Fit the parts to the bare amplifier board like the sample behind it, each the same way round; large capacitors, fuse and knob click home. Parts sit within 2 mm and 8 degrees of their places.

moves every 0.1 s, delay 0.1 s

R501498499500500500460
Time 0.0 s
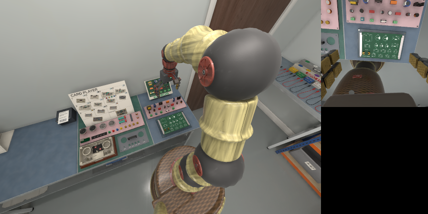C556 R516654378500600500589500546132e535535286

R500499504500499500460
R500501511500499500460
R499509521500497500500
R498518530500494500500
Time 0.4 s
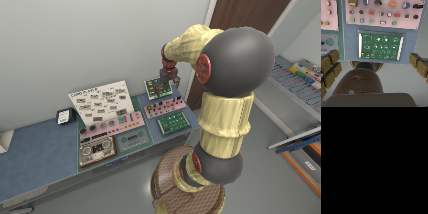C556 R516654382500600500588500547132e535536289

R498529532501492500460
R498538529501491500460
R499544523501490501460
R499546518501489501460
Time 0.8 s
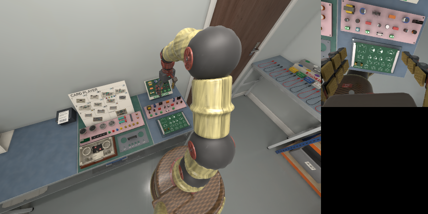C556 R515668394501600499582500557104e532542303

R499548513501488500460
R499550510501488500460
R499551508501489500460
R500551505501490500460
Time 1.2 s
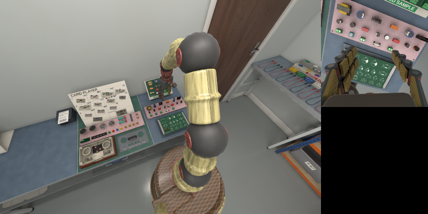C556 R514689400500600499571501570067e529551319

R500548503502492501460
R500545501502494501500
R500536500
R500527498
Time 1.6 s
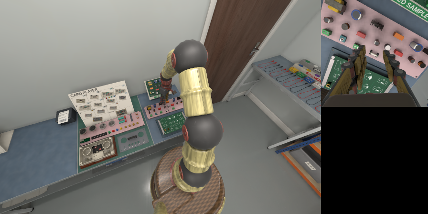C556 R514710401500600499563501577031e527561330

R500515499
hold
hold
hold
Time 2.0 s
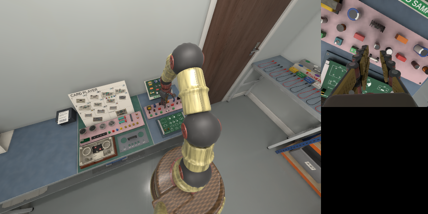C556 R514716401500600500563500577023e527565334

R500499499
R500499499
R500498498
hold
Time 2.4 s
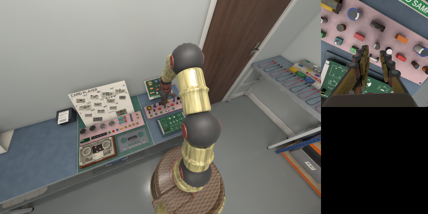C556 R514716401500600500563500577023e527565334

hold
hold
R500498500
R501499504500499500500
R502501507
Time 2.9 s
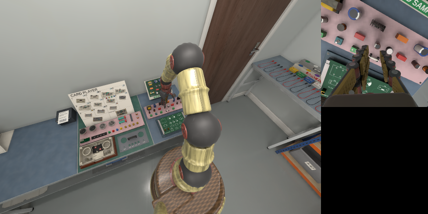C556 R514716401500600500563500577023e527565334

R502509505
R501517501
R500521499
R500520499
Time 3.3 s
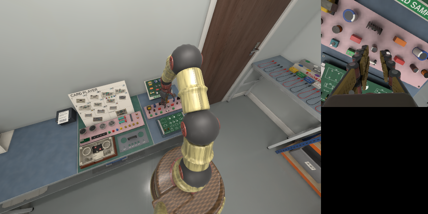C556 R514720403500600500563500578023e527569337

R500517499
R500513499
R500508499
R500504499500500500487
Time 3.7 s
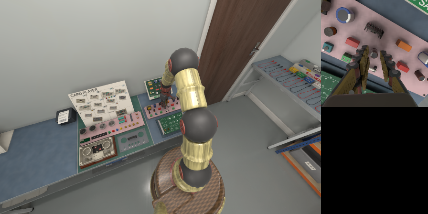C556 R515728403500600500563500578023e526574341

R500501499
hold
hold
hold
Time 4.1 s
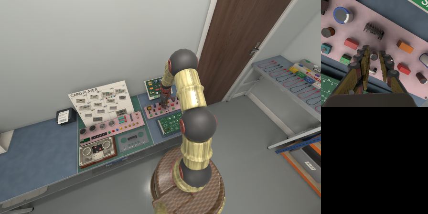C556 R514730403500600500563500578016e526575341

hold
R500497499
R500490499500500500495
R501482497500503500500
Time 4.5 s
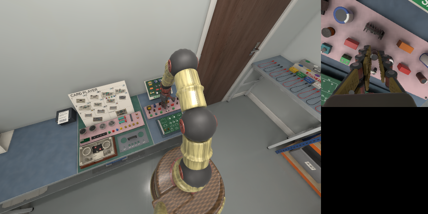C556 R514730403500600500563500578014e526575341

R502480491500515500500
R504483483500529500500
R505489479500537500500
R506494479500540500500
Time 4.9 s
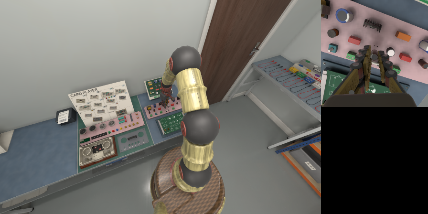C556 R515723400500600500578500563014e527569336

R505497480500540500500
R505498482499540500500
R505498482499540500500
R505499482500540500500
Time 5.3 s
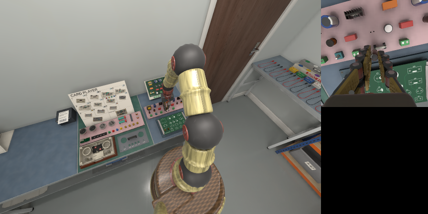C556 R517722392500600500599500510014e528565332

R504499482500539500500
R504498483500539500500
R504498484499540500500
R504499483499540500500
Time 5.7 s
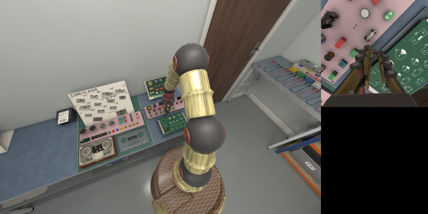C556 R519722386500600501589500455014e529563329

R504499483500540500500
R505499483500540500500
R505498483500540500500
R505498483500540500500
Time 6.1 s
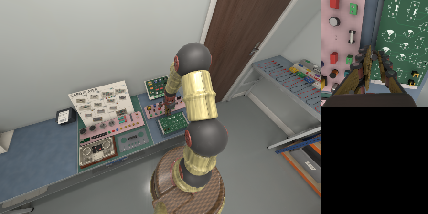C556 R521722379500600500549500413014e530561326

R505499481500540500500
R505499481500540500500
R505499480500540500500
R505499479500539500500
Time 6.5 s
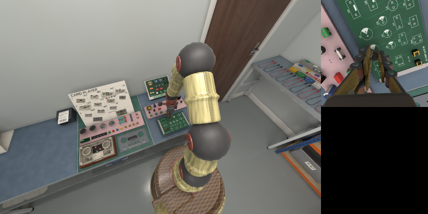C556 R523722372500600500493500400014e531559323

R505500479500537500500
R506502479499533500500
R504504487499521500500
R502505495
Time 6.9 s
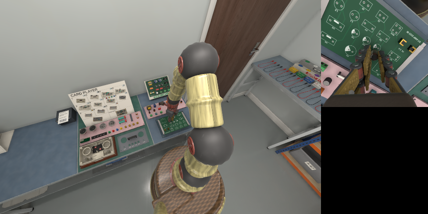C556 R525722364500600500443500418014e532557320

R500503499500501499500
hold
hold
hold
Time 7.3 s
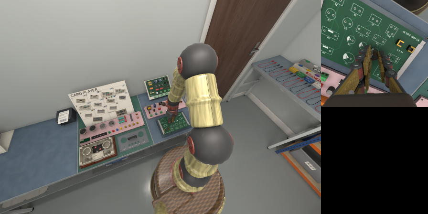C556 R525724362501600500438500422014e531558320

hold
hold
hold
R501498500
hold
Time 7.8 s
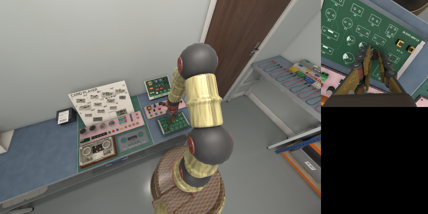C556 R525724362501600500438500422014e531558320

hold
hold
R500500498500501501500
R500501498
R501502498
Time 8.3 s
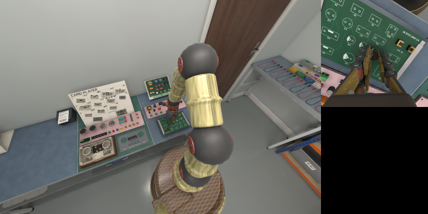C556 R526724362500600500437500422014e532558320

R500502499501500500500
R500502499
R500502499
hold
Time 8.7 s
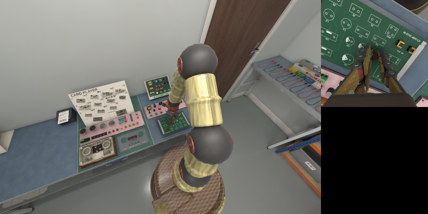C556 R526726362500600500437500422014e531559321

hold
hold
R501500499500500500510
R501500499500500500505
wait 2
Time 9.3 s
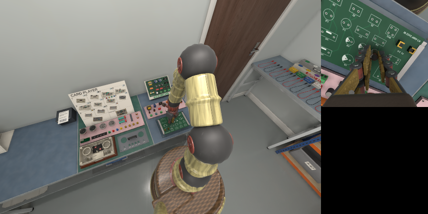C556 R526726362500600500437500422016e531559322

R500497500
R500489499
R499481500500499500500
R496473505500496500500
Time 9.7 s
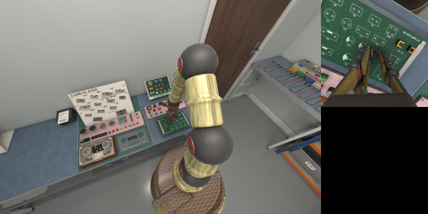C556 R526724362500600500437500422019e532559320

R492470512500490500500
R483478525500478500500
R476491534500468500504
R473499538500462500500
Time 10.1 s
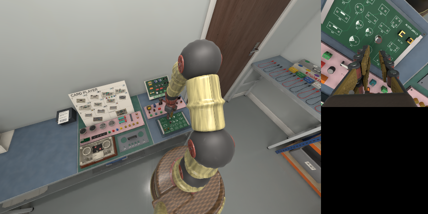C556 R520714370500600501456501410019e530554317

R475502536500461500500
R477506534500461501500
R479513531501463501500
R485520522501470501500
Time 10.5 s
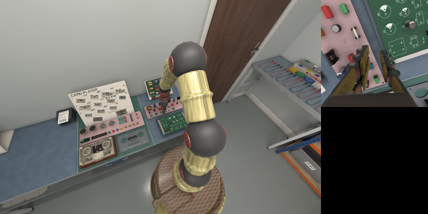C556 R510717385500600500511500401023e525560324

R491522512501479500500
R497516504501490500500
R500508500
R501502499501500501500
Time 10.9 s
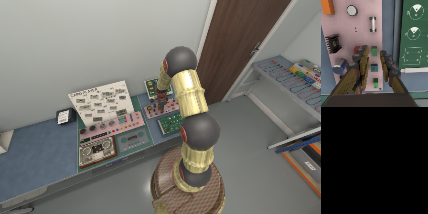C556 R507725389500600500536500407023e522567332

hold
hold
R500505499
R500511499
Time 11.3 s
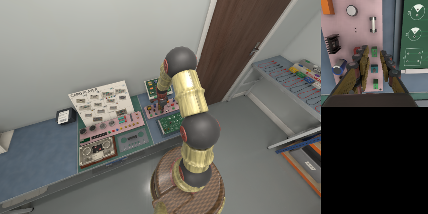C556 R507726390499600501536501407023e522568333

R500512499
R500508500
R500504499
R500501498500500500485
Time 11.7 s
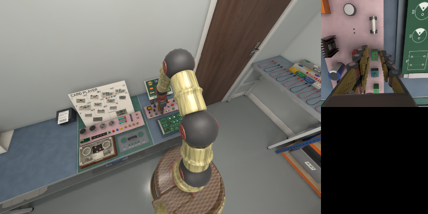C556 R506731390500600500536501407023e521571335

R500499499
hold
hold
hold
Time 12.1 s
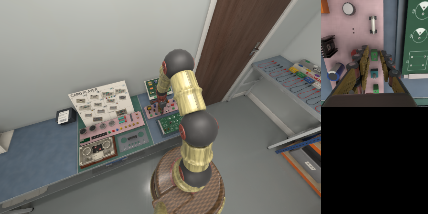C556 R506731390500600500536500407023e521572336

hold
hold
hold
hold
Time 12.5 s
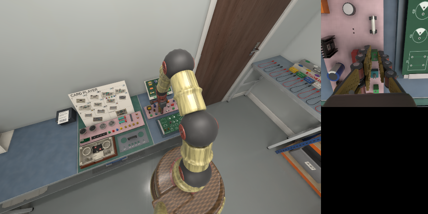C556 R506731390500600500536500407012e521572336

R501499499500500500495
R501497499
R500490499
R502482498500498500500
R511479492500484500500
R521482486500470500500
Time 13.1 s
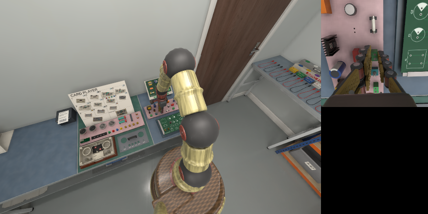C556 R507727389500600500539500408012e523567332

R526489483500462500500
R526494484500460499500
R524498485500460499500
R522498486500460499500
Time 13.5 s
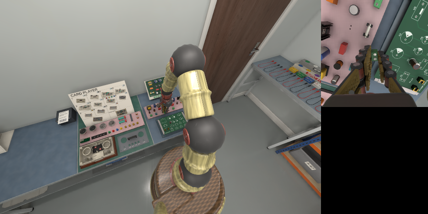C556 R516723384499600501577501436012e527564329

R521499486500459499500
R520498486500459500500
R520498486500460500500
R520498487500460499500
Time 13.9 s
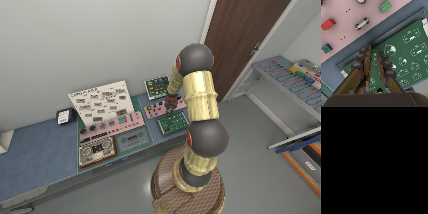C556 R525723378499600500599501489012e532562326

R520499487500459499500
R519499487500459499500
R519499486500460500500
R519498487500460500500
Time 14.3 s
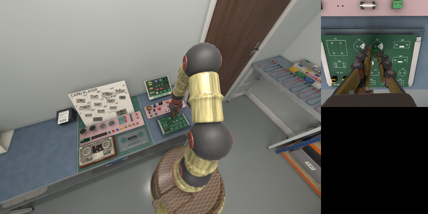C556 R533723373499600500589500546012e536560324

R520498487500459499500
R521498486501459499500
R521498486501459500500
R522498485500460500500
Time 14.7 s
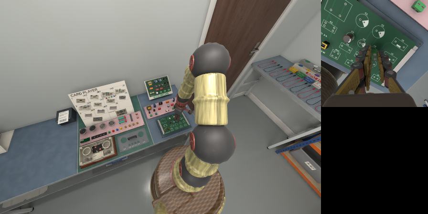C556 R541723368499600500548500588012e541559321

R523499484500460499500
R524499484500460499500
R524500483500463499500
R522502485500470499500
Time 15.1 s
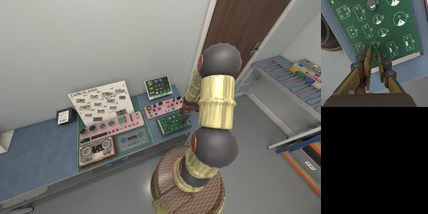C556 R551723362499600500492500600012e547558318

R513504490500482499500
R504505496
hold
hold
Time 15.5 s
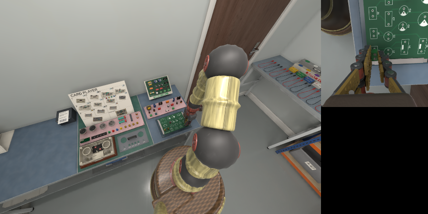C556 R557725358499600500464500593012e550558318

hold
R500499498
hold
hold
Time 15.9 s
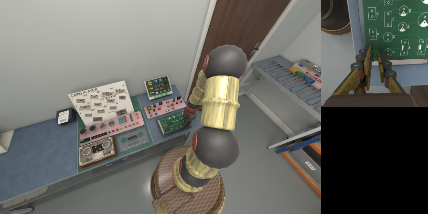C556 R557725358500600500465500593012e550559318

hold
hold
R499498499
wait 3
R500500498
R500501498
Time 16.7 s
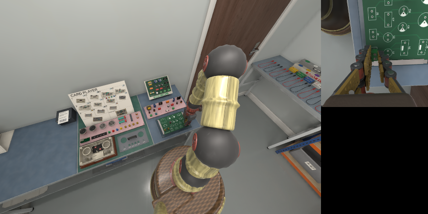C556 R557725358500600500465500594012e550559318

R500502498
R500502499
R499502499
R499502499
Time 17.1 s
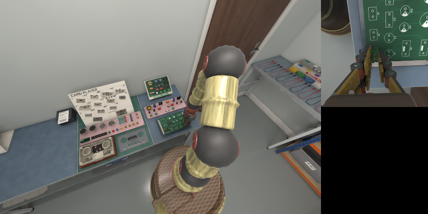C556 R557727358500600500465500594012e550560319

hold
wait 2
R500498499500500500510
R500498499500500500504
hold
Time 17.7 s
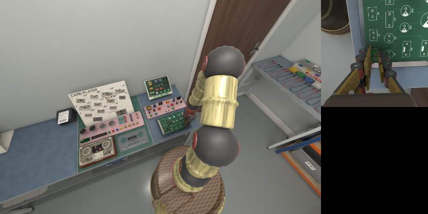C556 R557728358500600500464500593012e550560320

hold
R500494499
R499485499
R495479507
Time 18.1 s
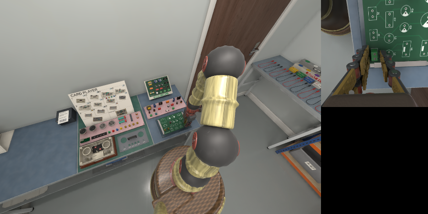C556 R557727358500600500465500594021e550560320

R487479521
R480485536500500500507
R475492546
R473497549
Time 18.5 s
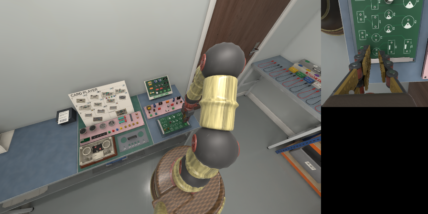C556 R552719367500600500465500594016e546557319

R473498550
R473499548
R474501548
R478506540
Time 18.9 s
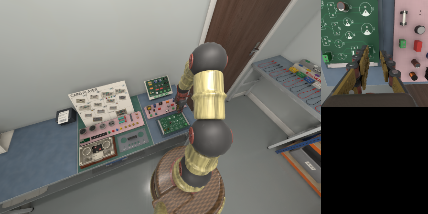C556 R541719387500600499465501594023e540562328

R484513528
R492515513
R497510504
R500504499
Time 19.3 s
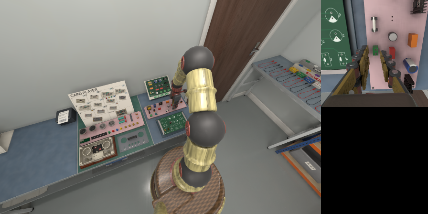C556 R534725400500600499465501593023e537570337

hold
hold
hold
R500505499500499500500
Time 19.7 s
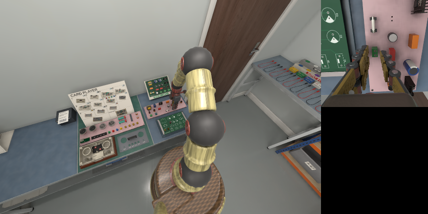C556 R534726400500600500465500594023e537571338

R500510499
R500511499
R499507499
R499504498
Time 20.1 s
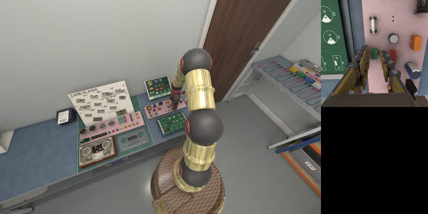C556 R534730400500600500464500593023e537573340

R500501498
R500499499
R500498499501500500485
hold
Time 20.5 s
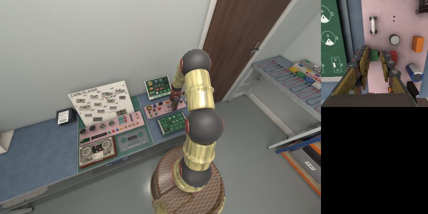C556 R534731400500600500464500593023e537574340

Re498501507
hold
hold
hold
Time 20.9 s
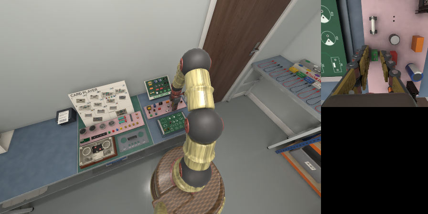C556 R534731400500600500464500593022e537574341

hold
hold
hold
R500499499500500500495
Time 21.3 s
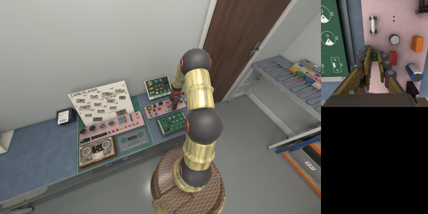C556 R534731400500600500464500593012e537574341

R500497499
R500490498
R500482495
R504479482
R509482466
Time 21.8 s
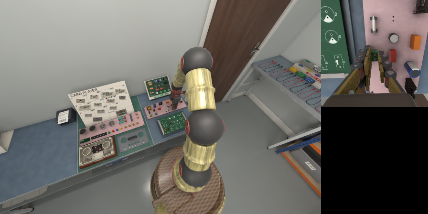C556 R534727399500600501464499593012e537571338

R513488454
R515493448
R515498447
R514499447
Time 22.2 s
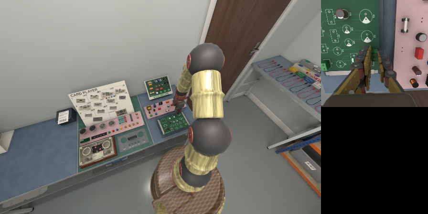C556 R540723381500600501464499593012e540563328

R514499448
R514499450
R512500459
R508502470
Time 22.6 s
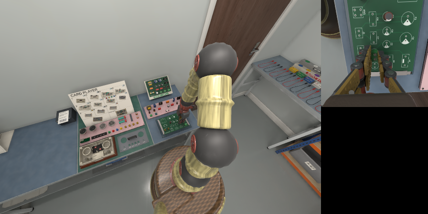C556 R546723360500600501464499593012e543557319

R504504485
R501505495
R500503499
hold
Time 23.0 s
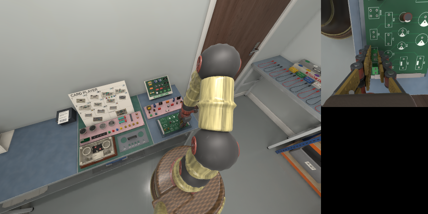C556 R547725355500600500464500593012e544557317

hold
hold
R500499499
hold
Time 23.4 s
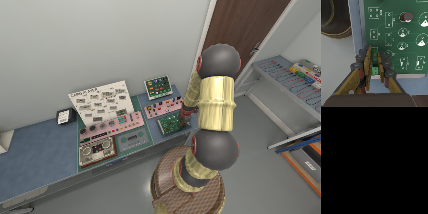C556 R547725354500600500464500593012e544557317

hold
R500499500
R500499499
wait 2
R500500499500501500500
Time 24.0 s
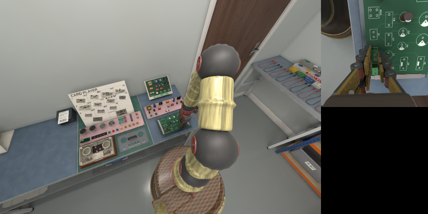C556 R547726354500600500464500593012e544558318

R500501499
R500502499
R500502499
R500502499
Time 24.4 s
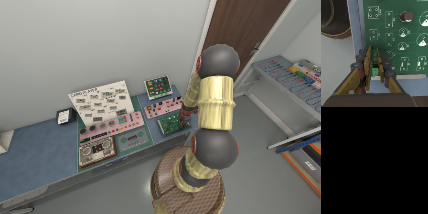C556 R548727354500600500465500594012e545558318

R500502499
hold
hold
hold
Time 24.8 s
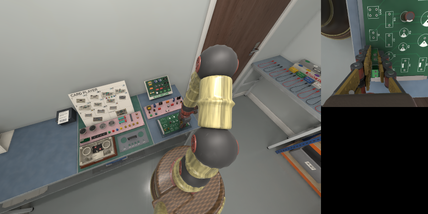C556 R548728355500600500465500594012e545559319

R500499498500500500510
R500499498500500500504
hold
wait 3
R500494500
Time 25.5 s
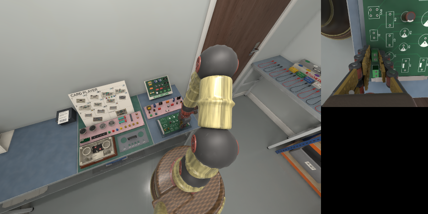C556 R548728354500600500465500594020e545559319

R500486499
R500477506500503500500
R501472517500509500500
R503477531500518500511
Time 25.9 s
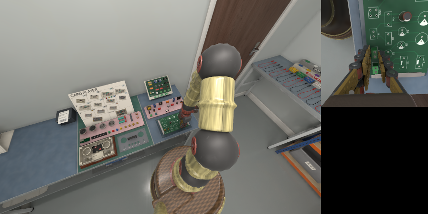C556 R548723355500600500466500594016e544556316

R505488545500527500500
R506497552500534500500
R506499554500538500500
R506498552500539500500
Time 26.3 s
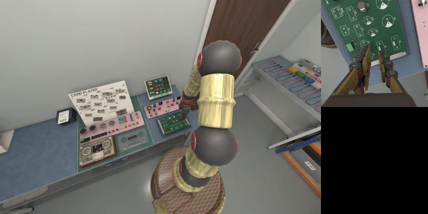C556 R549717373500600500501500600016e545557320

R505498549501540500500
R505498549501540500500
R505498550501540500500
R505500552501538500500
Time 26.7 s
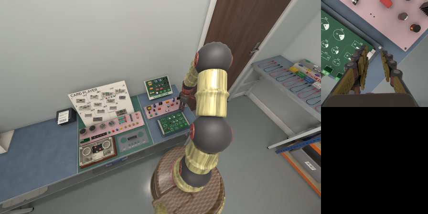C556 R552718394500600499555501583027e546563331

R505505551501535500500
R504511543501529500500
R503516529501521500500
R501515513501512500500
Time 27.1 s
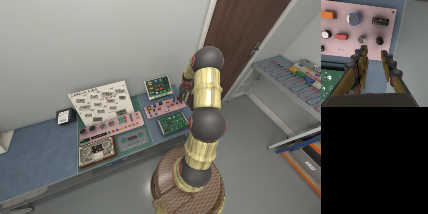C556 R554720415500600499589501546027e547574342

R500510503
R500504499
R500501498501500500500
hold
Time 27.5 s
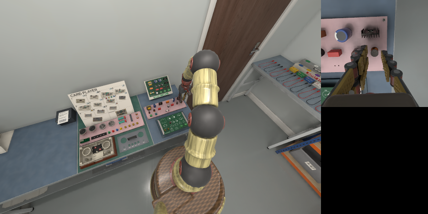C556 R554726418500600500593501536027e548579346

hold
R500505499
R500510499
R500511498
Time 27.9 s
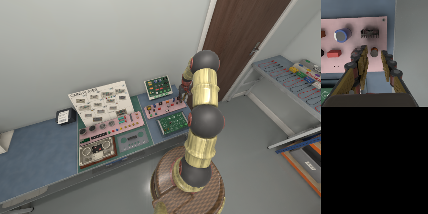C556 R554727419499600500593500536027e548579347

R500507499
R499504498
R499502498
hold
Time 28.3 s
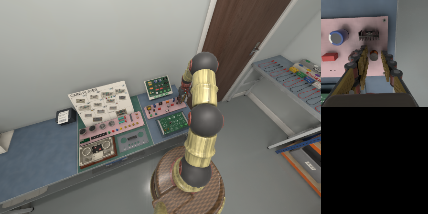C556 R554731418499600500593501536027e548582348

hold
R500498499500500500484
hold
hold
hold
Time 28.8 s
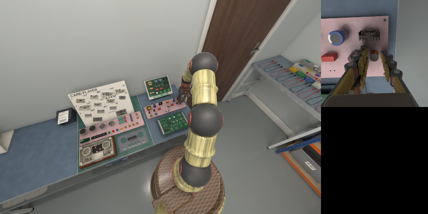C556 R554732418499600500593501536027e548582348

hold
hold
hold
hold
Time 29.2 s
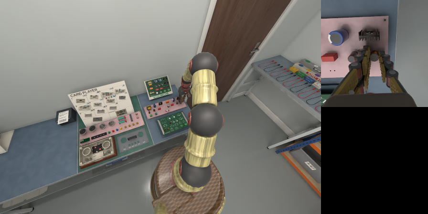C556 R554732418499600500593501536017e548582348

R500497499
R500491499500500499493
R500484496501500499504
R499479484
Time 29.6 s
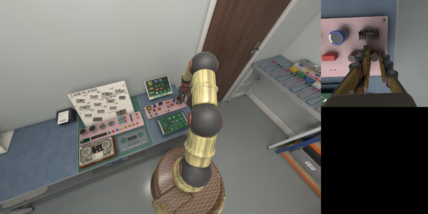C556 R554730418500600500593500536016e548582348

R499480470
R500486458
R501492452
R501497449
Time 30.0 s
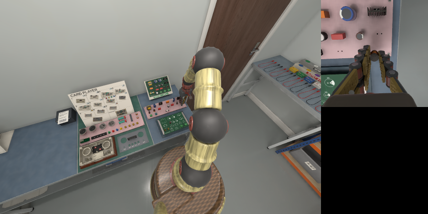C556 R554724406500600501593499536016e547572340

R500498450
R500499449
R500499449
R500498450499500500500
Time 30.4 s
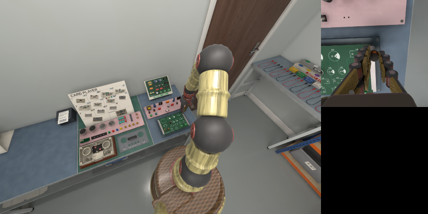C556 R555723385500600502593499536016e548565330

R500499453
R500500462
R500502473
R500504485
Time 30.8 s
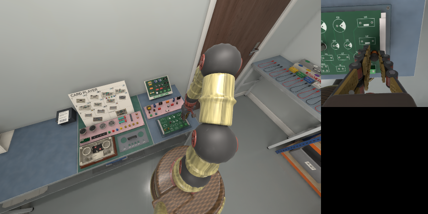C556 R555724368500600501593500536016e548560322

R500505495
R500503499
hold
hold
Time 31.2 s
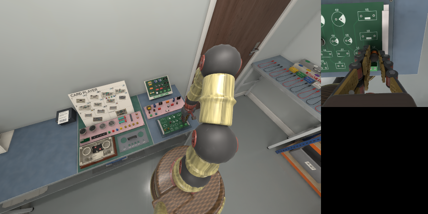C556 R555726366500600500593500536016e548560322

R499498498
hold
hold
hold
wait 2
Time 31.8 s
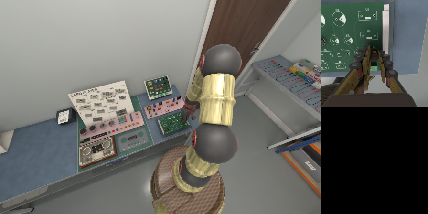C556 R555726366500600500593500536016e548560322

R500497498
hold
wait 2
R499500500
R499501499
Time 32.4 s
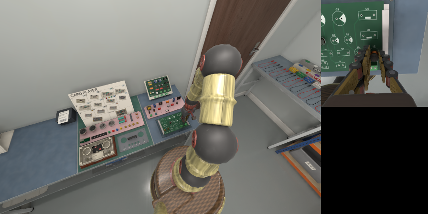C556 R555725366500600500593500536016e548560322

R500502499
R500502499
R500502499
R500502499
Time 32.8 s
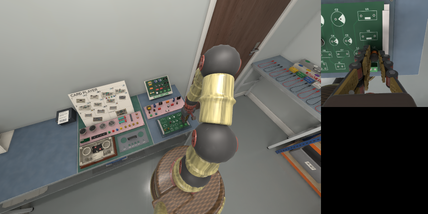C556 R555727366500600500593500536016e549561323

hold
hold
hold
R499498498500500500510
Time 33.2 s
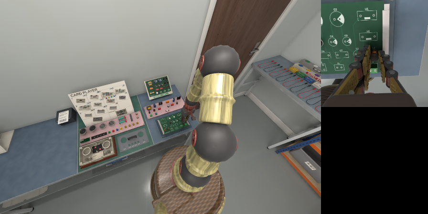C556 R555728366500600500593500536016e549562323

R499498498500500500505
hold
R500499499
hold
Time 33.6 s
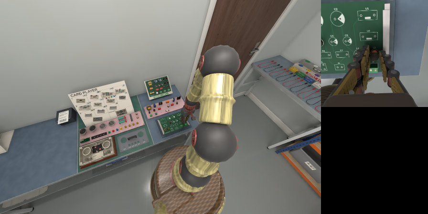C556 R555728366500600500593500536022e549562323

hold
R500494499
R500486499
R497477501
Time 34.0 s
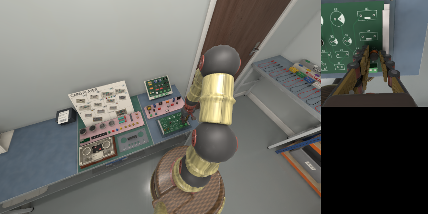C556 R555727366500600500593500536021e549561323

R493469504
R484472512
R472484524
R462495532500500500521
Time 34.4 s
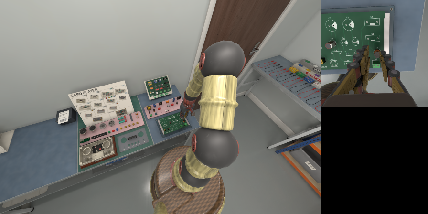C556 R550716370500600501593499536021e546555317

R459500535
R459499535500500501500
R460499533
R461503532
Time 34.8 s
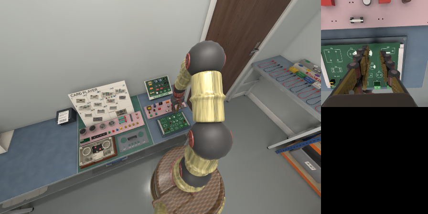C556 R534716384501600500593500536023e538559323

R463510531
R471517524
R485522513
R496520503
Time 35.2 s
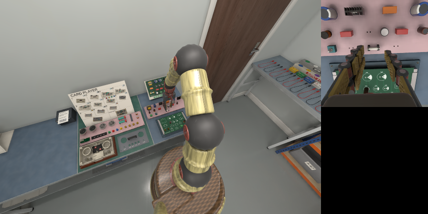C556 R520722396501600500593500536042e530566332

R500513499
R501505499
hold
hold
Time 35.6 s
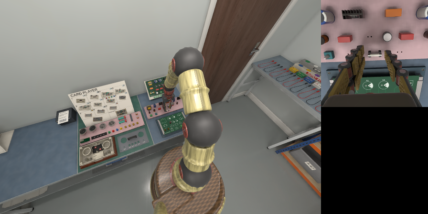C556 R520727396500600500593500536042e529570336

hold
R500503499
R500506499
R500508499
R500506499
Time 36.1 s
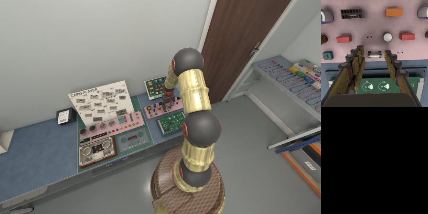C556 R520729396500600500593500536042e529571337

hold
hold
R500498499500500500481
hold
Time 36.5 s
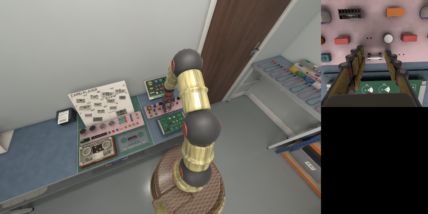C556 R520731396500600500593500536042e529573338

hold
hold
hold
hold
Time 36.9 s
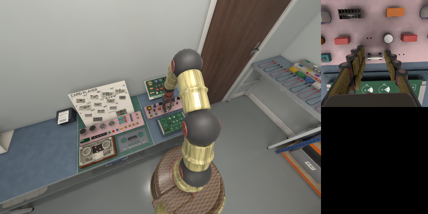C556 R520731396500600500593500536038e529573338

hold
hold
R500497499
R500490499501500500490
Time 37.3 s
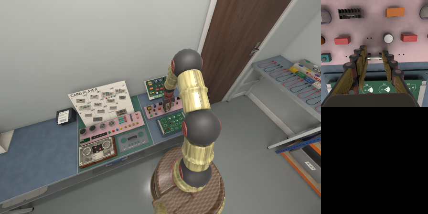C556 R520731396500600500593500536031e529573338

R500481496
R499476481
R498477465
R497484452
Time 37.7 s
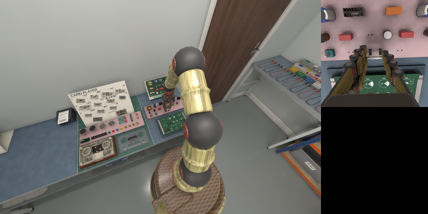C556 R520725393500600501593500536031e529568333

R497491447
R496497444
R496498445
R497500445
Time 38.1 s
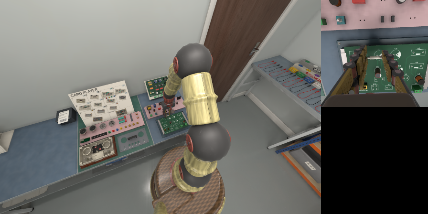C556 R518720373500600502593499536031e528559321

R498501447
R498504457
R499507470
R500508485
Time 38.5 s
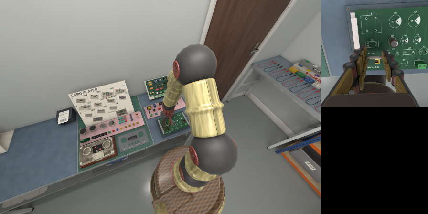C556 R517721353500600502593499536031e527555312

R500506495499500500500
R500503500
R501500500
hold
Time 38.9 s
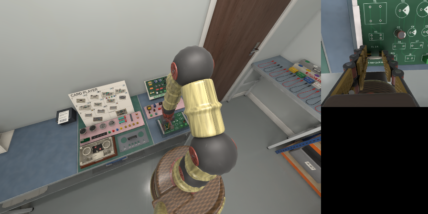C556 R516725348500600500593500536031e526556313

hold
hold
hold
hold
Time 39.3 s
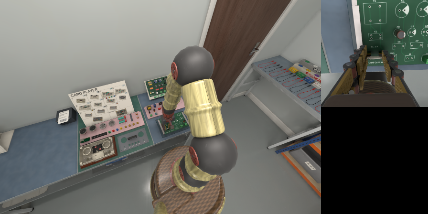C556 R517724349500600501593500536031e526556313

hold
hold
R501499500
hold
hold
R501499499
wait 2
R501500499
R501501500
R500502500
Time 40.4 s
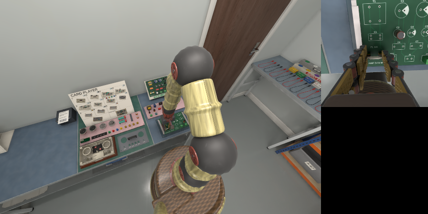C556 R517725349500600501593500536031e526557313

hold
R501500499
hold
hold
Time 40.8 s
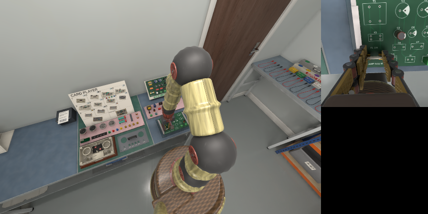C556 R517726349500600500593500536031e526557314

R501499499500500500510
R501499499500500500505
hold
hold
hold
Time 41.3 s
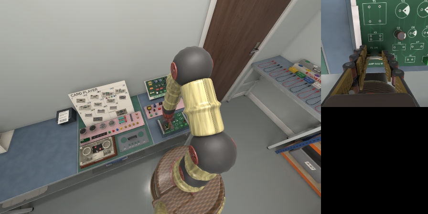C556 R517726349500600500593500536033e526557314

hold
R500497499
R500492499
R498490499
R495492496
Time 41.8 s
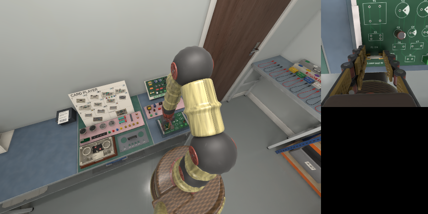C556 R517725348500600500593500536036e526556313

R492496492
R489498491
R490501492
R495505495
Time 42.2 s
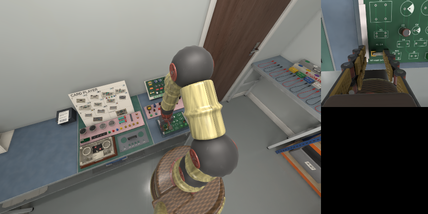C556 R513723346500600500593500536036e524555311

R499507497
R501507499
R501508500
R500510499
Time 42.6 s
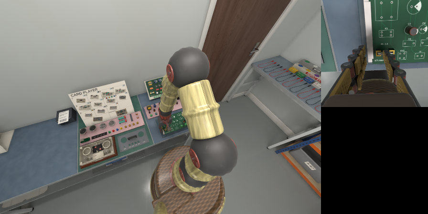C556 R512725345500600501593499536036e523556312

R500509499
R500507499
hold
hold
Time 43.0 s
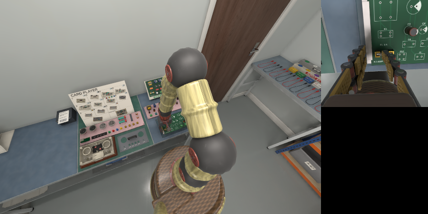C556 R512726346501600501593498536036e522557314

hold
R498500498
R498494498
R498488500
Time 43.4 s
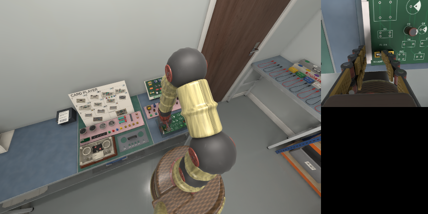C556 R512726346502600501593498536036e522557313

R499484504500502501500
R494485516500507501500
R489490529500512501489
R483495541500516501500
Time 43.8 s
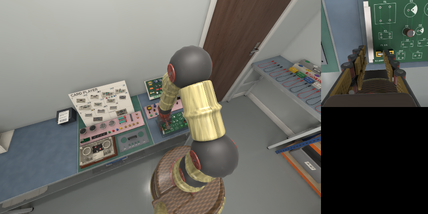C556 R510721348500600501595500532036e523554310

R481498545500520500500
R481499546500522500500
R482499545501523501500
R482498544501523501500
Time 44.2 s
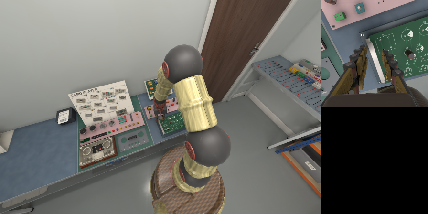C556 R503720366501600500600500505027e520558318

R482498544501523501500
R482500544501520500500
R483503541501517500500
R487507531501513500500
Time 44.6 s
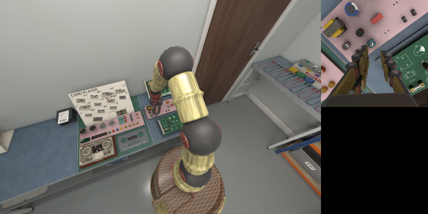C556 R495721385500600500596500473025e516565327

R492511519501509501500
R497510508501504501500
R500506502
hold
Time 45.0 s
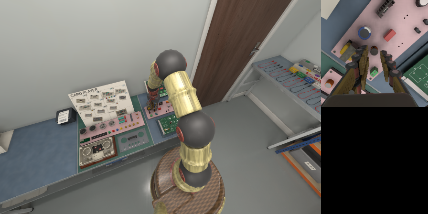C556 R491725394500600500591500460025e514571333

R500500499
R500499499
hold
hold
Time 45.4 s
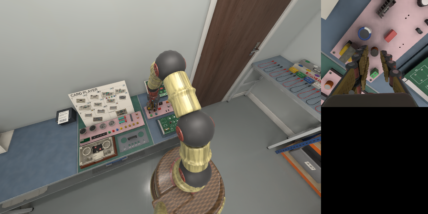C556 R491726394500600501592500460025e513572334

R501504499
R501510499
R501511500
R500508500
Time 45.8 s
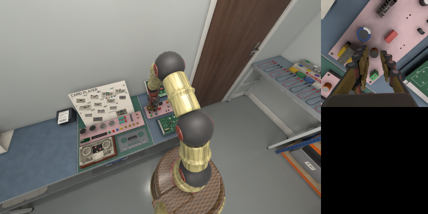C556 R491729394500600501592500460025e513573335

R500504499
R501502498
hold
R501499499
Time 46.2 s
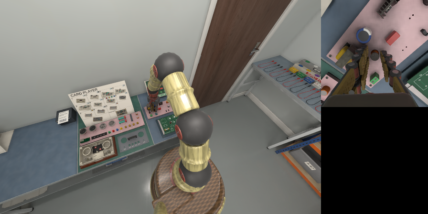C556 R491731394500600501592501460025e512575336

R500498500500501500487
hold
hold
hold
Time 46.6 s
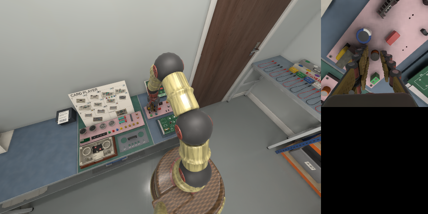C556 R491731394500600501591500459025e512575336

hold
hold
hold
R501499499
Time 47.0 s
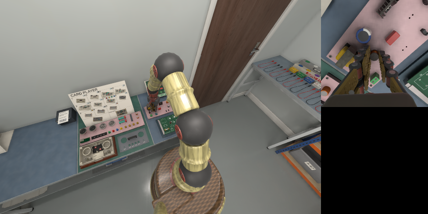C556 R491731394500600501591500459016e512575336

R501497499500500500494
R501491499
R503484498
R512480493
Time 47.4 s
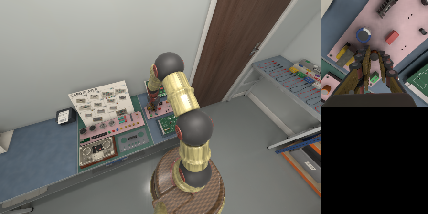C556 R491729394500600501591500459016e513574336

R524480486
R536486479
R543493476
R545498474
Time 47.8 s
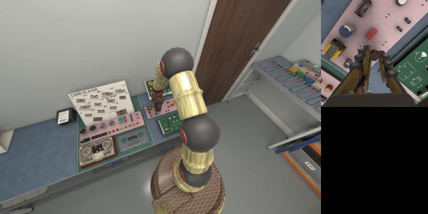C556 R502723388499600501591501459016e519567330

R545499475
R544499474
R544498474
R545499473
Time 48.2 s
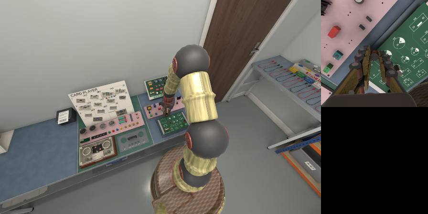C556 R520723377499600501591501459016e528562325

R545499474
R543499475
R540499477
R532500480
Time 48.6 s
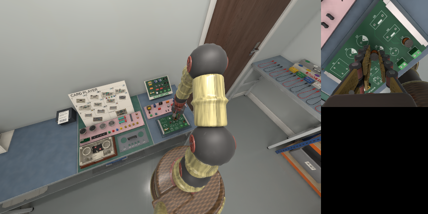C556 R538723367499600501591501459016e538559321

R524502485
R513504492
R504505497
hold
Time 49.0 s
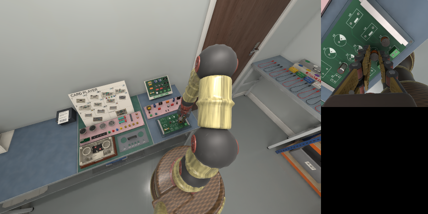C556 R547725363499600500591501459016e544559319

R499500499
hold
hold
hold
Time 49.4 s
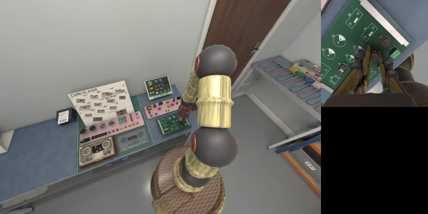C556 R547725362500600500591500459016e544559320

hold
hold
hold
R499498499
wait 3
R500500499
R500502498
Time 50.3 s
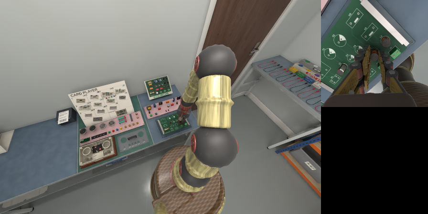C556 R547725362500600500591500459016e544559320

R499503498
R499502499
R500501499
R500502499
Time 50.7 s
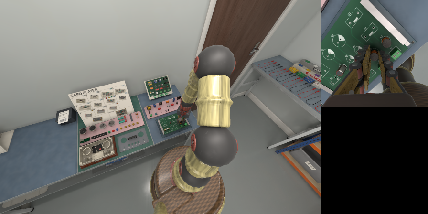C556 R546727362500600500591500459016e544560321

hold
hold
hold
R500499498500499500510
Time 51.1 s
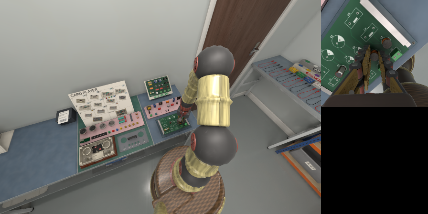C556 R546728362500600500591500459016e544561322

R500499498500499500506
R500499499500500500500
hold
hold
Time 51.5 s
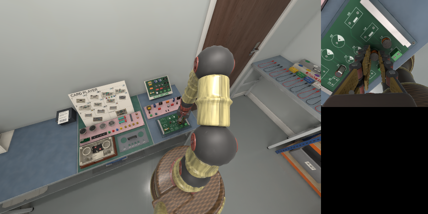C556 R547728362500600500591500459017e544561322

hold
R500493498
R500485498
R499476503
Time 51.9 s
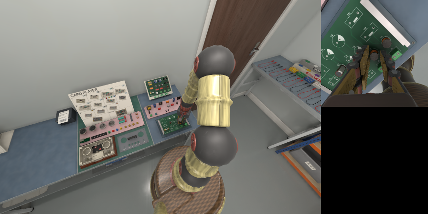C556 R547726362500600500591500459022e544561321

R499469510500501500500
R499473523500503500500
R498485540500505500500
R497496552499507500500
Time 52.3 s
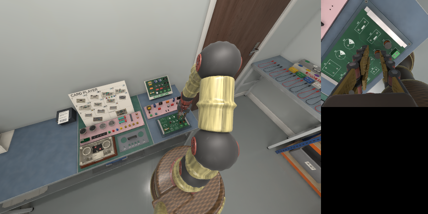C556 R546716370500600501590501457022e543555316

R497499557500508500500
R498500555500508500500
R498499553501509500500
R498501552501509500500
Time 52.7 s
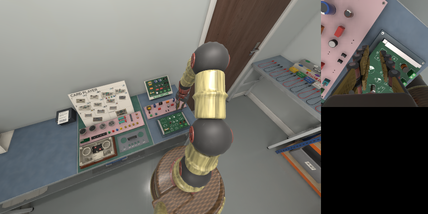C556 R545716392500600499585499447022e543561327

R497504551501508500500
R497511543501506500500
R498517529501504500500
R499516514502502500500
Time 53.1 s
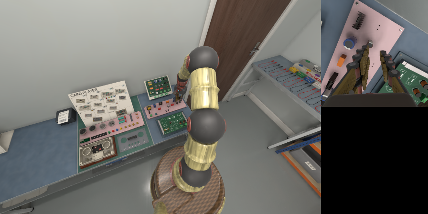C556 R544720412500600499579499438022e542571339

R499510503
R499504499
hold
R500499499
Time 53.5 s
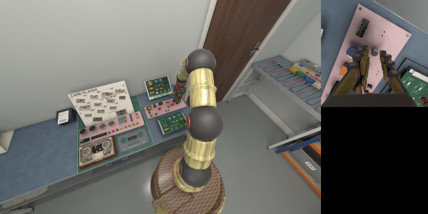C556 R544725415500600500578500437022e542576343

R500499499
hold
hold
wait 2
R500504499
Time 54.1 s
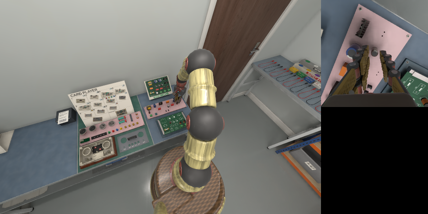C556 R544725414500600500578500437022e542576343

R500509499
R500511498
R499507499
R499504498
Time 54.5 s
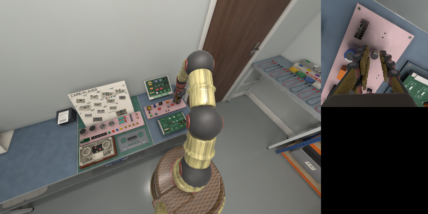C556 R544729414500600500578500437022e542578345

R499501498
hold
R500499499
R500498499500501500488
R500498499
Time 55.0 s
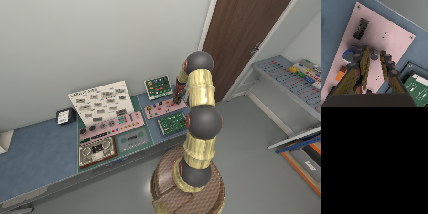C556 R544730414500600500578500437022e542579346

R500498499500500500500
hold
hold
hold
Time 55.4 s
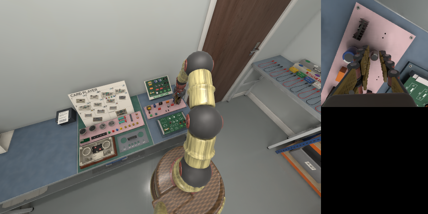C556 R544730414500600500578500437018e542580346

hold
R499498499500500500494
R499493499
R500486498500500500504
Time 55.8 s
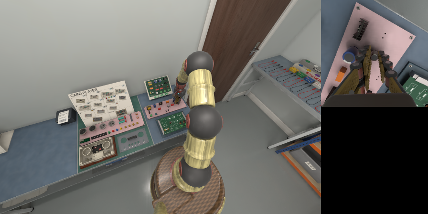C556 R544730414500600500578500437014e542580346

R499480489
R497480473
R495483458
R494490449
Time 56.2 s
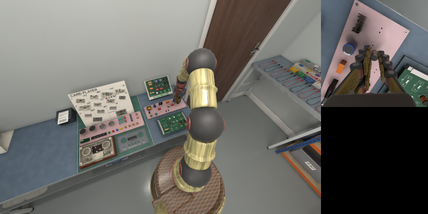C556 R544724410500600500578500437014e542573340

R494496446
R495499445
R495499446
R494498447
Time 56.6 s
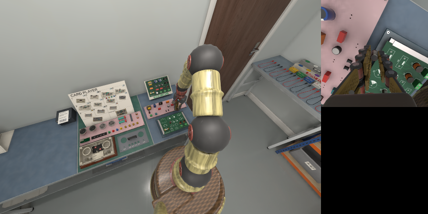C556 R542722389500600501578501437014e541564330

R495499453
R496501463
R497504477
R499505490
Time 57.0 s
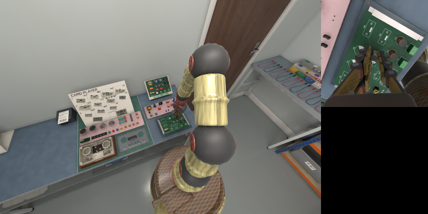C556 R540722370500600501578500437014e540559321

R500504498
hold
R500499499
hold
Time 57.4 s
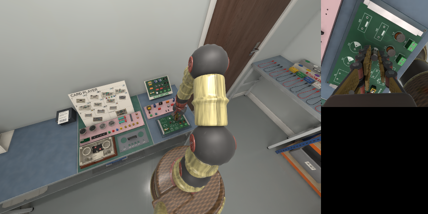C556 R539724368500600500578500437014e539560321

hold
hold
R500500499
R501502499
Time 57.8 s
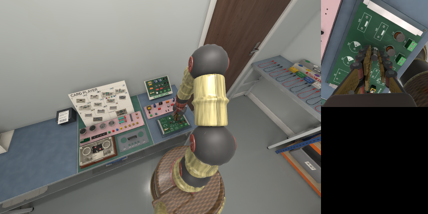C556 R539724368500600500578500437014e539560321

R501503499
R500502499
R500502499
R500502499
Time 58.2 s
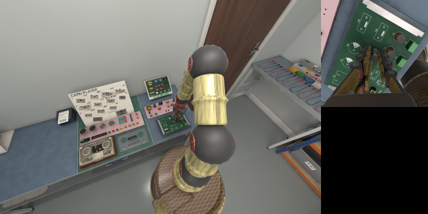C556 R539726368500600500578500437014e540561322

hold
hold
hold
R500498499501500500510
R500498499500500500505
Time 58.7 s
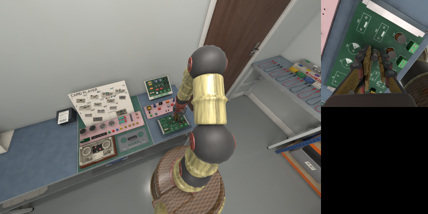C556 R539727368500600500578500437014e540561323

R500499499500500500500
R500499499
hold
hold
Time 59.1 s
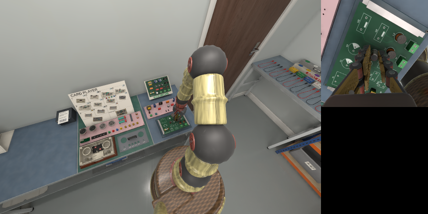C556 R539727368500600500578500437018e540561323

R500494499
R500486499
R500476502
R501469507500501500500
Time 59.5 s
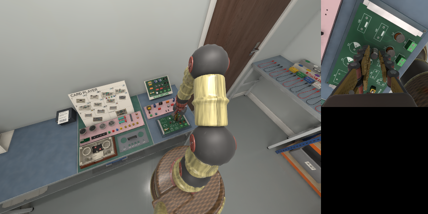C556 R539723368500600500578500437019e540560321

R503472521500504500500
R506485538500508500500
R508496550499511500505
R509500554500513500500
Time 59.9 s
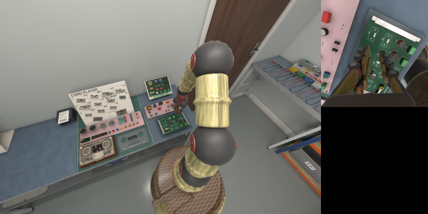C556 R541714380500600501573500431019e540556320

R509499554501514500500
R508498551501515500500
R508497551501515500500
R508498551501515500500
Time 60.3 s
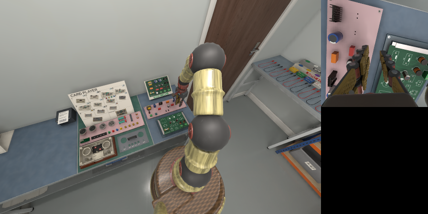C556 R545715401500600500557500418024e542564331

R508499552501514500500
R508501551501512500500
R506506541501509500500
R504512526501506500500
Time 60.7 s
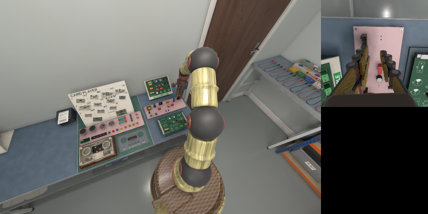C556 R548716423500600499540500408024e544574343

R501514512501503500500
R500510503
R499504499
hold
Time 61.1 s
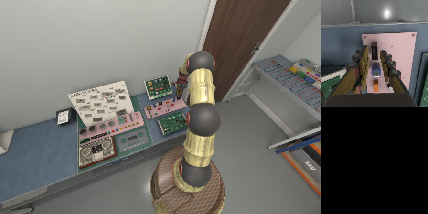C556 R549722428499600500536500407024e545581348

R500499499
R500499499
hold
Re499499505
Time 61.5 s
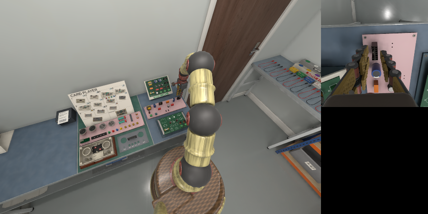C556 R549722428499600500536500407024e545582349

hold
hold
hold
R499505499
R499511499500501499500
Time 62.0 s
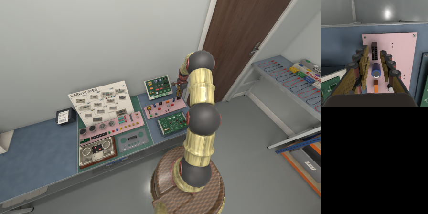C556 R549722428499600500536500407024e545581349

R499513498
R500508499
R500505498
R500502498501500500485
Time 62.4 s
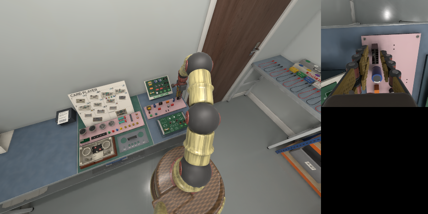C556 R549727428500600500536500407024e544584351

hold
hold
hold
hold
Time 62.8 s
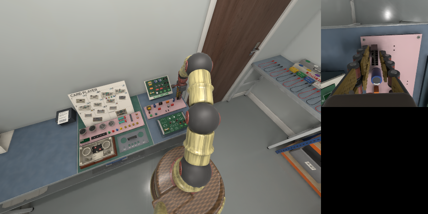C556 R549728428500600500536500407018e544585351

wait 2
R500498499500500500494
R500497499
R499489499
R499481497500498500500
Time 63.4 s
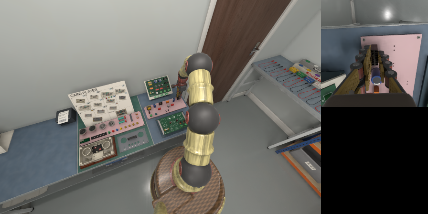C556 R549728428500600500536500407013e545585351

R500478487500484500500
R500482476500470500500
R500488471500462500500
R500494472500460500500
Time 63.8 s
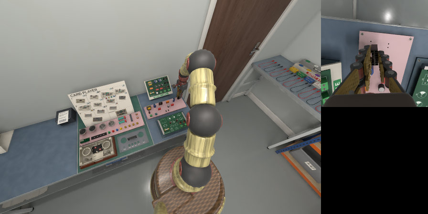C556 R549721424500600501555501416013e544578346

R500498473499460500500
R500498475499460500500
R500498476500460500500
R500499476500460500500
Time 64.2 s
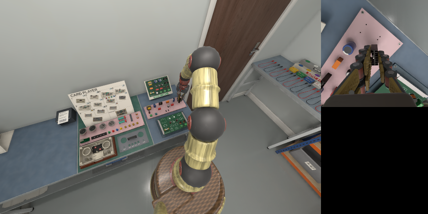C556 R549720413500600500592500460013e545572341

R500498477500460499500
R500498477500459499500
R500498477500459500500
R500498478499460500500
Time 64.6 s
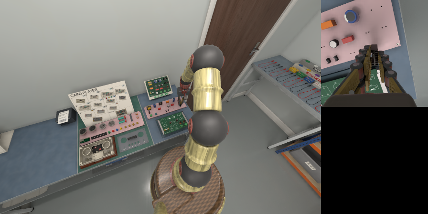C556 R549720404500600501598500518013e545568336

R500498478499460500500
R500499477500460500500
R500498477500460500500
R500498476500460499500
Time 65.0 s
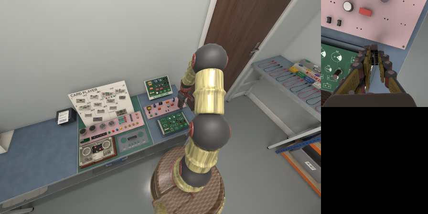C556 R549720395499600500572500569013e545565332

R500498476500460499500
R499498474500459500500
R500498473500459500500
R500499472500460500500
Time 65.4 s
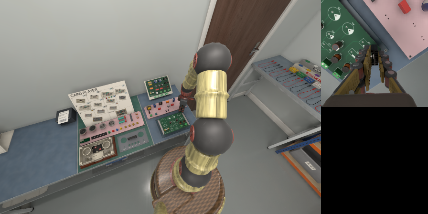C556 R549720386500600500522500598013e545562327

R500501472500464500500
R499502474499470500500
R499504483499482500500
R500504493500493500500
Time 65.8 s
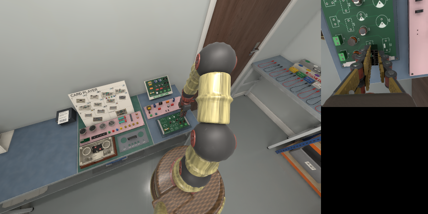C556 R549720375500600500471500596013e545559323

R500503499
R500500500500500500500
hold
hold
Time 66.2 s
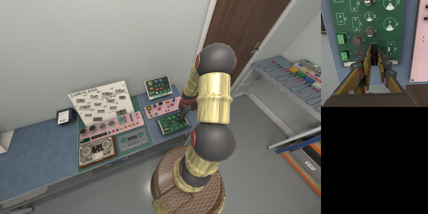C556 R549722373500600500465500594013e545560323

hold
R499500499
R499501499
R499502499500499500500
R500501499
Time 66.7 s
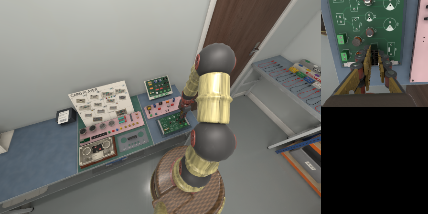C556 R549723373500600500465500594013e545560324

R500502498
R500502498
hold
hold
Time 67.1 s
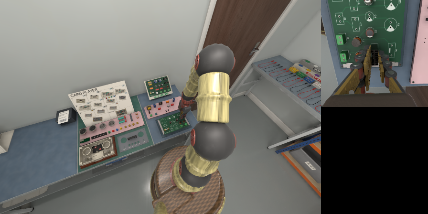C556 R549724373500600500464500593013e545561324

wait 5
R500499498500500500510
R500499498500500500504
hold
hold
hold
Re498498506
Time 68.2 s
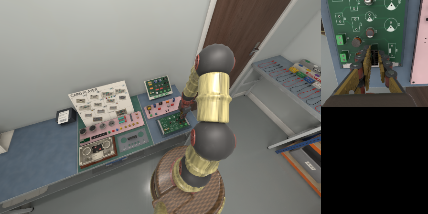C556 R549724373500600500464500593016e545561324

R499494499
R499487499
R499477500
R498466501
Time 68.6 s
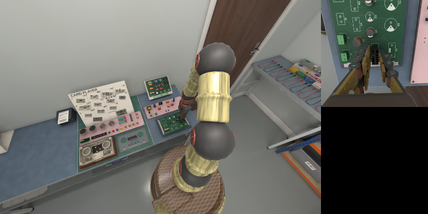C556 R549722373500600500464500593017e545560323

R492468511
R483481527
R476494540500500500506
R473499545
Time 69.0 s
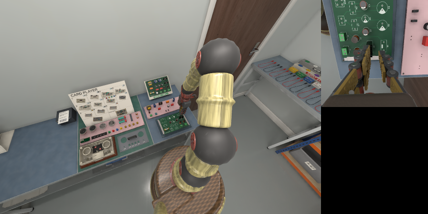C556 R546711379500600500464500593017e543555320

R473500543
R473499541
R473500540
R473503541
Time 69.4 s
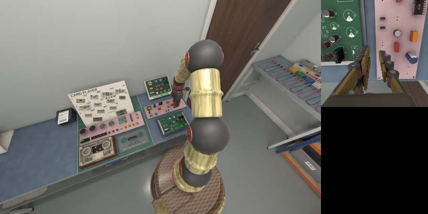C556 R535712397500600499464501593022e537561329

R475510539
R477517536
R483522527
R489523515
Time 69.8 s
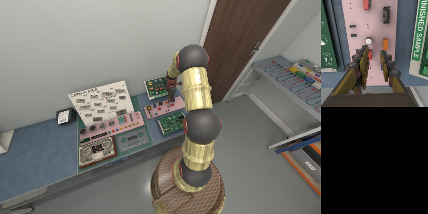C556 R524716413500600499464501593023e532571340

R496519505
R500512500
R501504499
R500501498
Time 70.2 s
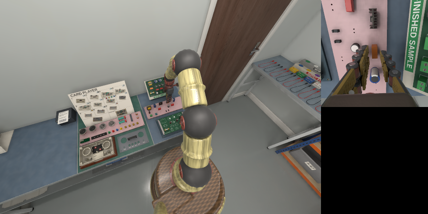C556 R522725418500600500464500593023e530578345

hold
hold
hold
R500504499
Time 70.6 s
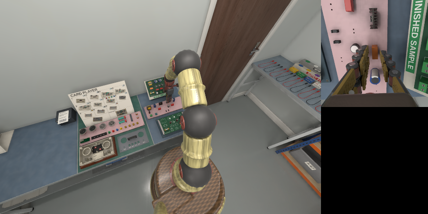C556 R521726418500600500464500593023e530578346

R500509499
R500511499
R500507500
R500504499
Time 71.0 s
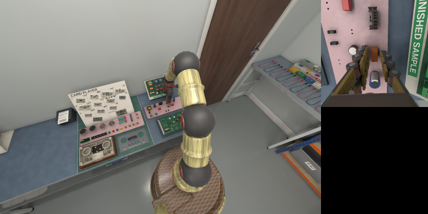C556 R522730418500600500464500593023e530580347

R500501498
hold
R499499498500500500485
R499499499
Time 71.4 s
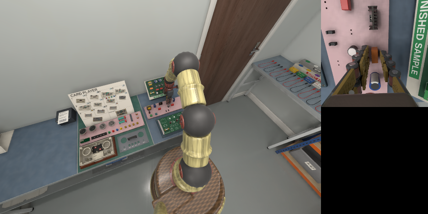C556 R522731418500600500464500593023e530581348

hold
hold
hold
hold
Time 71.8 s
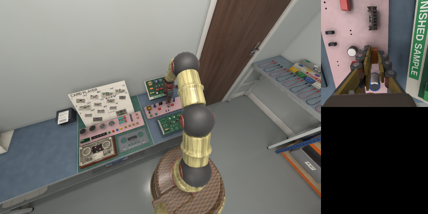C556 R521731418500600500464500593013e530582348

hold
R500498499500500500495
R500496499
R500489498
R499481494
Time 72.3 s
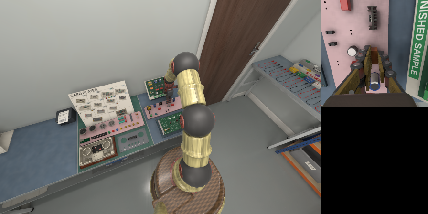C556 R522731418500600500464500593012e530582348

R498476480
R496477463
R495484449
R493491444
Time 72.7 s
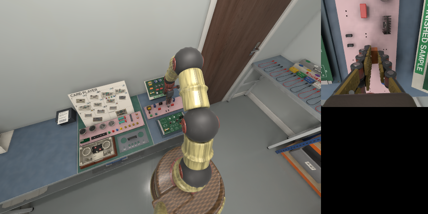C556 R521722408500600501464499593012e530573340

R493497442
R494499443
R494499443
R494499443499501500500
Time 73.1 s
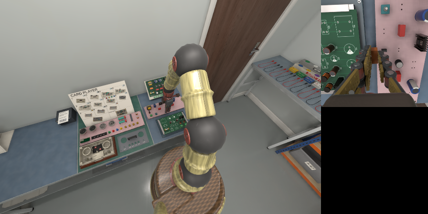C556 R518721384500600501464499593012e528563329

R494499444
R494500446
R496504456
R497507469
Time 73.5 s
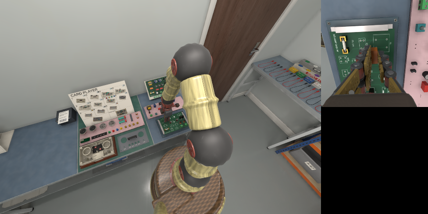C556 R515721362500600501465499594012e527557318

R499508485
R500506496
R501503500
hold
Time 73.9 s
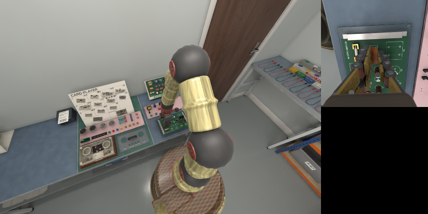C556 R514725357500600500465500594012e525558317

hold
hold
R500499499
hold
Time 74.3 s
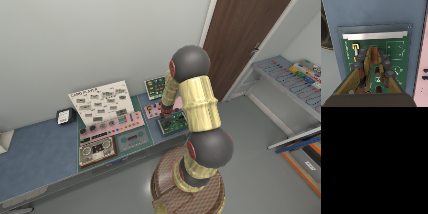C556 R515725357500600500465500594012e525558317

hold
hold
R502498499
R502498500
hold
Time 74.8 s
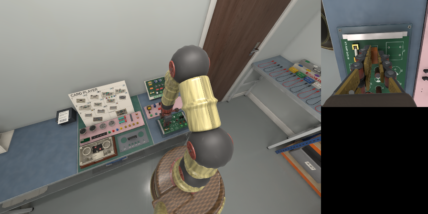C556 R515725357500600500465500594012e525558317

hold
hold
R500500499
R500502499
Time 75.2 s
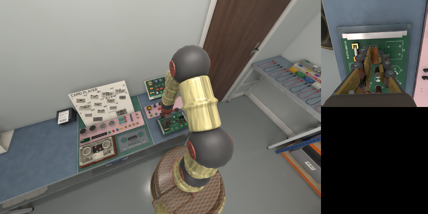C556 R515725357500600500465500594012e525558317

R501503499
R501502499
R501502499
R501502499
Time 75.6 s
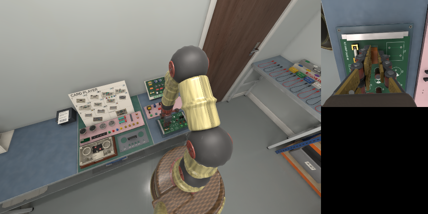C556 R515726357500600500465500594012e525559319

hold
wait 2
R501499499500500500510
R501499499500500500504e496499506
Re497501506
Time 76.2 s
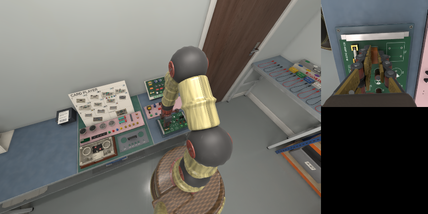C556 R515727357500600500465500593012e525560319

hold
hold
hold
R500494500
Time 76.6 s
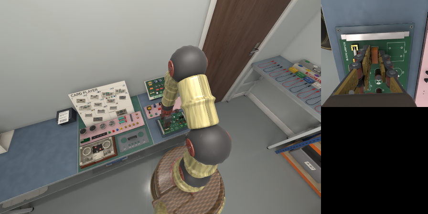C556 R515728357500600500465500594016e525560320

R500486500
R498476503
R494467509
R487469520500500500512
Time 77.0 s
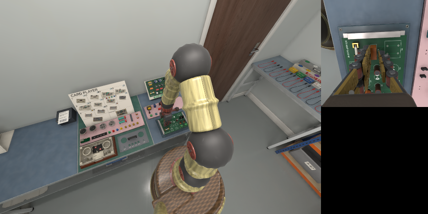C556 R514721358500600500465500593016e526557316

R478481533
R472493542
R470497546500499500500
R472501543
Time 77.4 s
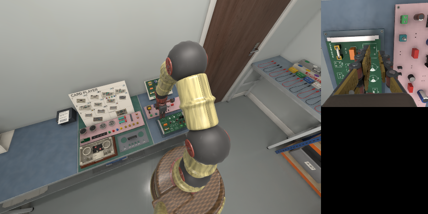C556 R504715372500600500464500593016e523555317

R475506537
R482513526
R491520513
R499521502
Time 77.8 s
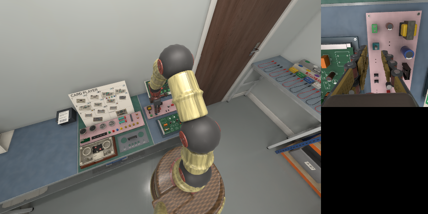C556 R495719386500600500464501593028e517563326

R502514498
R501505499
hold
hold
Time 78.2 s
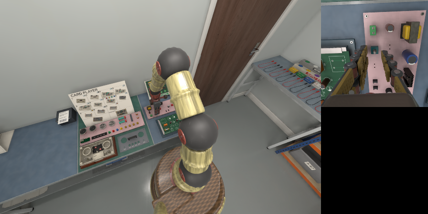C556 R495724386500600500464500593028e515567330

R501499499
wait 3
R501504499
R501510499
R501514499
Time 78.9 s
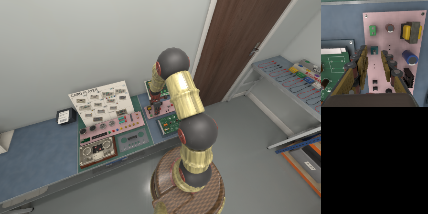C556 R495726386500600500464500593028e515567331

R500513499
R500510499
R501507499
R501504499
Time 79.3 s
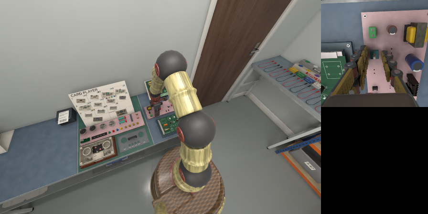C556 R495732386500600500464500593028e514571333

R501502500
hold
hold
R500498499500500500483
hold
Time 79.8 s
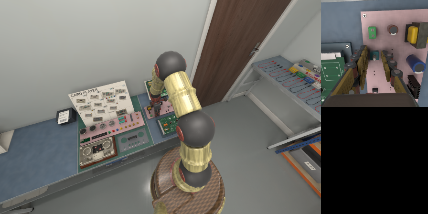C556 R495733386500600500464500593028e514573334

hold
hold
hold
hold
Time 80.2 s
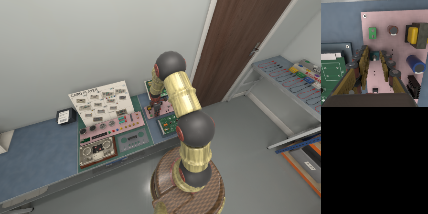C556 R495733386500600500464500593020e514573334

hold
hold
R501497499500500500492
R501491499
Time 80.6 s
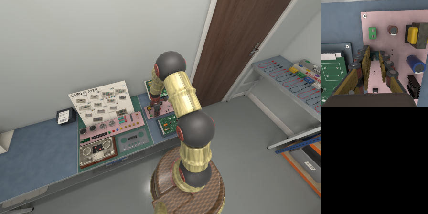C556 R495733386500600500464500593017e514573334

R503483497
R510475489
R518472479
R526477470
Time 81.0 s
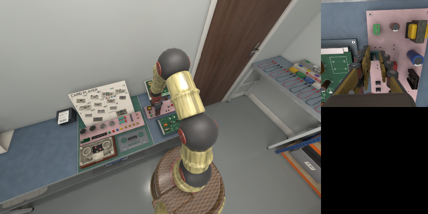C556 R498726383500600500464500593017e516568330

R532485464
R535492461
R535496461
R534498460
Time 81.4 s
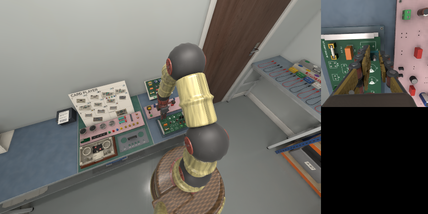C556 R510720369499600501464499593017e523559321

R534499460
R533500461
R531503464
R521511475
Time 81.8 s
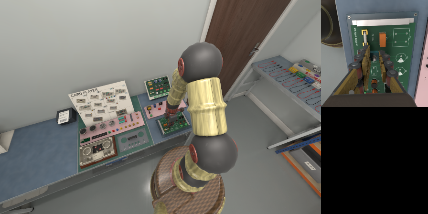C556 R524720353499600500464499593017e531554313

R511516487
R503515496
R501508500
R500503499
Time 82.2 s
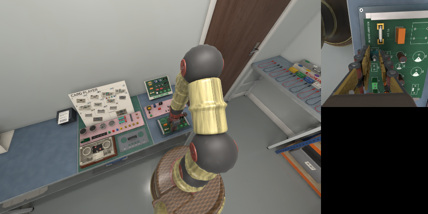C556 R528726348500600500464500593017e533557315

hold
hold
R501498499500501500500
hold
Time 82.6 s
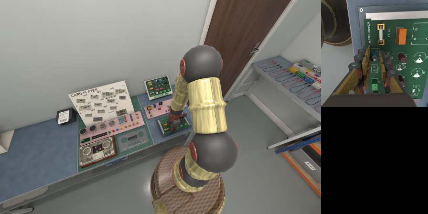C556 R528727348500600500464500593017e533557316

hold
R500500499
R500501499
R500502499
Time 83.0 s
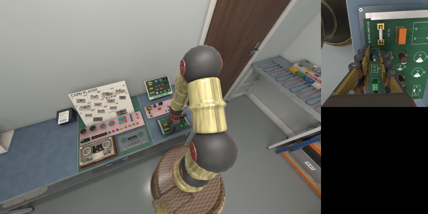C556 R528727348500600500464500593017e533557316

R500502499
R500502499
R500502499
R501501499
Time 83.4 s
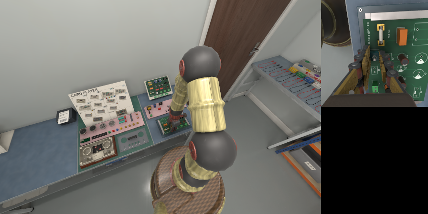C556 R528729348500600500464500593017e532559317

hold
hold
R501499499500500500510
R500499500500500500504
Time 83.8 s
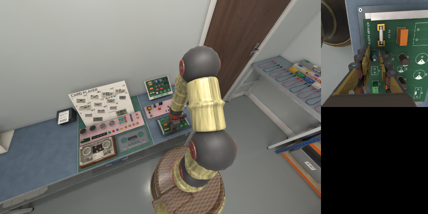C556 R528729348500600500465500593017e532559318

hold
hold
R501498499
hold
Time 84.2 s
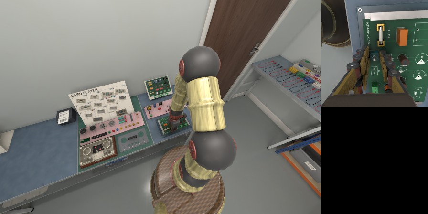C556 R528729348500600500465500594021e532559318

R501497499
R500491499
R500483499
R500470499
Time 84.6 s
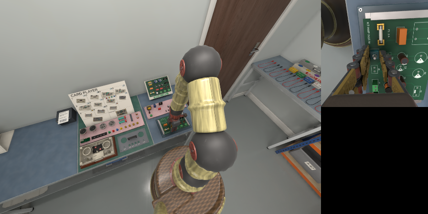C556 R528727348500600500465500594021e533558317

R498462501
R485470512
R471485524500500500500
R463495534
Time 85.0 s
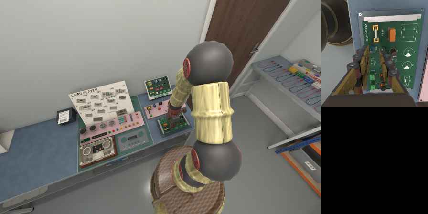C556 R524715352500600500465500594021e532550308

R461498536
R461499534
R462498532
R462498532
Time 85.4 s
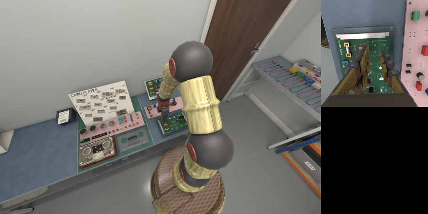C556 R508715365501600499465501594021e525554313

R462498533
R461500534
R461501534
R463506531
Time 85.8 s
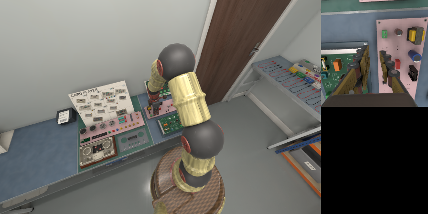C556 R492715379501600500465501594021e516559321

R468511528
R480518517
R492520507
R500516501
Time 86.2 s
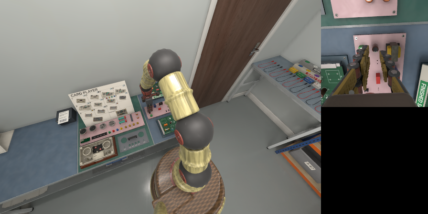C556 R480721389501600499465501594021e509567329

R502508499
R501502499
R501500499
hold
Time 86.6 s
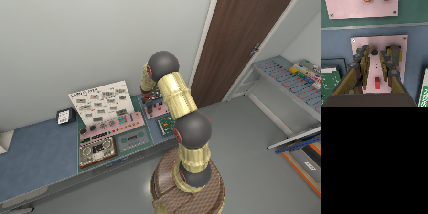C556 R480725389500600500465500594021e507571331

hold
hold
R501505499
R501510499500499500500
R501511499
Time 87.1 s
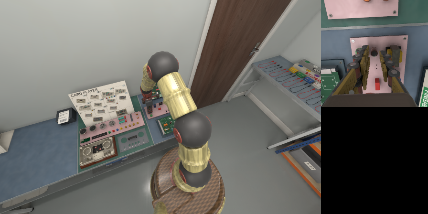C556 R480727389500600500465500594021e507571332

R501507500
R501504500
R501502499
hold
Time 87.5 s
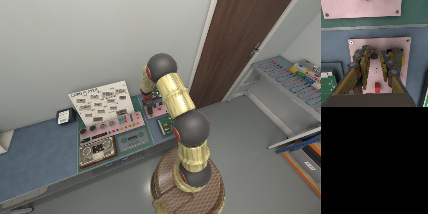C556 R480730389500600500464500593021e506574333

hold
R501498500500500500488
hold
hold
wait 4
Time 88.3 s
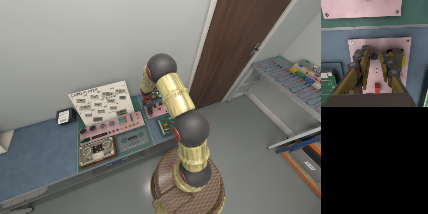C556 R480730389500600500464500593021e506574334

hold
hold
hold
R501497499
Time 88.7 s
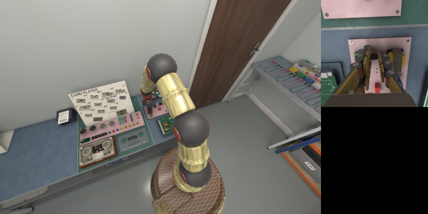C556 R480730389500600500464500593014e506574334

R501490499500500500495
R503481498
R515474493
R529472486
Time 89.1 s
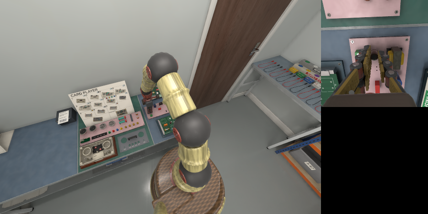C556 R480727389500600500464500593014e507572332

R542478480500500501500
R549487478
R552495477
R552498477
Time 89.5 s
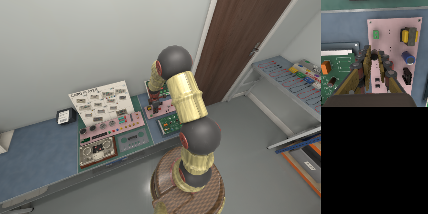C556 R495718382499600501464499593014e517562325

R551499476
R551499476
R551499475
R548501477
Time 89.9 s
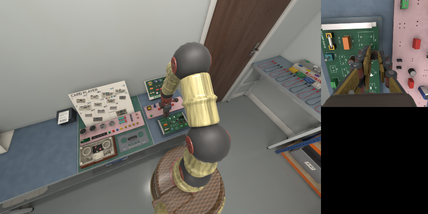C556 R516718372499600500464499593014e528557320

R536507482
R523513489
R510512496
R503508498
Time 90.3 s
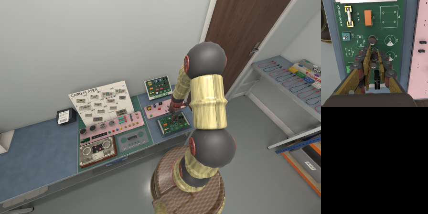C556 R531721366499600500464499593014e535557319

R500502499
R500500498
hold
hold
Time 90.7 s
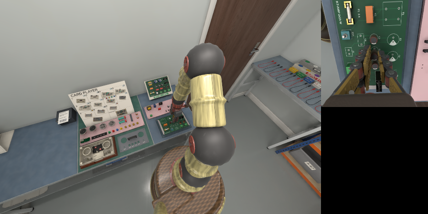C556 R533723365500600500464500593014e536559320

hold
hold
R500502500500501500500
R500505500
R500505499
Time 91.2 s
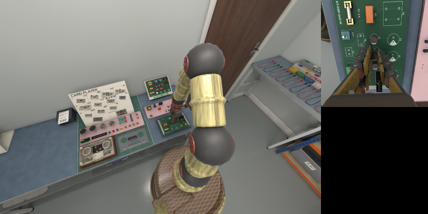C556 R532724365500600500464500593014e536559321

R500503499
R500502499
R500503499
R500504499
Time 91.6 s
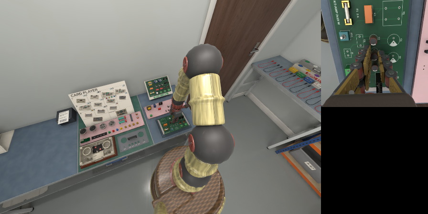C556 R532726366500600500465500594014e536560323

hold
hold
R500501499
R500498498
hold
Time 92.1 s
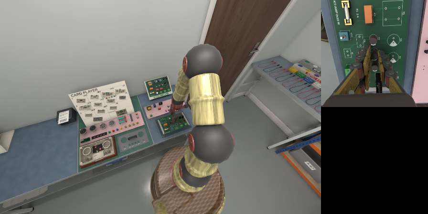C556 R532726366500600500465500594014e535560323

R500499498
Re497499506
R499500498
R500501499
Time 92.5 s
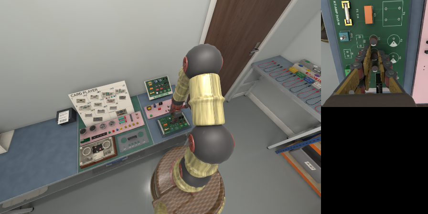C556 R532726365500600500465500594014e536560322

R500502499
R500501499
hold
hold
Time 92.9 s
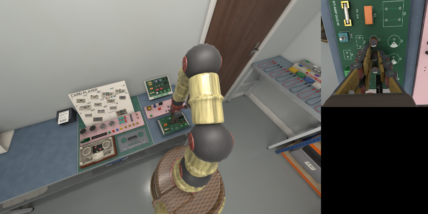C556 R532727365500600500465500594014e535561323

R501499499500500500510
R501499499500500500506
R500499499
hold
R500497499
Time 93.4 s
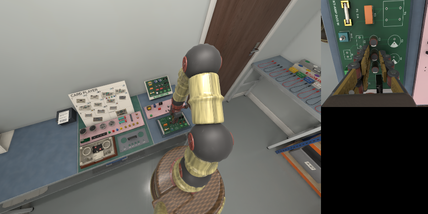C556 R532727365500600500465500594023e535561323

R500490499
R500480499
R500467500
R497460503
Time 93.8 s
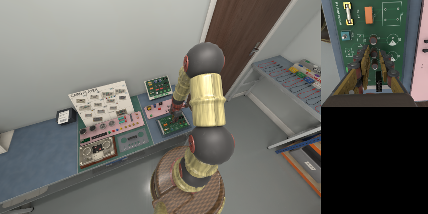C556 R532722365500600500465500594020e536558320

R484470517
R471486531500499500503
R464498541
R463500543500500500500
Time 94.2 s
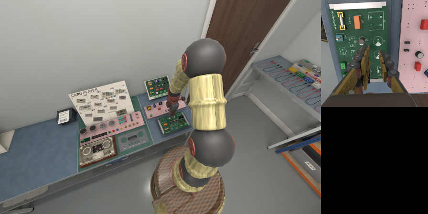C556 R524712375500600500464500593020e533553317

R464501540
R466503537
R468512535
R472521531
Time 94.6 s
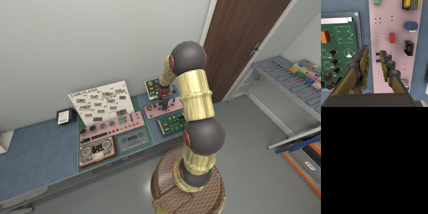C556 R509714391501600500464500593023e525560326

R481526521
R491525510
R498518502
R501508499
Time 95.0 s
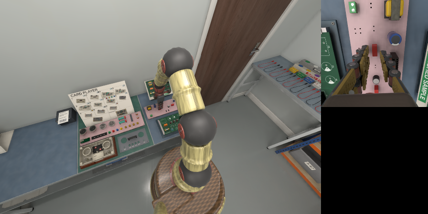C556 R503725398501600499464501593023e520570335

R501502499
hold
hold
hold
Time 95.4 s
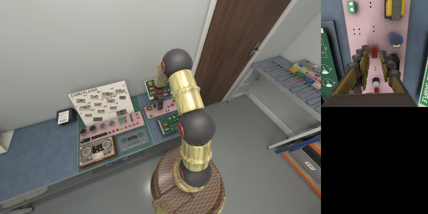C556 R502726399500600500464500593023e519572337

hold
R501503499
R501507499
R501509499
R500507500
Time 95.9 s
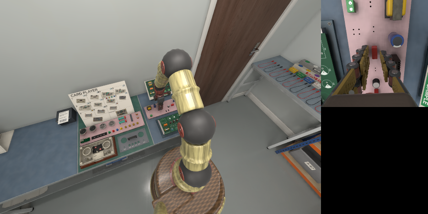C556 R503728399500600500464500593023e519573338

hold
hold
hold
R501498498500500500485
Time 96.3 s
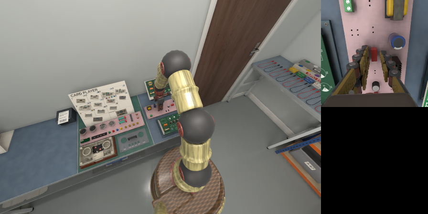C556 R502730399500600500464500593023e519574339

hold
hold
R500499500
hold
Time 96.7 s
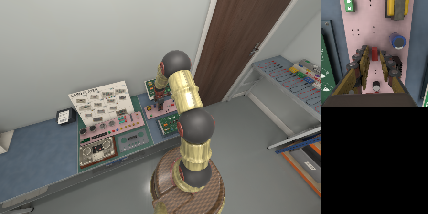C556 R503730399500600500464500593023e519574339

hold
hold
hold
hold
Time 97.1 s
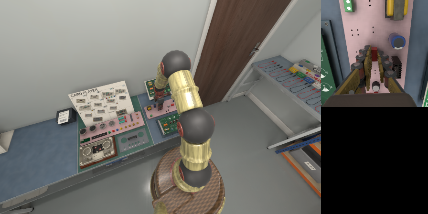C556 R503731399500600500464500593012e519575339

R500498499500500500495
R501494498
R501487498
R505478492
R511471482
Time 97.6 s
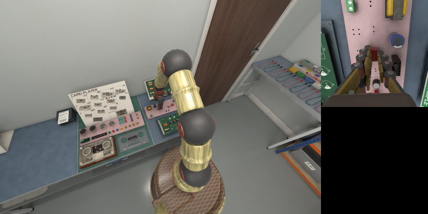C556 R503727398500600500464500593011e519573338

R518472470
R524480461
R527489456
R528494455
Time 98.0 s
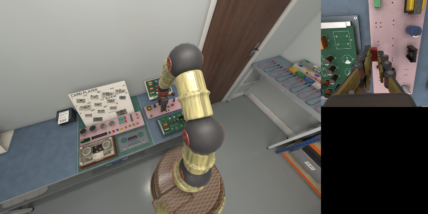C556 R512717383500600501464499593011e526560325

R528497455
R528498455
R527499454
R527500455
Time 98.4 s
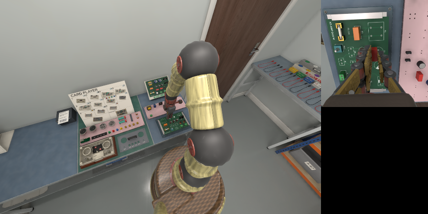C556 R522717367499600501464499593011e530556318

R521507465
R511516482
R503519495
R500513501
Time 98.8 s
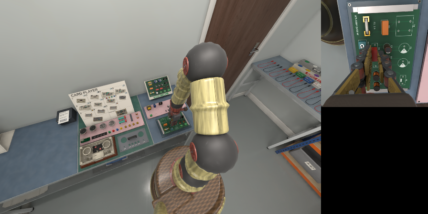C556 R529722356500600500464500593011e534555315

R500505500
hold
R501499498
hold
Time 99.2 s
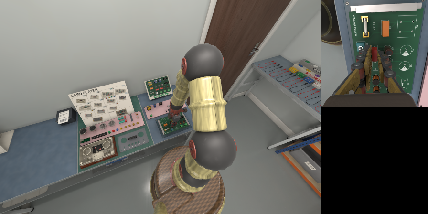C556 R529724356500600500464500593011e534557317

R500499500
hold
hold
R500500499
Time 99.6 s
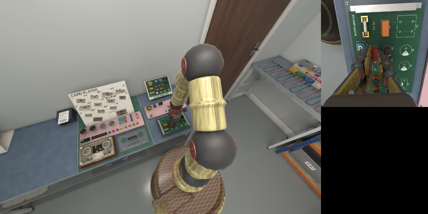C556 R529725356500600500464500593011e534557317

R501501499
R501502499
R501502499
R500502499
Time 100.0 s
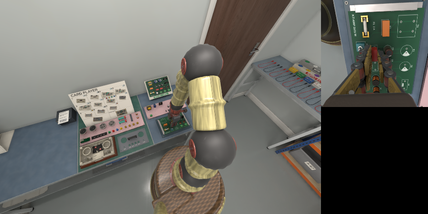C556 R529726356500600500464500593011e534558318

R500502500
hold
hold
R501499499
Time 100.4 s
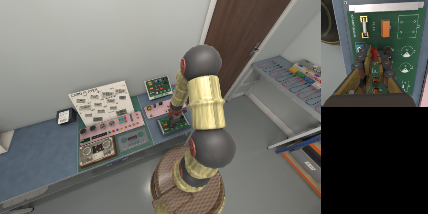C556 R529727356500600500464500593011e533559319

hold
R501499499500501500510
R501498499500501500504
hold
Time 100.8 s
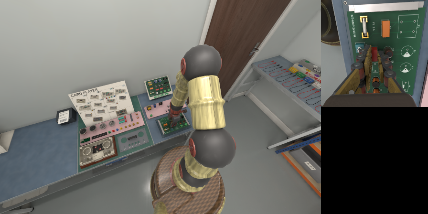C556 R529727356500600500465500594011e534559319

hold
hold
R500499499
R500498499
R500491499
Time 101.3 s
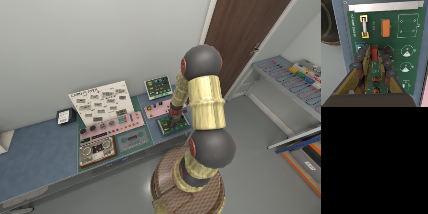C556 R529727356500600500465500594015e534559319

R499482500500499500500
R492475504
R483474508500500500508
R470482517
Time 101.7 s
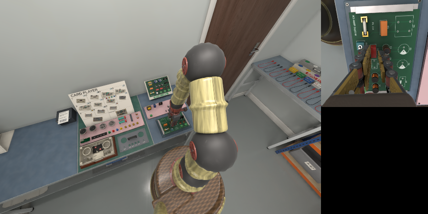C556 R528721357500600500464500593015e533555314

R459492523
R453499526
R452499527
R453500526
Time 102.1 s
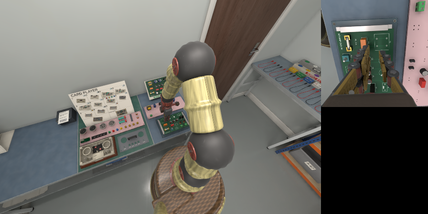C556 R512716366501600500465500594022e526555316

R454501526
R455506524
R459512523
R470518517
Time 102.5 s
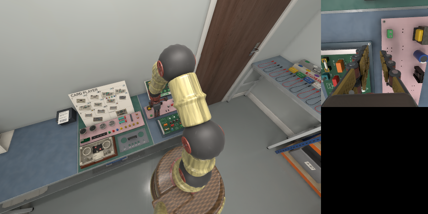C556 R493718376501600500465501594023e515561322

R483520509
R495515503
R500508500
hold
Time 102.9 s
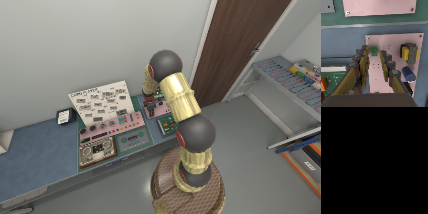C556 R484726381501600499465501593023e510568327

R501500499
hold
hold
R501499500
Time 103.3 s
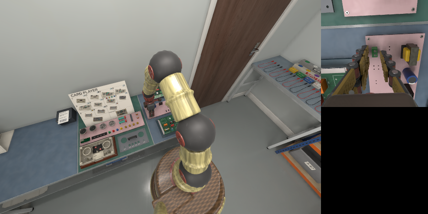C556 R484727381500600500465500594023e509568328

hold
hold
R501504499500499500500
R501509499
R501511499
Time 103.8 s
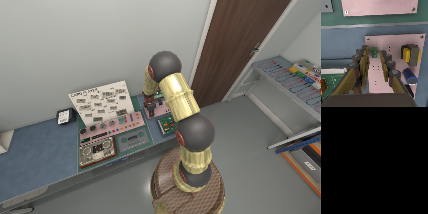C556 R484728381500600500464500593023e509569329

R501507501
R501503500
R501501499
hold
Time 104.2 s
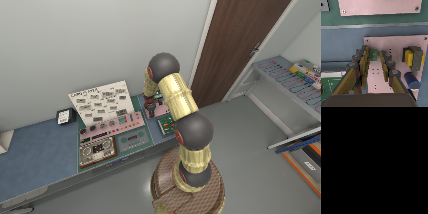C556 R484731381500600500464500593023e508572330

hold
R501499500500500500485
hold
hold
hold
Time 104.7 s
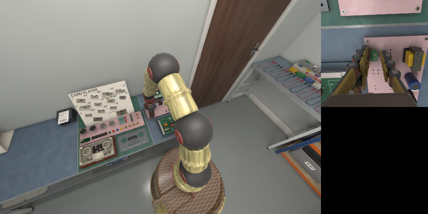C556 R484732381500600500464500593023e508572331

hold
hold
hold
R501498499500500500495
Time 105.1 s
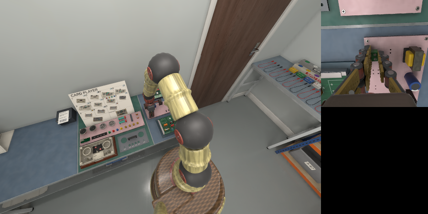C556 R484732381500600500464500593012e508572331

R501497499
R502491499
R504483498
R513475493
R524472486
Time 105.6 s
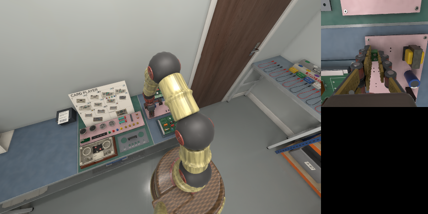C556 R485729381500600500464500593012e509570329

R536477480
R543485476500500500500
R546492475
R546496474
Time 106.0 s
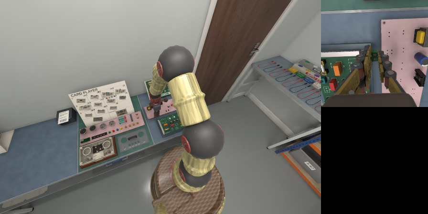C556 R497720374499600501464499593012e518560321

R546497475
R546499474
R546499474
R546499473
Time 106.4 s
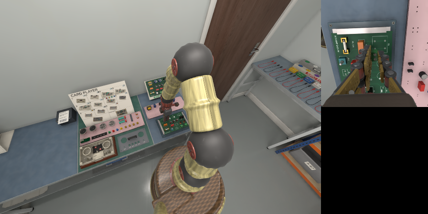C556 R516719363499600501464499593012e528556316

R545500474
R541503476
R529511484
R515517492
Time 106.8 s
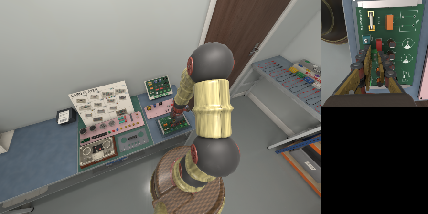C556 R534719353499600501464499593012e537553311

R505515497
R501508499500501499500
R500503499
hold
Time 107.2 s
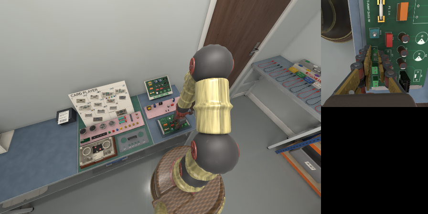C556 R538725351500600500464500593012e539557315

hold
hold
R500500499
R500501499
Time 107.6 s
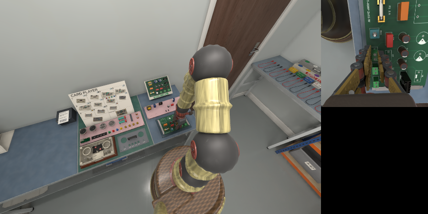C556 R538726351500600500465500593012e539557316

R500502499
R500502499
R500502499
R500503499
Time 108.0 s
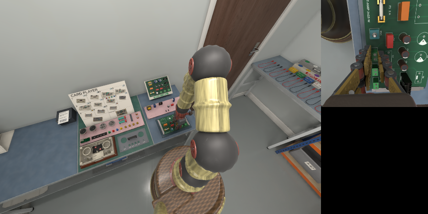C556 R538727351500600500465500593012e539558317

hold
hold
R500500498
R500498498500501500500
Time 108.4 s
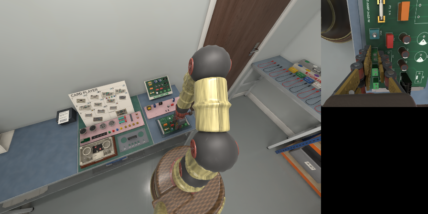C556 R538727352500600500465500593012e539558318

hold
R500498499
R500499498
R500500499
R500501499
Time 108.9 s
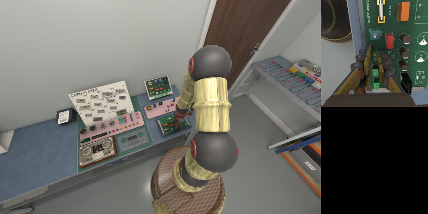C556 R538727351500600500465500594012e539558317

R500502499
R500501499
hold
hold
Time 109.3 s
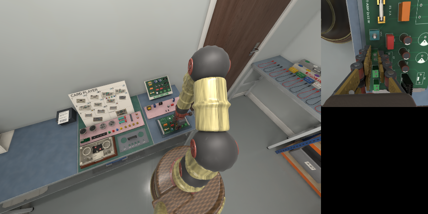C556 R538728351500600500465500594012e539559318

R501499499500500500510
R501499499500500500504
R500499499
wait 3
R500497499
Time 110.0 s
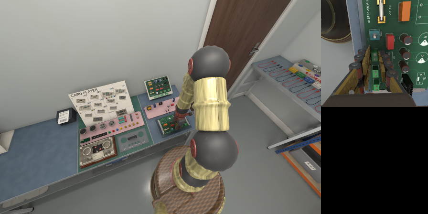C556 R538728351500600500465500594016e539559318

R500489499500499500500
R500481502
R499477517
R497479534500500500506
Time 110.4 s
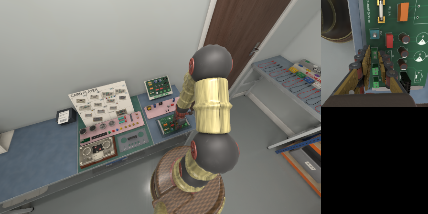C556 R538724351500600500465500593016e539556315

R495486549
R495494555
R495498557
R495498556501499501500
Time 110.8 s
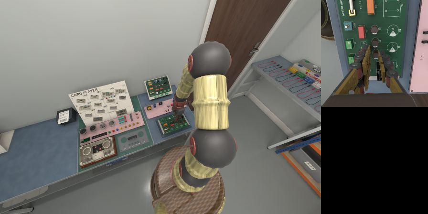C556 R536719370500600499465501593016e538557320

R495498555
R495498556
R495501555
R495504552
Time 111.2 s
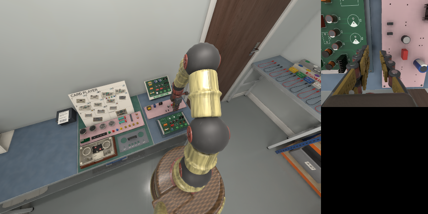C556 R534719393500600499464501593022e537564331

R496511538
R497516522
R499514507
R500507501
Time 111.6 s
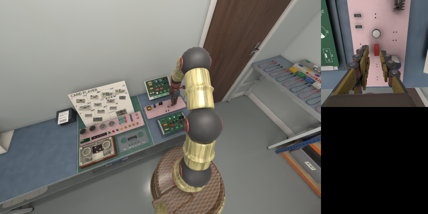C556 R533724409500600499464501593022e536573341

R500502498
hold
hold
hold
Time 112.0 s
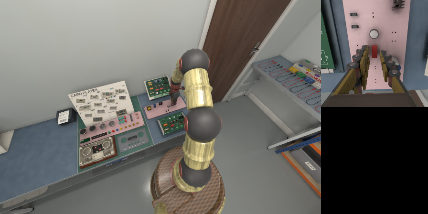C556 R533726410500600500464500593022e536575343

hold
hold
R499498498
hold
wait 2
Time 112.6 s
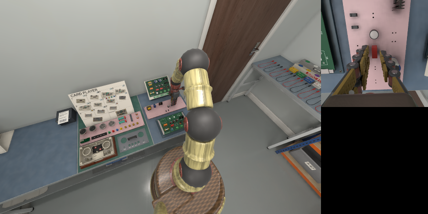C556 R533727410500600500464500593022e536575342

R500502499
R500506499500501500500
R500508499
R499507499
hold
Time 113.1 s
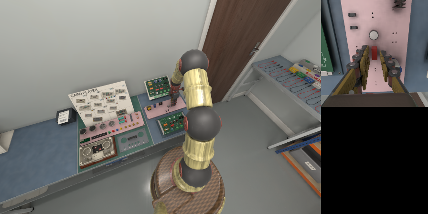C556 R533729410500600500464500593022e536577344

hold
hold
R500498498500500500485
hold
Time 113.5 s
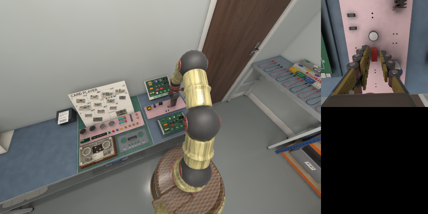C556 R532730410500600500465500593022e536578344

hold
hold
hold
hold
hold
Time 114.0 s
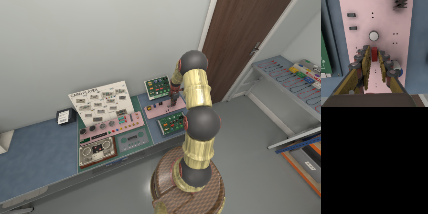C556 R532730410500600500465500593014e536578344

hold
hold
R500498499501500500495
R500497499
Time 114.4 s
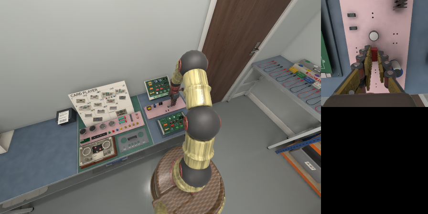C556 R532730410500600500465500593011e536578344

R500490498
R500482495
R501474484
R503471471
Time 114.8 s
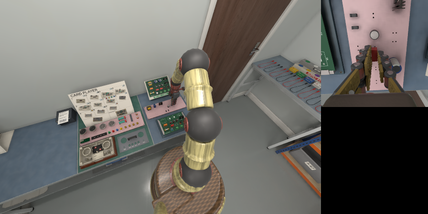C556 R533726409499600501465499593011e536575342

R504476458
R505484450
R506492447
R506495447
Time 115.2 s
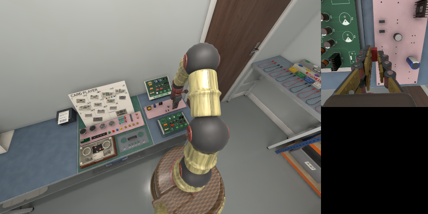C556 R535717392499600502465498594011e537563330

R505498446
R505499446
R505500447499500499500
R505502451
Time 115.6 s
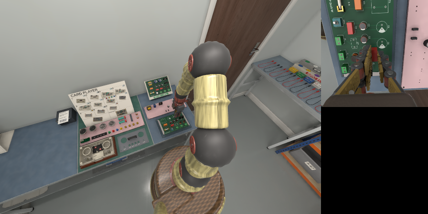C556 R537717370499600501464499593011e538556318

R503511468
R502518487499500500500
R501517499
R500510501
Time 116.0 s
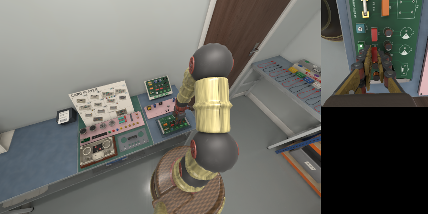C556 R538722360500600500464500593011e539556316

hold
R500499497
hold
R500499499
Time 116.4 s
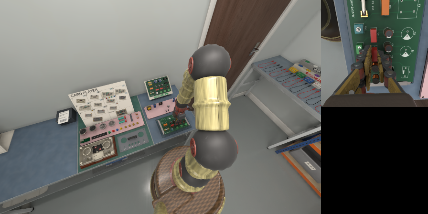C556 R538724359500600500464500593011e539558318

hold
hold
hold
hold
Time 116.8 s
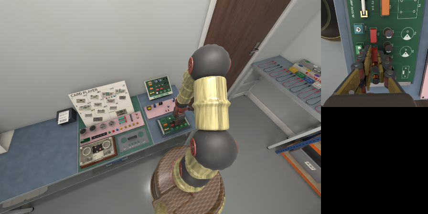C556 R538724359500600500464500593011e539558318

R500499499
R500501499
R500502499
R500502499
R500502499
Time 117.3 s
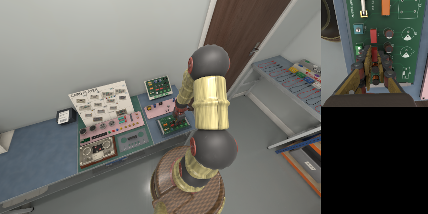C556 R538725359500600500464500593011e539559319

R500502498
hold
R500499499
R500499499
hold
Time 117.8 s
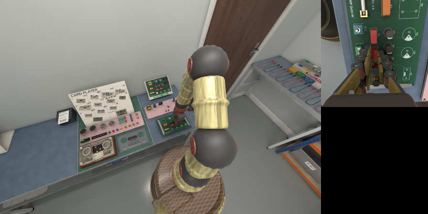C556 R538727359500600500464500593011e539559319

hold
hold
R500499499500500500510
R500499499500500500504
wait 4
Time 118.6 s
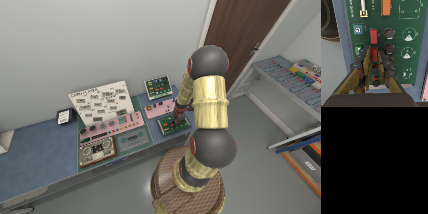C556 R538727359500600500464500593015e539560320

R500493499
R500485499
R499474502500499500500
R498465506500498500500
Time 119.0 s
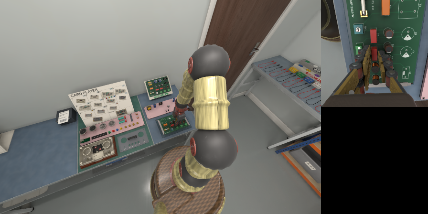C556 R538724359500600500464500593015e539558317

R494468519500495500500
R488483537500491500500
R484495551500487500515
R483500555500484500500
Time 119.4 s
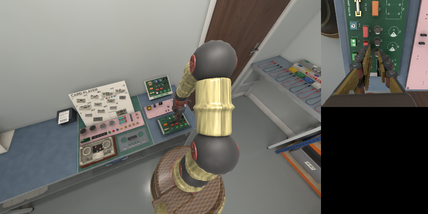C556 R535713368500600501458500591015e537553315

R484500554500483501500
R484501552501482501500
R484507550501483500500
R485515547501484500500
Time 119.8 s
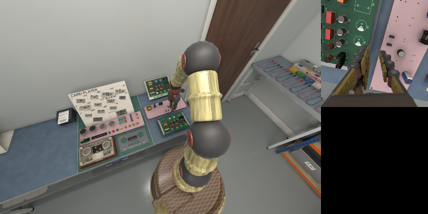C556 R528714390500600499437500578024e534560326

R488522537501487500500
R493525522501491501500
R497521508501495501500
R499513501
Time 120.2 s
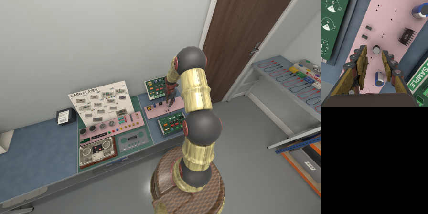C556 R524723406500600499423501564030e531572338

R500505498
R500501498
hold
hold
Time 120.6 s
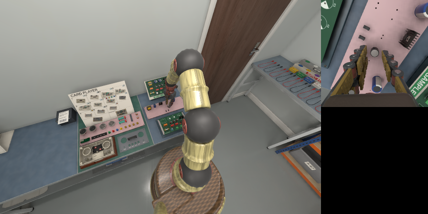C556 R523727407500600500422500563030e531575341

R500505499
R500510499
R500511498
R500507500
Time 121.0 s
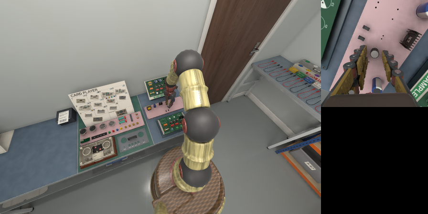C556 R523730407500600499422500563030e531576342

R500504499
R500502498
hold
hold
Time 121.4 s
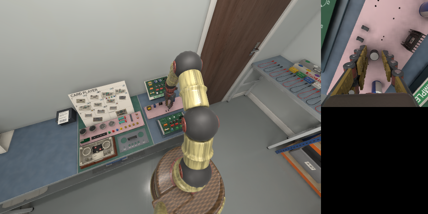C556 R523732407500600500422500563030e531578343

R499498499501500499481
Re498501507
R500498499500500500500
hold
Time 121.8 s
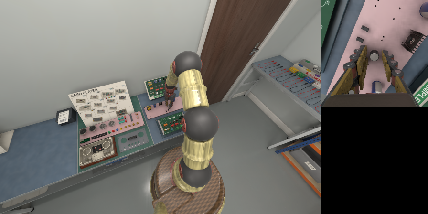C556 R523733407500600501422500563030e530578343

R500498499
hold
hold
hold
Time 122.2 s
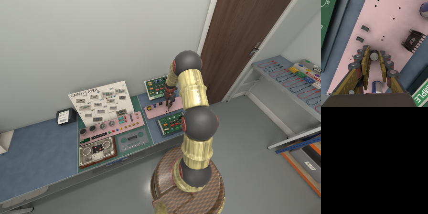C556 R523733407500600500422500563018e530578344

R500497499
R500490499500500500490
R500481496
R501472484
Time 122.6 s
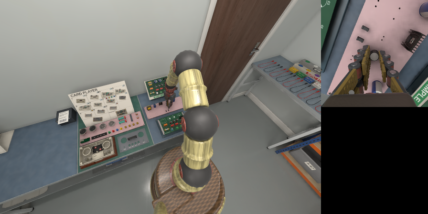C556 R523731406500600500422500563018e531577343

R503469469
R504474456
R504484447
R504493444
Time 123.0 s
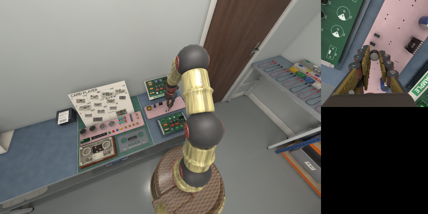C556 R524720396500600501422499563018e532566332

R504497444
R504498444
R505498443
R505498444
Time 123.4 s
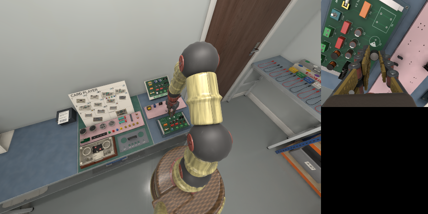C556 R526719373500600501422499563018e533558320

R504500446
R503501456
R503503467
R502504483
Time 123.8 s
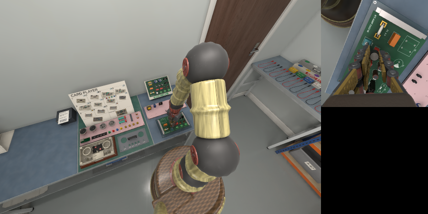C556 R528719352500600501422499563018e533553311

R501505494
R501503500
hold
hold
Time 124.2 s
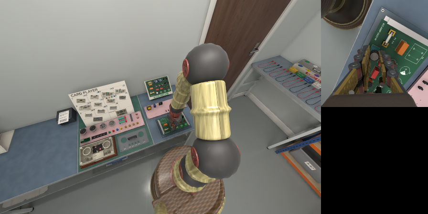C556 R528721348500600500422500563018e533553310

hold
hold
hold
R500499500
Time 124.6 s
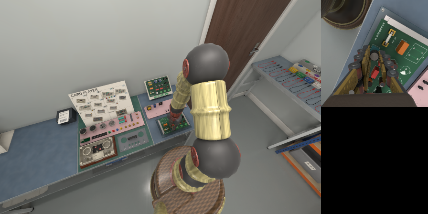C556 R528721348500600500422500563017e533553311

hold
hold
hold
R501500500
R501502500
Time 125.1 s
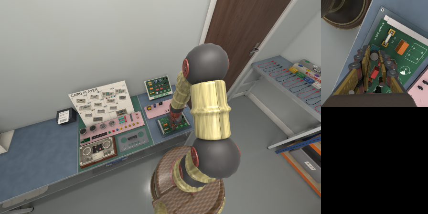C556 R528721348500600500422500563017e533553311

R501502500
R501502499
R500503499
R500503499
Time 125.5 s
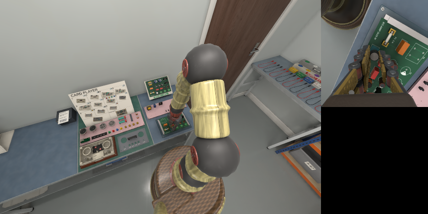C556 R528723348500600500422500563017e533554312

hold
hold
R501499499
hold
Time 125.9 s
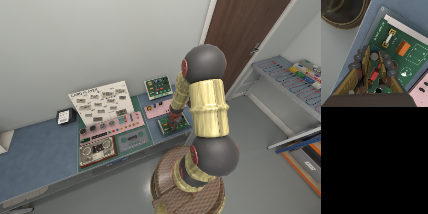C556 R528723348500600500422500563017e533555313

hold
hold
R500499499500500500510
R500499499500500500506
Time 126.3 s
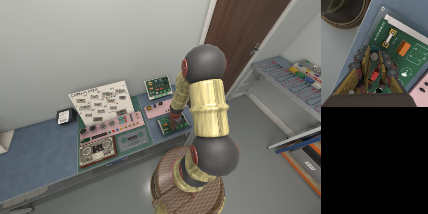C556 R528724348500600500422500563017e533555313

hold
hold
hold
hold
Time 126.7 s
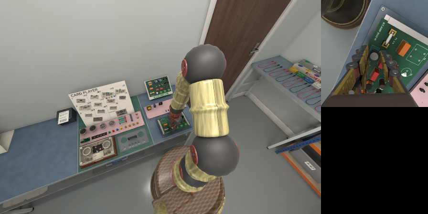C556 R528724348500600500422500563024e533555313

R500497499
R500494499
R501490498
R501487498
R500488499
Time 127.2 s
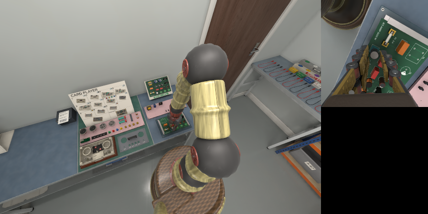C556 R528721348500600500422500563024e533554311

R500493499
hold
hold
R501499500500500500476
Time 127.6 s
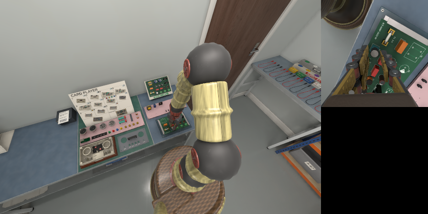C556 R528719348500600500422500563024e534552309

hold
hold
hold
hold
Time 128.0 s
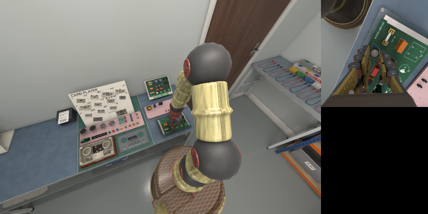C556 R528719348500600500422500563015e534552309

hold
hold
hold
R500500499
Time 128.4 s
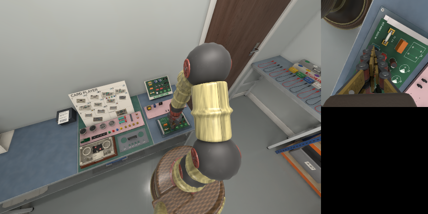C556 R528719348500600500422500563000e534552309

R500503499
R500505499
R500506500
R501505500
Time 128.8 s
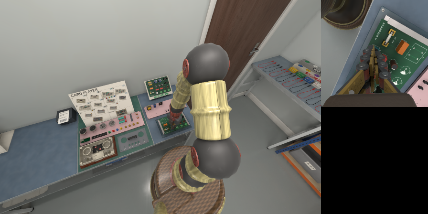C556 R528721348500600500422500563000e533553310

R501505499
R501507499
R500509499
R500511499
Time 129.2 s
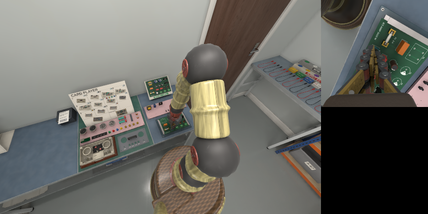C556 R528722349500600500422500563000e533554313

R501512499
hold
hold
R501504499
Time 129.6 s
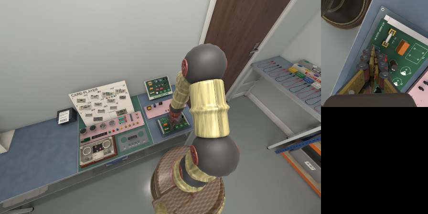C556 R528722349500600500422500563000e533555314

R500495499
R499487501
R496482504501501500500
R485484515501504500500
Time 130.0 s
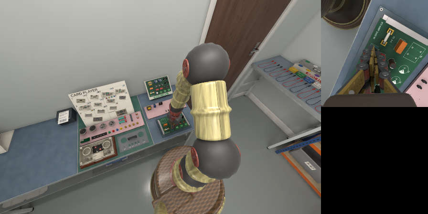C556 R528719349500600500423500563000e533553309

R473490526500507500540
R465496537500509500540
R463499541500510501540
R463499540500511501540
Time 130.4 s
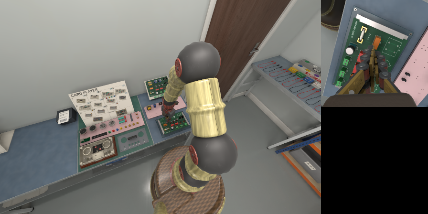C556 R516716361501600500430500571000e528553312

R463498539500512501540
R463498538500513501537
R463498540501513501500
R463498540501513501500
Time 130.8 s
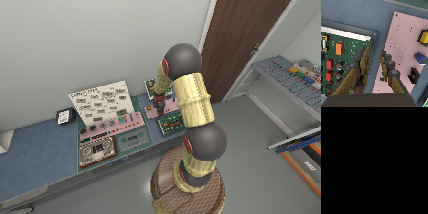C556 R500716377501600500443501582026e521558320

R463499540501512501500
R463501538501511501500
R465503536501510501500
R474508528501507501500
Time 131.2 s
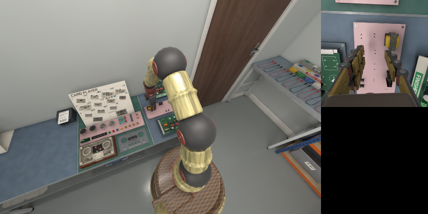C556 R485717394501600500458500591042e512566329

R483512519501505501500
R493512507
R499507502
hold
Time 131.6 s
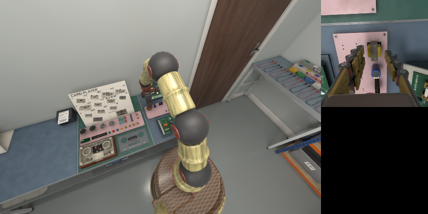C556 R478722400500600500464500593042e508573335

R502499499500500500500
R501499499
hold
hold
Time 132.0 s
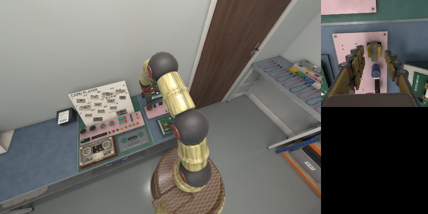C556 R478723401500600500464500593042e507574335

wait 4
R502498499
hold
hold
hold
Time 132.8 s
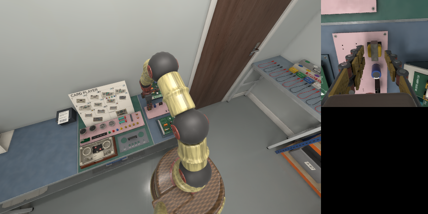C556 R478722401500600500464500593042e507574335

R501506500
R501513500
R501514499
R501509500
R501505499
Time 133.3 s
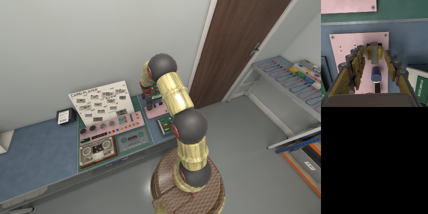C556 R478727401500600500464500593042e507577337

R501503498
hold
hold
R501498500500500500483
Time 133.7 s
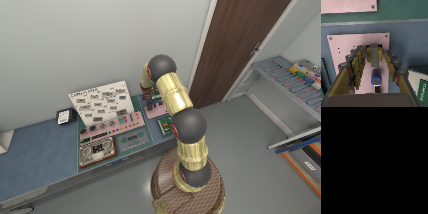C556 R478729400500600500464500593042e506578338

hold
hold
hold
hold
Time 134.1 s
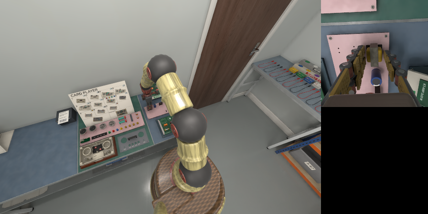C556 R478729401500600500464500593036e506578338

hold
hold
hold
R501497499500500500490
R501491499
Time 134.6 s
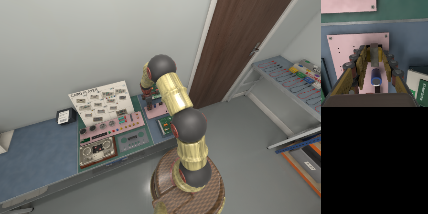C556 R478729401500600500464500593031e506578338

R503483497
R513479487
R524480476
R533486467
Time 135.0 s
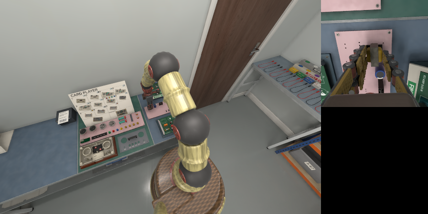C556 R482723397500600500464500593031e509574334

R536493463
R538498461
R537499462
R537498463
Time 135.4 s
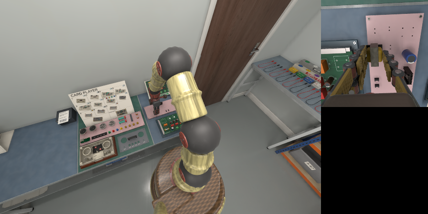C556 R496721382500600501464499593031e516565327

R535499464
R529500470
R521502478
R511504489
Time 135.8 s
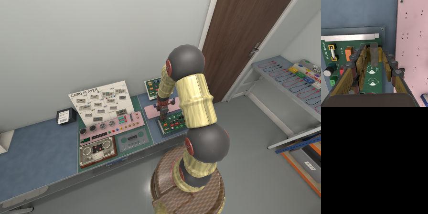C556 R509721369500600500464499593031e523559321

R503504496500500500500
R500503499
hold
hold
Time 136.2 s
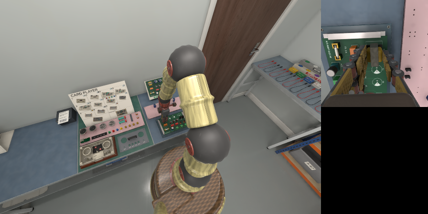C556 R511723367500600500464500593031e524560320

hold
R501499500
R501500500
R501501500
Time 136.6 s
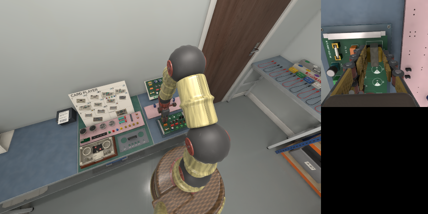C556 R511724368500600500464500593031e524560321

R501501499
R500502499
R500503499
hold
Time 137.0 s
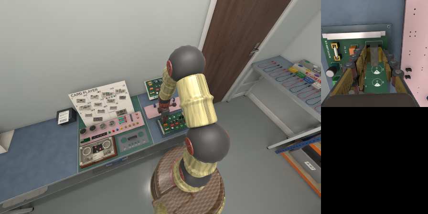C556 R511724368500600500464500593031e524561322

hold
R500500499
R500498498
hold
hold
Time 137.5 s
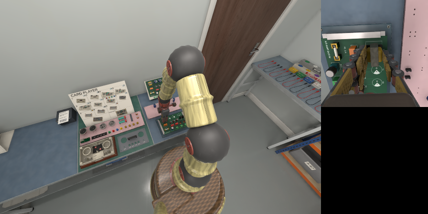C556 R511724368500600500464500593031e524561321

R501498499
R500499499
R500501499
R501502499
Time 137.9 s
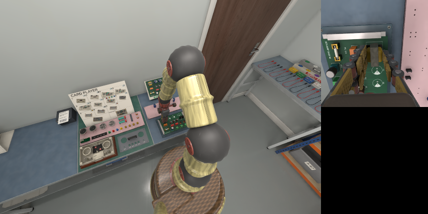C556 R511724367500600500464500593031e524561321

hold
R501499500
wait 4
R500499499500500500510
R500499499500500500504
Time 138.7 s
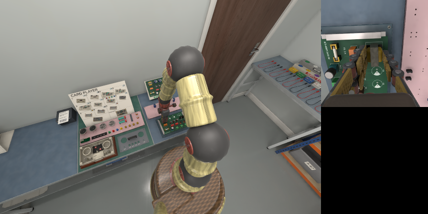C556 R511725367500600500464500593031e524561322

hold
hold
R501495499
R501487499
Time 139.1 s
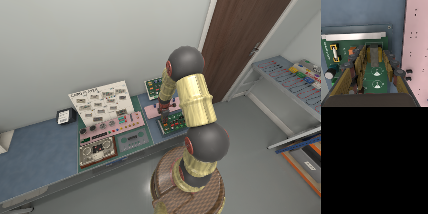C556 R511725367500600500464500593035e523561322

R501477500
R500467500
R495469510
R486481528
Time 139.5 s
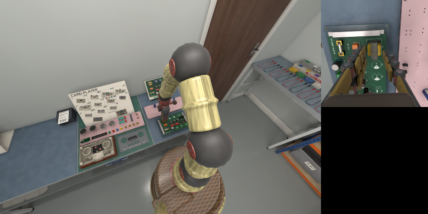C556 R511715368500600501464499593035e525556316

R480494541
R478499547
R478500545
R479499543
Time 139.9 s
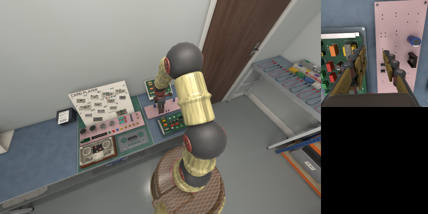C556 R502713385500600500464501593035e522559321

R480502541
R481507541
R484513533
R490517522
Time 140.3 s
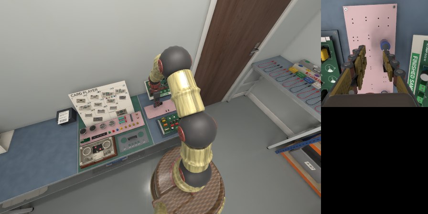C556 R494715402500600500464501593035e517567332

R495516509
R499510502
R500504499
hold
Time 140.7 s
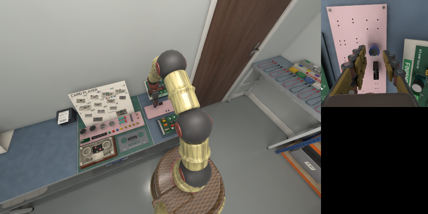C556 R492722406500600500464500593035e515574337

hold
hold
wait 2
R501505499
R501512499
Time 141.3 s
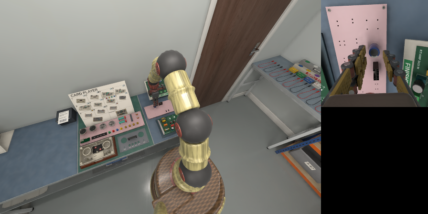C556 R492722406500600500464500593035e515574338

R501514499
R500509499
R500504500
R500502499
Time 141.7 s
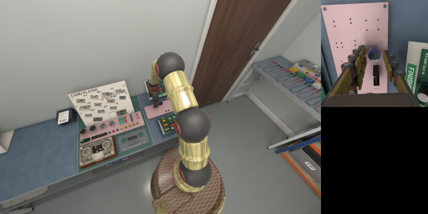C556 R492727406500600500464500593035e514577340

R501500499
hold
R501498499500500500481
hold
hold
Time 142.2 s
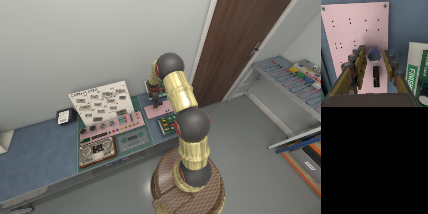C556 R492728406500600500464500593035e514578340

hold
hold
hold
hold
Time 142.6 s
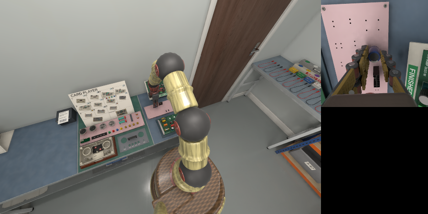C556 R492728406500600500464500593024e514578340

hold
R500497500
R500490499500500500490
R502482497
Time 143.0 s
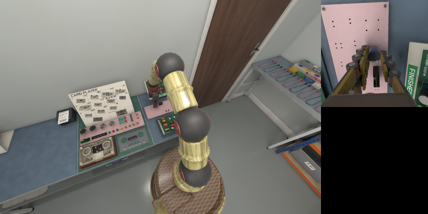C556 R492728406500600500464500593023e514578340

R512477488
R522478476
R531484467
R536491462
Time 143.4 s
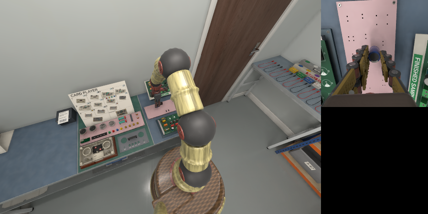C556 R498720400500600501464499593023e517570335

R538497460
R537498461
R536499462
R534500463
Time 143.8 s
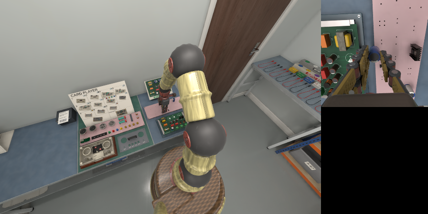C556 R513718384499600501464499593023e525562326

R527504470
R519507479
R510508489
R503506497
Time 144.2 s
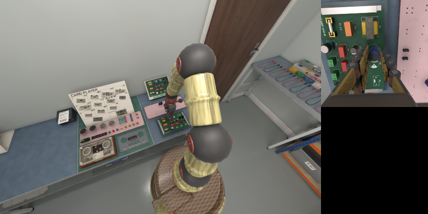C556 R523721374500600500464500593023e530559322

R500503499
hold
hold
R500498499
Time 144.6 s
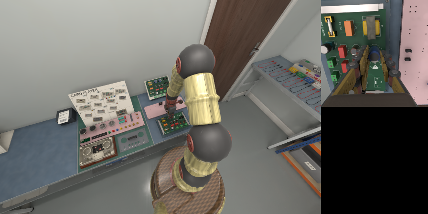C556 R523722373500600500464500593023e531560323

hold
hold
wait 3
R499499499
hold
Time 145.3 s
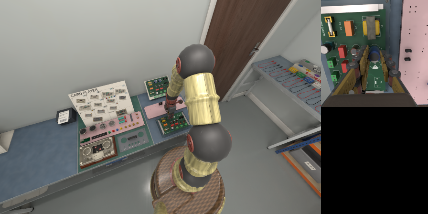C556 R523722373500600500464500593023e531560323

hold
hold
R501499499
R501500499
R501501499
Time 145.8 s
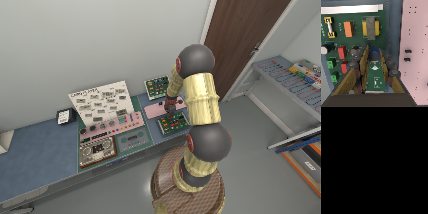C556 R523723373500600500464500593023e531561323

R501502499
R501502500
R500502499
hold
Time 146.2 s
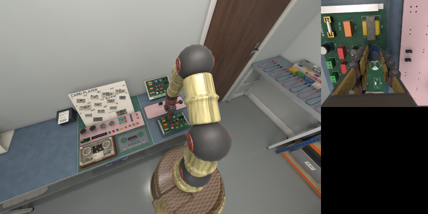C556 R523723373500600500464500593023e531561324

hold
R501503499
R501505500
R501507499
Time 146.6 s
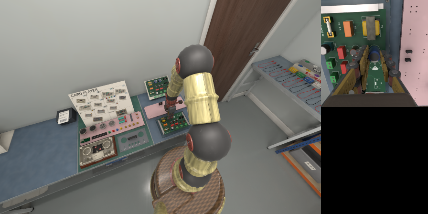C556 R523724374500600500464500593023e530561324

R500508499
R500507499
hold
R500504499
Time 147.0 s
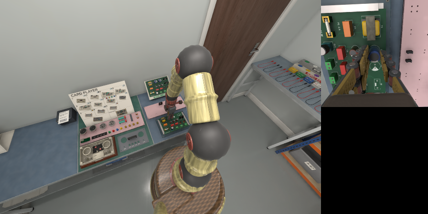C556 R523725374500600500464500593023e530562326

R500501499
R500499499
R500498499
hold
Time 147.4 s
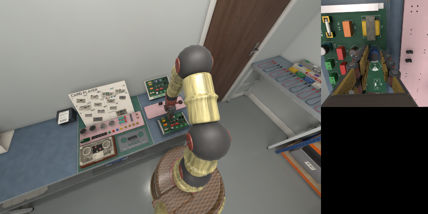C556 R523725374500600500464500593023e530562325

hold
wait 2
R500499499501500500510
R500499499501500500506e499500509
hold
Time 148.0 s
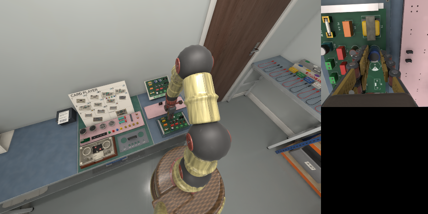C556 R523725373500600500464500593023e530562324

hold
hold
hold
R501498499
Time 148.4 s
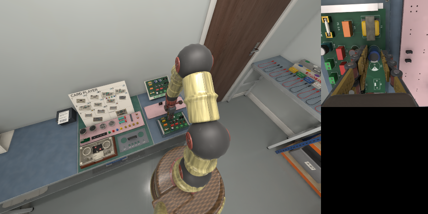C556 R523725373500600501464500593029e530561325

R501492499
R500483499
R500471500
R498464503
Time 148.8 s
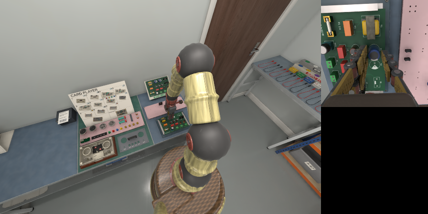C556 R523722373500600501464499593029e531559323

R491471519
R483484535499500500495
R478495545
R478499547
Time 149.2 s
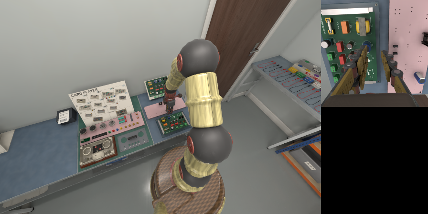C556 R519711382500600501464499593029e529556321

R479500545
R480501543
R481507541
R482514537
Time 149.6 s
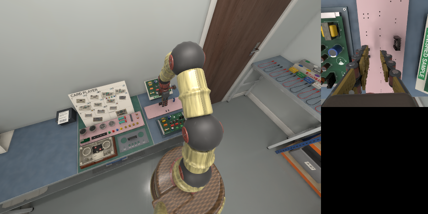C556 R510712400501600499464501593024e525563330

R487519526
R493520513
R499514503
R500507499
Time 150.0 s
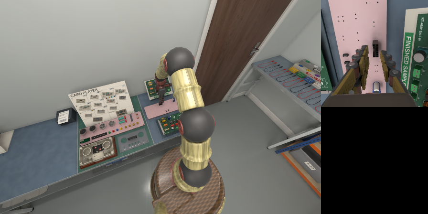C556 R505719411501600499464501593024e522573340

R501502499
hold
hold
R500499499
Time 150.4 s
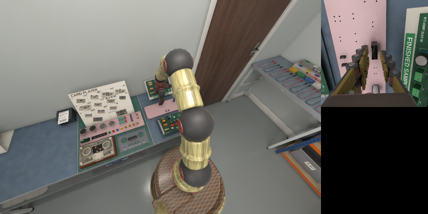C556 R505722412500600500464500593024e521574341

hold
hold
R500505498
R500512498
R500514499
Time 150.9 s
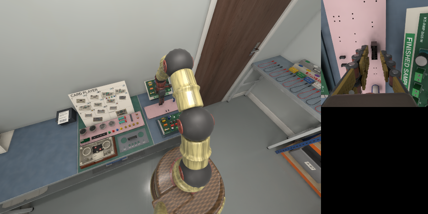C556 R505723412500600500464500593024e521575342

R500509500
R500505499
hold
R500500499
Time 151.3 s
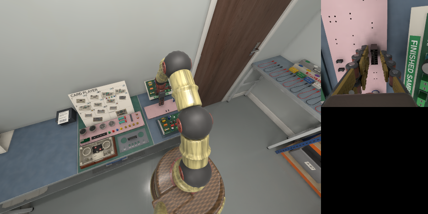C556 R505728411500600500464500593024e521578343

hold
R500499499500500500485
hold
hold
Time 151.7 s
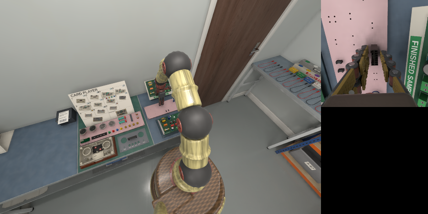C556 R505728412500600500464500593024e521578344

hold
hold
hold
hold
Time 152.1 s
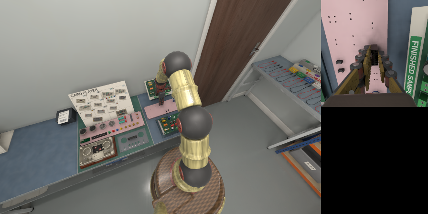C556 R505728412500600500464500593014e521578344

hold
R501493499500500500494
R501485499
R509479493
R523480482
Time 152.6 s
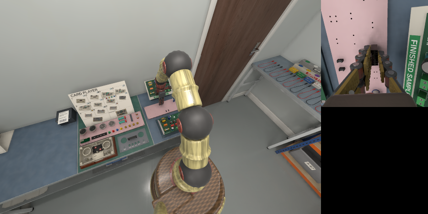C556 R505726411500600500464500593013e521577342

R536485472
R544491468
R546496466500500500500
R546499467
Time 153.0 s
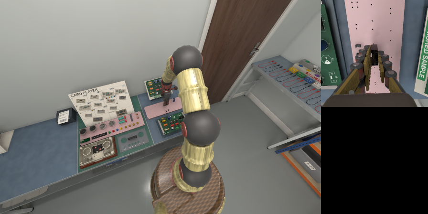C556 R518720402500600501464499593013e529568336

R545499467
R544499468
R539500471
R530501477
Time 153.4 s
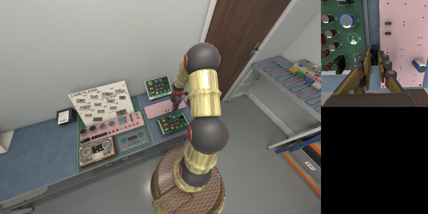C556 R537720389499600501464499593013e539563329

R519503485499500499500
R508505493
R501504498
R499501499
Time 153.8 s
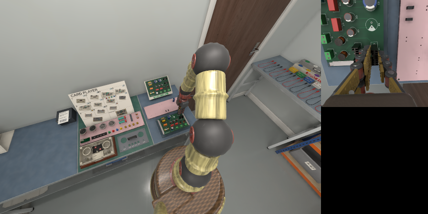C556 R546722383499600500464500593013e543562328

hold
R500498498
hold
hold
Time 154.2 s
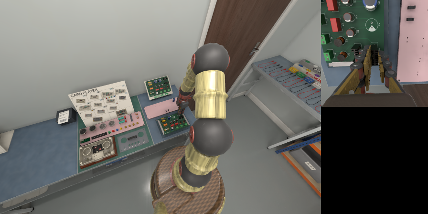C556 R546722383500600500464500593013e543563328

hold
R499500499
R499501499
R500502499
R500502499
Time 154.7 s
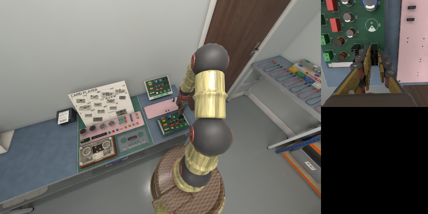C556 R546723383500600500464500593013e543563328

R500502499
R500502499
hold
hold
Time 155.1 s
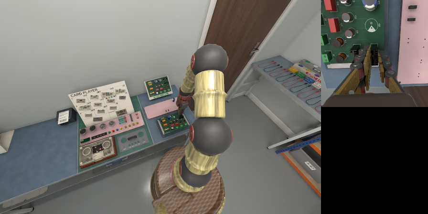C556 R546725383500600500464500593013e543564329

hold
R500499499500500500510
R500499499500500500504
hold
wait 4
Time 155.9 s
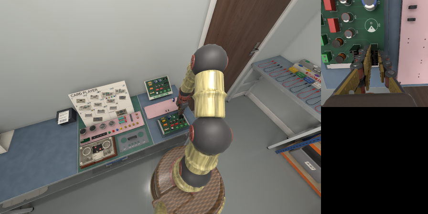C556 R546725383500600500464500593013e543564330

hold
R500494498
R499487498
R499477499
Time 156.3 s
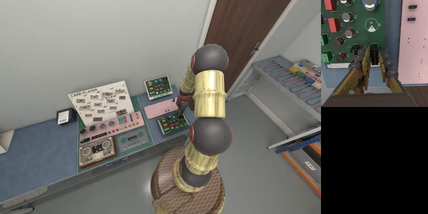C556 R546724382500600500464500593017e543564329

R499466501
R497468512
R493481529
R489494544500500500518
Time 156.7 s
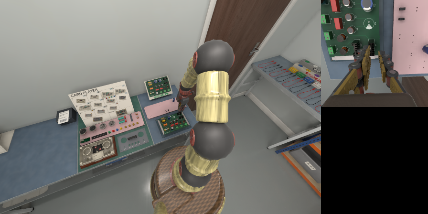C556 R545712387500600500464500593017e543558324

R488499550
R488499549
R488499547
R488502545
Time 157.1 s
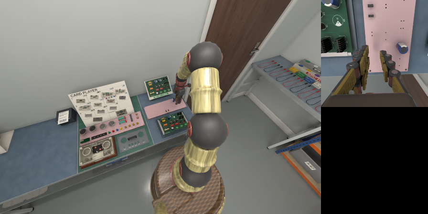C556 R540712406500600500464500593027e540564333

R489507543
R492514532
R495519517
R498518504
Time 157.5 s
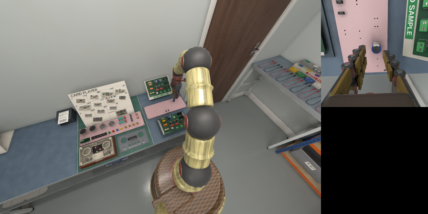C556 R536717422500600499464501593035e538574343

R500511499
R500505498
hold
hold
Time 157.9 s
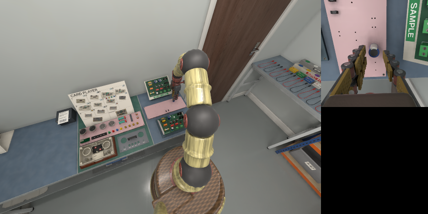C556 R536722423500600500464500593035e538578347

R500498499
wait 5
R499498498
hold
hold
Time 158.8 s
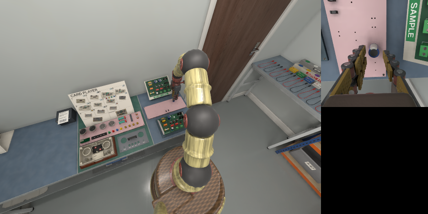C556 R536722423500600500464500593035e538578347

hold
R500504498
R500511498
R500513498
R500509499
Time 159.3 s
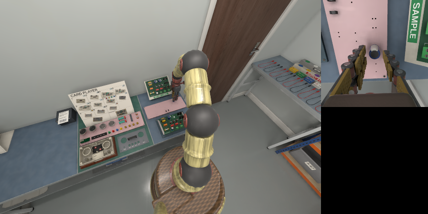C556 R536725423500600500464500593035e538580348

R500504499
R500501499500500500481
hold
hold
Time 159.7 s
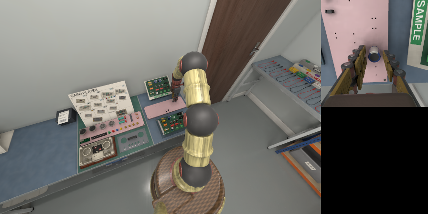C556 R536728423500600500464500593035e538582349

hold
hold
hold
hold
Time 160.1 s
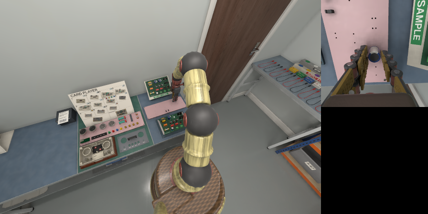C556 R536728423500600500464500593024e538582349

hold
hold
R499498498500500500490
R499497498
R500490499
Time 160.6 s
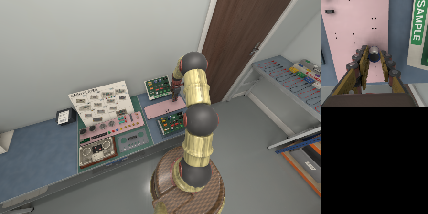C556 R536728423500600500464500593023e538582349

R500482497500502500500
R499479490500516500500
R498482480500530500500
R498488476500537500500
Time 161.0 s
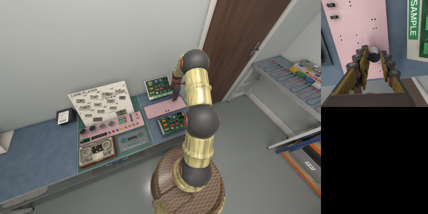C556 R536722420500600500479500598023e538578346

R498493476500539500500
R498498477499540500500
R498498479499540500500
R498498479499540500500
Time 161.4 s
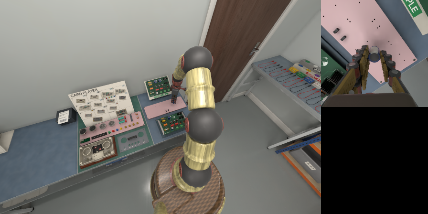C556 R535720411500600501535500594023e537572340

R499498480500540500500
R499499480500540500500
R498498480500540500500
R498498481500540500500
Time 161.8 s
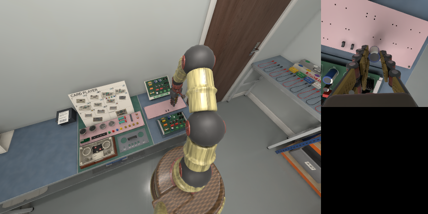C556 R535720404500600501581500559023e537568336

R498498481500540501500
R498499481499540501500
R499498481499540500500
R499498480499539500500
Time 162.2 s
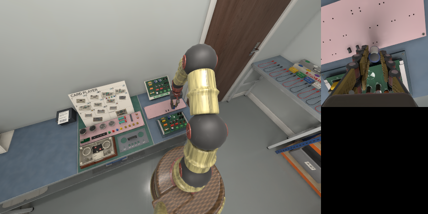C556 R534720396500600500600500505023e537566333

R498498480500540500500
R498499479500540500500
R498498478500540500500
R498498477500540500500
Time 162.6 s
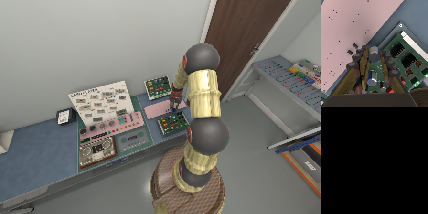C556 R533720388500600500586500450023e537563329

R498499476500540500500
R498501476500537500500
R498502478500532500500
R499504485499520500500
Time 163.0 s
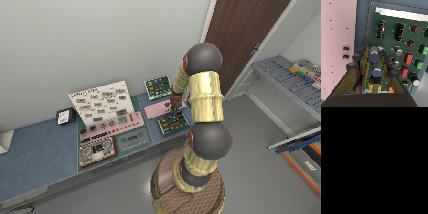C556 R533720379500600501547500412023e536560325

R500504494
R500502499
R500500500
R500499499501500500500
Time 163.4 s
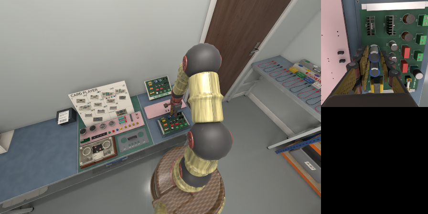C556 R533722376500600500536500407023e536561324

hold
R500498498
hold
hold
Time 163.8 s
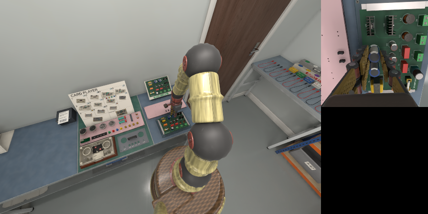C556 R533722376500600500536500407023e536561324

R500499500
R500501499
R500502499
R500502498
R500502498
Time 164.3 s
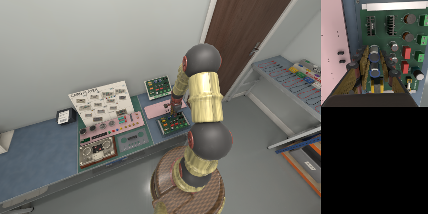C556 R533723377500600501536500407023e536561325

R500502498
R500502499
hold
hold
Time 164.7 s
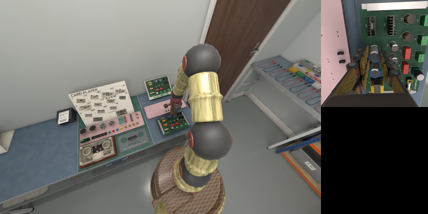C556 R532723377500600501536500407023e536562326

R500504498
R500506498
R500508498
R500509498
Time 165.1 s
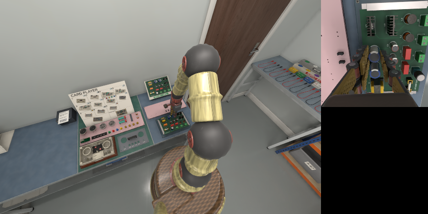C556 R532724377500600501536500407023e536562326

R500509498
hold
R500504498
R500500498
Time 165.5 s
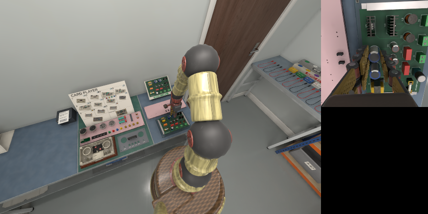C556 R532724378500600501536500407023e535563327

R500499498
R500498498
R500497498
hold
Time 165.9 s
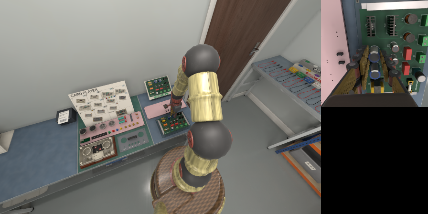C556 R532724377500600501536500407023e535562326

hold
R500498498
R500499498500500501510
R500499498500500501506
hold
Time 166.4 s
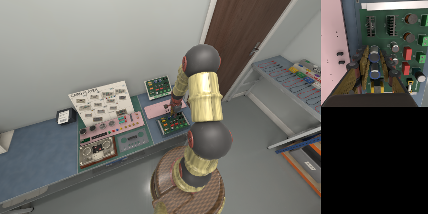C556 R533724376500600501536501407023e536562325

hold
R500497499
R500489499
R500479499500500500540
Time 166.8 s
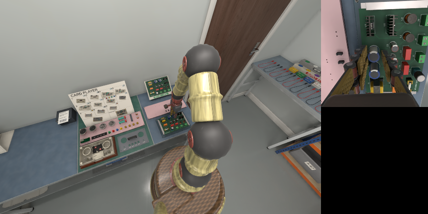C556 R533724376500600501536501407029e536562325

R499465497500500500540
R496454492500500500540
R492449483500500500540
R488450474500500500540
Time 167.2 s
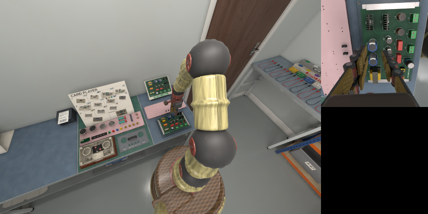C556 R531709374500600501536501407033e536554316

R485456467500500500540
R483462464500500500536
R485472467499500500500
R488480474
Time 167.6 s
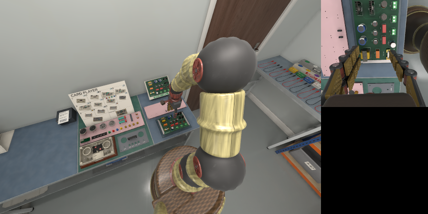C556 R525692362500600502536502407066e536543295

R494490486
R498496494
hold
hold
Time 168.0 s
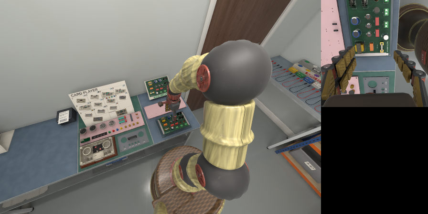C556 R523688357500600501536501407080e536540287

hold
hold
R501499499
R502499500
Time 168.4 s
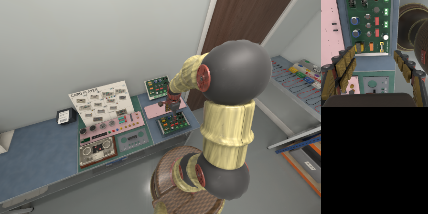C556 R523688356500600501536501407080e536540287

hold
hold
R500499499
hold
hold
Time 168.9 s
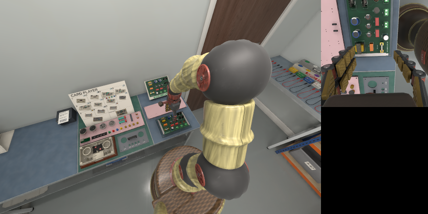C556 R523688357500600501536501407080e536540287

hold
hold
hold
hold
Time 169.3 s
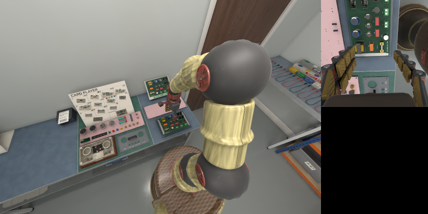C556 R523688357500600501536501407080e536540287

hold
hold
hold
hold
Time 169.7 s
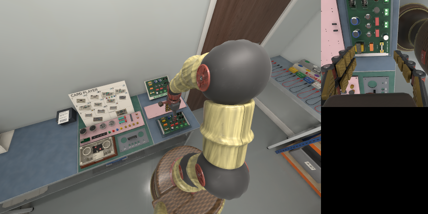C556 R523688357500600501536501407080e536540287

done
